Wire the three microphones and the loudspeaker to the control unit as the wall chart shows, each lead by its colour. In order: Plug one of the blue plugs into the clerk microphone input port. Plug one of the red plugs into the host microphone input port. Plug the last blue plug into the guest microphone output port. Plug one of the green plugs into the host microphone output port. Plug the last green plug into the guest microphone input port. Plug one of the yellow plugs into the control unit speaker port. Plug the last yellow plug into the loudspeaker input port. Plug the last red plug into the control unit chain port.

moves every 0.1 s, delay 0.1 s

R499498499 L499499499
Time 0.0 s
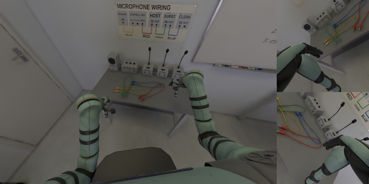C549 R562619355500600500488500599081t513490603i518589604m503590605e585617276 L458620319500600500512500401081t513510603i518411604m503411605e450628245 E493548

R499500499 L500501499
R499506499e505505500 L500505499e487507503
R500512499e509512501 L499512499e479515507
R500518499e509518502 L498519499e480521507
R499522499e509520501 L499523499e479522505
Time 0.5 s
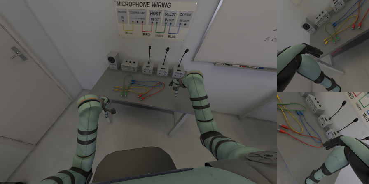C549 R562620354500600500488500599081t513490603i518589604m503590605e588617275 L458621318500600500512500401081t513510603i518411604m503411605e442628245 E493548

R499525499e509520499 L500524500e478521504
R500522499500500500500e507519501 L500522499e483520505
R500518499e506519503 L499519498e489520506
R500519499e507519503 L499520499e488520506
R499520499e507519502 L500520499e489520506
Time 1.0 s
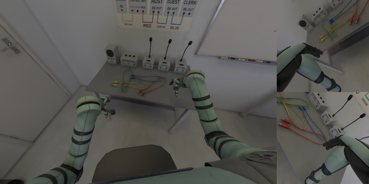C551 R563620351500600500488500599081t513490603i518589604m503590605e593615271 L458621314500600500512500401081t513510603i518411604m503411605e433626243 E493548

R499519499e507519503 L499519499e490520507
R500519499e508519503 L499519499e489520507
R500518499e508518504 L499519499e491520508
R500518499e510517504 L500519499e490519508
R500519499e511516504 L500519499e492520507
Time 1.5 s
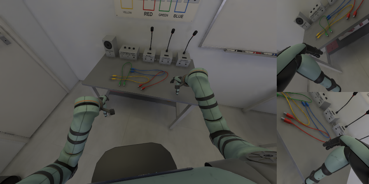C553 R564619345500600500488500599081t513490603i518589604m503590605e598612267 L459620309500600500512500401081t513510603i518411604m503411605e428624242 E493548

R500518499e513514504 L499518499e499522505
R499514498e515511506 L500515499e504523506
R499508498e516507508 L500509499e506521508
Re515498506 Le504511506
hold
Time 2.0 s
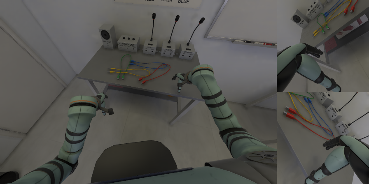C556 R564614339500600500488500599081t513490603i518589604m503590605e607605265 L460615303500600500512500401081t513510603i518411604m503411605e430624239 E493548

hold
hold
hold
hold
Re512488502
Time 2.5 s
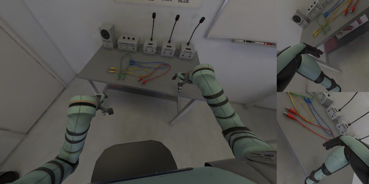C556 R564614340500600500488500599081t513490603i518589604m503590605e607605265 L460616304500600500512500401081t513510603i518411604m503411605e430624240 E493548

Re525474504
Re527468504 L500499498
R500498499e525466505
Re521465506
Re513476504
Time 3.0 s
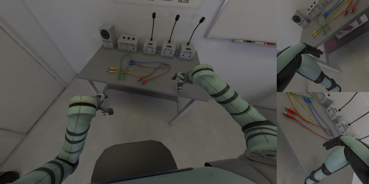C556 R564615340500600500488500599081t513490603i518589604m503590605e620588268 L460616303500600500512500401081t513510603i518411604m503411605e430624239 E493548

hold
hold
hold
B505498503
B515496510
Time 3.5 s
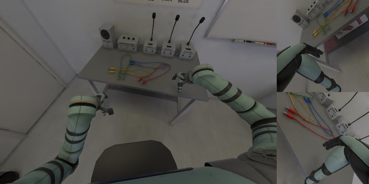C555 R564614340500600500488500599081t513490603i518589604m503590605e622586269 L460616304500600500512500401081t513510603i518411604m503411605e430624240 E493548

R500501502500500500500 B527493517
B538489524
B547487530
B553486534
B558485537
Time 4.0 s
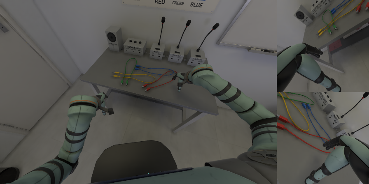C556 R564615340500600500488500599081t513490603i518589604m503590605e621586268 L460616304500600500512500401081t513510603i518411604m503411605e429624240 E493548

B561484540
B561484540
B558485537
B554486534
B548487531
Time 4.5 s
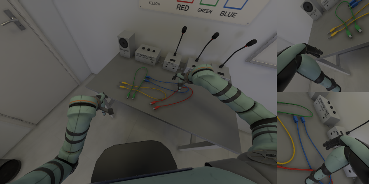C556 R564615339500600499488500599081t513490603i518589604m503590605e621586267 L460616303500600499512500401081t513510603i518411604m503411605e429624238 E493548

B538489525
B528492518
B517495511
hold
hold
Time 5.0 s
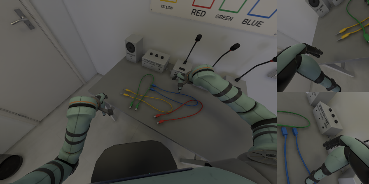C556 R564615339500600499488501599081t513490603i518589604m503590605e622585266 L460616302500600499512499401081t513510603i518411604m503411605e430624237 E493548

B500500500
E488500
E462500
E429500
E404500
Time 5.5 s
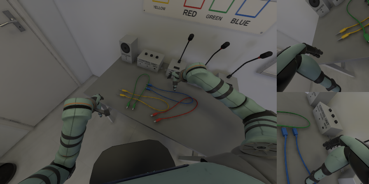C556 R549615347500600500475500597081t513490603i518589604m503590605e615586283 L450616297500600499525500403081t513510603i518411604m503411605e429624229 E485548

E396500
E409500
E439500
hold
hold
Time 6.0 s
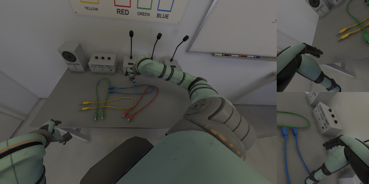C554 R496615355500600500437500578081t513490603i518589604m503590605e582586325 L427617269500600500563500422081t513510603i518411604m503411605e435624199 E461548

hold
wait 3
Rt500503501i500497501m500497500
Rt500513501m500484500
Rt499522502i500493502m500481500
Rt499533501i500494502m500483500
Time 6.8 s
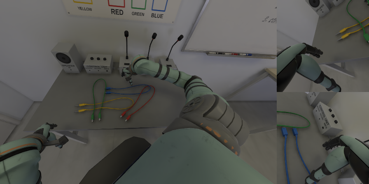C554 R494615355500600500436500577073t513498605i518586605m503580606e581586326 L426617268500600500564500423081t513510603i518411604m503411605e436624198 E460548

Rt500528499i500494501
hold
Rm500499500
Ri500496500
Ri500495500
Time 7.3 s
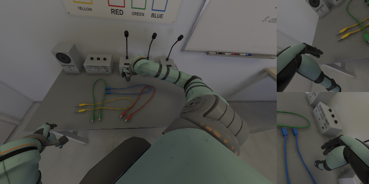C554 R494615355500600500436500577030t512529604i518577607m503568606e581586326 L426617268500600500564500423081t513510603i518411604m503411605e436624198 E460548

Ri500495500
Ri500495499
Ri500495499
Ri500495499
hold
R500497498
R500496497
R500497498
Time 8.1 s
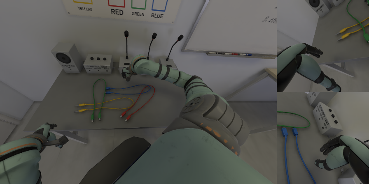C554 R494615355500600500436500577025t513530604i518568605m503568606e581586326 L426617268500600500564500423081t513510603i518411604m503411605e436624198 E460548

hold
hold
R493500498499503501500 L493496495500500499500
R486503498499507503500 L485493491500500497500
R479505498499511505500 L478491486501501495500
R472507497498515507500 L471489482501501494500e483495493
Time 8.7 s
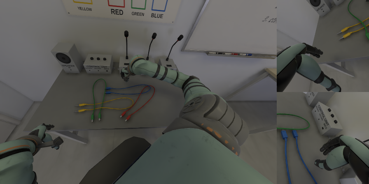C554 R490616355497600498442499581025t513530604i518568605m503568606e575590326 L422615266503600500564498423081t513510603i518411604m503411605e435624197 E460548

R464510496498518509500 L464486479500500493500e460486483
R458512496498519510500 L459484477500500491500e444475470
R457513495499518511500 L457483475500500490500e442466461
R459513494501517511500 L457482474499500490500e455466463
R469516496501513509500 L459482476499500490500e470472474
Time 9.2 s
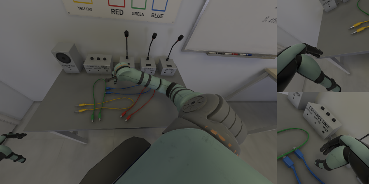C554 R469623353479598498472496596025t513530604i518568605m503568606e555603322 L402607254519598500562487423081t513510603i518411604m503410605e410610181 E460548

R481519497501508506500 L462483477499500491500e480478483
R492518499 L468486481499499492500e484482489
R499513500501501501500 L473488485499499493500e487484492
R501506499 L481491489499500495500e490488495
L488494492499500497500e494492498
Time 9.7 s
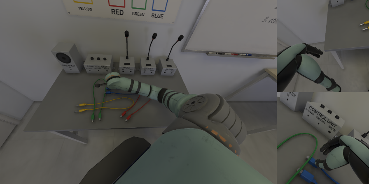C554 R460632352472596502483493598025t513530604i518568605m503568606e550607319 L383600243535593498559476423081t513510603i518411604m503410605e402601174 E460548

R501499500 L494496495
R501499500
hold
hold
hold
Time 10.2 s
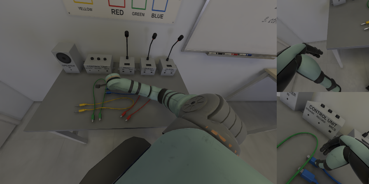C554 R460632353472596502483493598025t513530604i518568605m503568606e550607319 L381599242537593498559474423081t513510603i518411604m503410605e401600173 E460548

hold
hold
R502499501 L502498500
hold
R501498500
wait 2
R502505500
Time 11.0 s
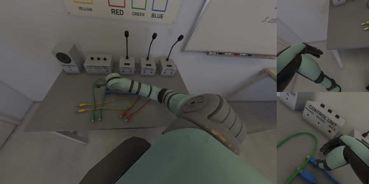C554 R461632353472596502483493598025t513530604i518568605m503568606e550607319 L381599242537593498559474423081t513510603i518411604m503410605e401600173 E460548

R503511500500501500500
R503514500
R502515500
R501513500
R501509499
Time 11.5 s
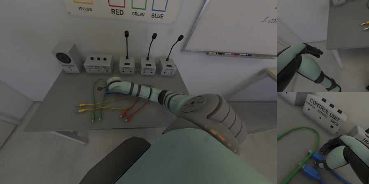C554 R461640353472596502484493598025t513530604i518568605m503568606e551608318 L381599242537593498559474423081t513510603i518411604m503410605e401600173 E460548

hold
R501500500
R501500500
hold
Rt501508499i500494500m500494500
Rt504518494i500488500m500491499
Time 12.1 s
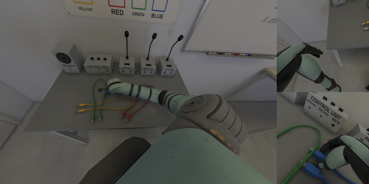C553 R461641353472596503484493598023t513531604i518566605m504567605e551609317 L381599242537593498559475423081t513510603i518411604m503410605e401600173 E460548

Rt503517494
Ri500493499
Ri500487498m500497500
Rm500498500
hold
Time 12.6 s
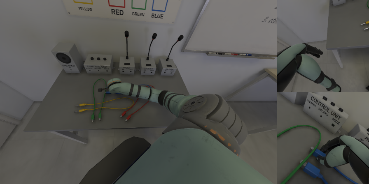C554 R461641353472596503484492598009t515539602i518561606m504562605e552609317 L381599242537593498559475423081t513510603i518411604m503410605e401600173 E460548

hold
Rt501509496i499489498m499499500
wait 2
R509498500
R516495502
R513485502t502509496m500498500e511494505
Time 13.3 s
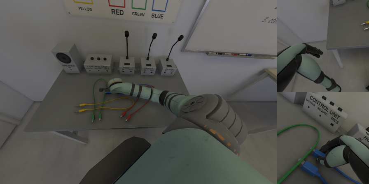C554 R465641354472596503484493598010t514539602i518560607m503563605e555608317 L381599242537593498559474423081t513510603i518411604m503410605e401600173 E460548

R508475501m500496500e504493507 L502498499
R504476500m500495499e500495505
R501482500m500495499e498497504
R500490499
hold
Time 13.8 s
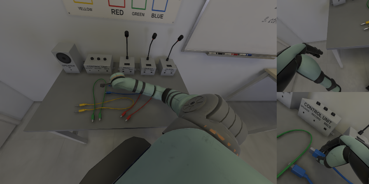C554 R466631354472596503484493598009t515538603i518560607m503561605e556606320 L381599242537593498559474423081t513510603i518411604m503410605e401599173 E460548

hold
hold
R507497502497503500500
R514496504493506500500
R522496506490508499500
R529495507487511499500
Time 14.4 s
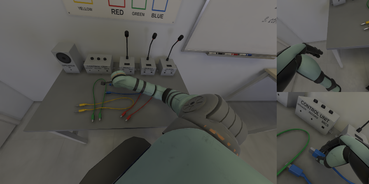C554 R470630355472596497490500599009t515538603i518560607m503560605e558606319 L381599242537593498559474423081t513510603i518411604m503410605e401599173 E460548

R535494509484513499500e513496501
R539494511481515500500e515493503
R542494512480516501500e518493503
R543494512480517502500
R544494511480517504500
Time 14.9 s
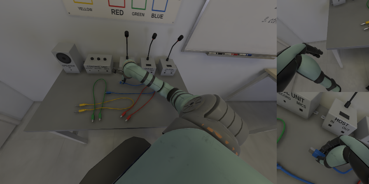C554 R490628360467591474516533593009t515538603i518560607m503560605e567603320 L381599242537593498559474423081t513510603i518411604m503410605e401599173 E460548

R544494511481516505500
R544494511481517506500
R544495511482517507500
R545497511483517508500e525491493
R547498510484518508500e524494490
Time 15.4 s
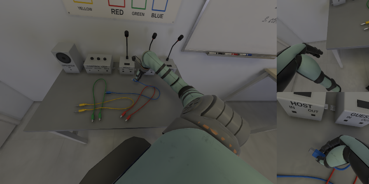C554 R513625366446573458536566566009t515538603i518560607m503560605e583597318 L381599242537593498559475423081t513510603i518411604m503410605e401599173 E460548

R548499510486519509500e524495487
R549500510488519510500e522496485
R549502509489520510500e520498484
R549504509490520509500e517500484
R549505509492520510500e515501485
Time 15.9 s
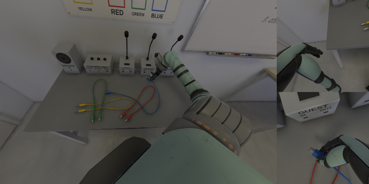C554 R539625372419550468540586532009t515538603i518560607m503560605e595595309 L381599242537593498559475423081t513510603i518411604m503410605e401600173 E460548

R548505508493521510500e513501485
R548505508494521510500e510502486
R548505508495520510500e507502488
R547505508496521511500e506502490
R545506508497520511500e503502493
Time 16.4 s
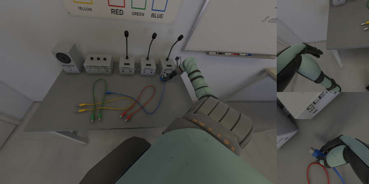C554 R566628379404529498528596507009t515538603i518560607m503560605e601596302 L381599242537593498559475423081t513510603i518411604m503410605e401600173 E460548

R534507513498517509500
R520507517499514507500
R503506519500508504500
R490504519
R487502516
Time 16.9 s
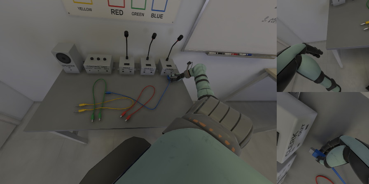C554 R577632388403515521515599499009t515538603i518560607m503560605e596595308 L381599242537593498559474423081t513510603i518411604m503410605e400600173 E460548

R490501511
R495500505
hold
hold
hold
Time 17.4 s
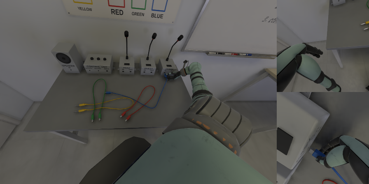C554 R574633393403515521516599499009t515538603i518560607m503560605e594595311 L381599242537593498559475423081t513510603i518411604m503410605e401600173 E460548

hold
hold
R499498499
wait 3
R501498499
R501498500500499499500
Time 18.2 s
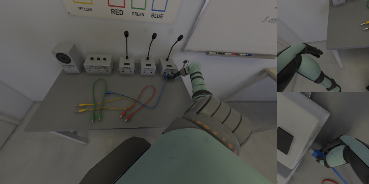C554 R574633393403515521516599499009t515538603i518560607m503560605e594595311 L381599242537593498559474423081t513510603i518411604m503410605e401600173 E460548

R501498500501498499500
hold
R500498500
R500498502
R500498502
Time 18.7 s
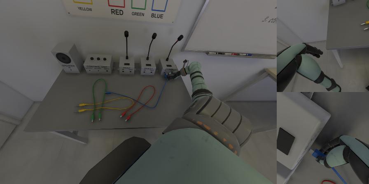C554 R574633393403516519516599500009t515538603i518560607m503560605e593594313 L381599242537593498559475423081t513510603i518411604m503410605e401600173 E460548

R499498502
R500498504
R500498505
hold
R500498502
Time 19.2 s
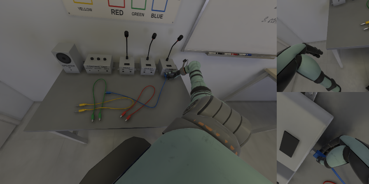C553 R574633395403516519516599500009t513538603i518559606m503560605e591592316 L381599242537593498559475423081t513510603i518411604m503410605e401600174 E460548

hold
hold
hold
hold
hold
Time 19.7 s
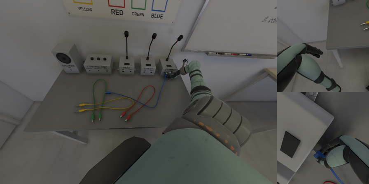C553 R574633395403516519516599500009t512538603i518559606m503560605e591592316 L381599242537593498559475423081t513510603i518411604m503410605e401600174 E460548

hold
hold
hold
hold
hold
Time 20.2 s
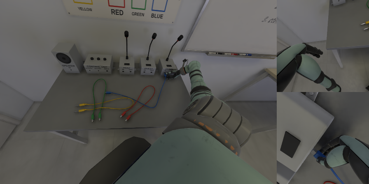C553 R574633395403516519517599500009t512538603i518559606m503560605e591592316 L381599242537593498559475423081t513510603i518411604m503410605e401600173 E460548

R500499496
R500499491
R500499492
hold
hold
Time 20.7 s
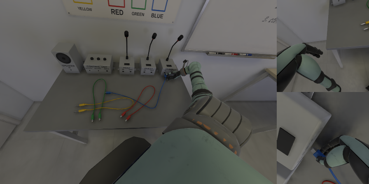C554 R574633393403516519517599500007t515539602i518557606m503560605e593594312 L381599242537593498559475423081t513510603i518411604m503410605e401600173 E460548

hold
hold
hold
hold
hold
hold
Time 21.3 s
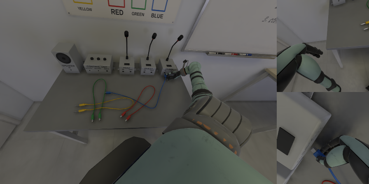C554 R574633393403516519516599500007t515539602i518558606m503560605e593594312 L381599242537593498559474423081t513510603i518411604m503410605e401600173 E460548

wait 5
R499498499
R497498499 B498498500
R493498499 B496495500
R492498498500499500500 B495493499
R490499499 B494492499
R487499499 B492490499
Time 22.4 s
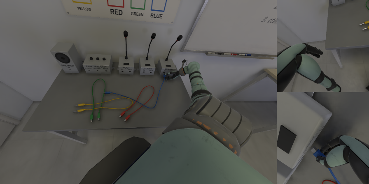C554 R571633393403516519517599500007t515539602i518558606m503560605e593595311 L381599242537593498559475423081t513510603i518411604m503410605e401600173 E460548

R485499499 B492489499
R486499499 B492489499
R485498499 B491489499
R485498498 B491489499
R488498498 B493490499
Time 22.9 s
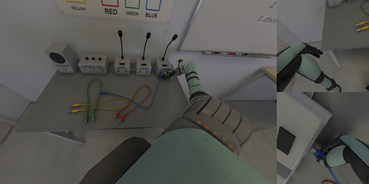C554 R562633393403517519517599500007t515539602i518558606m503560605e592598310 L381599242537593497559474423081t513510603i518411604m503410605e401600173 E460548

R490498499 B494492500
R491498499 B495494500
hold
R498498498 B499499500
hold
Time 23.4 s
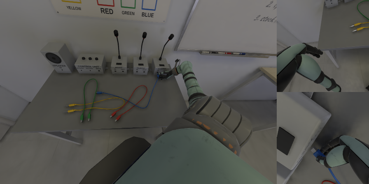C554 R558633393403516519517599500007t515539602i518558606m503560605e590599309 L381599242537593498559475423081t513510603i518411604m503410605e400600173 E460548

hold
R501498499
hold
hold
hold
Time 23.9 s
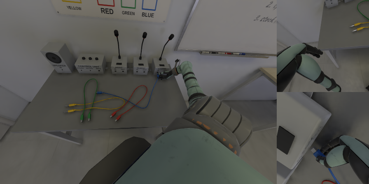C554 R558633393403516519517599500007t515539602i518558606m503560605e591599309 L381599242537593498559474423081t513510603i518411604m503410605e401600173 E460548

hold
hold
hold
hold
hold
hold
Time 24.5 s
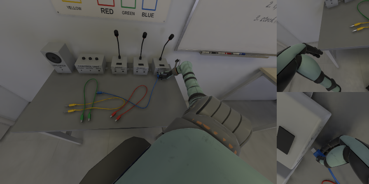C554 R558633393403516519517599500007t515539602i518558606m503560605e591599309 L381599242537593498559474423081t513510603i518411604m503410605e401600173 E460548

hold
hold
hold
R500498499501498500500
R500498499502497500500
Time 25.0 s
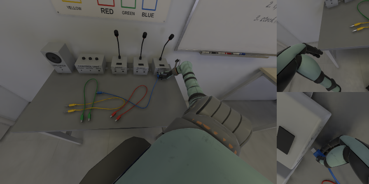C554 R558633392403516517517599501007t515539602i518558606m503560605e590599310 L381599242537593498559474423081t513510603i518411604m503410605e401600173 E460548

R501498499503495500500
R501498500504493499500
R501498500504492499500
R501498500504492499500
R500498500504493500500
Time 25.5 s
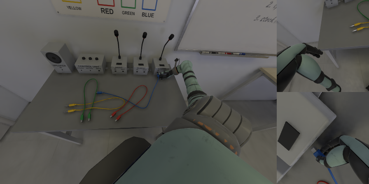C554 R558633393402516506517598509007t515539602i518558606m503560605e589597313 L381599242537593498559474423081t513510603i518411604m503410605e401600173 E460548

R500498499503495500500
R500498501502496500500
R500498504
hold
hold
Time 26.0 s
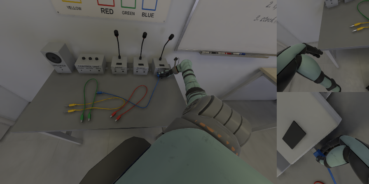C554 R558633394401516501516598513007t515539602i518558606m503560605e587596316 L381599242537593498559474423081t513510603i518411604m503410605e401600173 E460548

hold
R501498499501500500500
hold
hold
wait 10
R500498499500499500500
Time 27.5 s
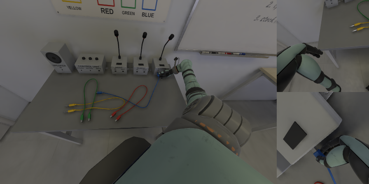C554 R558633394401516501516598514007t515539602i518558606m503560605e587596316 L381599242537593498559474423081t513510603i518411604m503410605e401600173 E460548

R500497499500498500500
R500497499500498501500
R500497499500498501500
hold
hold
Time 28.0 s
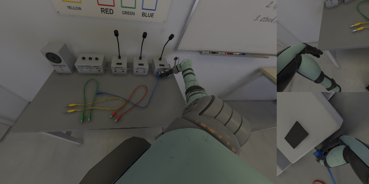C554 R558633394401515498515598514007t515539602i518558606m503560605e586594317 L381599242537593498559474423081t513510603i518411604m503410605e401600173 E460548

R500498500
R500498502
R500498504
R500498504
R499498503
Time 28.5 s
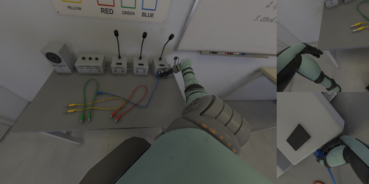C554 R558633395401515497515598514007t515539602i518558606m503560605e585593320 L381599242537593498559475423081t513510603i518411604m503410605e401600173 E460548

hold
hold
R499498502
R499498504i500490498
R499498505
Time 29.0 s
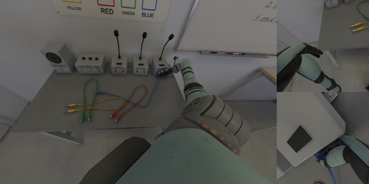C554 R558633397401515497515598514008t514538602i518559607m503560605e583592321 L381599242537593498559475423081t513510603i518411604m503410605e401600173 E460548

R499498504
hold
hold
Rt500492502i500506500m500507500
Rt500483503i500511500m500513500
Rt501477503i500515499m500512499
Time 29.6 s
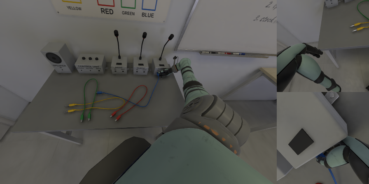C554 R558633398401515497515598514015t513536603i517563607m503563605e582591323 L381599242537593498559475423081t513510603i518411604m503410605e401600173 E460548

Rt500490501i500507499m500512498
Rt500503499i500498500m500512498
Rt499509499i500489501m500511499
Rm500508501
Rt500504500i500496501m500505502
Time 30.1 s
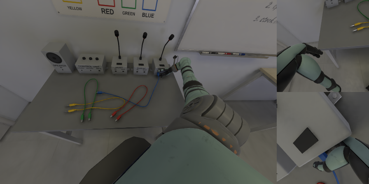C553 R558632398401516498515598514029t513527605i517567607m502571604e583591323 L381599242537593498559475423081t513510603i518411604m503410605e401600174 E460548

Ri500498500m500501502
Ri500498499m500497501
Ri500501499m499495500
Ri500502499m499494498
Rm499496497
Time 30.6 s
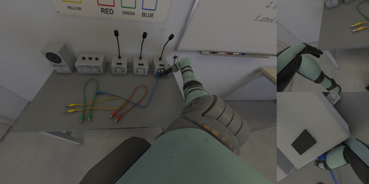C554 R558633398401516498515598514023t513529605i517565607m502566607e582591323 L381599242537593498559474423081t513510603i518411604m503410605e401600173 E460548

R500499496500503500500i500501500m500501496
R499499492498506500500m500505497
R499500488497509500500m500511499
R499501486496511500500m500515502
R499502485495511500500
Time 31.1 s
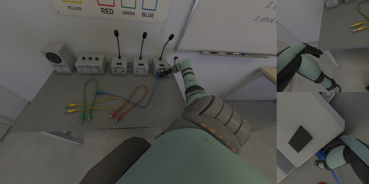C553 R557632395402517507518598510024t513529605i517566606m503566603e589597314 L381599242537593498559475423081t513510603i518411604m503410605e401600173 E460548

R499503486496510501500i500499500m498511502
R500503489497508501500m496506502
R500503492497506502500m494501502
Rm494496501
hold
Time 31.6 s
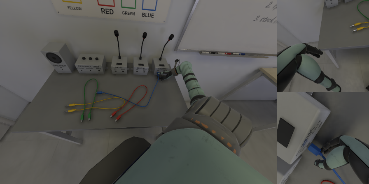C553 R557633391404519521520598502026t513529605i517565606m501571607e593601306 L381599242537593498559474423081t513510603i518411604m503410605e401600174 E460548

Rm497499500
Rm497500500
Rt501509498i501495499m502504499
Rt502512497i501488499m506495498
Rm507495497
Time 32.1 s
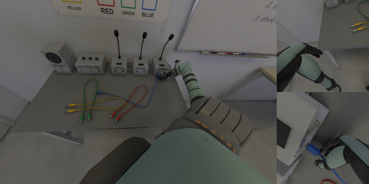C554 R557633390404518521519598502019t513533604i518562606m498567607e593601306 L381599242537593498559475423081t513510603i518411604m503410605e401600173 E460548

hold
Ri499495499m502498498
Rt500502499i499493499
Ri499492498m501500500
Ri500490497
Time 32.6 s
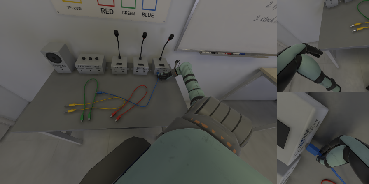C554 R557633390404518521518598501006t514539603i517555606m504560604e593601306 L381599242537593498559475423081t513510603i518411604m503410605e401600173 E460548

Rt501505498
Rt502507496i500491496
Rt502510495
Rt502511495
Rt502512495i500492498
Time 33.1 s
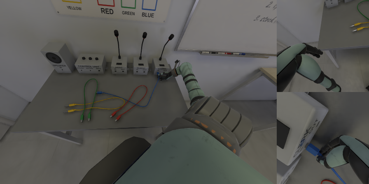C554 R557633390404518521518598501004t514540601i518553605m505560604e593601306 L381599242537593498559475423081t513510603i518411604m503410605e401600173 E460548

hold
R500499501
R499499504
R499499505
R498499506t501497501i499497500
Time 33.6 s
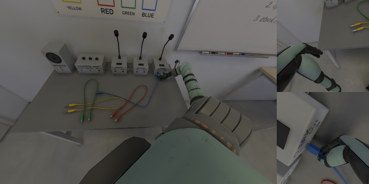C553 R557634391404518521518598501002t513543601i518555605m505560604e592601307 L381599242537593498559475423081t513510603i518411604m503410605e401600174 E460548

R498499508t502495502i499495500
R498499508t504494502i500494499
R498499508t504497501i502493499
R499499508t503501500i503494498
Rt502505499i504495498
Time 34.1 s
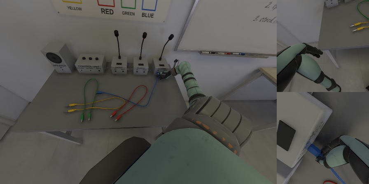C553 R556634393404518520519598501006t515537603i516552606m505559604e591600310 L381599242537593498559475423081t513510603i518411604m503410605e401600174 E460548

R499498506
Rt498504498i501501500
Rt497505497
R500498504t497506496i501501501
R500499500t498506496
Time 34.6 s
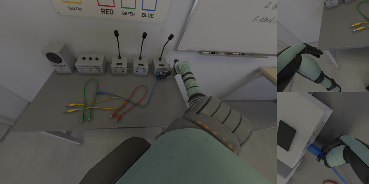C553 R556634394404518521519598501003t513541601i516554605m505560604e591600310 L381599242537593498559475423081t513510603i518411604m503410605e401600174 E460548

R500499497t500505497i504498501
R500499496501500500500t501504498i504496500
hold
hold
hold
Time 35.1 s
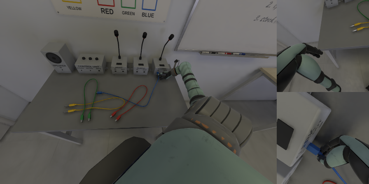C553 R556634392404518521519598501003t515542601i520555606m505560604e592600307 L381599242537593498559475423081t513510603i518411604m503410605e401600174 E460548

hold
Rt497483504i501513500m501512499
Rt495471505i500512500
Rt496471504i500513500m501512499
Rt499493501i501515499m501513499
Rt501507499i501504500m501514499
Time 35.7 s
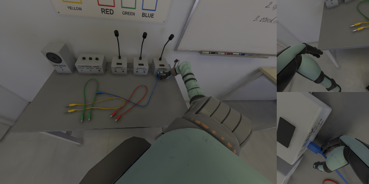C553 R556633392404518521519598502038t511516606i520567606m506566603e593600308 L381599242537593498559475423081t513510603i518411604m503410605e401600174 E460548

Rt502511499i501498500m501515499
Ri500493501m501514500
Rm501511501
Rm501508500
Rt500501500m501503499
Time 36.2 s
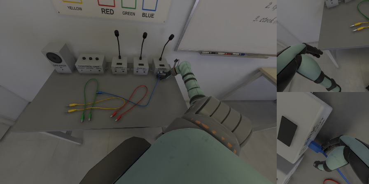C553 R556632392404518521519598502030t513526605i521566607m506573605e593600308 L381599242537593498559475423081t513510603i518411604m503410605e401600174 E460548

R503504499m501500498
hold
R504503499
R509501498e499502498
R516499495
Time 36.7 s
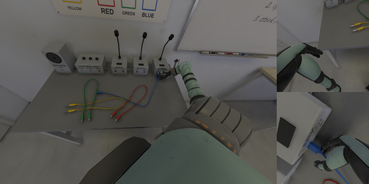C553 R557633392404518521519598501027t513527605i521566607m507567603e593600307 L381599242537593498559474423081t513510603i518411604m503410605e401600174 E460548

R520495491500498500500
R521489486500495498500
R517479479501491496500
R511472473502487494500t500502500i498501499
R507473473502486494500
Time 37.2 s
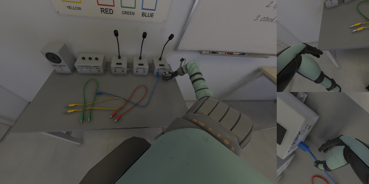C554 R566625382403524510525597505029t513527605i520566607m507572603e602595301 L381599242537593498559475423081t513510603i518411604m503410605e400600173 E460548

R506476477501487494500t500502500i498502499
R505482483501490496500e511489496
R503488489500493498500t500501500i499501499e505494498
R501493494
hold
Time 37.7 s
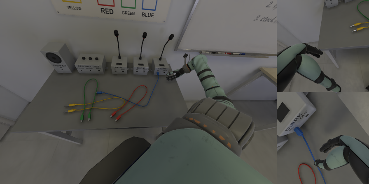C554 R568617374405531495530595511028t513529605i518567605m507573603e608590299 L381599242537593498559475423081t513510603i518411604m503410605e401600173 E460548

hold
hold
B496500505
B483500519
B468499537
R504495493501500500500 B458498549
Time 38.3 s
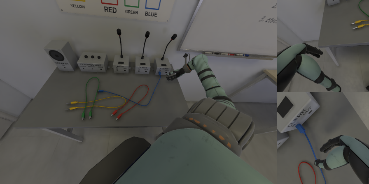C554 R569618372405531495530595510028t513530605i518568605m507573603e610589295 L382599241537593497559474423081t513510603i518411604m503410605e403599170 E460548

B454499552
B459499547
B472499533
hold
hold
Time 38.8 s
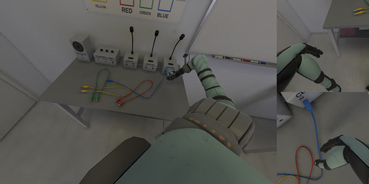C553 R567617375405530495530595511028t513530605i518568605m507573603e605590302 L380599243537593498559475423081t513510603i518411604m503410605e399600176 E460548

hold
hold
hold
hold
hold
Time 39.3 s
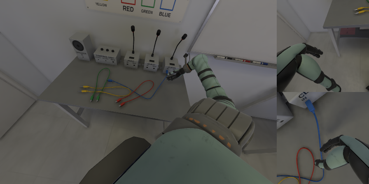C553 R568617374405531495530595511028t513530605i518568605m507573603e608590299 L381599242537593498559475423081t513510603i518411604m503410605e400600174 E460548

hold
hold
hold
R496498496501496498500
R490498493502492497500
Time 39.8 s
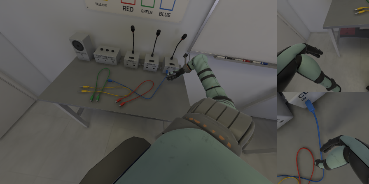C554 R567618373406532493531594512028t513530605i518568605m507573603e608589299 L381599242537593498559474423081t513510603i518411604m503410605e401600173 E460548

R483498492502487495500
R477498490503483493500
R472498488505479493500e493499511
R469498486506476492500e491501512
R467498485507475492500
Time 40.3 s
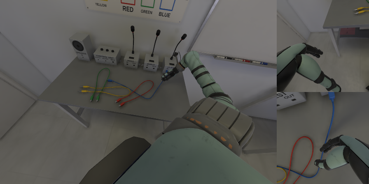C554 R554618367418545465536588531028t513530605i518568605m507573603e605588304 L381599242537593497559474423081t513510603i518411604m503410605e401600173 E460548

R466498485508476493500
R467498485509476494500
R467498484509475494500e486505512
R466498484510475495500e484508512
R466499484511476496500e484509510
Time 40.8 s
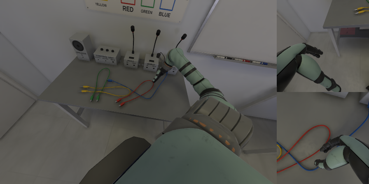C554 R536618358448562442524576560028t513530605i518568605m507573603e599589311 L381599242537593497559474423081t513510603i518411604m503410605e401600173 E460548

R466499482512477497500e483511508
R465499482514477498500e481513506
R465500481515478499500e479517503
R465500481516479501500e478520500
R465501481517479502500e477524496
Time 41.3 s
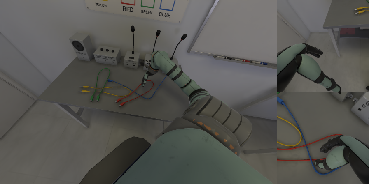C553 R518620348476580445495555583028t513530605i518568605m507573603e588598313 L381599242537593498559474423081t513510603i518411604m503410605e401600173 E460548

R465502480518480503500e475527492
R466502480518481505500e474529486
R466502480518481506500e474529481
R467502480517481507500e475527477
R467502479517481509500e479525475
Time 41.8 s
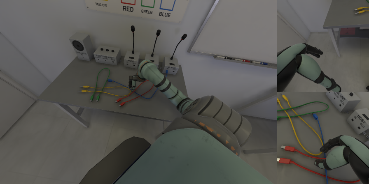C553 R499622338485594468459523588028t513530605i518568605m507573603e575612305 L381599242537593498559474423081t513510603i518411604m503410605e401600173 E460548

R468503480516482510500e485520475
R470505482515483510500e491516477
R477513486511486509500e497512477
R485521490507490506500e503509477
R493521495504495504500
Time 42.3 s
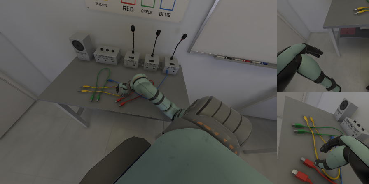C554 R484628330477596486433495574028t513530605i518568605m507573603e571620293 L381599242537593498559475423081t513510603i518411604m503410605e401600173 E460548

R499516498
R502509500
hold
hold
hold
hold
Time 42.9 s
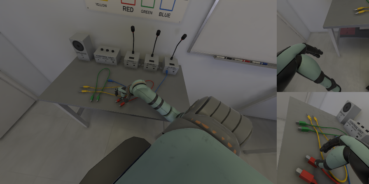C553 R484633330475596487433493574028t513530605i518568605m507573603e572621290 L381599242537593498559475423081t513510603i518411604m503410605e401600174 E460548

hold
hold
R502499500
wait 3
R501504499
R501510499
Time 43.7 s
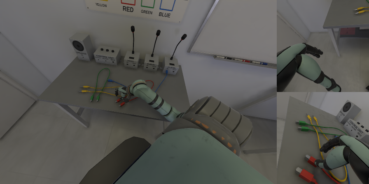C553 R484634330475596487433493574028t513530605i518568605m507573603e573621289 L381599242537593498559474423081t513510603i518411604m503410605e401600173 E460548

R502514499500499499500
R501514499
R501512500
R501509500
R501504499
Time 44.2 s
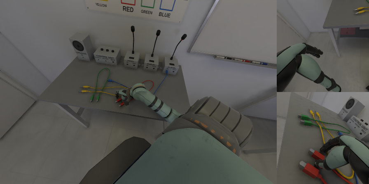C553 R484641330476596486432493573028t513530605i518568605m507573603e574622287 L381599242537593498559474423081t513510603i518411604m503410605e401600173 E460548

R501500499
hold
hold
Rt499500500i500488500m497491502
Rt502518493m496490502
hold
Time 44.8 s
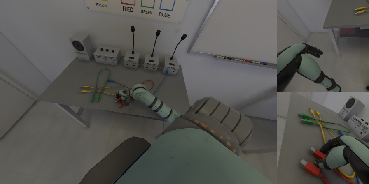C553 R484642330476596486432493573016t513534603i518559605m504566605e574622287 L381599242537593498559474423081t513510603i518411604m503410605e401600174 E460548

Rm499495500
Rt503510496i499491499m499493500
Ri498486498m499491500
Rt504508497m499489500
Ri499487498m500489499
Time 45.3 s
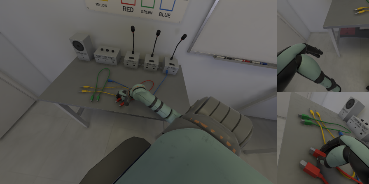C553 R484641330476596487432493573009t514539602i517560607m503561606e574622287 L381599242537593498559475423081t513510603i518411604m503410605e401600174 E460548

Ri500489498
R501501500499500500500t502511495m501495498
hold
R501501499
R501500499
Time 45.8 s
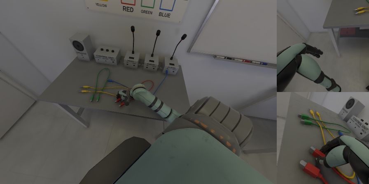C553 R484641330475596486432493573008t516538603i518559607m503559605e574622287 L381599242537593498559474423081t513510603i518411604m503410605e401600174 E460548

R501494499
R501487499
R501481500t500512495m500507500
R501479500t499512495m500510500
R501482500t498512495m500512500
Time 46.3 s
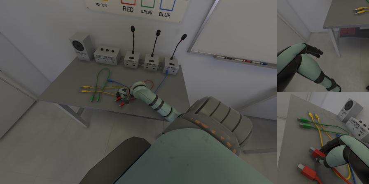C553 R484635330476596486432493573010t514539603i518560607m503564605e573621289 L381599242537593498559474423081t513510603i518411604m503410605e401600173 E460548

R500486499m500502500
R500492499t502510495m500496500
Rt505509496m500494500
hold
hold
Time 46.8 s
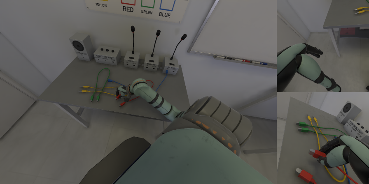C553 R484631330476596486432493573010t513539602i518560607m503564605e573620291 L381599242537593498559474423081t513510603i518411604m503410605e401600173 E460548

hold
hold
R500498503498503498500
R498497508496507496500
R495496512494511495500
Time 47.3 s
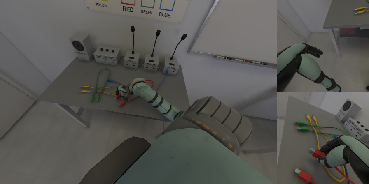C553 R483631332478596484436498576010t514539602i518560607m503564605e570621293 L381599242537593498559475423081t513510603i518411604m503410605e401600174 E460548

R494495515493514493500
R493494519490517492500
R492494522488519491500
R492494523487520492500e458495517
R493494523486520493500
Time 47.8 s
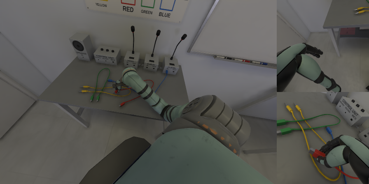C553 R479629342484594470465523591010t514539602i518560607m503564605e551619302 L381599242537593498559474423081t513510603i518411604m503410605e401600173 E460548

R493494523486520494500
R493494523486521495500
R493494523485521496500
R494494523485521497500
R494494522485520499500
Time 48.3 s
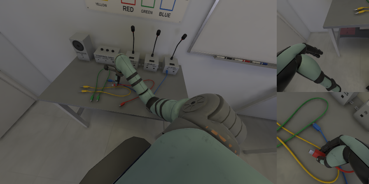C554 R475626355477584451504552586010t514539602i518560607m503564605e533612310 L381599242537593498559475423081t513510603i518411604m503410605e401600173 E460548

R494495522486520500500e491478524
R497496522486522501500e504476528
R500496523487523502500e503479523
R502496522488522503500
R504498521488523504500
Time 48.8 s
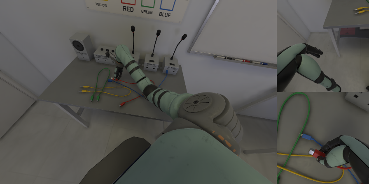C554 R472624367453568444533573560010t514539602i518560607m503564605e530600322 L381599242537593498559474423081t513510603i518411604m503410605e401600173 E460548

R506499520490523505500
R508500520491524505500
R511502519492524505500
R512502519493524506500
R513502519493524506500
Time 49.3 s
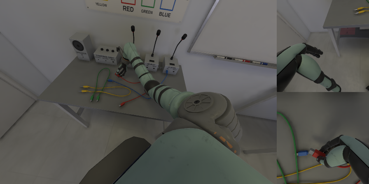C554 R475625379424552461545585527010t514539602i518560607m503564605e533598325 L381599242537593498559475423081t513510603i518411604m503410605e401600173 E460548

R513503518494525506500e503503498
R513503518495525507500e502506496
R512503517495524507500
R512504517495524507500
R512503518497525508500
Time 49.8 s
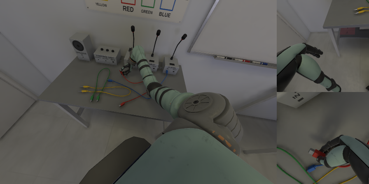C554 R481627391408539495539592496010t514539602i518560607m503564605e536601323 L381599242537593498559474423081t513510603i518411604m503410605e401600173 E460548

R512503518498525509500
R511502517498524509500
R511504519498522508500
R510505521499519507500
R509505523500512504500
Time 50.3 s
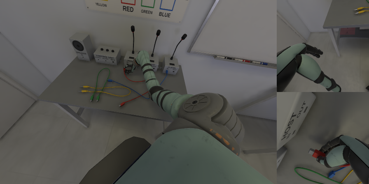C554 R487630403409525534519596480010t514539602i518560607m503564605e539604321 L381599242537593498559475423081t513510603i518411604m503410605e401600173 E460548

R508505523501505501500
R507504519
R505502513
R503500506500500500500
R501498501
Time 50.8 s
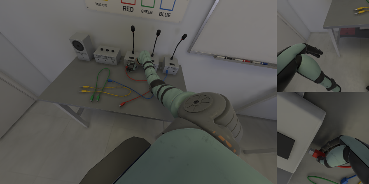C554 R490632413411523538516596479010t514539602i518560607m503564605e539597327 L381599242537593498559474423081t513510603i518411604m503410605e401600173 E460548

hold
hold
hold
hold
hold
R500498499
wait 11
R500499498501501499500
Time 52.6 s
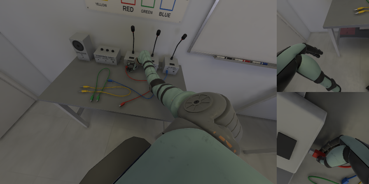C554 R489632413411523538516596479010t514539602i518560607m503564605e538596327 L381599242537593498559474423081t513510603i518411604m503410605e401600173 E460548

R500499497502502497500
R500499498503503497500
R500500499502502498500
R500499499501501499500
hold
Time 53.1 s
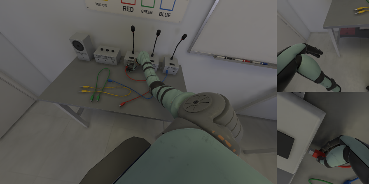C554 R489633413413526542520596482010t514539602i518560607m503564605e538599325 L381599242537593498559474423081t513510603i518411604m503410605e401600173 E460548

hold
R501499500
R501499501
R501498501
R501498502
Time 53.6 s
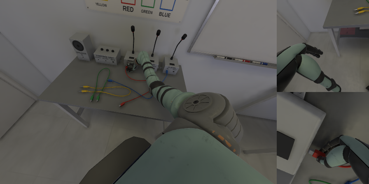C554 R489633413413526542520596482010t514539602i518560607m503564605e538598326 L381599242537593498559474423081t513510603i518411604m503410605e401600173 E460548

R501498502
R502498503500501500500
R502498504
R502498504
hold
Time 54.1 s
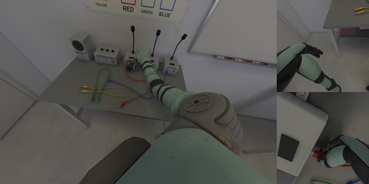C553 R490633415413526543520596482010t512539602i518560607m503564605e538596328 L381599242537593498559475423081t513510603i518411604m503410605e401600173 E460548

R501498502
R500498502501500500500
hold
R501498500
hold
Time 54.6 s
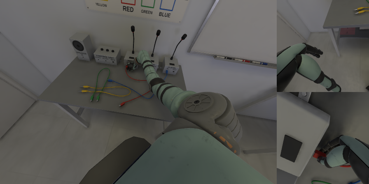C553 R490633416413526543520596482010t512540602i517560607m503564605e538595328 L381599242537593498559474423081t513510603i518411604m503410605e401600173 E460548

hold
Rt505510495i500495499m500494500
Rt507519488i500487498m500488500
Rt508519488
hold
Rt508517489m500491498
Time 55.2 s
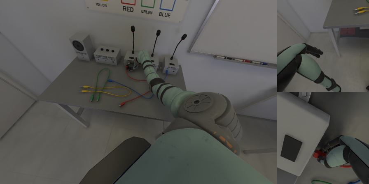C553 R490633416413526543520596482008t514540601i518560607m503562607e538596328 L381599242537593498559475423081t513510603i518411604m503410605e401600173 E460548

hold
hold
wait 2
R501499502
R501499504
R502499506
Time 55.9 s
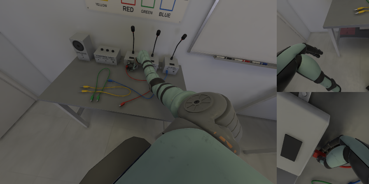C553 R489633416413526543520596482008t514540601i518560607m503561607e538595329 L381599242537593498559475423081t513510603i518411604m503410605e401600174 E460548

R502498507
R502498508
R502498509
R502498509
R502498507
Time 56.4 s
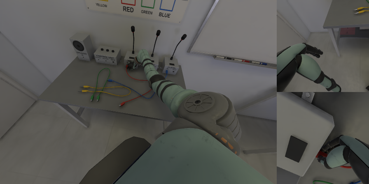C553 R489633419413526543520596482007t514541600i518561608m503562608e537590332 L381599242537593498559475423081t513510603i518411604m503410605e401600174 E460548

R502498505
hold
hold
hold
R501499501
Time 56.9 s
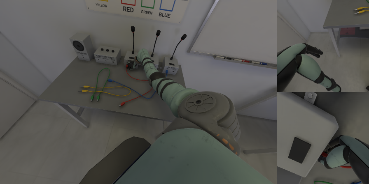C553 R490633420413526542520596482007t513541600i518561608m502562608e537589333 L381599242537593498559475423081t513510603i518411604m503410605e401600174 E460548

R501499497
R501499495
R501499494
R502499496
R502499499
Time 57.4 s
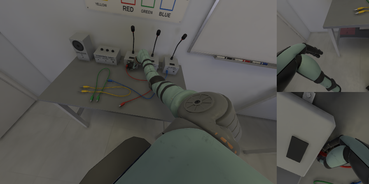C554 R489632417414526543520596483008t516541601i519560608m503561608e537594329 L381599242537593497559474423081t513510603i518411604m503410605e401600173 E460548

hold
hold
hold
Rt498496502i500505500m500505500
Rt494477505i500510500m500510500
Rt493470505i500513499m500513499
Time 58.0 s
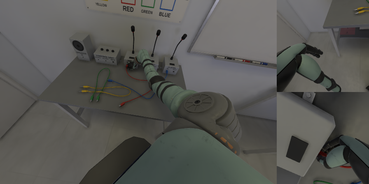C554 R490633418413526543520596483012t515539602i519563608m503564608e537593330 L381599242537593498559474423081t513510603i518411604m503410605e401600173 E460548

Rt495474502i500506499m500505499
Rt500499500i499499499m500498499
Rt502512499i499496499m500495499
Rt503515499m500497499
Rt502510499
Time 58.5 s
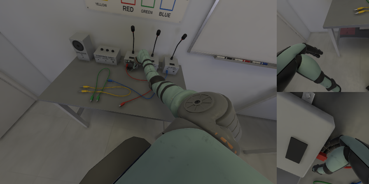C554 R490633418413526543520596482033t511522605i518568606m503568606e537593330 L381599242537593498559474423081t513510603i518411604m503410605e401600173 E460548

Ri500500499m500500499
hold
hold
R508497495
R515494491
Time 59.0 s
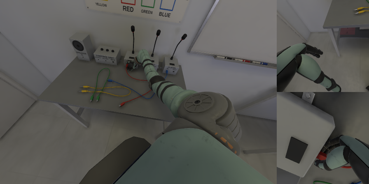C554 R491633417414526543520596482026t513529604i518568605m503568605e538594329 L381599242537593498559474423081t513510603i518411604m503410605e401600173 E460548

R517489486500497499500
R516484481499493498500
R511477475499488496500
R505471470500483493500
R499471469500479490500
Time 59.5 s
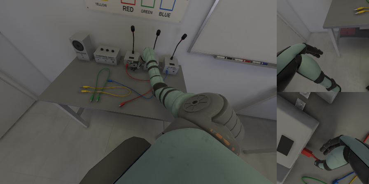C554 R498623405410532529530594486026t513529604i518568605m503568605e544601324 L381599242537593498559474423081t513510603i518411604m503410605e401600173 E460548

R495476471501477489500
R489485479502476489500
R485493486503475489500
R483497489505475488500
R482498490506476489500
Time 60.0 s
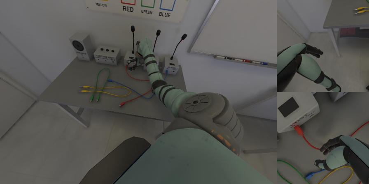C554 R491618393415552491551585510026t513529604i518568605m503568605e540597327 L381599242537593498559474423081t513510603i518411604m503410605e401600173 E460548

R481499490507476490500
R481499489508477490500
R482499489510478490500
R481499489511478490500
R481501488512479490500
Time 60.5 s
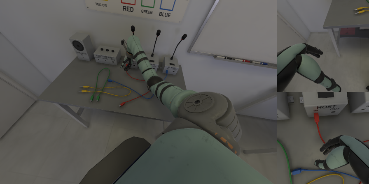C554 R482619387437571469555569547026t513529604i518568605m503568605e534593328 L381599242537593498559474423081t513510603i518411604m503410605e401600173 E460548

R481501487514479491500
R481500487516480492500
R481501487517482492500
R482502487518483493500
R482502487519483494500
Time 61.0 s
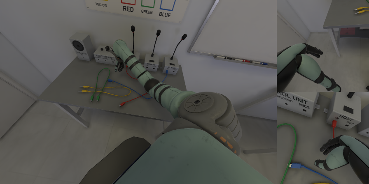C554 R471621381462589475540540583026t513529604i518568605m503568605e532597325 L381599242537593498559474423081t513510603i518411604m503410605e401600173 E460548

R483503487519484494500
R483503487520484496500
R483503486520484498500
R484505487519485498500
R488514490515488499500
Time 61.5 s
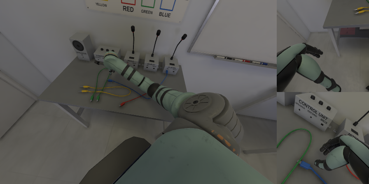C554 R462624375474596502514502599026t513529604i518568605m503568605e537602323 L381599242537593498559474423081t513510603i518411604m503410605e401600173 E460548

R492521493510492501500
R497521496505496501500
R501515499
R502507499
R501501500
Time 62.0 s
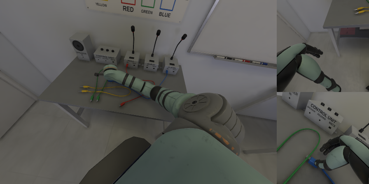C554 R460633373473596509506492600026t513529604i518568605m503568605e540604321 L381599242537593498559474423081t513510603i518411604m503410605e401600173 E460548

hold
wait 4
R502498500
hold
hold
hold
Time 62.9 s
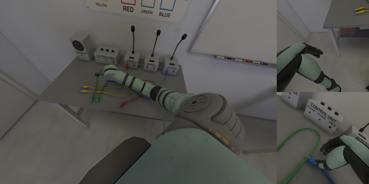C554 R460633373473596509506493600026t513529604i518568605m503568605e540604321 L381599242537593498559474423081t513510603i518411604m503410605e401600173 E460548

R502504499
R502510498
R502513498
R501513498
R501511498e501499501
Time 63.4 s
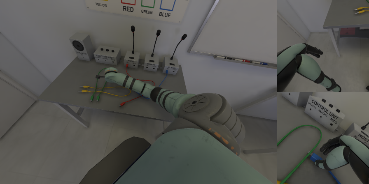C554 R460639373473596509506493600026t513529604i518568605m503568605e541606320 L381599242537593498559474423081t513510603i518411604m503410605e401600173 E460548

R501508499e501498502
R501503500e500500501
Re499500500
hold
Rt500501500
Rt501507499i500493500m500494500
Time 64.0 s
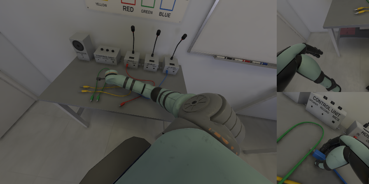C554 R460641373473596509506493600026t513529604i518568605m503568605e541605320 L381599242537593498559475423081t513510603i518411604m503410605e401600173 E460548

Ri500488500
Rt502515495m500493500
Rm500493500
Rt503517492i499493500m501493500
Rt504520488i499488498m501495499
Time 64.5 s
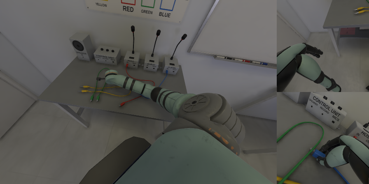C554 R460641373473596509506493600009t514539602i518561606m503561606e541605320 L381599242537593498559474423081t513510603i518411604m503410605e401600173 E460548

Rt504523486m501496499
Rt504524484m500497498
Rt503526481m500497497
Rt503527480m499497497
hold
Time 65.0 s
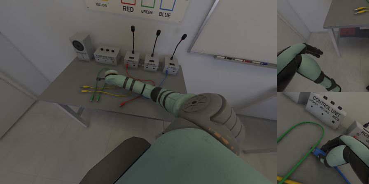C554 R460641373473596509506493600007t516546599i518565607m504565605e541605320 L381599242537593498559474423081t513510603i518411604m503410605e401600173 E460548

hold
hold
R508496499
R514491499
R511482499
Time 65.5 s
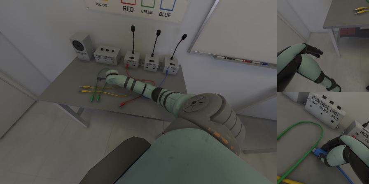C554 R463640373473596509506493600007t515547599i518567607m503567605e544606320 L381599242537593498559474423081t513510603i518411604m503410605e401600173 E460548

R505476499
R501478500
R500484500
R501491499
hold
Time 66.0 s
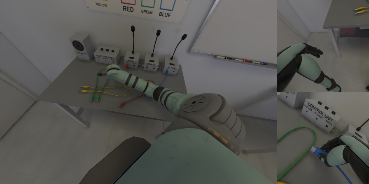C554 R464631372473596509506493600007t515547599i518567607m503567605e545605321 L381599242537593498559474423081t513510603i518411604m503410605e401600173 E460548

R501498500
hold
R502498500499500500500
R506498501497502500500
R512497502495506500500
R518495504491510501500
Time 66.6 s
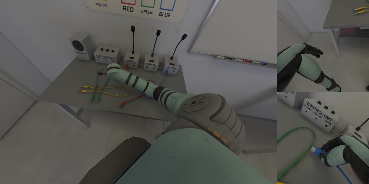C554 R465631373473596506509496600007t515547599i518567607m503567605e545605321 L381599242537593498559474423081t513510603i518411604m503410605e401600173 E460548

R524494506488512502500e502500501
R530494507486515503500e504500501
R534493509484517504500
R537493509483518506500
R537493509484519507500
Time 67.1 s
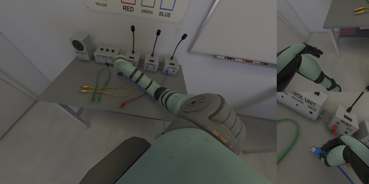C554 R480628376466594490534522591007t515547599i518567607m503567605e547606320 L381599242537593498559475423081t513510603i518411604m503410605e401599173 E460548

R537493509484519507500
R537493508485519508500
R538494508486520510500
R539496508487520510500
R540497508489520510500
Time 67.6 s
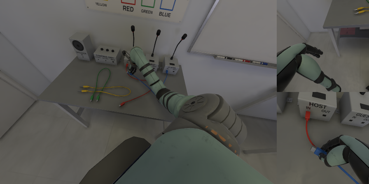C554 R500624381445581480556553563007t515547598i518567607m503567605e552607319 L381599242537593498559474423081t513510603i518411604m503410605e401600173 E460548

R540498507490521511500
R541500507491522511500
R541501507493522511500
R541502507495522511500
R541503506496523510500
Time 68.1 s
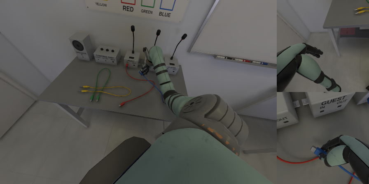C554 R521624386423564495561575527007t515547598i518567607m503567605e563608315 L381599242537593498559475423081t513510603i518411604m503410605e401600173 E460548

R541504506497523510500
R540504506498523510500
R540504506499523510500
R538504507500523510500e506507487
R528505511501519509500
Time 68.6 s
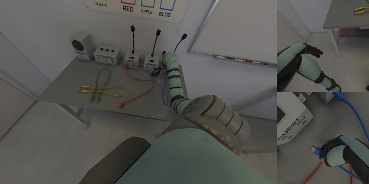C554 R544627391417548528550587498007t515547598i518567607m503567605e571611309 L381599242537593498559475423081t513510603i518411604m503410605e401600173 E460548

R517506516501514506500
R504506520501508503500
R493505521
R490503517
R493501512
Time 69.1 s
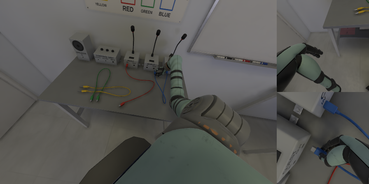C554 R548631402419541543541591491007t515547598i518567607m503567605e567609313 L381599242537593498559474423081t513510603i518411604m503410605e401600173 E460548

R496499506
hold
hold
hold
hold
R499499499
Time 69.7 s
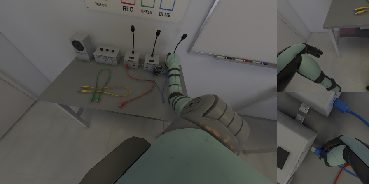C554 R547631404420541543542591491007t515547598i518567607m503567605e567608315 L381599242537593498559474423081t513510603i518411604m503410605e401600173 E460548

hold
R499498499
hold
hold
hold
R502498500499500502500
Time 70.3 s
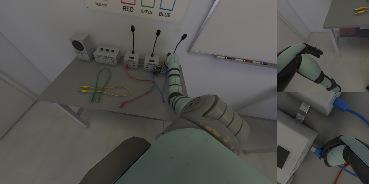C554 R546631404420541543542591491007t515547598i518567607m503567605e566608315 L381599242537593498559474423081t513510603i518411604m503410605e401600173 E460548

R503498500498500504500
R503498500497500504500
R503497501498500503500
R503498500499500502500
hold
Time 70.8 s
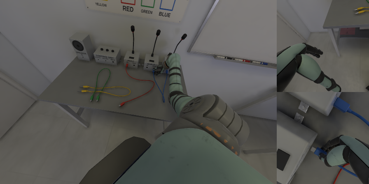C554 R547631405417538542536592488007t515547598i518567607m503567605e567606316 L381599242537593498559474423081t513510603i518411604m503410605e401600173 E460548

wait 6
R501499499
R501499499500500499500
R500499500
R500499502
R501498503
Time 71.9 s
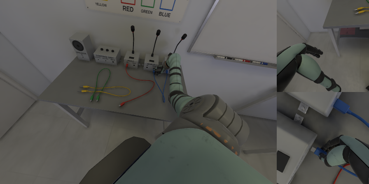C554 R548631405418538542537592488007t515547598i518567607m503567605e567606317 L381599242537593498559474423081t513510603i518411604m503410605e401600173 E460548

R501498503
R501498503
R501498504
hold
R501498502
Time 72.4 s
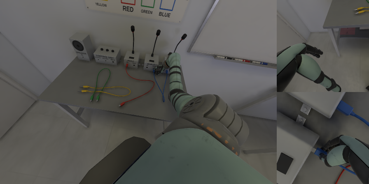C553 R548631408418538541537592487007t514548598i518567607m503568605e567604319 L381599242537593498559475423081t513510603i518411604m503410605e401600173 E460548

hold
hold
hold
hold
hold
Rt499487506i500498499m501500501
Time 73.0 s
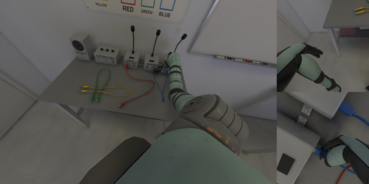C554 R548631408418538542537592487007t514548598i518567607m503568605e567604319 L381599242537593498559475423081t513510603i518411604m503410605e401600173 E460548

Rt499470508i500508497m502500501
Rt500466508m503500502
Rt499474503i501508497m501500500
Rt499499500i500498500m499499500
Rt499511498i500494501
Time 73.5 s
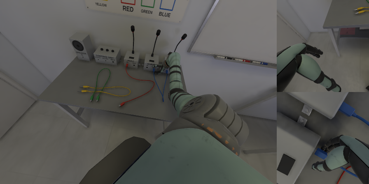C554 R548631408418538542537592488043t513515607i518575604m505568606e567604319 L381599242537593498559474423081t513510603i518411604m503410605e401600173 E460548

Rt500513498m499500499
Rt500509499m499499499
Rm499499498
hold
hold
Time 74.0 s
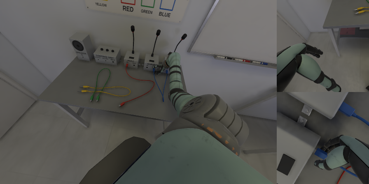C554 R548631408418538542537592488026t512529605i518569605m503567604e567604319 L381599242537593498559474423081t513510603i518411604m503410605e401600173 E460548

Rm500500501
Rm501500502
R500499496501499500500
R499501489503498500500
R499503485504497499500i500499501
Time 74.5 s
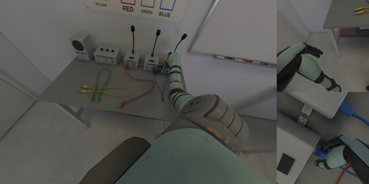C554 R548632407417538541537592489026t512530605i518568605m504568606e567606317 L381599242537593498559474423081t513510603i518411604m503410605e401600173 E460548

R499503485503496499500m500500499
R500502488502497500500i500499500
R500501493
R500499498501499500500
hold
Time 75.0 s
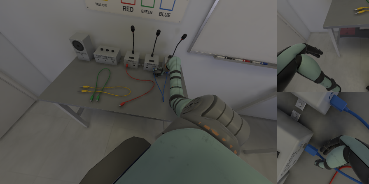C554 R547633401416537539538592495025t512530605i518567605m504568605e568610312 L381599242537593498559474423081t513510603i518411604m503410605e401600173 E460548

Rt501500499
Rt502511496i500489500m500496500
Ri500489501
Ri500489500
Ri500494500
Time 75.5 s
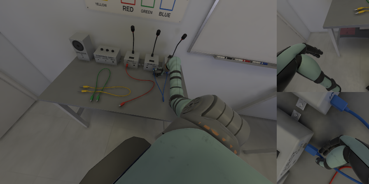C554 R548633401416537539538592495010t514538602i518558606m504564605e568610312 L381599242537593498559474423081t513510603i518411604m503410605e401600173 E460548

hold
Ri500496499
Ri500494498
Ri499492498
Ri499492498
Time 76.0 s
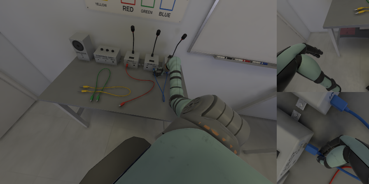C554 R548634401416537539538592495007t514539602i518554605m504564605e568610312 L381599242537593498559474423081t513510603i518411604m503410605e401600173 E460548

Ri499492498
hold
Rt501503500i500495499
Rt501506499i501497499
R500498500i502499499
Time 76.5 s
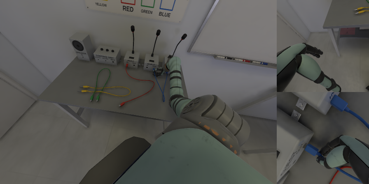C554 R548634401416537539538592495007t514538603i517552605m504564605e568610312 L381599242537593498559474423081t513510603i518411604m503410605e401600173 E460548

R500498502i502500499
R500498504t501507496
R500499505i500499500
R500499506t502504496i499498500
R499498507t503502497i498498501
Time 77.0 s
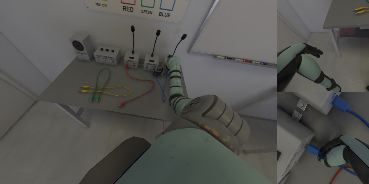C553 R547634403416537539538592495003t513543601i518554605m504564605e568609314 L381599242537593498559475423081t513510603i518411604m503410605e401600174 E460548

R499498508t504500499i498496501
R500499509t504500501
R501499508t504500502i502493499
hold
hold
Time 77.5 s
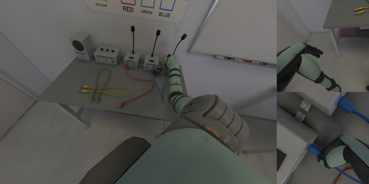C553 R547634406416537539538592495006t515540602i516554606m504564605e567607316 L381599242537593498559475423081t513510603i518411604m503410605e401600174 E460548

Rt499503499i503501499
R501498503t498504498i505505499
R500498500t498505497i506506499
R501498497t499505496i505502498
R501498495i503496498
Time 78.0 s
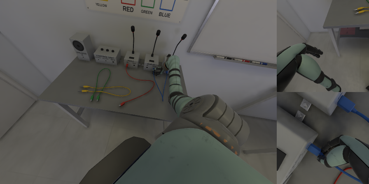C553 R547634405416537539538592495007t513542601i521560605m504564605e567608315 L381599242537593498559474423081t513510603i518411604m503410605e401600174 E460548

R501499494t501502499i499492499
hold
hold
hold
hold
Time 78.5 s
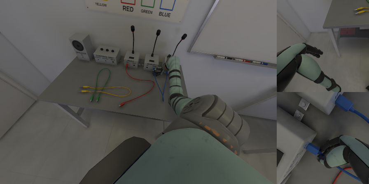C554 R547634403416537539538592495005t515541601i521556605m504564605e567609313 L381599242537593498559475423081t513510603i518411604m503410605e401600173 E460548

Rt498485504i501510500m500504500
Rt496471505i501512500
Rt497475504i501512500
R500498499t499494501i499510500
Rt501508499i498503500
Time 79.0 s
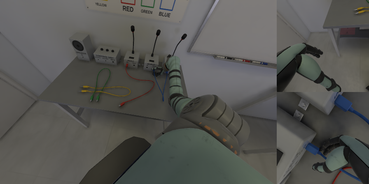C554 R547634403416537539538592495037t512518606i522568605m504567605e567609314 L381599242537593498559474423081t513510603i518411604m503410605e401600173 E460548

Rt501511499i497500500
hold
hold
Ri499499500
Rt500501500
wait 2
R507495496
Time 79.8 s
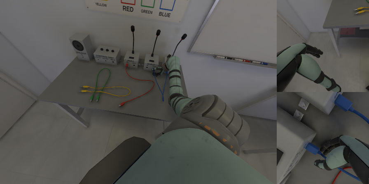C554 R547634403416537539538592495026t513529605i518568605m504568605e567609313 L381599242537593498559474423081t513510603i518411604m503410605e401600173 E460548

R513492492
R515489488500498500500e507502495
R516486484500496499500e509501494
R511479477500491496500e514500493
R507474472499487494500
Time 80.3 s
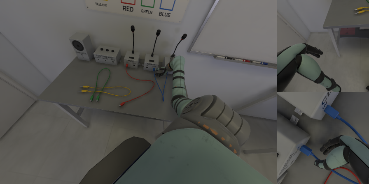C554 R553629397415538535540592497026t513529605i518568605m504568605e573610310 L381599242537593498559475423081t513510603i518411604m503410605e401600173 E460548

R504475472499486495500
R503478476500487496500
R502483482500490497500
R501488488500493498500
R501493493500496499500
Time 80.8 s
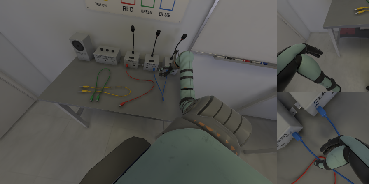C554 R555618384413546517548587506026t513529605i518568605m504568605e583607307 L381599242537593498559474423081t513510603i518411604m503410605e401600173 E460548

hold
hold
hold
Re511493499
Re527483497
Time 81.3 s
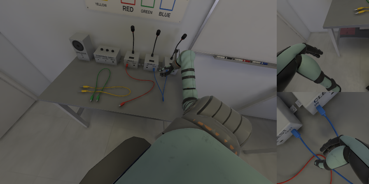C554 R555617383413547515548587507026t513529605i518568605m504568605e586606306 L381599242537593498559474423081t513510603i518411604m503410605e401600173 E460548

R501498499e534476496
R501498499e534472497
Re531468498
Re528465499
Re523467501
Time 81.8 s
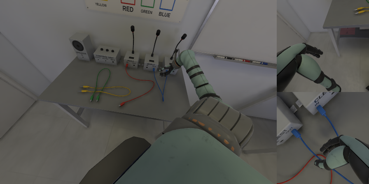C553 R555618383413547515549587507026t513529605i518568605m504568605e603590305 L381599242537593498559475423081t513510603i518411604m503410605e401600173 E460548

hold
hold
hold
hold
B501501499
B506508491
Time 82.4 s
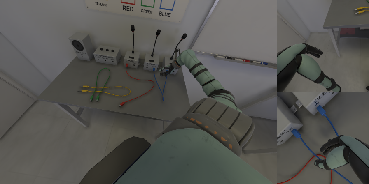C554 R555617383413547515548587507026t513529605i518568605m504568605e606585304 L381599242537593498559474423081t513510603i518411604m503410605e400599173 E460548

B515520478
B525530465
B531537458
B533539455
B531536458
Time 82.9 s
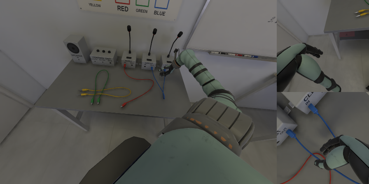C554 R555617383413547515548587507026t513529605i518568605m504568605e605585303 L380599242537593498559475423081t513510603i518411604m503410605e397600175 E460548

B524529468
B514517481
hold
hold
hold
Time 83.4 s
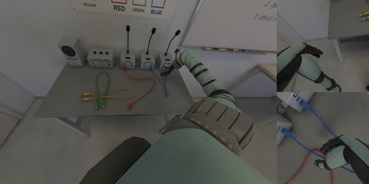C554 R556617383413547515548587507026t513529605i518568605m504568605e608585304 L382599242537593498559474423081t513510603i518411604m503410605e402599173 E460548

hold
hold
hold
hold
hold
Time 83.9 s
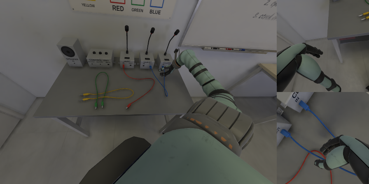C554 R555617383413547515548587507026t513529605i518568605m504568605e607585304 L381599242537593498559474423081t513510603i518411604m503410605e401599173 E460548

hold
hold
R496498497500496499500
R491498495500492498500
R487498493501487497500
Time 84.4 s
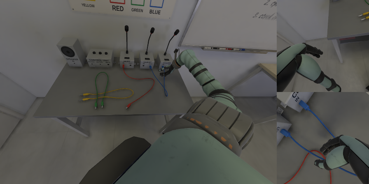C554 R554617382413548512549587509026t513529605i518568605m504568605e606584306 L381599242537593498559474423081t513510603i518411604m503410605e400599173 E460548

R484499491502483496500
R480498490502480496500
R477498488502477495500e489499514
R475498487503475495500e487501514
R474498487503474496500e487500514
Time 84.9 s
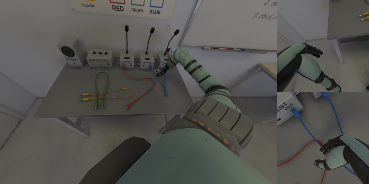C554 R543618376419555482549582530026t513529605i518568605m504568605e602584312 L381599242537593498559475423081t513510603i518411604m503410605e401599173 E460548

R475498487503475496500e486500515
R475499487504475496500
R474499487505475497500
R474498486505475497500
R474498486505475498500e482505512
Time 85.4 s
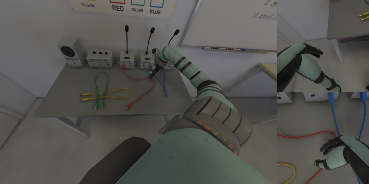C554 R530618368440563451533575557026t513529605i518568605m504568605e594584319 L381599242537593498559474423081t513510603i518411604m503410605e401599173 E460548

R474498486505475498500e480508511
R473498486506475499500
R473498486506475500500
R474498485506475500500
R474499485506475500500e477509507
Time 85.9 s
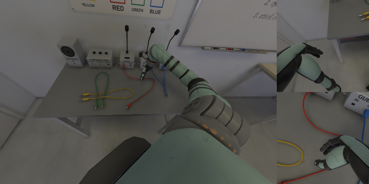C554 R516618360470571436503567574026t513529605i518568605m504568605e584587324 L381599242537593498559474423081t513510603i518411604m503410605e401599173 E460548

R473499484506475501500e475512506
R472499483506476502500e476512505
R472500483507476503500e476512503
R471499483508476504500e475513501
R471499482508476505500e474515498
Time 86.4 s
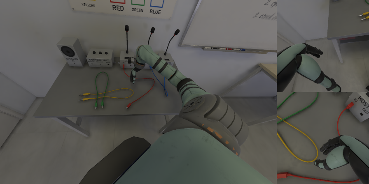C554 R501619352499579438465557574026t513529605i518568605m504568605e571593326 L381599242537593498559474423081t513510603i518411604m503410605e401599173 E460548

R470500480508476506500e474517496
R469501480508477507500e474517494
R469501480508478508500e474518491
R470501480508478509500e474518489
R470501480507477510500e474518487
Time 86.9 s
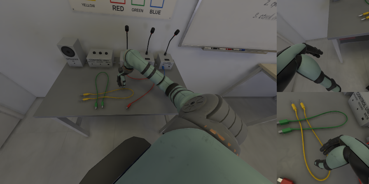C554 R484620342513588455428540557026t513529605i518568605m504568605e557603322 L381599242537593498559474423081t513510603i518411604m503410605e401599173 E460548

R470501480505477511500e474516487
R470501480505478511500e475514486
R470501480504478511500e475513486
R471501481503477512500e475510487
R471502481502477512500e475508487
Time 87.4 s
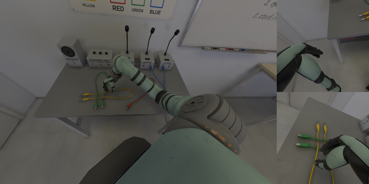C554 R467621332511594469404518522026t513529605i518568605m504568605e544610315 L381599242537593498559474423081t513510603i518411604m503410605e401599173 E460548

R471502481501477512500e475506488
R471502482500478512500e475504489
R473504483499479512500e476502490
R480512487499484509500e482503488
R488520492500490506500
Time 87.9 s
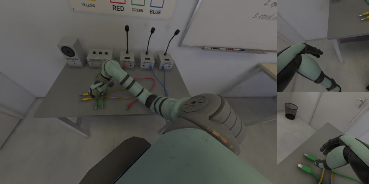C554 R451624322502596472402497481026t513529605i518568605m504568605e531612309 L381599242537593498559474423081t513510603i518411604m503410605e401599173 E460548

R495520495500495503500
R500514498
R502507500
hold
hold
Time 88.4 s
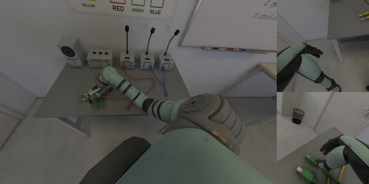C554 R449633320501596472404493474026t513529605i518568605m504568605e530614306 L381599242537593498559474423081t513510603i518411604m503410605e401599173 E460548

hold
hold
hold
R502498501
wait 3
R501504500
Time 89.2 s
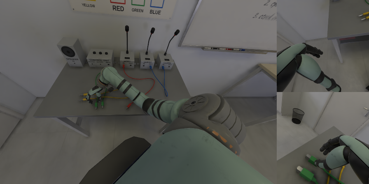C554 R449633321501596472404493475026t513529605i518568605m504568605e530614306 L381599242537593498559474423081t513510603i518411604m503410605e401599173 E460548

R501509500
R501512500
R501514500e504500503
R501512500e505499504
R501508500
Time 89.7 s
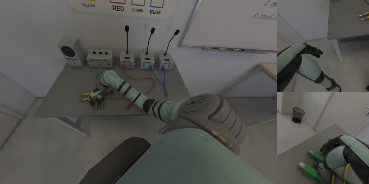C554 R449640321501596472404493474026t513529605i518568605m504568605e532614306 L381599242537593498559474423081t513510603i518411604m503410605e401599173 E460548

R501503500
hold
hold
Rt501509498i500493500m500495500
Rt502516494i500489500
Rt502515495i500489500
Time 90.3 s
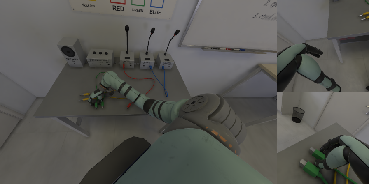C554 R449641321501596472404493475018t513534604i518564605m504565605e532615306 L381599242537593498559474423081t513510603i518411604m503410605e401599173 E460548

Rt502510496m500498500
Rt503513493i499488499
Rt504518490m499497500
Rt505522487i499487498m499496500
Rt505523485m499494500
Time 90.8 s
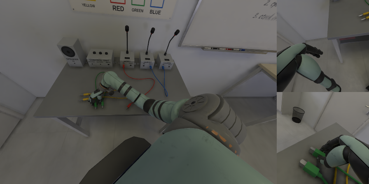C554 R449641321501596472404493475008t515542601i518563607m503564606e532615306 L381599242537593498559474423081t513510603i518411604m503410605e401599173 E460548

Rt504524484m500493499
Rt503524483m501492498
hold
hold
R501493499
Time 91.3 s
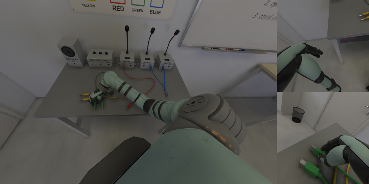C554 R449641321500596472404493475006t517546600i518565607m503564606e532615306 L381599242537593498559474423081t513510603i518411604m503410605e401599173 E460548

R501486499
R501480499
R501478499
R501482500
R501487500
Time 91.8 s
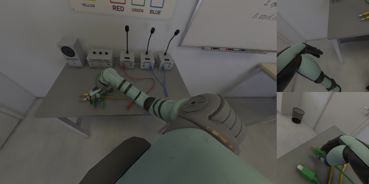C554 R449633321501596472404493475007t517546600i518566607m503564606e532612309 L381599242537593498559474423081t513510603i518411604m503410605e401599173 E460548

R501492500
hold
hold
hold
R498498500500504499500
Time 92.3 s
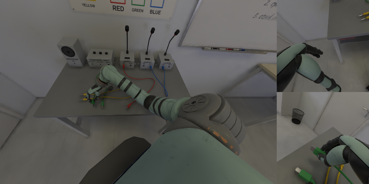C554 R449630321501596472404493475007t517546600i518566607m503564606e532612310 L381599242537593498559474423081t513510603i518411604m503410605e401599173 E460548

R493497501500509498500
R488496503500513496500
R485495503501517495500e487499496
R481495504501521494500e484498495
R479494505500523493500
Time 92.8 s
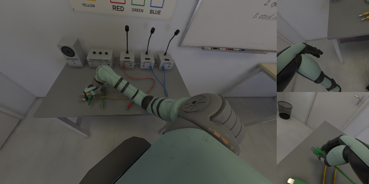C554 R441629322501596472400502502006t517546600i518566607m503564606e527611308 L381599242537593498559474423081t513510603i518411604m503410605e401599173 E460548

R478494505499525493500e484489506
R477494505498525493500e484487509
R478494506498525494500e483483510
R479494506497525494500e482482509
R482493508496525494500e481480510
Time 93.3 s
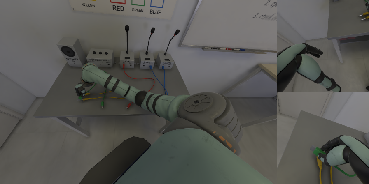C554 R428627326500594467413517547006t517546600i518566607m503564606e517603313 L381599242537593498559475423081t513510603i518411604m503410605e401599173 E460548

R485494510496525494500e481481508
R489494513495525494500e482481506
R492495516493525494500e484479508
R497495518492524494500e486481507
R501495521492524495500
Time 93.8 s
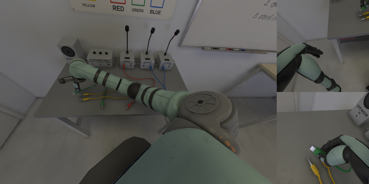C554 R422625333494590457447534578006t517546600i518566607m503564606e509593317 L381599242537593498559474423081t513510603i518411604m503410605e401599173 E460548

R504496523491523496500
R507496524490523496500
R508496524490523497500
R509497524490523498500
R509496525489523499500
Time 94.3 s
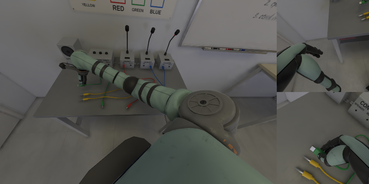C554 R424623346478581446487553584006t517546600i518566607m503564606e505586319 L382599242537593498559475423081t513510603i518411604m503410605e401599173 E460548

R509496525489523500500
R509497524490523501500
R509497524490523502500
R509497523489523503500
R509496523490523504500
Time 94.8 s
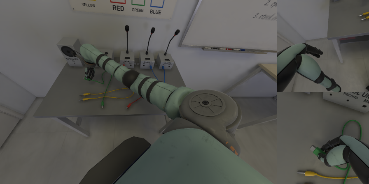C554 R427622360451568445520570568006t517546600i518566607m503564606e504579322 L382599241537593498559475423081t513510603i518411604m503410605e401599173 E460548

R511497523491523505500
R514497523491523506500
R520498522492523506500
R528500522493523506500
R537501521494522507500
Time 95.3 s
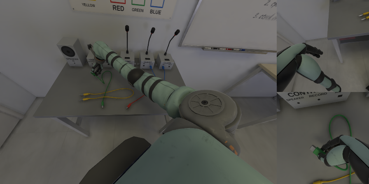C554 R435621374424553463537583542006t517546600i518566607m503564606e513583326 L382599241537593498559474423081t513510603i518411604m503410605e401599173 E460548

R544502519495520507500
R548503517496517505500
R549503514497514504500
R549504512498512504500
R549504512498512504500
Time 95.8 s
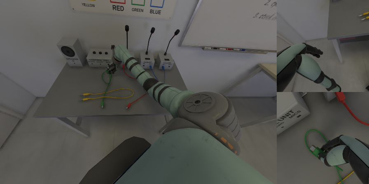C554 R460623384411543486539589524006t517546600i518566607m503564606e534598325 L381599241537593498559474423081t513510603i518411604m503410605e401599173 E460548

R549504512499512503500
R549504511499511503500
R548504512499511504500e527511491
R548505512499512504500
R548505511499512503500
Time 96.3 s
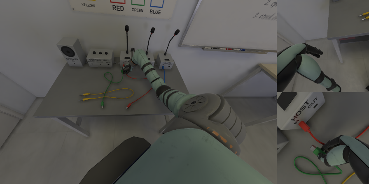C554 R486626392407536507537592513006t517546600i518566607m503564606e552605321 L381599242537593498559475423081t513510603i518411604m503410605e401599173 E460548

R546504512499511503500
R536505516500510503500
R523506519500508502500
R506505520500505501500
R492504519
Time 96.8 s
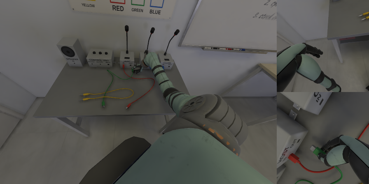C554 R502629402408532521534594507006t517546600i518566607m503564606e558604321 L381599242537593498559475423081t513510603i518411604m503410605e401599173 E460548

R488504515
R490502511
R495500505
hold
hold
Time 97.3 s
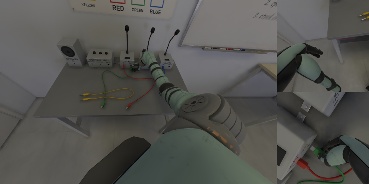C554 R498631407408532522534594507006t517546600i518566607m503564606e553601325 L381599242537593498559474423081t513510603i518411604m503410605e401599173 E460548

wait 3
R500498499
hold
R500498499
hold
hold
R500498500501500500500
R500498501
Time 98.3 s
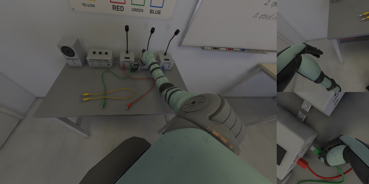C554 R498631407408532522535594507006t517546600i518566607m503564606e553601325 L381599242537593498559474423081t513510603i518411604m503410605e401599173 E460548

R500498501501499500500
R501498501
R501498502
R500498502
R500498502
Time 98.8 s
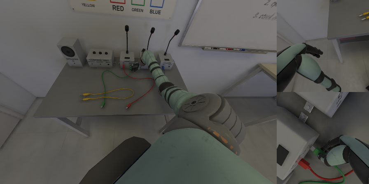C554 R497631409408532522534593508006t517546600i518566607m503564606e552599326 L381599242537593498559474423081t513510603i518411604m503410605e401599173 E460548

R500498503
R500498504501500499500
R500498504
R500498503
hold
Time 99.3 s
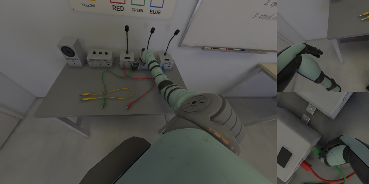C554 R497631411408533522535593509006t516546599i517566607m503564606e550598327 L381599242537593498559475423081t513510603i518411604m503410605e401599173 E460548

hold
hold
Rt497491504i500496499m500503500
Rt495476506i501508498m500505500
Rt494470507i502508498m500506500
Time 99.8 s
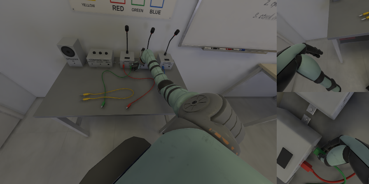C554 R497631411408533522535593509016t514539603i517567606m503567606e550597327 L381599242537593498559474423081t513510603i518411604m503410605e401599173 E460548

Rt496475503i502508497m500502500
Rt500497500i500499499m500499500
Rt502509498i499495500m500498499
hold
R501498499t501507499i499497501
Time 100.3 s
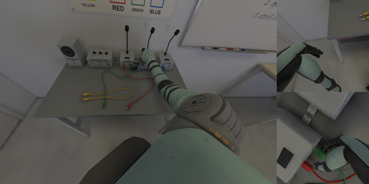C554 R497631411408533522535593509030t512526605i518569605m503568605e550597327 L381599242537593498559474423081t513510603i518411604m503410605e401599173 E460548

Ri500498501
hold
hold
Ri500498500
R500498498i500497499
R500500493498501500500i500496499
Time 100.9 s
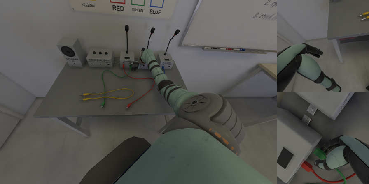C554 R497631411408533522535593509026t513529605i518568606m503568605e551598327 L381599242537593498559474423081t513510603i518411604m503410605e401599173 E460548

R500502487496501500500
R500503486496501500500i499498500
R501502489497501500500i500501500
R501501493i500502501
hold
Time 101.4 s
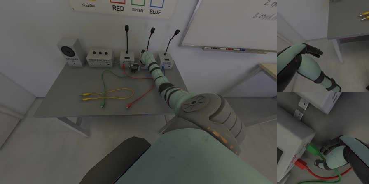C554 R497633406409534522536593503024t513529605i518565605m503568605e552601324 L381599242537593498559474423081t513510603i518411604m503410605e401599173 E460548

Ri500502500
Ri500501500
Rt501509498i500494500m500496500
Rt502512497i500488500
Ri500488500
Ri500492500
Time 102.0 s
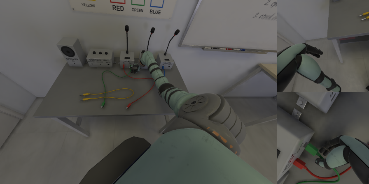C554 R497633405409534522536593503011t514538603i518559606m503564605e552601324 L381599242537593498559474423081t513510603i518411604m503410605e401599173 E460548

Rt500502499i500496500
Ri500496499
Ri500494499
Ri500493498
Ri500492498
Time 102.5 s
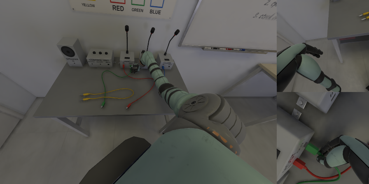C554 R497633405409534522536593503007t514539602i518554606m503564605e552601324 L381599242537593498559474423081t513510603i518411604m503410605e401599173 E460548

hold
hold
R500498501t500504499
R500498503t500506498i499496498
R500498505t501508497i499497499
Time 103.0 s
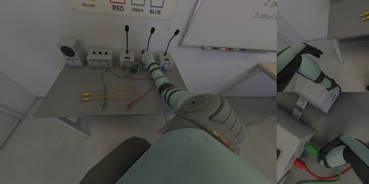C554 R497633406409534521536593503006t513539602i518552605m503564605e552601325 L381599242537593498559475423081t513510603i518411604m503410605e401599173 E460548

R500498506t502509496i499499499
R500499506t503509496i500500501
R499498507t504508496i502501501
R499498507t506506497i503500501
R500499508t507504498i504498500
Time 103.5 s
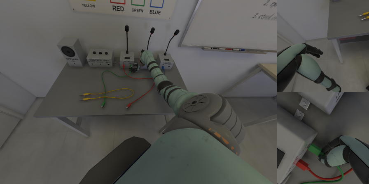C553 R496633409409534521536593502003t514544601i517555606m503564605e550598328 L381599242537593498559475423081t513510603i518411604m503410605e401599174 E460548

hold
Rt499497501i500498499
R501498505t497496501i500496499
R501498504t496495501i500495498
R501498500t497496501i502495499
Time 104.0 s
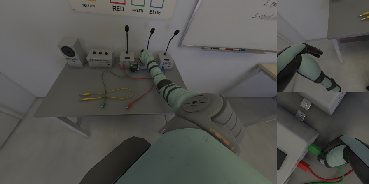C553 R496633409409535521536593502006t513539602i516554605m503564605e549597328 L381599242537593498559475423081t513510603i518411604m503410605e401599174 E460548

R501498497t499500500i503495499
R502497495t501502499i503495499
R502497495t502503499i503496500
Ri501497500
Ri499498500
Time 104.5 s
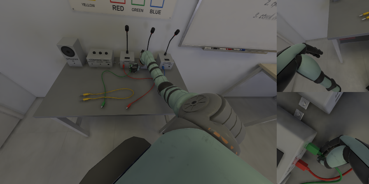C554 R496633407409534522536593503006t514540602i521552606m503564605e551600325 L381599242537593498559474423081t513510603i518411604m503410605e401599173 E460548

Ri496499500
Ri496500499
Rt499493503i498506500m500504500
Rt499490503i502510500
Ri505511500
Ri503512500
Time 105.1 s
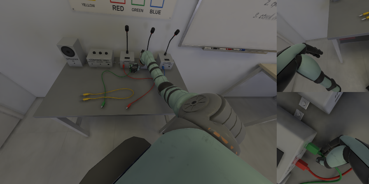C554 R497633407409534522536593503018t513533604i518560606m503567605e551600325 L381599242537593498559475423081t513510603i518411604m503410605e401599173 E460548

Ri500507500
Ri498503500
Ri498500500
hold
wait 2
R507496497
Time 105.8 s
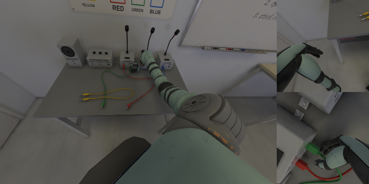C554 R497633407409534522536593503025t513530605i518568606m503568605e551600325 L381599242537593498559474423081t513510603i518411604m503410605e401599173 E460548

R514492494
R519489491500499500500
R519486487500496499500
R515480480500491496500
R512474474500486494500
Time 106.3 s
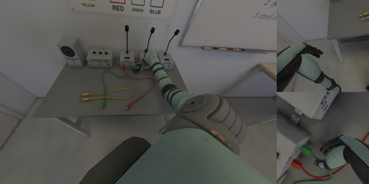C554 R504628402409536518537593504025t513530605i518568606m503568605e560602323 L381599242537593498559474423081t513510603i518411604m503410605e401599173 E460548

R509475473501485494500
R507478477501487496500e512497499
R505483483500490497500
R504489488500493498500
R502493494
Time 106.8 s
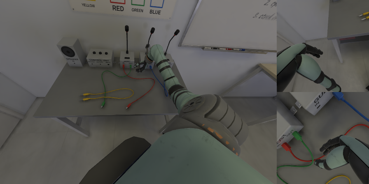C554 R508618390410544499544589515025t513530605i518568606m503568605e567600322 L381599242537593498559474423081t513510603i518411604m503410605e401599173 E460548

hold
R500498499
hold
hold
Le495491491
Le491480480
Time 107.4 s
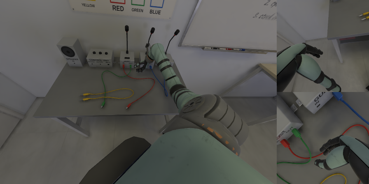C554 R509617389410544497544589516025t513530605i518568606m503568605e568600322 L381599242537593498559474423081t513510603i518411604m503410605e400598171 E460548

Le490474477
Le491472477
Le492471480
Le495480487
hold
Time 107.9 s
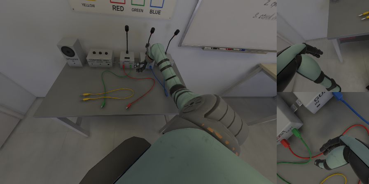C554 R509617389410544497543589516025t513530605i518568606m503568605e568600322 L381599242537593497559474423081t513510603i518411604m503410605e396584160 E460548

hold
hold
B500499499
B501494492
B503485481
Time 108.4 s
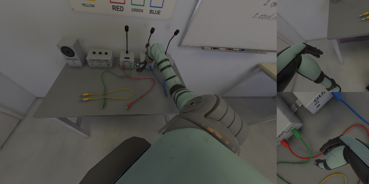C553 R509617390411545498544589516025t513530605i518568606m503568605e568600323 L381599242537593498559475423081t513510603i518411604m503410605e396584161 E460548

R503500501500500500500 B505475468
B506466456
R504502503 B507458446
B507451438
B507446431
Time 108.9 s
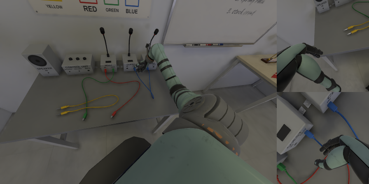C554 R509617389411545498544588516025t513530605i518568606m503568605e569600322 L382599242537593498559474423081t513510603i518411604m503410605e396583160 E460548

B508444427
B508442425
B508442426
B508445430
B507450436
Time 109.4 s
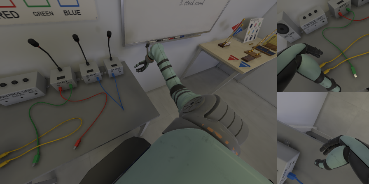C554 R509617389411545498544589516025t513530605i518568606m503568605e568600321 L381599241537593497559474423081t513510603i518411604m503410605e396583159 E460548

B506456443
B506463452
B505472464
B503482476
B501492489
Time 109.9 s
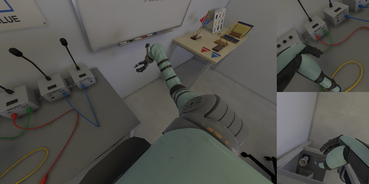C554 R508617388410544497543589516025t513530605i518568606m503568605e567600320 L381598241537593497559474423081t513510603i518411604m503410605e395583158 E460548

hold
hold
hold
hold
hold
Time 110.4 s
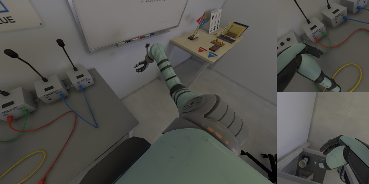C554 R509617389411545498544588516025t513530605i518568606m503568605e568600322 L381599242537593498559474423081t513510603i518411604m503410605e396584160 E460548

hold
hold
hold
E505500
E524500
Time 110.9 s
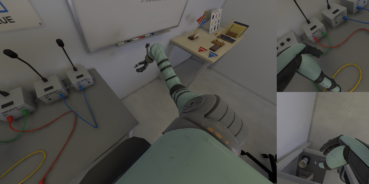C554 R509617389411545498544588516025t513530605i518568606m503568605e568600322 L381599242537593497559475423081t513510603i518411604m503410605e395584160 E460548

E555500
E589500
E615500
E628500
E624500
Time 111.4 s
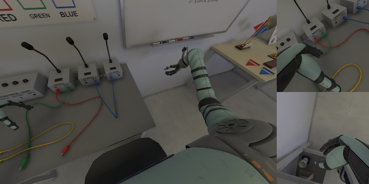C556 R581617369419545538546588494025t513530605i518568606m503568605e603600283 L400598296532593481518474405081t513510603i518411604m503410605e376583216 E487548

E605500
E573500
hold
hold
hold
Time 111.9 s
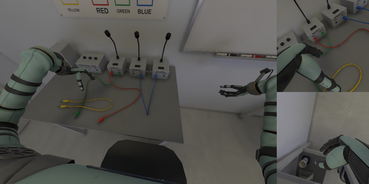C556 R628617330440545566541588477025t513530605i518568606m503568605e616600241 L433598329522593470481474405081t513510603i518411604m503410605e381583265 E509548

hold
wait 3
Lt500488501i500502500m500513500
Lt499481502i501507502m500519501
Lt499468502i500509502m500519500
Lt500470500i500510502
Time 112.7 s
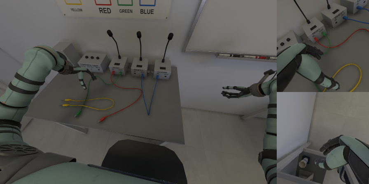C556 R629617329440545566541588477025t513530605i518568606m503568605e616600240 L434598330522593470480474405063t512496605i518416605m503425606e381583265 E510548

Lt501479499
Li500506500
Li500504500
Li500504499
Li500505499
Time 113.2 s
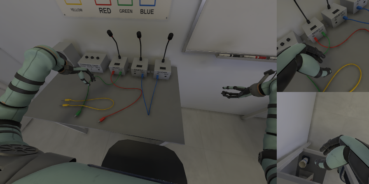C556 R629617329440545566541588477025t513530605i518568606m503568605e616600240 L434598330522593470480474405027t513471605i518430606m503432605e381583265 E510548

Li500505499
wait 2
R498497498500496499500 L496504495502501501500
R497496496499492498500 L491511491503501503500
R495494495498488497500 L486518487505501504500
R494493494498484496500 L482524484507502505500e506528469
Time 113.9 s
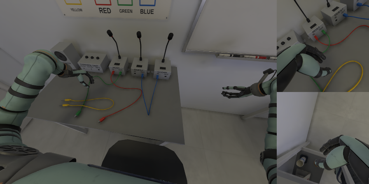C556 R627616328434547558545587481025t513530605i518568606m503568605e618598241 L430604327518595475480478404026t513471605i518432606m503432605e381588259 E510548

R493492492499480495500 L478530481509503506500e512536460
R492492492499477494500 L476534478511502507500e518539451
R490491492499475493500 L475535477512502508500e525539446
R490491491499475493500 L475533478513502508500
R490491491500475493500 L479530480511501507500
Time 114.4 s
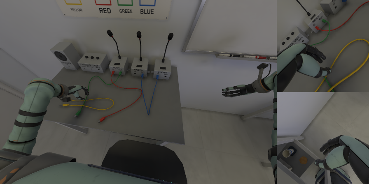C556 R622612323422557525560580502025t513530605i518568606m503568605e621593243 L417622316506600495477496403026t513471605i518432606m503432605e392608232 E510548

R490491492501475494500e501495506 L484526484508500505500
R490491492502476494500e502494504 L491520491505500503500
R488491492502476493500e507490499 L496514497
R488490491503476492500 L499507499
R488490490504476492500 L500502499
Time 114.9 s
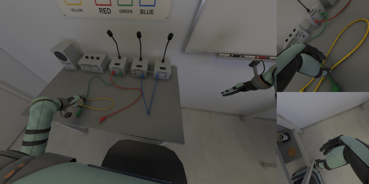C556 R616608317427568492562571534025t513530605i518568606m503568605e623589244 L412632313501600503477503403026t513471605i518432606m503432605e401614221 E510548

R487489489506476492500e506494493
R486489488507477492500e504498492
R486490487508478492500 L500498499501500500500
R486490488510478492500
R486489488511478493500e500506489 L499499499
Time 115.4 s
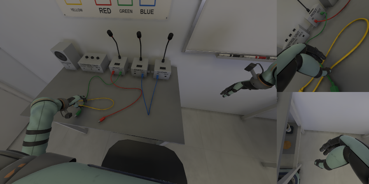C556 R610604311448581475550553569025t513530605i518568606m503568605e624590239 L412632313501600504477504403026t513471605i518432606m503432605e402614220 E510548

R486489487511478494500
R486490486511479495500
R487491487511480496500
R489492489509483497500
R491493491508486498500
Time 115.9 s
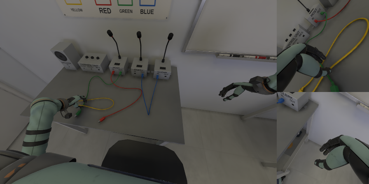C556 R603600304466591476523532592025t513530605i518568606m503568605e622595234 L412632313501600504477504403026t513471605i518432606m503432605e402614220 E510548

R493495493506490499500e492510498
R496496495504493500500e494507500
Re498503501
R499498499
hold
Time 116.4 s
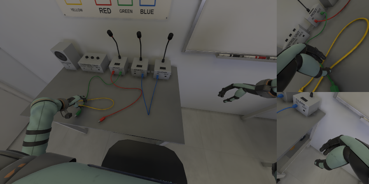C556 R601598302469593479512526596025t513530605i518568606m503568605e620598233 L412632313501600504477504403026t513471605i518432606m503432605e402614220 E510548

hold
hold
hold
R500499499
R500499498
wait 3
L501504499
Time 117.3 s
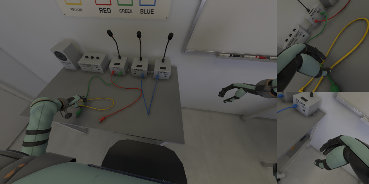C556 R601598302469593479513526596025t513530605i518568606m503568605e620598233 L412632312501600504477504403026t513471605i518432606m503432605e402614220 E510548

L501509500
L501512500
L501514499
L500512499
L500508499e508504500
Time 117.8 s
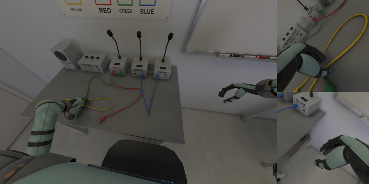C556 R601598302469593479513526596025t513530605i518568606m503568605e620598233 L412639313501600504477504403026t513471605i518432606m503432605e405616219 E510548

L500504499
hold
hold
Lt501490498i500506500m500505500
Lt502485495i500511501m500512500
Li500511501m500512500
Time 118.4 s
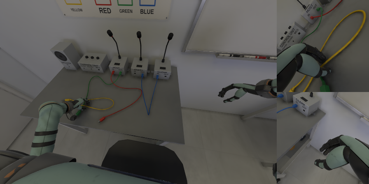C556 R601598302469593479513526596025t513530605i518568606m503568605e620598233 L412641313501600504477504403018t513466604i518435606m503435606e407617219 E510548

Li500511500
Li500509499
hold
hold
hold
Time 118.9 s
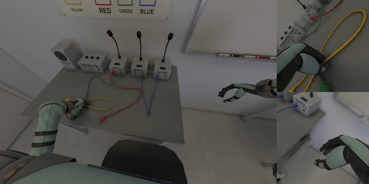C556 R601598302469593479513526596025t513530605i518568606m503568605e620598233 L412641313501600504477504403000t515457600i518446606m504445606e407617219 E510548

hold
L499493498
L499486496
L499481495500499500500
L499479494
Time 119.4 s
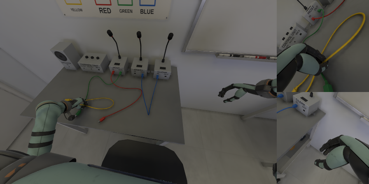C556 R601598302469593479513526596025t513530605i518568606m503568605e620598233 L412636311501600504478504403000t515457600i518446606m504445606e404615218 E510548

L499482495
L499487496
L499492498
hold
hold
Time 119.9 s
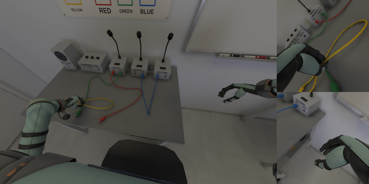C556 R601598302469593479513526596025t513530605i518568606m503568605e620598233 L412630310501600504478504402000t515457600i518447606m504445606e401612218 E510548

hold
hold
hold
hold
hold
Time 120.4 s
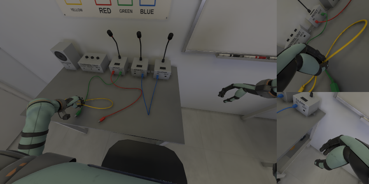C556 R601598302469593479513526596025t513530605i518568606m503568605e620598233 L412630310501600504478504402000t515457600i518447606m504445606e401612218 E510548

hold
hold
L498499492500499500500e504501494
L496499484e506499485
L495499476500498500500e507496476
L494499470500497500500e509494469
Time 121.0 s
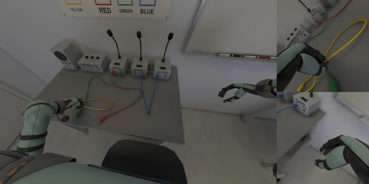C556 R601598302469593479513526596025t513530605i518568606m503568605e620598233 L411630306501600504479504402000t515457600i518447606m504445606e403612212 E510548

R500499499 L493499468500497500500e511493466
L493501468500497500500e514491466
L494505471500497500500e517493469
L495511475499498500500e520496475
L497516485499499500500
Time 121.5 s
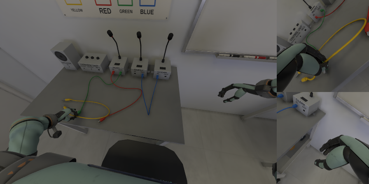C556 R601598302469593479513526596025t513530605i518568606m503568605e620598233 L407632289501600504485504401000t515457600i518447606m504445606e412608195 E510548

L498518494
L499517498
L500512499
L500506499
hold
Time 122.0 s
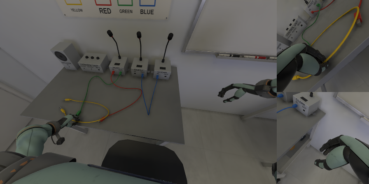C556 R601599302469593479513526596025t513530605i518568606m503568605e620599233 L407641287501600503486503401000t515457600i518447606m503445606e417610193 E510548

L499500499i500506498
hold
hold
hold
Li499505498m500501499
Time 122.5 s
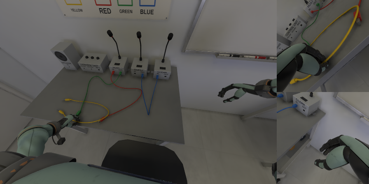C556 R601599302469593479512526596025t513530605i518568606m503568605e620599233 L407641287501600503486503401000t515457601i518448606m504445606e417610193 E510548

Lt498513504i500493500m500490500
Li500489500m500488500
Li500488500m500487500
Lt499506501i500487500m500486500
Lt499504501i500490500m500495500
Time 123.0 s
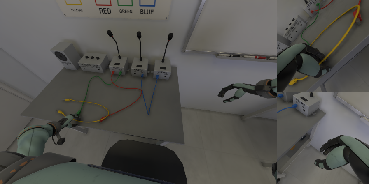C556 R601599302469593479513526596025t513530605i518568606m503568605e620599233 L407641287500600503486503401021t513469604i518438605m503433605e417610193 E510548

Lt500501500i500496500
Li500501501m500505501
Lm500509501
Lm500512500
Lm500512499
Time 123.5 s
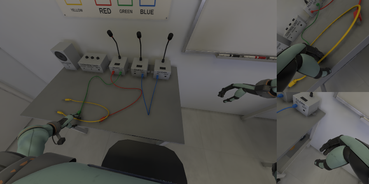C556 R601599302469593479513526596025t513530605i518568606m503568605e620599233 L407641287500600503486503401025t513471604i518433606m503433606e417610193 E510548

hold
Lm500500499
Li501501499m500493500
Lm500492500
Lm500494500
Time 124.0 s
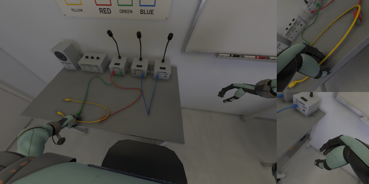C556 R601599302469593479513526596025t513530605i518568606m503568605e620599233 L407641287501600503486503401022t513471604i519433606m503437605e417610193 E510548

Lm500496500
Lm500495501
Lm500497501
hold
L500499500m500500501
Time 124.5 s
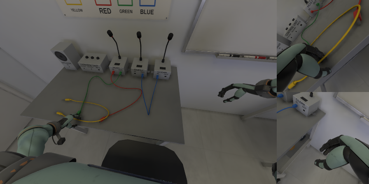C556 R601599302469593479513526596025t513530605i518568606m503568605e620599233 L407641287500600503486503401025t513470604i519434605m503432606e417610193 E510548

L503499504m500501501
L505498508m501501500
L506498509m501501500
L506499509t501495499
L504499506t502492499i499499501m499500500
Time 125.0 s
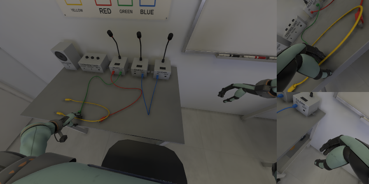C555 R601599302469593479513526596025t513530605i518568606m503568605e620599233 L409641290500600503486503401026t512473605i519434605m504433606e417612197 E510548

Lt501497499i499499500m499499499
Lt500500501
Lt500502501
L500498499i500499500
L500492499t500501500e499501501
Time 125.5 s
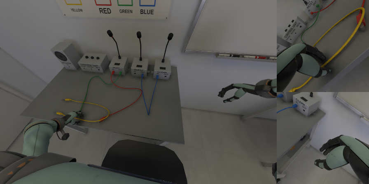C556 R601599302469593479513526596025t513530605i518568606m503568605e620599233 L410641291500600503486503401024t513470605i518433605m503433605e417612197 E510548

L499484500e493498502
L498481501500506499500e480492504
L497483503500513498500
L496491505500519497500
L495497506499524496500
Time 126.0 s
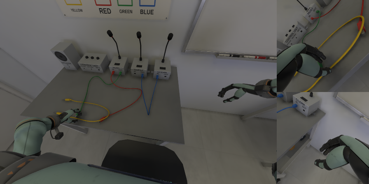C556 R601599302469593479512526596025t513530605i518568606m503568605e620599233 L409634292503600503473503404025t513470605i518433605m503433605e405607200 E510548

L494498507499526495500e467486520
L494498507498527495500e471488524
L495498507498527496500
L495497507498526496500
L495497507497526496500
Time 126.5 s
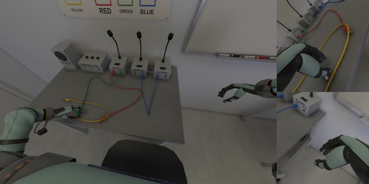C556 R601599302469593479513526596025t513530605i518568606m503568605e620599233 L407633296510599496430505429025t513470605i518433605m503433605e389600214 E510548

L496498507497526497500
L496498507497526498500e483488537
L496498507496527498500e486487539
L496498508496527498500e487485540
L496497508496526499500e490484540
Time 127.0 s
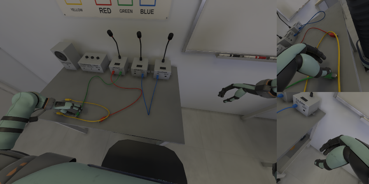C556 R601598302469593479513526596025t513530605i518568606m503568605e620599233 L404633300511598484404506473025t513470605i518432605m503433605e379592234 E510548

L496498507496526500500e493485539
L497498506496525500500e497486537
L498498505496522500500
L498497505497518500500
L498497503498513500500
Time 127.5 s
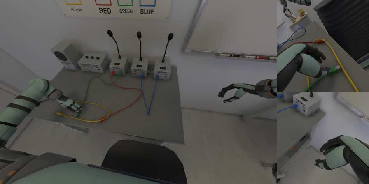C556 R601599302469593479513526596025t513530605i518568606m503568605e620599232 L402633304502596473402507518025t513470605i518432605m503433605e377584252 E510548

L498498502499509501500
hold
L500498499500501500500
hold
L501499499
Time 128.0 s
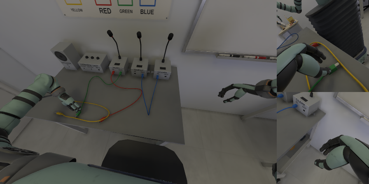C556 R601599302469593479513526596025t513530605i518568606m503568605e620599233 L401632305499596471405507529025t513470605i518432605m503433605e377583255 E510548

hold
hold
L501504499
L501510499
L500513499
L500514499501499501500
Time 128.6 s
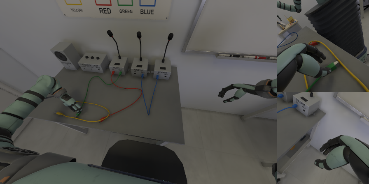C556 R601599302469593479513526596025t513530605i518568606m503568605e620599233 L402637305499596471405508529025t513470605i518432605m503433605e379586256 E510548

L501512499
L501509499
L500504500500500500500
hold
hold
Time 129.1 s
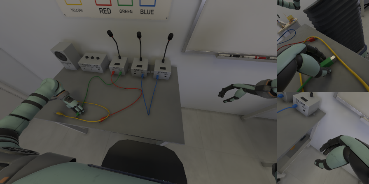C556 R601599302469593479513526596025t513530605i518568606m503568605e620599233 L402641305498596472404507528025t513470605i518432605m503432605e380589256 E510548

Lt500491497i500505500m500506500
Lt502480492i500512500m500509500
hold
Li500508499
Lt502492496i499514497m500503500
hold
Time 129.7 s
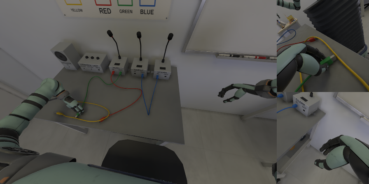C556 R601599302469593479513526596025t513530605i518568606m503568605e620599233 L402641305499596472404507528009t514459601i518438606m503437606e380589256 E510548

Li499514498
Lt503491496i499512498
hold
hold
L499493498
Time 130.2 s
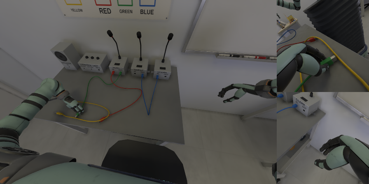C556 R601599302469593479513526596025t513530605i518568606m503568605e620599233 L402641305499596472404507528009t514460602i518439607m504437606e380589256 E510548

L499487498
L500481499
L501478499t502490496m500501500e495490500
L500481499t501490496
L500487499
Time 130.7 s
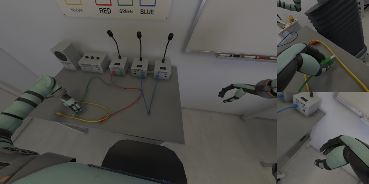C556 R601599302469593479513526596025t513530605i518568606m503568605e620599233 L402633305498596472404506528009t515461602i518439607m503438606e377583255 E510548

L500493499t501490495
hold
hold
L508497498501497502500
L518496496501492504500
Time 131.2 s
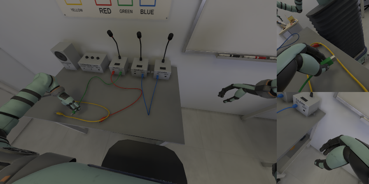C556 R601599302469593479513526596025t513530605i518568606m503568605e620599232 L402631305498596472404506527009t514461602i518439607m503438606e377583254 E510548

L528496495502488506500
L535496494502484508500
L542495493501481510500e503511489
L548495492500479511500e504511494
L551494492500477512500e504507502
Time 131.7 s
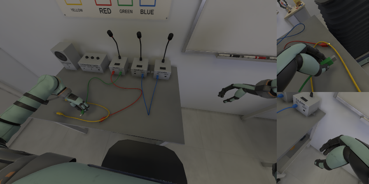C556 R601599302469593479513526596025t513530605i518568606m503568605e620599233 L420629302490596472401490500009t514461602i518439607m503438606e378587249 E510548

L552494493499477512500e504504511
L551494493498477512500e506502521
L551495493497477511500e510502530
L551495493496477510500e515502538
L550494493494477510500e521502545
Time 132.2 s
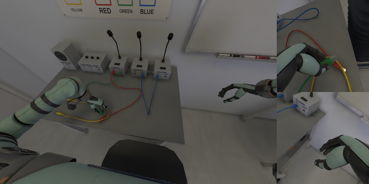C556 R601598302469593479513526596025t513530605i518568606m503568605e620598233 L448627298481591462415466460009t514461602i518439607m503438606e382588262 E510548

L550494493493477510500e527503549
L550495494493477510500e534502550
L550495494492476509500e539501548
L548495494491476508500e541499543
L545495496490477507500e541497537
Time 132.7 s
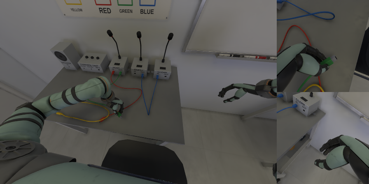C556 R601598302469593479513526596025t513530605i518568606m503568605e620598232 L476624294486580442448444436009t514460602i518439606m503438606e401588289 E510548

L542495500490477506500e539495531
L535497504491476505500e532496522
L527498510491475504500e523497515
L520499516491475502500e515498509
L513500521491475501500e508499504
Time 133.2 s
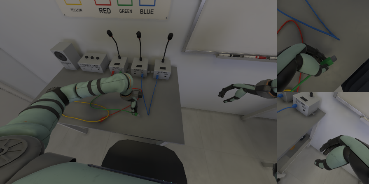C556 R601598302469593479513526596025t513530605i518568606m503568605e620598232 L496623297508566426485427433009t514460602i518440606m503438606e416586300 E510548

L505500527492475500500e501499500
L499501532493475500500e497500499
L496502534493474499500e495501498
L494503535494474499500e495501497
L493503535494474498500e496501497
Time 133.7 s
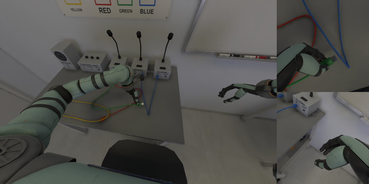C556 R601598302469593479513526596025t513530605i518568606m503568605e620598232 L499624314545554429516417447009t513460602i518440606m503438606e415585300 E510548

L494502534494474497500e497503497
L494502534494475497500e499504497
L494503535495475496500
L495503534495474496500
L495503534495474496500
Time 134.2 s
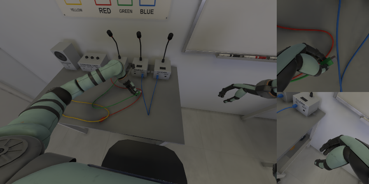C556 R601599302469593479513526596025t513530605i518568606m503568605e620598232 L497626334577543453531410469009t513460602i518440606m503438606e414587298 E510548

L495502534496474495500
L496502533497474494500
L496502533497474494500
L496503532498475494500
L494503532499480495500
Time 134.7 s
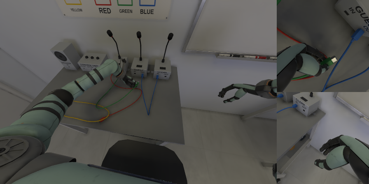C556 R601599302469593479513526596025t513530605i518568606m503568605e620598232 L496627355595531492531405493009t513460602i518440606m503438606e416590297 E510548

L492504530500486496500
L491504527500492498500
L490504524
L492503518
L494502512
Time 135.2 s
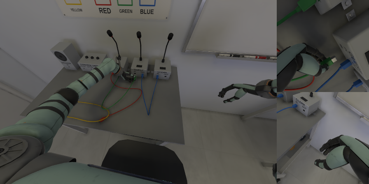C556 R601599302469593479513526596025t513530605i518568606m503568605e620598232 L491630371596527509527404500009t513460602i518440606m503438606e422589301 E510548

L497500506
hold
hold
hold
hold
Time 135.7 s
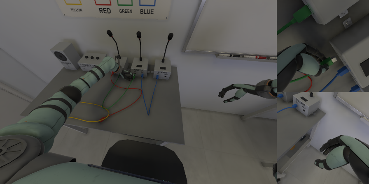C556 R601599302469593479513526596025t513530605i518568606m503568605e620598232 L490631374596527509527404500009t513460602i518440606m503438606e423588301 E510548

hold
L499498499
hold
L499498499
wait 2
L499499499499499499500
L499500499498498498500
L499500499497498498500
L499501500496499498500
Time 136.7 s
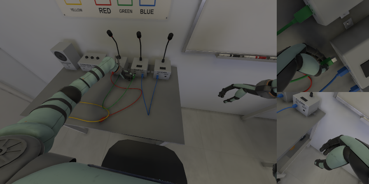C556 R601599302469593479512526596025t513530605i518568606m503568605e620598232 L490631374596525510525403502009t513460602i518440606m503438606e423589301 E510548

L500500502497499498500
L501499503
hold
hold
L499498499
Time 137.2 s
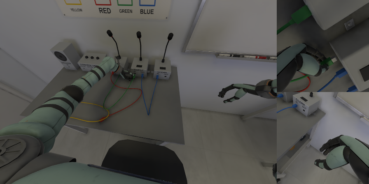C556 R601599302469593479512526596025t513530605i518568606m503568605e620598232 L490632375597524511523403506009t513460602i518440606m503438606e426588302 E510548

hold
hold
L499499500500500499500
hold
L500499500
L500498501
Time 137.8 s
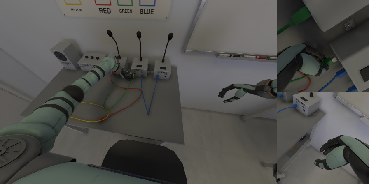C556 R601599302469593479512526596025t513530605i518568606m503568605e620598232 L490632375597523511522403506009t513460602i518440606m503438606e426588302 E510548

L500498502
L500498503
L500498504
L501498504
L500498503
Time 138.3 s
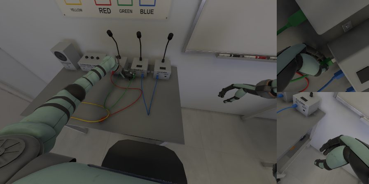C556 R601599302469593479513526596025t513530605i518568606m503568605e620598232 L490632378597523511522403506009t513460602i518439606m503438606e429587304 E510548

hold
hold
hold
hold
hold
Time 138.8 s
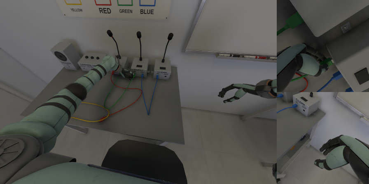C556 R601599302469593479512526596025t513530605i518568606m503568605e620598232 L490632378597523511522403506009t512460602i518439606m503437606e430587304 E510548

L500498499
Lt507482489i500512498m500511498
Lt508481488i500513498m500512498
Lt508482489i500514498
Lm500510498
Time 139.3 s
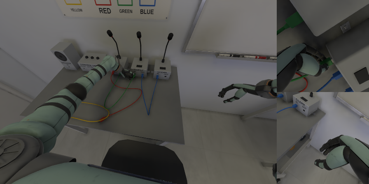C556 R601599302469593479513526596025t513530605i518568606m503568605e620598232 L490632378597523511522403506008t514459601i518439607m503439607e430587304 E510548

hold
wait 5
L500499502
L501498504
L502498505
L502498506
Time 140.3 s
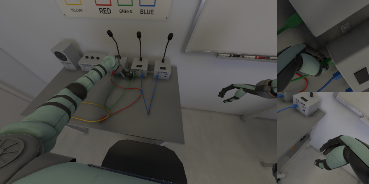C556 R601598302469593479513526596025t513530605i518568606m503568605e620599233 L490632379597523510523403506008t514460601i518440607m503439607e432586306 E510548

L502498507
L503498508
L503498508
L502498506
hold
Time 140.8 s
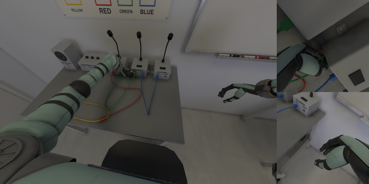C556 R601599302469593479512526596025t513530605i518568606m503568605e620599233 L491632382597523510523403506007t514458600i518439607m502438608e436584307 E510548

hold
hold
hold
L500498499
L498498496
L498499494
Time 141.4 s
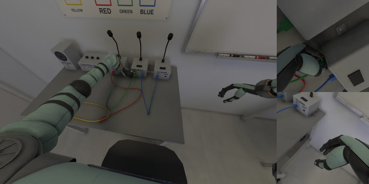C556 R601599302469593479512526596025t513530605i518568606m503568605e620599233 L491632381597523511523403506007t515458600i518439608m503438608e434585307 E510548

L498499493
L498498495
L499499498
hold
hold
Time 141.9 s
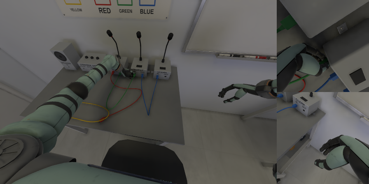C556 R601599302469593479513526596025t513530605i518568606m503568605e620598232 L491632380597523511522403506007t517459601i519439608m503439608e432586305 E510548

hold
L498499498t497503501i500496500m500495500
Lt492524505i500493500m500491500
Lt491530505i500491500m500488500
Lt493527503i500495500m500494500
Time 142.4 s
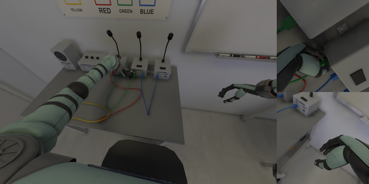C556 R601599302469593479512526596025t513530605i518568606m503568605e620598232 L491632380597523511522403506032t511476605i519433608m503431608e432586305 E510548

Lt500501500i499500499m500501499
Lt503488499i499500499m500504498
Lt504485499i499500499
Li499500499
Lt501495499
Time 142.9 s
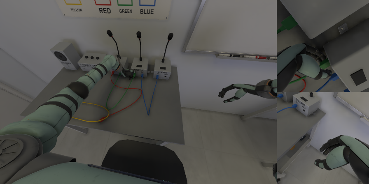C556 R601599302469593479512526596025t513530605i518568606m503568605e620598232 L491632380597523511522403506028t512473605i518432606m503432606e432586305 E510548

hold
hold
L492496497
L484494496
L480491493500502500500
L479487488500505501500
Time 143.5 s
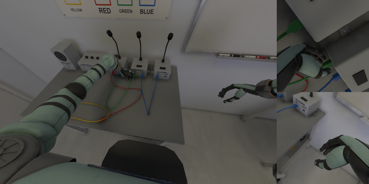C556 R601599302469593479512526596025t513530605i518568606m503568605e620598232 L486631379597523511523403506025t512471604i518432606m503432606e426586304 E510548

L482480481501510504500
L486473475502514506500
L489473474502514506500
L491476477501513505500
L493481483501511504500
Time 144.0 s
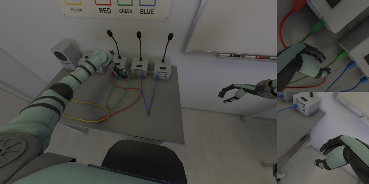C556 R601599302469593479512526596025t513530605i518568606m503568605e620598232 L478620367594532492532405498025t512471604i518432606m503432606e413582301 E510548

L496487489501507502500
L498493494500504501500
hold
hold
hold
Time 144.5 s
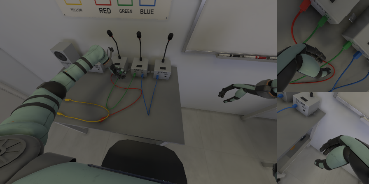C556 R601599302469593479512526596025t513530605i518568606m503568605e620598232 L477616363592535484535406494025t512471604i518432606m503432606e411580301 E510548

B500501500
B500504500
B500509500
B499514500
B499519500
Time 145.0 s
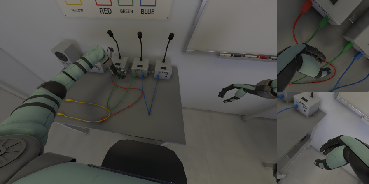C556 R601599302469593479512526596025t513530605i518568606m503568605e619598232 L476616363592535484535406494025t512471604i518432606m503432606e410580301 E510548

B499524500
B499529500
B499534501
B499538501
B498541500
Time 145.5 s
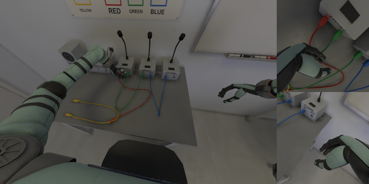C556 R601599302469593479512526596025t513530605i518568606m503568605e620598232 L476616363592535484535406494025t512471604i518432606m503432606e411580301 E510548

B498546500
B498550501
B498553501
B498556501
B498560500
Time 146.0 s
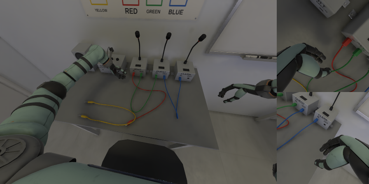C556 R601599302469593479512526596025t513530605i518568606m503568605e620598232 L477616363592535484535406494025t512471604i518432606m503432606e411580301 E510548

L499498499 B497562500
B497565501
B497567501
B497569501
B497570501
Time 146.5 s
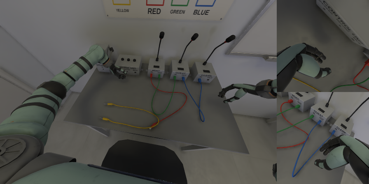C556 R601599302469593479512526596025t513530605i518568606m503568605e620598232 L477616363592535484535406494025t512471604i518432606m503432606e411580301 E510548

B498572501
B498573501
B497573501
B497573501
B497573500
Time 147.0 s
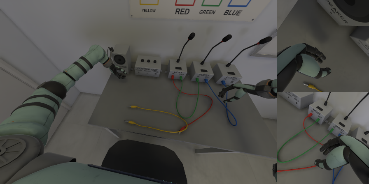C556 R601599302469593479512526596025t513530605i518568606m503568605e620598232 L477616363592535484535406494025t512471604i518432606m503432606e411580301 E510548

B497573500
B497572501
B497571501
B497570501
B497568501
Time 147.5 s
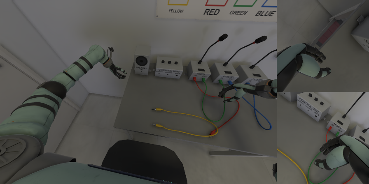C556 R601598302469593479513526596025t513530605i518568606m503568605e620598232 L477616363592535484535406494025t512471604i518432606m503432606e412580301 E510548

B498565501
B498563501
B497561500
B497558500
B498555501
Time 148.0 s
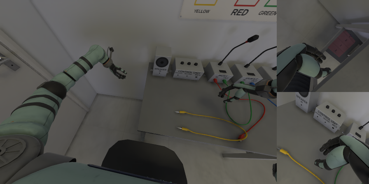C556 R601598302469593479513526596025t513530605i518568606m503568605e621598232 L477616363592535484535406494025t512471604i518432606m503432606e412580301 E510548

B498551501
B498547500
B499544500
B499540501
B498535501
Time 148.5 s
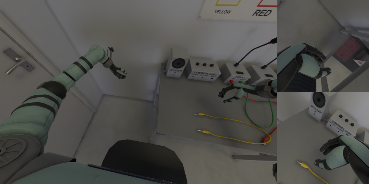C556 R601598302469593479513526596025t513530605i518568606m503568605e621598232 L477616363592535484535406494025t512471604i518432606m503432606e412580301 E510548

B498531500
B499526500
B500521500
B500517500
B499512500
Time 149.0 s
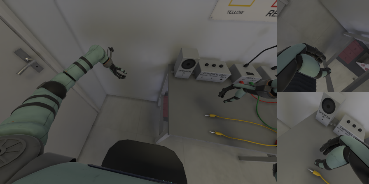C556 R601598302469593479513526596025t513530605i518568606m503568605e621598232 L477616363592535484535406494025t512471604i518432606m503432606e412580301 E510548

B499507500
hold
hold
hold
hold
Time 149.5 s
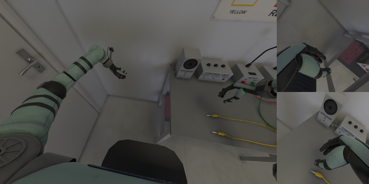C556 R601599302469593479513526596025t513530605i518568606m503568605e620598232 L477616363592535484535406494025t512471604i518432606m503432606e411580301 E510548

hold
hold
hold
hold
E499500
E487500
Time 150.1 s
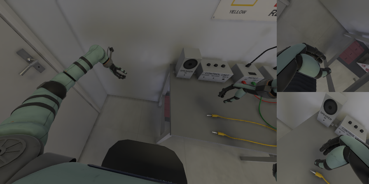C556 R601599302469593479512526596025t513530605i518568606m503568605e620598232 L477616363592535484535406494025t512471604i518432606m503432606e411580301 E510548

E461500
E429500
E405500
E400500
E416500
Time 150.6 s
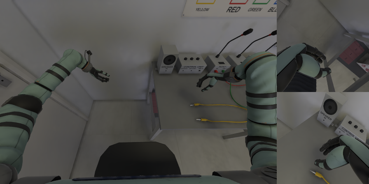C556 R575598328477593471483526595025t513530605i518568606m503568605e614598267 L438616349593535512535406505025t512471604i518432606m503432606e394579270 E492548

E448500
hold
hold
hold
hold
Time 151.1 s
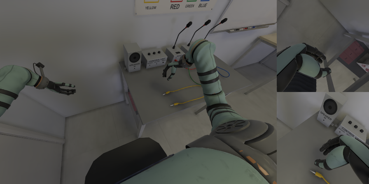C555 R550598342484593466461526589025t513530605i518568606m503568605e602598292 L411616330587535534533406513025t512471604i518432606m503432606e387579243 E479548

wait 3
Rt500495501i499504500m500495498
Rt499482502i497511500m500482489
Rt500469501i496517500m501472474
Rt500466498i496516498m502478466
Rt500476496i497510498m501488474
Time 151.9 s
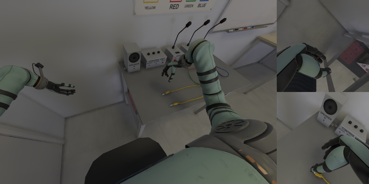C555 R550598342484593466461526589047t512502606i514585605m504540580e602598292 L411616330587535534533406513025t512471604i518432606m503432606e387579243 E479548

Rt500487497m501496486
Rm500498494
Rm500499495
R501500499t500507501i500497501 L500498498500501500500
R505506500500500502500t500511498i500492501m500500498 L498497495500504502500
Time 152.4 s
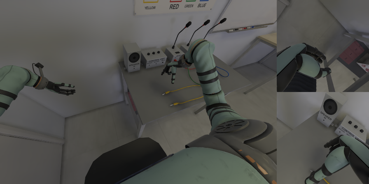C555 R550599342484593466461526589058t512491604i513588604m505536563e602599291 L411616330588535533533406513025t512471604i518432606m503432606e387579243 E479548

R509513502501500505500t500512494i500489496 L497495492500507504500
R514521504502499507500t500512488i500488491 L496494488501512505500
R519529506502499509500t500511489i500489487e473532479 L494492484502516507500
R523535507502499511500t501512492i500490490e466533479 L492490481502519508500
R526540507503499512500t501511496i501490495e464528482 L491490479502521509500
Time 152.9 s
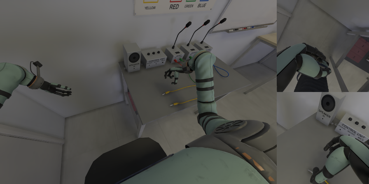C555 R558612345470590468457517589028t513511592i513568593m505536563e591613281 L408613323589545512545411501025t512471604i518432606m503432606e385576242 E479548

R527542508503499513500i501491499e467521487 L491489478503522510500
R525540507503499513500i501495500e474512494 L491489477505523510500
R521534506504499511500t500501500i500496500e482506499 L491489476506523509500
R516527504504499508500t500499500e488503502 L491489476506522509500
R510520502502499504500t500501500i500498500e492501503 L492489476507521510500
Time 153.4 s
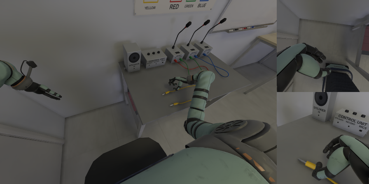C555 R570632349450582472453501588017t514518590i514559591m505536563e579619278 L403608309577561482556422471025t512471604i518432606m503432606e380572235 E479548

R504513501501500501500t500501500i500497499 L492489475509521510500
R501505500t501507498i502491497m500500498 L491489474511520510500
Rt500501500i500498500m500501500 L491489473512519510500
Ri499503501 L492489473513519510500e494505468
Rt500498501m500500501 L492489473515518509500e497508465
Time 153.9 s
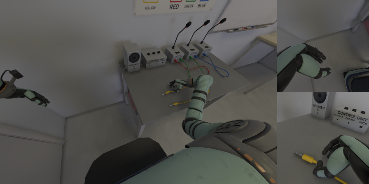C555 R571636350450582473453500588012t514521590i514555591m505537562e578620278 L397603295553581473552444435025t512471604i518432606m503432606e376572219 E479548

L491489474515517508500e499508463
L492490475514516507500e501508464
L494492478512513505500e503510469
L495493482510510503500
L496495487507508502500
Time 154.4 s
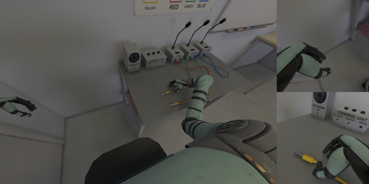C555 R571636350450582473453500588014t514520590i514558591m505536562e577620278 L393599283536592484536470412025t512471604i518432606m503432606e377577200 E479548

L497496492504505501500
L499498496502502500500
hold
hold
R500500499
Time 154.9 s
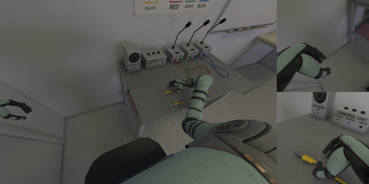C555 R571636350450582473453500588014t514520590i514558591m505536562e577620278 L392599281534593486532474409025t512471604i518432606m503432606e377579197 E479548

R495503496 L500498499
R489507493
R486511492500499501500
R486513492
R489513494500500500500
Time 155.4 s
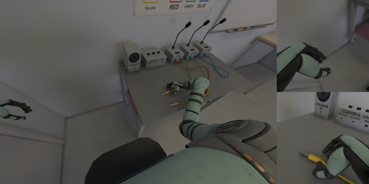C555 R565642347449582472452500588014t514520590i514558591m505536562e573622275 L392599281534593486532474409025t512471604i518432606m503432606e377578197 E479548

R493511496
R498506498
hold
hold
R501501499
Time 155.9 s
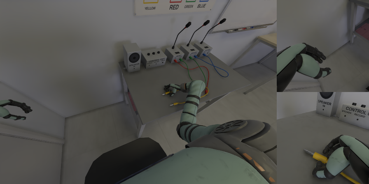C555 R563645347449582473452500588014t514521590i514558591m505536562e571623274 L392599282534593486532474409025t512471604i518432606m503432606e378578197 E479548

Rt500502501i500498501
Rt500505501i500496501
Ri500495500
Ri501495500
Rt499498500i501495500
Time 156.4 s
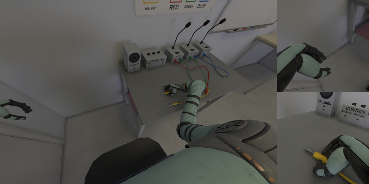C555 R563645347449582473452500588009t515524591i515554591m505536562e571623274 L392599282534593486532474409025t512471604i518432606m503432606e378578197 E479548

Ri501495500
Ri500495500
Ri500495500
Ri500495500
Ri501495500
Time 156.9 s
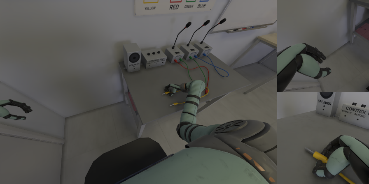C555 R563645347449582473452500588007t515523590i515547592m505536562e571623274 L392599281534593486532474409025t512471604i518432606m503432606e378578197 E479548

Rt499503499i500498499
Rt500508497i501495496m500500498
Rt500513495i502491493m500500497
R501500499t500513495i502489493
Rt501513495i503487493m500500497
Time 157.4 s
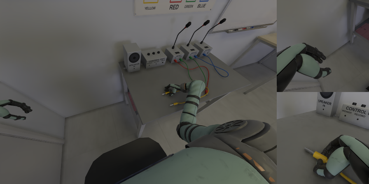C555 R563645346449582473452500588004t515525590i516546591m505537560e571623274 L392599281534593486532474409025t512471604i518432606m503432606e377578197 E479548

hold
Rm500500497
Rt501513494
hold
R501499499m500500498
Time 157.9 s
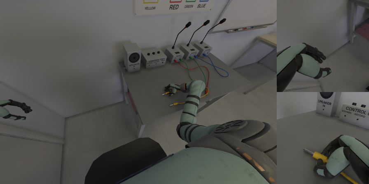C555 R563645346449582473452500588003t515526590i516546591m505537556e571623274 L392599282534593486532474409025t512471604i518432606m503432606e378578197 E479548

R501494499
R501487499
R501481499t500508496i502490494m500500498
R500479499t500506497i502492495
R500481500t501508496i502490494m500501498
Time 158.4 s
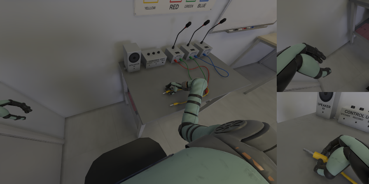C555 R563638346450582473452500588003t515526590i517547592m505537554e574623273 L392599281534593486532474409025t512471604i518432606m503432606e377578197 E479548

R501486500t501509496i501489493
Rt501508496i501490493
Rt501504498i501493496
hold
R500498499
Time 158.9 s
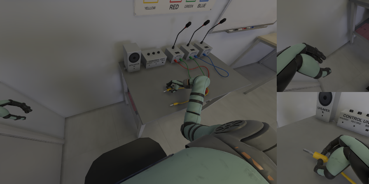C555 R563635346449582472452500588004t515526590i516547592m505538552e576622274 L392599281534593486532474409025t512471604i518432606m503432606e377578197 E479548

hold
R499497502498503499500
R498495506496507498500
R496493510494510497500e493499508
R494491513492513497500
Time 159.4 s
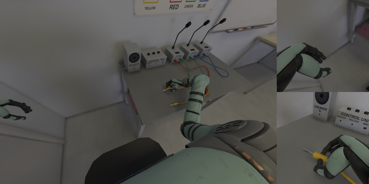C555 R562633349449582472461506592004t515526590i516547592m505538552e574622276 L392599281534593486532474409025t512471604i518432606m503432606e377578197 E479548

R492490515489517497500
R491489517488520497500t501505498i501492495
R491488519487520498500t501507497i501491494e492494517
R491488519487520499500t501508497i502490494e491492520
R491489519487521500500t501509496i503489493e492492519
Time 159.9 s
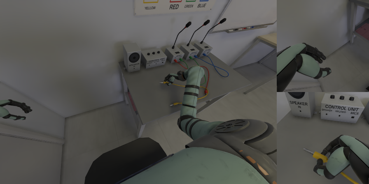C555 R557628359443577473495530595004t515526590i515547592m505538552e571619284 L392599281534593486532474409025t512471604i518432606m503432606e377578197 E479548

R491491519487521501500t501511495i503488492
R491493519488522502500t501512494i503487491
R491495519489522502500
R490498518490522503500
R490501518491523504500
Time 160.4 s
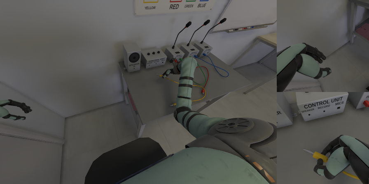C555 R551625370430569482531552580003t515526590i516546591m505538552e567614292 L392599281534593486532474409025t512471604i518432606m503432606e377578197 E479548

R491504519492523505500
R491507518493523505500
R490508518494524505500
R490509518495524506500
R490510518496524506500
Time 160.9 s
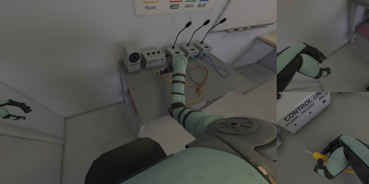C555 R545629382420560507554566552003t515526590i516546591m505538552e560612296 L392599281534593486532474409025t512471604i518432606m503432606e378578197 E479548

R489510518496523506500
R490510520497521505500
R490509522498517505500
R491508522500510503500
R493506522501504501500
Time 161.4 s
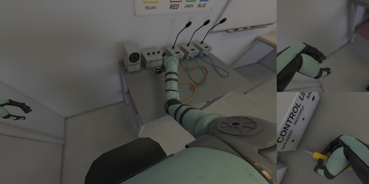C555 R539635394421553530561574528003t515526590i516546591m505538552e555608301 L392599281534593486532474409025t512471604i518432606m503432606e378578197 E479548

R496504518
R498502513500501500500
R499500506
R500499501
Rt502507497i502490494
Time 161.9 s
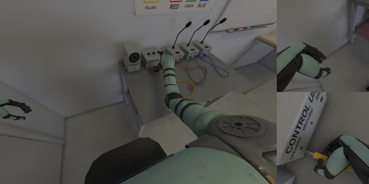C555 R537636401421553531561575527003t515526590i516547591m505538552e555603306 L392599281534593486532474409025t512471604i518432606m503432606e378578196 E479548

Rt501504499i501493496
hold
hold
hold
hold
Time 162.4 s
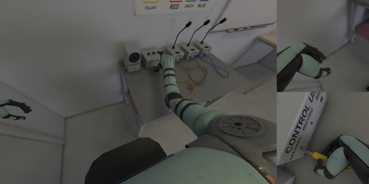C555 R537637401421553531561574527004t515526591i515547592m505538552e555603305 L392599281534593486532474409025t512471604i518432606m503432606e378578197 E479548

hold
hold
hold
hold
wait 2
R501499500500501500500
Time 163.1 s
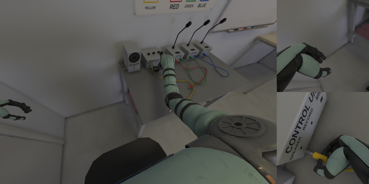C555 R537637401421553531561574527004t515525591i515547592m505538552e555603305 L392599281534593486532474409025t512471604i518432606m503432606e378578197 E479548

R500499501499501499500
R500499501499501499500
R500500501499502500500
R500499501
R500498502
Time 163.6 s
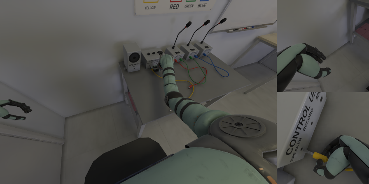C555 R537637402423554533562574524004t515525591i515547592m505538552e555602307 L392599281534593486532474409025t512471604i518432606m503432606e378578197 E479548

R500498502
R500498502
R499498503
R499498504
R499498504
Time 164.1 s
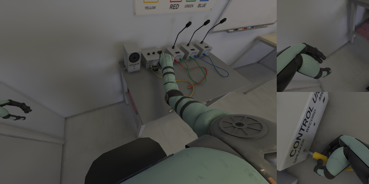C555 R536637404423554533562574524004t515525591i515547592m505538552e555600309 L392599281534593486532474409025t512471604i518432606m503432606e378578197 E479548

R498499504
hold
R500498500
Rt502506497
Rt502508497i502491495
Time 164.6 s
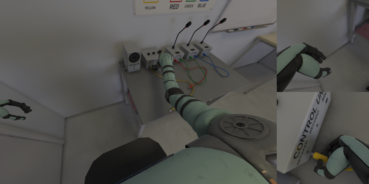C555 R536637405423554533562574524004t515526591i515547592m505538552e554599310 L392599281534593486532474409025t512471604i518432606m503432606e378578197 E479548

Rt502509496i502490494
Rt502510495i502489493
Rt503512494i502487491
hold
hold
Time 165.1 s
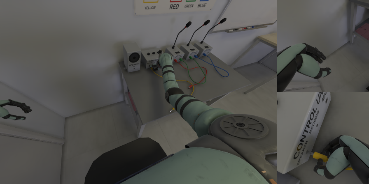C555 R536637405423554533562574524003t515526590i516546591m505538552e554599310 L392599281534593486532474409025t512471604i518432606m503432606e377578197 E479548

hold
R500499502
R499499504t502517491i504483487
R498498505t503518490i504482486
R498498505t504520490i505480486
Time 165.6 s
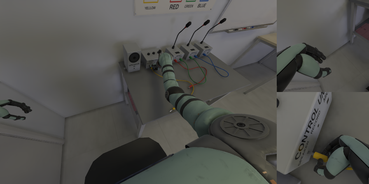C555 R535637407422554533562574524003t515526590i516547591m505538552e554597312 L392599281534593486532474409025t512471604i518432606m503432606e377578197 E479548

R498498505
R498498505
R498498506
R497498507
R497498508
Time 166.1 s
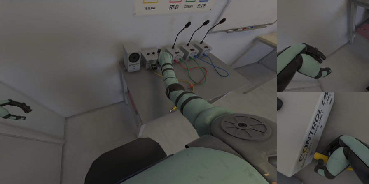C555 R534637409423554533562574524003t514527590i515546592m505538552e554594315 L391598282534593486532474409025t512471604i518432606m503432606e377578198 E479548

R497498509t503520489
R497498508
R498498506
hold
R498498504
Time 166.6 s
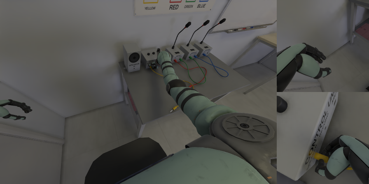C555 R534637412423554533562574524003t513527590i515546592m505538552e554590317 L392598282534593486532474409025t512471604i518432606m503432606e377578198 E479548

hold
hold
R499498501
R500498499
R501498497
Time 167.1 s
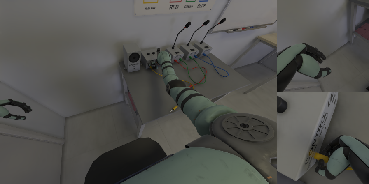C555 R534637411423554533563574524003t513527590i515546592m505538552e554591316 L392599282534593486532474409025t512471604i518432606m503432606e377578197 E479548

R501498497
R500498498
R499498500
Rt503518490i504482487
Rt504520488i505480485
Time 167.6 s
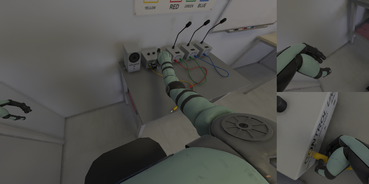C555 R534637410423554533562574524003t513527590i515546592m505538552e554592315 L392598281534593486532474409025t512471604i518432606m503432606e377578197 E479548

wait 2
Rt501511495i502489493
Rt500499500i500499500
Ri500501500
Rt500498500
R500499500t500498500i500501500
Rt500497500i499502500
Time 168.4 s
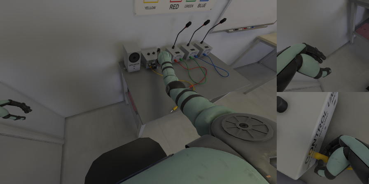C555 R534637410423554533562574524006t513524590i516549593m505538552e554591315 L392599281534593486532474409025t512471604i518432606m503432606e378578197 E479548

Rt500492501i498511499m500499504
Rt500492501m500498506
Rt500497500i499506499m500499507
Rt501502500m500500505
Rm500501505
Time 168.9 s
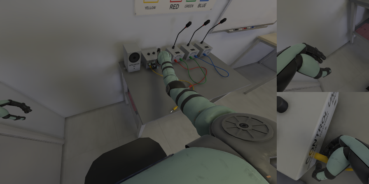C555 R534637411423554533562574524017t513518591i514558592m505536559e554591315 L392599281534593486532474409025t512471604i518432606m503432606e378578197 E479548

Rt501503500
Rm500501504
hold
Rm500500504
R502496499
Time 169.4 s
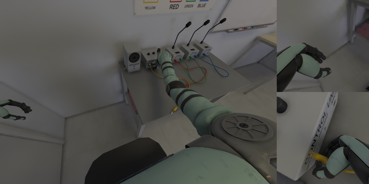C555 R534637410423554533562574524014t514521591i514558592m505537562e554591315 L392599281534593486532474409025t512471604i518432606m503432606e377578197 E479548

R507492499
R513487497500499500500
R518483494500497499500m500500499
R521480489501494498500
R522478481502489497500m500500498
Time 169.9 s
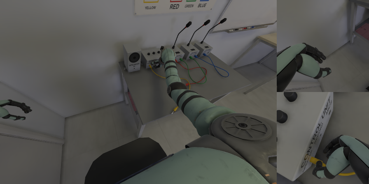C555 R542630408422555529562573528014t514521591i514558592m505537564e557594313 L392599281534593486532474409025t512471604i518432606m503432606e378578196 E479548

R521478477502486497500
R519480478501486497500
R514484483501488497500
R510488488501492498500
R507493492501495499500
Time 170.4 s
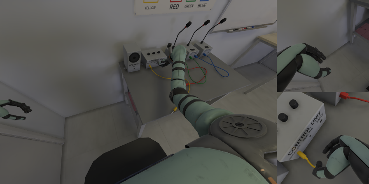C555 R550621398421559514559568543014t514521591i514558592m505537562e561599309 L392599281534593486532474409025t512471604i518432606m503432606e377578197 E479548

R503496496
hold
hold
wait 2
B500500501
B497500507
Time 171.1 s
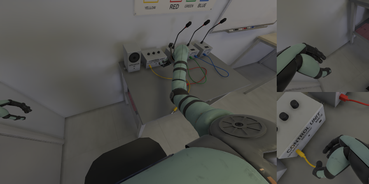C555 R551621397421559513558568544014t514521591i514558592m505537562e561599309 L392599281534593486532474409025t512471604i518432606m503432606e378578197 E479548

B491499518
B485499531
B479499543
B474498554
B470497563
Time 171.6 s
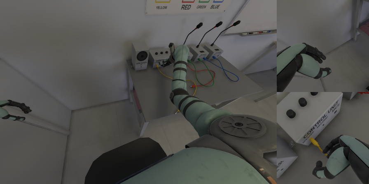C555 R551621396421559513558568544014t514521591i514558592m505537562e561600308 L392598280534593486532474409025t512471604i518432606m503432606e378578196 E479548

B467496569
B465496572
B465496574
B465496574
B466496570
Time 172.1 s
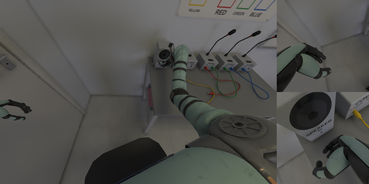C555 R551620397421560513558568545014t514521591i514558592m505537562e561599309 L392599281535593486532474409025t512471604i518432606m503432606e378578197 E479548

B469496563
B473497555
B478498546
B484499535
B490499522
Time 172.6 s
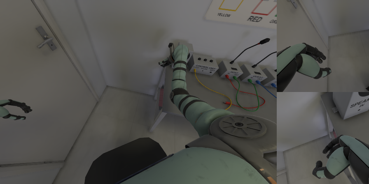C555 R551620398421559513558568545014t514521591i514558592m505537562e561599310 L391598282534593486532474409025t512471604i518432606m503432606e377578198 E479548

hold
hold
hold
hold
hold
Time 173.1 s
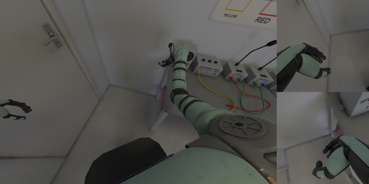C555 R551621397421560513558568544014t514521591i514558592m505537562e561599309 L392599281534593486532474409025t512471604i518432606m503432606e378578196 E479548

hold
hold
hold
hold
hold
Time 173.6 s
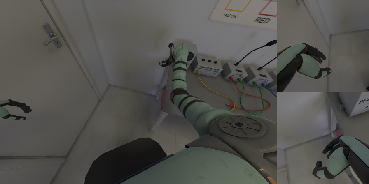C555 R551621397421559513558568544014t514521591i514558592m505537562e561599309 L392599281534593486532474409025t512471604i518432606m503432606e378578197 E479548

R505498492501498499500
R511499485502495498500
R517499478502492497500
R521499471503489497500
R525500465504486496500
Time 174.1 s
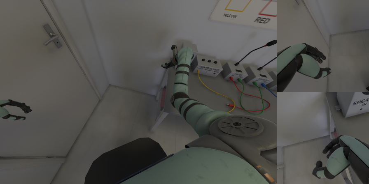C555 R558621388422562506555564554014t514521591i514558592m505537562e564605304 L392599281534593486532474409025t512471604i518432606m503432606e378578197 E479548

R529500461504485495500
R530499459505484496500
R531500458505483496500
R531500458505484496500
R531500458506484497500e528512471
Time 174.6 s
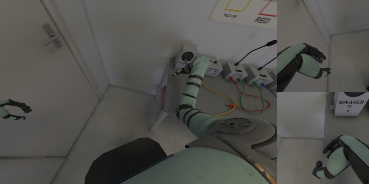C555 R574622365428569492542552574014t514521591i514558592m505537562e572614291 L392599281534593486532474409025t512471604i518432606m503432606e377578197 E479548

R531501457507484497500e537510465
R531501457507485497500e541507460
R530501458508486497500
R530501457509486498500
R530502457509487498500e513504466
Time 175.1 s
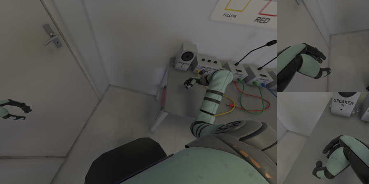C555 R590623342437576485523537590014t514521591i514558592m505537562e589619270 L392598281534593486532474409025t512471604i518432606m503432606e377578197 E479548

R530503457510488498500
R530503457510488499500e515500462
R531503457511488499500
R531503457511488499500
R530503457511488500500e508497471
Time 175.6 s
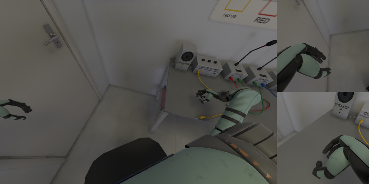C555 R607625319442581487502517599014t514521591i514558592m505537562e595620250 L391599281534593486532474409025t512471604i518432606m503432606e377578197 E479548

R530504458511489501500e507496475
R527507461510490501500e509494474
R520514471507492500500e506495479
R513521482504495500500e499499491
R506520491e494503501
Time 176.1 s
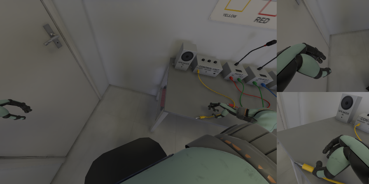C555 R620632302443582492486500599014t514521591i514558592m505537562e597618239 L391599282534593486532474409025t512471604i518432606m503432606e377578198 E479548

R502514497500499500500e494504505
R500507499
hold
hold
hold
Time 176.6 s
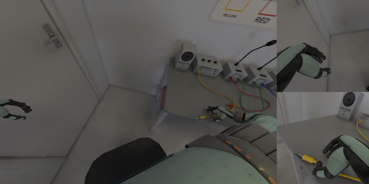C555 R620636301443582491485500599014t514521591i514558592m505537562e595619240 L391599282534593486532474409025t512471604i518432606m503432606e377578197 E479548

R494503500
R488508500501499500500
R485511499
R485513498500499500500
R489513498e489504497
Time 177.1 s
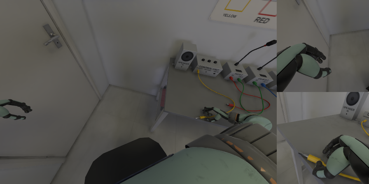C555 R614642301444582491484500599014t514521591i514558592m505537562e588622240 L391599282534593486532474409025t512471604i518432606m503432606e377578197 E479548

R493510498e494502495
R497505499
hold
R500501499
hold
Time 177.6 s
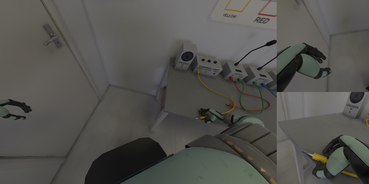C555 R612644301444582491484500599014t515521590i514558591m505537562e587623239 L391599282534593486532474409025t512471604i518432606m503432606e377578198 E479548

Rt499502500i500497500
Rt500505500i501495500
hold
Rt499499500i500495500
Ri500496500
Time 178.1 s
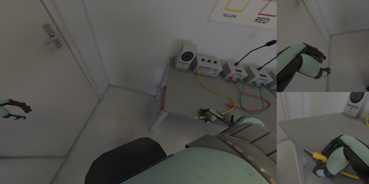C555 R612644301444582491484500599009t515523590i515553591m505537562e587623239 L392599282534593486532474409025t512471604i518432606m503432606e377578198 E479548

Ri500496500
Ri500496500
Ri500496501
Ri500496501
Ri500495500
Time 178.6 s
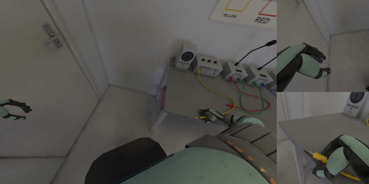C555 R612644301444582491484500599008t515522590i515548592m505537562e587623239 L392598282534593486532474409025t512471604i518432606m503432606e377578197 E479548

Ri501495500
Rt500502500i501498499
Rt500508498i501494496m500500498
Rt501513496i502490493m500500497
Rt500513495i502489492
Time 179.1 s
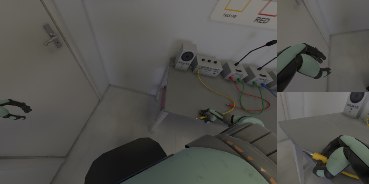C555 R612644301444582491484500599004t515524590i516545591m505537561e587623239 L391598282534593486532474409025t512471604i518432606m503432606e377578198 E479548

Rt501513494i503487492m500500497
hold
Rm500500497
hold
R501499500
R501494500t500512494m500500498
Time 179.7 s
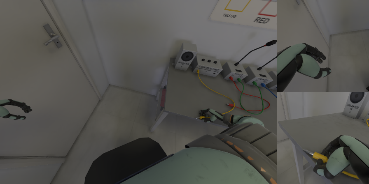C555 R612644301444582491484500599003t515525590i516545592m505537556e587623239 L392599282534593486532474409025t512471604i518432606m503432606e377578198 E479548

R501487500
R500481499t500508496i502489493m500500498
R500479499t500504498i502492496m500500498
R500481499t500505497
R501487499t500506497i500490494m500501499
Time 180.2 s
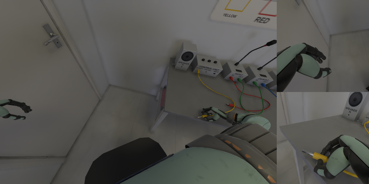C555 R612637301444582491484500599003t515526591i518546593m505537554e592620235 L391598282534593486532474409025t512471604i518432606m503432606e377578197 E479548

R501493499t501504498i499492495m500501499e502499501
R500497499i498492495
hold
hold
hold
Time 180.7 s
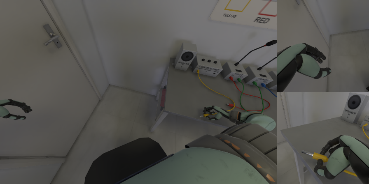C555 R612634300444582491484500599004t515525591i517546593m505538552e592620235 L391599282534593486532474409025t512471604i518432606m503432606e377578197 E479548

R507494502500501500500
R514488506499502500500
R520482509497503499500
R525478511497505499500e526486510
R530473514497506499500e529483514
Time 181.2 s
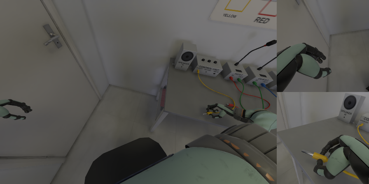C555 R619629304444582490487503599004t515525591i517546593m505538552e601615238 L391599282534593486532474409025t512471604i518432606m503432606e377578197 E479548

R533470516496506499500t501505497i501491494e532478516
R535469516496507499500t501507496i501490493e533474516
R536469517496507499500t501508496i500488492e530472518
R535469519496509499500t501510495i499487491e527472521
R532469522495511499500t502511494e524471522
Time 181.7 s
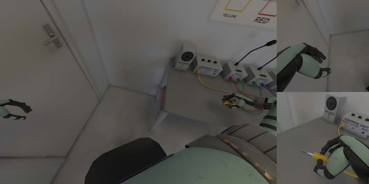C555 R637613314443582491499511599004t515525590i516546592m505538552e618601248 L391599282534593486532474409025t512471604i518432606m503432606e377578197 E479548

R529472527493515499500t502512493i503486490e520472525
R524475532492519499500e514475527
R517479535491522499500t501512494e509480526
R510485536490524500500i503486491e505484524
R504490535491525501500e502488521
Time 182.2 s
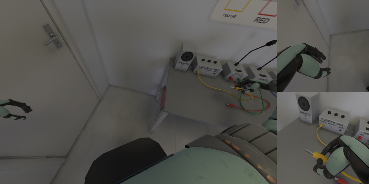C555 R650600331441581497531527591003t516526590i516546592m505538552e626587262 L391599282534593486532474409025t512471604i518432606m503432606e377578197 E479548

R500492534492525502500e500490520
R497495534492525503500
R495497534492525503500
R490501533493525504500
R484505532493525505500
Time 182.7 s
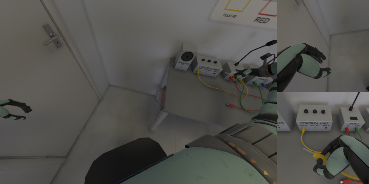C555 R649598351438578511565543562003t516526590i515546592m505538552e626581273 L391598281534593486532474409025t512471604i518432606m503432606e377578197 E479548

R477511531494524506500
R470516530495524506500t500511495i503485490e489509517
R466520526496522506500e487514515
R463521523497520505500e487514512
R462522520497518505500e486514512
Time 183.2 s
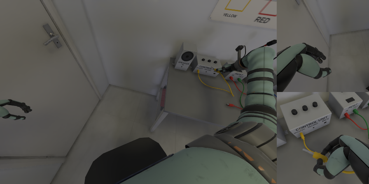C555 R634607368439573530579556524003t515526590i516546592m505538552e620584281 L391598281534593486532474409025t512471604i518432606m503432606e377578197 E479548

R462523519498517506500
R462523519498517506500
R462523519498517506500
R463523519499518506500t501510496i503486491
R463523519500518506500t501511495i503485490
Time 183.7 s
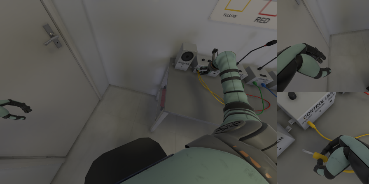C555 R613620380444568547575565494003t515526590i516546593m505538552e610592288 L392598281534593486532474409025t512471604i518432606m503432606e377578197 E479548

R462522519500517506500i503485489
R464522519500516506500t501510495i503486490
R475520521500514505500t501511494i504485489
R488517522500511504500
R502512519500507502500i503485490
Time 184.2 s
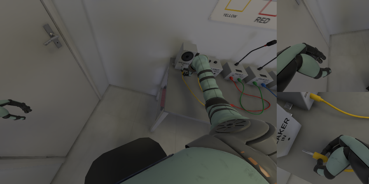C555 R597633392453563562563573473003t515526590i515546592m505538552e597596298 L392598281534593486532474409025t512471604i518432606m503432606e377578197 E479548

R513506516t501511495
R516503511
R514501507
R508499503
hold
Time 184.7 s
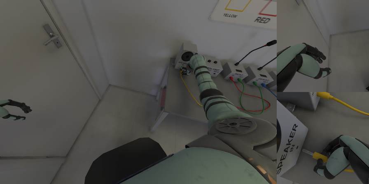C555 R602637400455563563561573470003t515526590i516546592m505538552e594590305 L392598281534593486532474409025t512471604i518432606m503432606e377578197 E479548

Rt500507497i502488493
Rt500503498i502492495
R500499499
R498499500i500491494 B501500498
R496498500500499500500 B503501496
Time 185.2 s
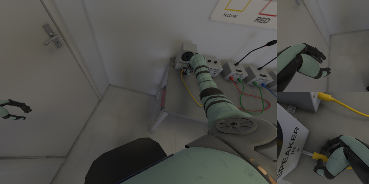C555 R602637400455563564561573470004t515526591i520546593m505538552e594590305 L392598281534593486532474409025t512471604i518432606m503432606e377578197 E479548

R493498499500498500500 B505501493
R490498500500498500500 B507501489
R488499500500497500500 B510502487
R486499499500497500500 B511502485
R484498499500496500500 B512502482
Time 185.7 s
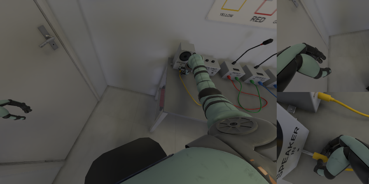C555 R597637400453563562563573473004t515526590i517546593m505538552e592592305 L391598281534593486532474409025t512471604i518432606m503432606e377578198 E479548

R483498499500496500500 B514503480
R482498498500496501500 B515503480
R481498499500496501500 B515503479
R482499498500495500500 B515503479
R482498497501495500500 B515503479
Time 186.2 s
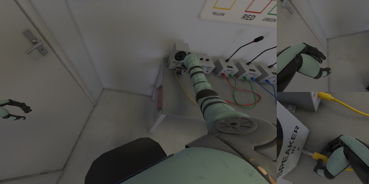C555 R587637400448563558564573478004t515526590i517546593m505538552e590594305 L392598281534593486532474409025t512471604i518432606m503432606e377578198 E479548

R483498497501496500500 B514502480
R484498498500496500500 B513502481
R485498497500496501500 B513502482
R487498497500497501500 B511502484
R489499498500498500500 B509502487
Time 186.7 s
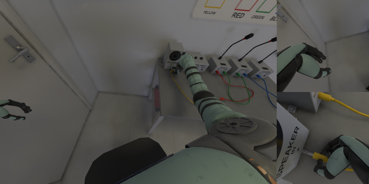C555 R578637398444563554566574483004t515526590i517546593m505538552e588597304 L392598281534593486532474409025t512471604i518432606m503432606e377578198 E479548

R491498497500498500500 B508502490
R494497497 B506501492
R497498498500499500500 B503500495
hold
hold
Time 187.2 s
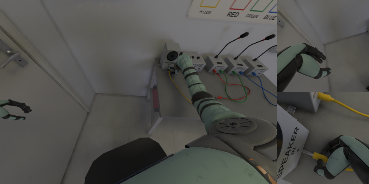C555 R574637398443563552566573485004t515526590i517546593m505538552e587597303 L392599281534593486532474409025t512471604i518432606m503432606e378578196 E479548

R500498499
Rt502504498
hold
hold
hold
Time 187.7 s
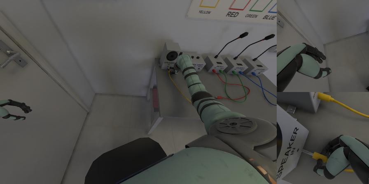C555 R574637398443563552566573485004t516525591i517546593m505538552e587597304 L392599281534593486532474409025t512471604i518432606m503432606e377578197 E479548

R500498499501499500500
R500499500502498500500
R500499501502498500500
R500499501502498500500
R500499501502498500500
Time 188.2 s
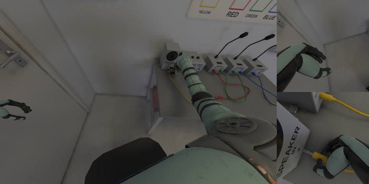C555 R574637399441562552567574488004t516525591i517546593m505538552e587597304 L392598281534593486532474409025t512471604i518432606m503432606e377578197 E479548

R500499500502499500500
R500498501
R500498502
R500498502
R501499502
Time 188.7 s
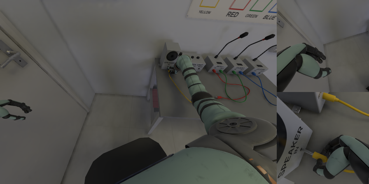C555 R573637400440560553567574491004t516525591i517546593m505538552e586597304 L392598281534593486532474409025t512471604i518432606m503432606e377578197 E479548

R501499503
R500498504
R500498505
R501498505
R501499502
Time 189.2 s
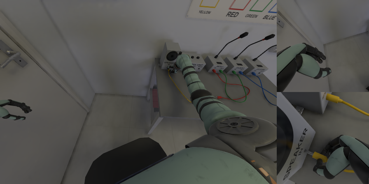C555 R574637403440561553567574491004t516525590i517546593m505538552e585595307 L392598281534593486532474409025t512471604i518432606m503432606e377578197 E479548

hold
Rt501506497i501489493
Rt501508496i502488492
Rt501506497i501490494
Rt501502499i501497498
Rt500499500i501500500
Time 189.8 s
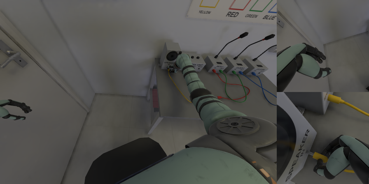C555 R574637403440560553567574491004t515526590i515546592m505538552e585595307 L392598281534593486532474409025t512471604i518432606m503432606e377578197 E479548

Rt500498500i500501500
Rt500497500i500501500
Rt500497500i500502500
Rt500494500i500507499m500500502
Ri499511499m500499505
Rt499498500i498508499
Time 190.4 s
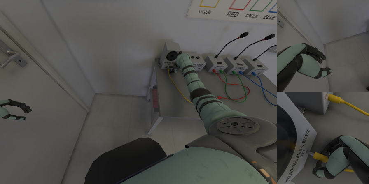C555 R574637403440561553567574491013t515520590i516552592m505538554e585595307 L392598281534593486532474409025t512471604i518432606m503432606e377578197 E479548

Rt499501500m500500505
Rt499503500m500500505
Rt500502500
Rm500499503
hold
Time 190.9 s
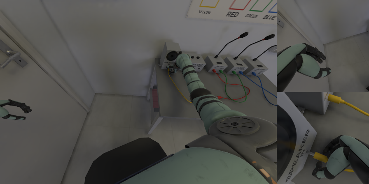C555 R574637403440561553567574491015t514520590i514558592m505537561e585595307 L392598281534593486532474409025t512471604i518432606m503432606e377578197 E479548

hold
R500499498503501500500m500500501
R500499497505502500500
R500500496507502499500
R499499495508503499500
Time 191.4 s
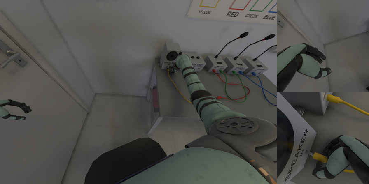C555 R574637403442558557567574493014t514521590i514558592m505536562e586598303 L392598281534593486532474409025t512471604i518432606m503432606e377578197 E479548

R499499495506503500500
R500499496505502501500
Rm499501501
R500498499501500500500
Rm500501500
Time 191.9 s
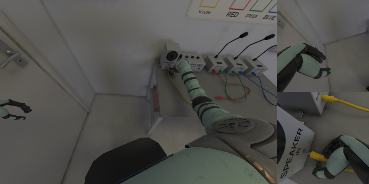C555 R574637401444553564567574498014t514521590i514559592m505537563e588601299 L392598281534593486532474409025t512471604i518432606m503432606e377578197 E479548

Rm500500499
Rt500503500i500497500
Rt500505500i500495500m500499500
Ri501495500
Ri501495500
Rt500497500i501495500
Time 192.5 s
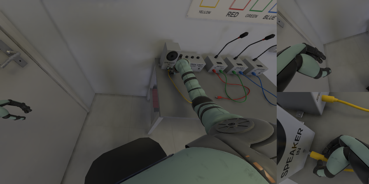C555 R574637401444553564567574498008t514524591i515554592m505536563e588601299 L392598281534593486532474409025t512471604i518432606m503432606e377578197 E479548

Ri500495500
Ri500495500
Ri500495500
Ri501495500
Ri501494499
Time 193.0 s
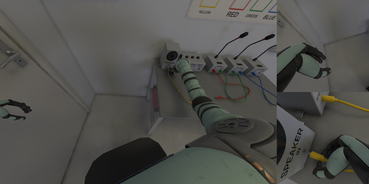C555 R574637401444553564567574498008t514521591i515547592m505536562e588601299 L392598281534593486532474409025t512471604i518432606m503432606e377578197 E479548

Rt501504499i501497498m500500499
Rt501510497i501493495m500500498
Rt501514494i502490492m500500497
Ri503489492
Rt501514494i503486492m500500497
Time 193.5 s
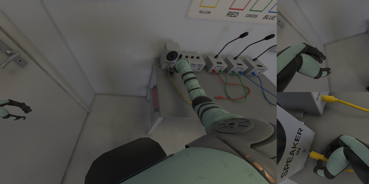C555 R574637401444553564567574498003t515525590i516545591m505537560e588601299 L392598281534593486532474409025t512471604i518432606m503432606e377578197 E479548

Rt501513494
Ri503486491m500500497
hold
hold
R500498502t502518490i504481486m500500498
R501497504t502519489i504480485m500500498
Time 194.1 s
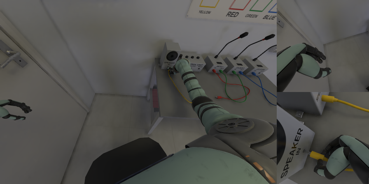C555 R574637401444553564567574498003t514526590i516545592m505537556e588601300 L392598281534593486532474409025t512471604i518432606m503432606e377578197 E479548

R501497505i505480484m500500498
R500497506m500501498
R500498507
R500498506
R500497507
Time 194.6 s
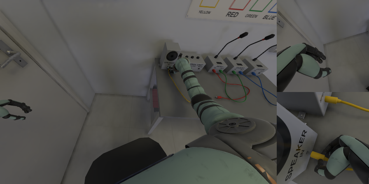C555 R574637404444553564567574497002t513526590i516546592m505538553e586599302 L392598281534593486532474409025t512471604i518432606m503432606e377578197 E479548

R500498509
R500498509
R500498510
R501498509
R501497507
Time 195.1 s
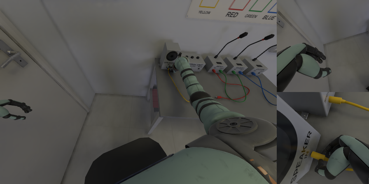C555 R574637407444553564567574497002t513527590i516546592m505538553e584597306 L392599282534593486532474409025t512471604i518432606m503432606e377578197 E479548

R500497506
hold
hold
R500498502
R500498498
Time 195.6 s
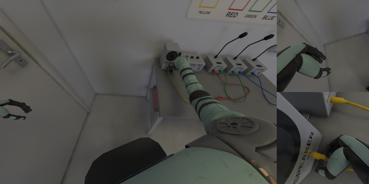C555 R574637408444553564567574497002t513527590i516546592m505538553e584597306 L392599282534593486532474409025t512471604i518432606m503432606e377578198 E479548

R500498497
R500498497
R500498499t503519489i505480485
R500498501
hold
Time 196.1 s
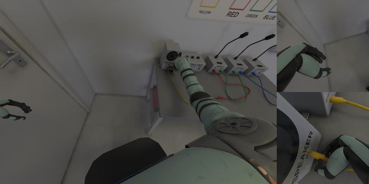C555 R574637407444553564567574497002t514527590i516546592m505538553e585598305 L392598281534593486532474409025t512471604i518432606m503432606e377578197 E479548

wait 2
Rt501510495i502489493
Rt501500500i500499500
Rt500499500i500501500
Rt500498500
Rt500498499i500501499
Rt500497499i500502499
Rt499492501i498511499m500499503
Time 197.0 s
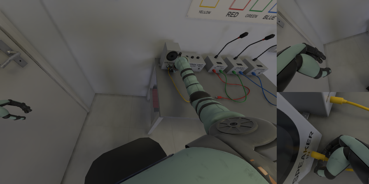C555 R574637407444553564567574498007t514524590i516549592m505538553e585598305 L392599281534593486532474409025t512471604i518432606m503432606e377578197 E479548

Rt500492500i498511499m500499506
Rt500497501i499507500m500499506
R501498499t501502500m500500503
Rt501504500m500500503
Ri500499500m500500503
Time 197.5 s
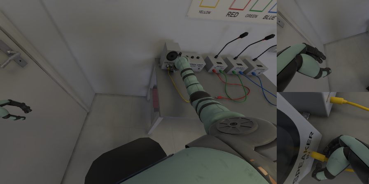C555 R574637407444553564567574498016t514519591i514559592m505536559e585598305 L392598281534593486532474409025t512471604i518432606m503432606e377578197 E479548

Rm500500504
Rm500501504
Rm500501505
R502496498
R507491495
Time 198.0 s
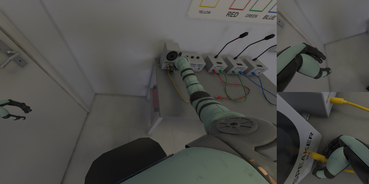C555 R574637407444553564567574498014t514521590i514558592m505537564e585598305 L392598281534593486532474409025t512471604i518432606m503432606e377578197 E479548

R512486492m500500499
R515483488500498499500
R515481482500493498500m500500498
R513478474500488497500
R510478471500486496500
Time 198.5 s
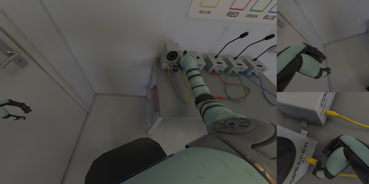C555 R581629400441554560569573502014t514521590i514558592m505537563e595599298 L392598281534593486532474409025t512471604i518432606m503432606e377578197 E479548

R509480473500487496500
R506484479500489497500
R504488485500491498500
R503493491
R502496496500498500500
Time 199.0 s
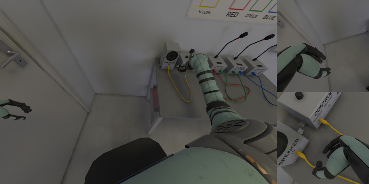C555 R584621388434558548571568517014t514521590i514558592m505537563e603598291 L392598281534593486532474409025t512471604i518432606m503432606e377578197 E479548

R500498498
hold
hold
B500497499
B501488495
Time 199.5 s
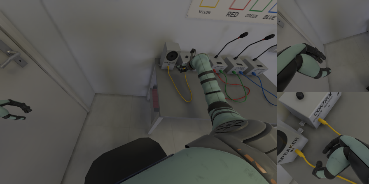C555 R584621388433558547571568517014t514521590i514558592m505537563e604598291 L392599281535593486532474409025t512471604i518432606m503432606e378578197 E479548

B502476489
B503465484
B503455479
B504446475
B504440473
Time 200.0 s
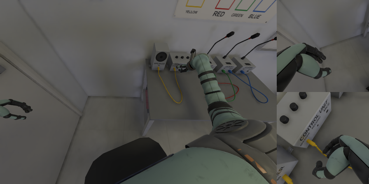C555 R585621388433558547571568517014t514521590i514558592m505537563e604598291 L392599281534593486532474409025t512471604i518432606m503432606e378578197 E479548

B504438472
B504438472
B504441473
B503446475
B503454479
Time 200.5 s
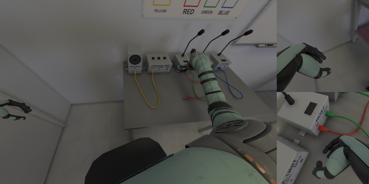C555 R584621387433558547571568517014t514521590i514558592m505537563e602598290 L391598281534593486532474409025t512471604i518432606m503432606e376578196 E479548

B503464484
B502476489
B501488494
hold
hold
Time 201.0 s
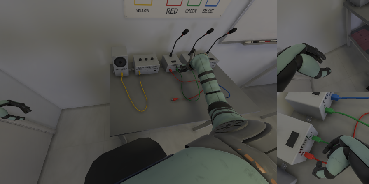C555 R583621387433558547571568517014t514521590i514558592m505537563e602598290 L391598281534593486532474409025t512471604i518432606m503432606e376578196 E479548

hold
hold
hold
hold
hold
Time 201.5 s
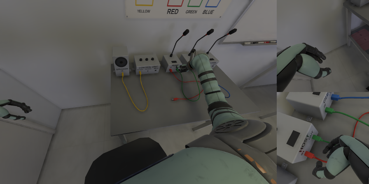C555 R584621388433558547571568517014t514521590i514558592m505537563e603598290 L391598281534593486532474409025t512471604i518432606m503432606e377578197 E479548

hold
Rt501508504i504492503m500495503
Rt501516503i504494503m499499506
Rt500516502i502496503m499505511
Rt500512502i500502504m499506511
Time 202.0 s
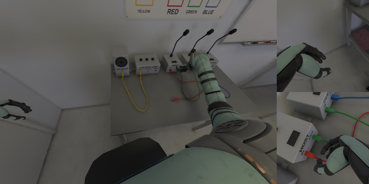C555 R584621388433558547571568517000t515533594i518552595m504536569e603598291 L392598281534593486532474409025t512471604i518432606m503432606e377578197 E479548

Rt500505503i500503504m500507511
Rt500501503i500504503m500508510
Rt499499503i500504503m500509510
Rt499498503i500504503m500511509
Rt499498503i500504503m499509508
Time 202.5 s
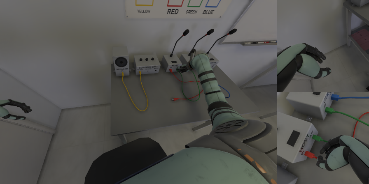C555 R584621388433558547571568517004t514537598i518559601m504549587e603598291 L392598281534593486532474409025t512471604i518432606m503432606e377578197 E479548

Rt500498503i500504503m500507507
Rt499496503i500505502m500505506
Rt499494504i500505502m500504505
R500498498500499500500i500505502m500504505
R500498496500496499500m500504505
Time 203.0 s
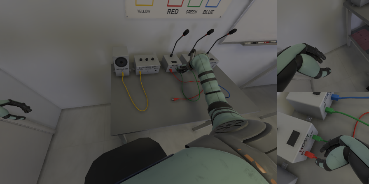C555 R584621388433558547571568518019t513531604i518566605m504558597e603598290 L392598281534593486532474409025t512471604i518432606m503432606e377578197 E479548

R500497492500492497500m500504504
R499497487500487496500m500504504
R499496484499483495500m500505504
R499495481500479493500m500505504
R498496478500475492500m500504503
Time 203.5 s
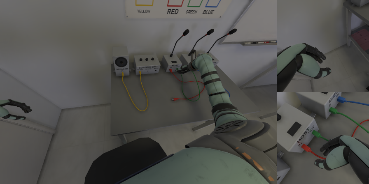C555 R583620380429564528570562537024t513530605i518568606m504566604e608597287 L392598281534593486532474409025t512471604i518432606m503432606e377578197 E479548

R497496476501474492500
R497495476502474492500
R497495476502475491500e508498490
R497496476503475491500e507500489
R496497475504475491500e507501487
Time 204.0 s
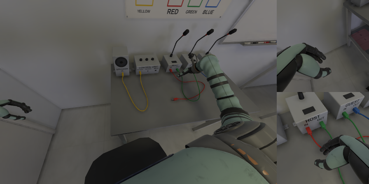C555 R582619366435576497553548570025t513530605i518568606m504568605e613595281 L392598281534593486532474409025t512471604i518432606m503432606e377578197 E479548

R496498473506475491500e507502484
R496499472507476491500e506505480
R496500471508476492500e504507478
R496500471510477492500e502510474
R495501470512478492500
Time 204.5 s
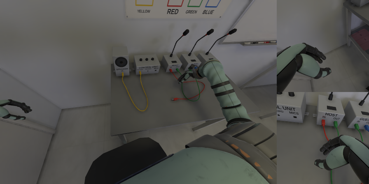C555 R580620351455588484522528593025t513530605i518568606m504568605e616599268 L392599281534593486532474409025t512471604i518432606m503432606e377578197 E479548

R495503468513478493500
R496504468514479494500
R496504468515479495500
R497506469515480496500e486517460
R497515475511485497500e481518465
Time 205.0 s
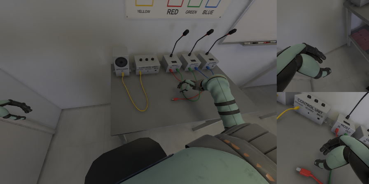C555 R578623334470595496484500599025t513530605i518568606m504568605e612607247 L391598281534593486532474409025t512471604i518432606m503432606e377578197 E479548

R498523484507490498500
R499521492504494500500
R500516497
R501508499500500500500
hold
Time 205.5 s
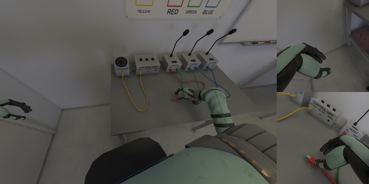C555 R578632330472596500475493597025t513530605i518568606m504568605e606612238 L391599282534593486532474409025t512471604i518432606m503432606e377578197 E479548

hold
hold
R501504500
R501510500
R500513500
R501514500
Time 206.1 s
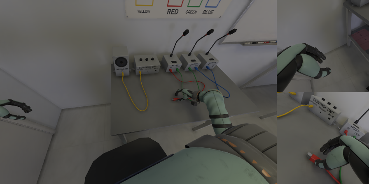C555 R578636330472596500475493597025t513530605i518568606m504568605e604613238 L391599281534593486532474409025t512471604i518432606m503432606e377578197 E479548

R501512500e490506499
R501509499
R500504499
hold
hold
Ri500494500m500494500
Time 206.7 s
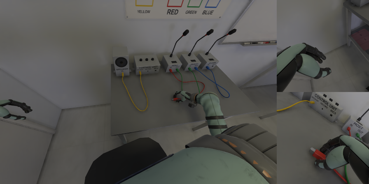C555 R578641330472596500475493597025t513530604i518568606m504568605e601615237 L391599282534593486532474409025t512471604i518432606m503432606e377578198 E479548

Rt501508499i500488500
Rt503518494m499493500
Rm499493499
Ri500494499m499493499
Ri500490498
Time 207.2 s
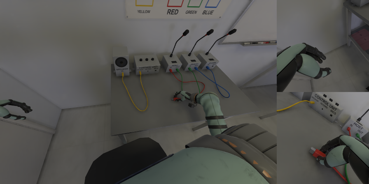C555 R578641330472596500475493597009t514539602i518561606m503561605e601615237 L392599282534593486532474409025t512471604i518432606m503432606e377578197 E479548

hold
Rm501496499
Rm501498499
Rm502499499
hold
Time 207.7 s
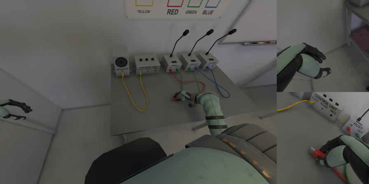C555 R578641330472596500475493597009t515539603i518560606m504561605e601615237 L391599282534593486532474409025t512471604i518432606m503432606e377578197 E479548

hold
R501493499m498501501
R501486499m497502501
R500481500m496502501
R500479500m497500500
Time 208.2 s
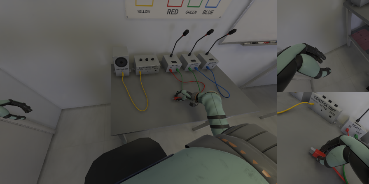C555 R578636330472596500475493597010t514539602i519560606m502564606e604614238 L391599282534593486532474409025t512471604i518432606m503432606e377578197 E479548

R500481499m500499500
R500486499t502509496m502499499
hold
hold
hold
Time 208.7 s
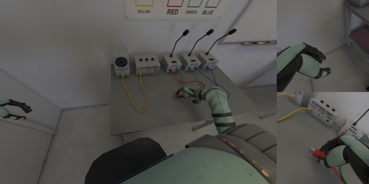C555 R578631330472596500475493597010t514539602i519560606m503563605e607611239 L391599282534593486532474409025t512471604i518432606m503432606e377578197 E479548

R501498499
hold
hold
hold
hold
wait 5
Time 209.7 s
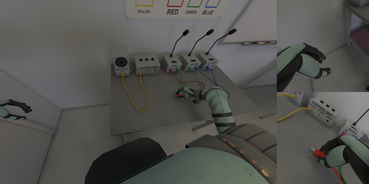C555 R578630330472596500475493597010t514539602i519560606m503563605e607611239 L391599282534593486532474409025t512471604i518432606m503432606e377578197 E479548

B497496508
B492490524
B486483541
B483478552
B482477554
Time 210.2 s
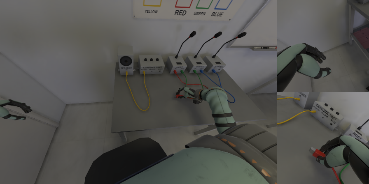C555 R579630330472596500475493597010t514539602i519560606m503563605e608611238 L392599281535593486532474409025t512471604i518432606m503432606e378578197 E479548

B484481546
B490487531
B496494514
hold
hold
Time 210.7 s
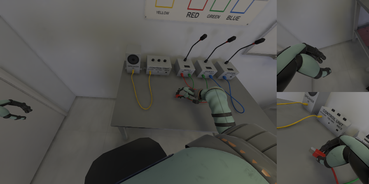C555 R578631330472596500475493597010t514539602i519560606m503563605e607611239 L391599282534593486532474409025t512471604i518432606m503432606e377578197 E479548

hold
hold
hold
hold
hold
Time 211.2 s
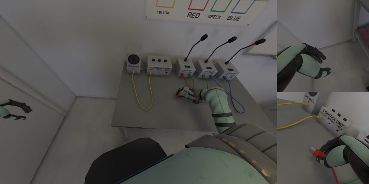C555 R578630330472596500475493597010t514539602i519560606m503563605e607611239 L391599282534593486532474409025t512471604i518432606m503432606e377578198 E479548

hold
hold
hold
R496498499497503499500
R490497499494506498500
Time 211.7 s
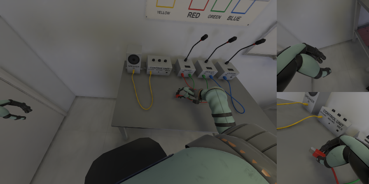C555 R577630330472596498477495597010t514539602i519560606m503563605e607611240 L391599282534593486532474409025t512471604i518432606m503432606e377578197 E479548

R483496498490509498500
R478495498487511498500
R474494498484514498500e508494533
R471493497481517498500e507491542
R471493497480518499500
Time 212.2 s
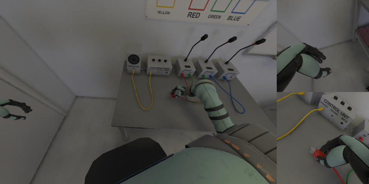C555 R565628328474594479501522598010t514539602i519560606m503563605e611608255 L391599282534593486532474409025t512471604i518432606m503432606e377578197 E479548

R471493497481518500500
R471493497481518502500
R472493497481518504500
R473494498481519505500
R475494499481519506500e495485533
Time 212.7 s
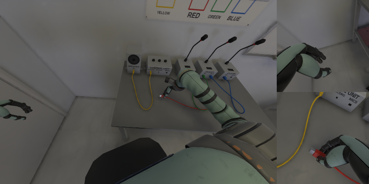C555 R548626326460582458531555578010t514539602i519560606m503563605e613597278 L392599281534593486532474409025t512471604i518432606m503432606e377578197 E479548

R480495503482519507500e494491524
R487497507483520508500e494494516
R495498513485521509500e496498509
R502500518487522509500e497501504
R509502523488522509500e498502501
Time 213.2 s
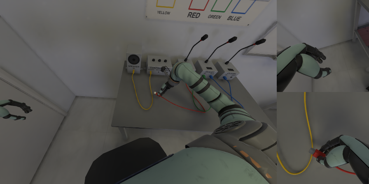C555 R542624332432560457544580541010t514539602i519560606m503564605e611594286 L392599281534593486532474409025t512471604i518432606m503432606e377578197 E479548

R516503528490522509500e498503499
R522504533491523509500e497504499
R526505535492524510500e496505500
R528505536494524510500e495505501
R528505536494524510500e493505503
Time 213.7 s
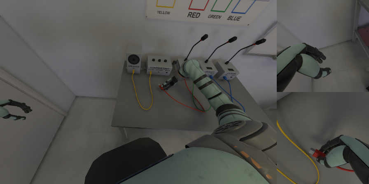C555 R553626351409539483538592507010t514539602i519560606m503564605e609596287 L392599281534593486532474409025t512471604i518432606m503432606e377578197 E479548

R527505536495524510500e491505505
R526506536496523510500e490505507
R524506534498520509500e488503510 L500499499
R521506533499517507500
R515505530500511504500
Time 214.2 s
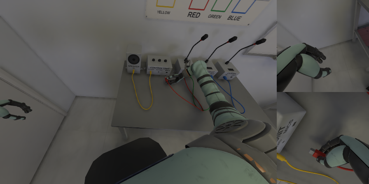C555 R566630372404521518518597487010t514539602i519560606m503564605e603597292 L391599281534593486532474409025t512471604i518432606m503432606e377578197 E479548

R509505526500505501500
R505504520
R503503514
R502501506
hold
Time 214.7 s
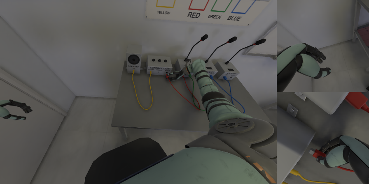C555 R569633382404519522517598486010t514539602i519560606m503564605e596593302 L392599281534593486532474409025t512471604i518432606m503432606e377578197 E479548

hold
hold
R500498500500502499500
R500497500500503499500
R500497499499504498500
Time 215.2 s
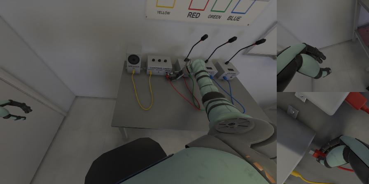C555 R569632383405520524518597486010t514539602i519560606m503564605e597593301 L392599281534593486532474409025t512471604i518432606m503432606e377578197 E479548

R500498498498504498500
R500498500499503499500
R500497503
R500498502
hold
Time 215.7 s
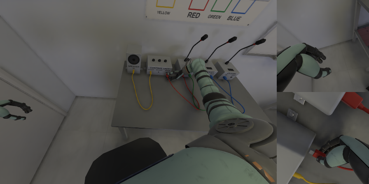C555 R569632384407523528519597484010t514539602i519560606m503564605e597593301 L391599281534593486532474409025t512471604i518432606m503432606e377578197 E479548

hold
R500498499
hold
R500499499499501499500
hold
R500499499499500499500
hold
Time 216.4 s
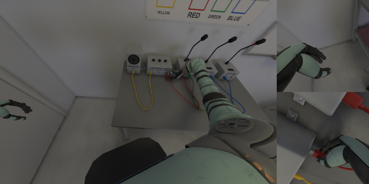C555 R569633384407524528520596482010t514539602i519560606m503564605e597593301 L392599281534593486532474409025t512471604i518432606m503432606e377578197 E479548

R500498500
R500498502
R500498502
R499498503
R500498504
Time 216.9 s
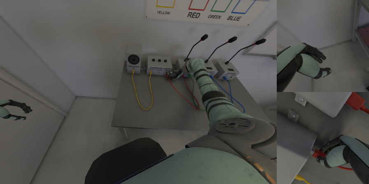C555 R569632385407525528520596482010t513539602i519560606m503564605e596592303 L392599281534593486532474409025t512471604i518432606m503432606e377578197 E479548

R500498504m501498500
R500498503t504509496m502496500
Rt505508496m502495500
Rt507508496m501493500
Rm500493499
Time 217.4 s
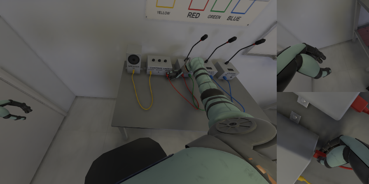C555 R569632387407525528520596482010t513539602i518560606m505562606e595591305 L391599281534593486532474409025t512471604i518432606m503432606e377578197 E479548

Rt507508496m499493498
hold
hold
hold
Rt500508497i499497499m500495500
Rt502521488i499488499m500491499
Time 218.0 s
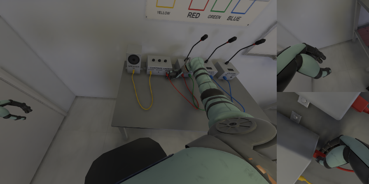C555 R569632387407525528520596482009t515537602i518559606m504560606e595591305 L391599281534593486532474409025t512471604i518432606m503432606e377578197 E479548

hold
Rm500490498
Rt506518489
Rt506518490
Rt507517490
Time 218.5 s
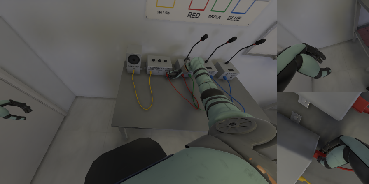C555 R569632387407525528520596482008t513539602i518559608m503561607e595591304 L391599281534593486532474409025t512471604i518432606m503432606e377578197 E479548

hold
hold
R500499502
R500498504
R500498505
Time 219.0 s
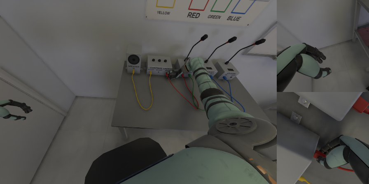C555 R569632387407525528520596482008t513539602i518559608m503560607e594590306 L391599282534593486532474409025t512471604i518432606m503432606e377578197 E479548

R499498506
R499499507
R499499508
R499498508
R499498508
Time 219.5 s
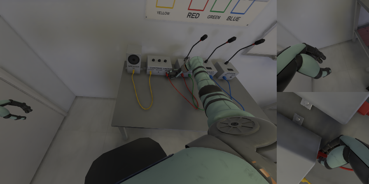C555 R569632390407525528520596482008t511540601i518559608m503561608e591588310 L391599282534593486532474409025t512471604i518432606m503432606e377579198 E479548

hold
hold
hold
hold
R500498500
R500498497
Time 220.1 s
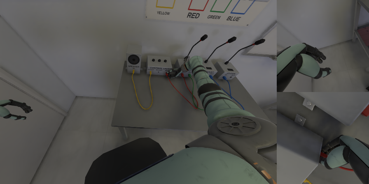C555 R569633390407525528520596482007t511540601i518559608m503561608e592588309 L391599282534593486532474409025t512471604i518432606m503432606e377579198 E479548

R500498495
R500498494
R500498496
R500498499
hold
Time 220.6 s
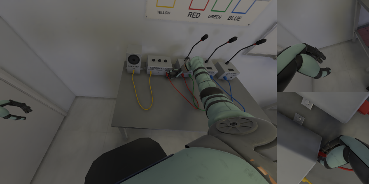C555 R569632388407525528520596482008t513539601i519559608m504560608e593589306 L392599281534593486532474409025t512471604i518432606m503432606e377578197 E479548

hold
hold
Rt500495502i500505500m500505500
Rt498478505i500510500m500510500
Rt499470504i500512499m500512499
Rt499478502i500507499m500506499
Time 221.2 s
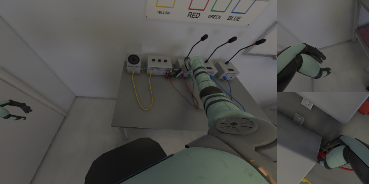C555 R569632388407525528520596482026t512528605i519566608m504567608e593589306 L392599281534593486532474409025t512471604i518432606m503432606e377578197 E479548

Rt500501500i499500499m500499499
Rt500512499i499497499m500497499
Rt500514499m500497499
Rt501509499i500499499
hold
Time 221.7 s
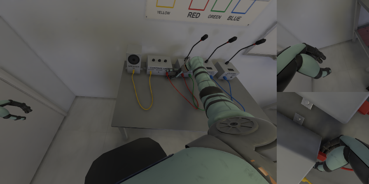C555 R569632388407525528520596482029t512526605i518567606m504568606e593589306 L392599281534593486532474409025t512471604i518432606m503432606e377578197 E479548

hold
R507497496t500501500
R515494492
R518490487500497499500
R517485482500493498500
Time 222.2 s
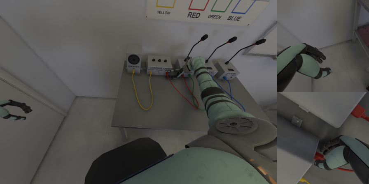C555 R574631386407525528521596482025t513529605i518567606m504568606e597589304 L392599281534593486532474409025t512471604i518432606m503432606e377578197 E479548

R514476475500488495500
R509469469500484493500
R507468464500482493500
R509469462500481495500
R511472461500482498500e523487482
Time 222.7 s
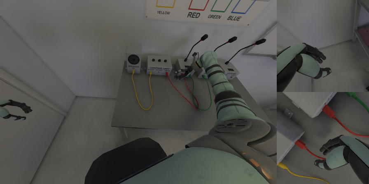C555 R580618370407535504535593490025t513529605i518567606m504568606e611584295 L391599281534593486532474409025t512471604i518432606m503432606e377578197 E479548

R513476460500484499500e523488479
R512480464500486500500
R511484469499489501500
R508488477499492501500
R505491484500494501500
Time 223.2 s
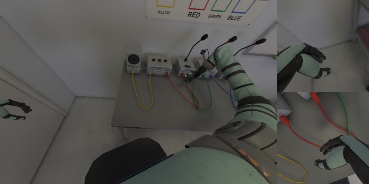C555 R586607351409537481538592499025t513530605i518567606m504568606e622577284 L391598281534593486532474409025t512471604i518432606m503432606e377578197 E479548

R503495491500496501500
R501497497
R500498499
hold
hold
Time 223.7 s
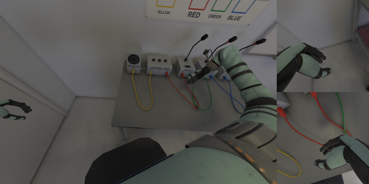C555 R587606348410537477538593501025t513530605i518567606m504568606e623575283 L391598281534593486532474409025t512471604i518432606m503432606e377578197 E479548

hold
hold
hold
hold
hold
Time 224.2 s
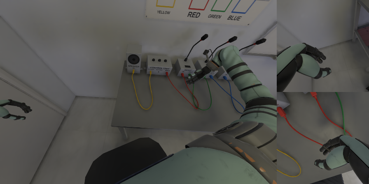C555 R587606348410537477537593501025t513530605i518567606m504568606e623575283 L391598281534593486532474409025t512471604i518432606m503432606e377578197 E479548

hold
hold
hold
hold
hold
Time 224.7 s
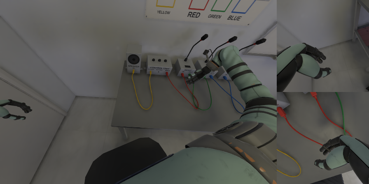C555 R587606348410537477537593501025t513530605i518567606m504568606e623575283 L391598281534593486532474409025t512471604i518432606m503432606e377578197 E479548

done
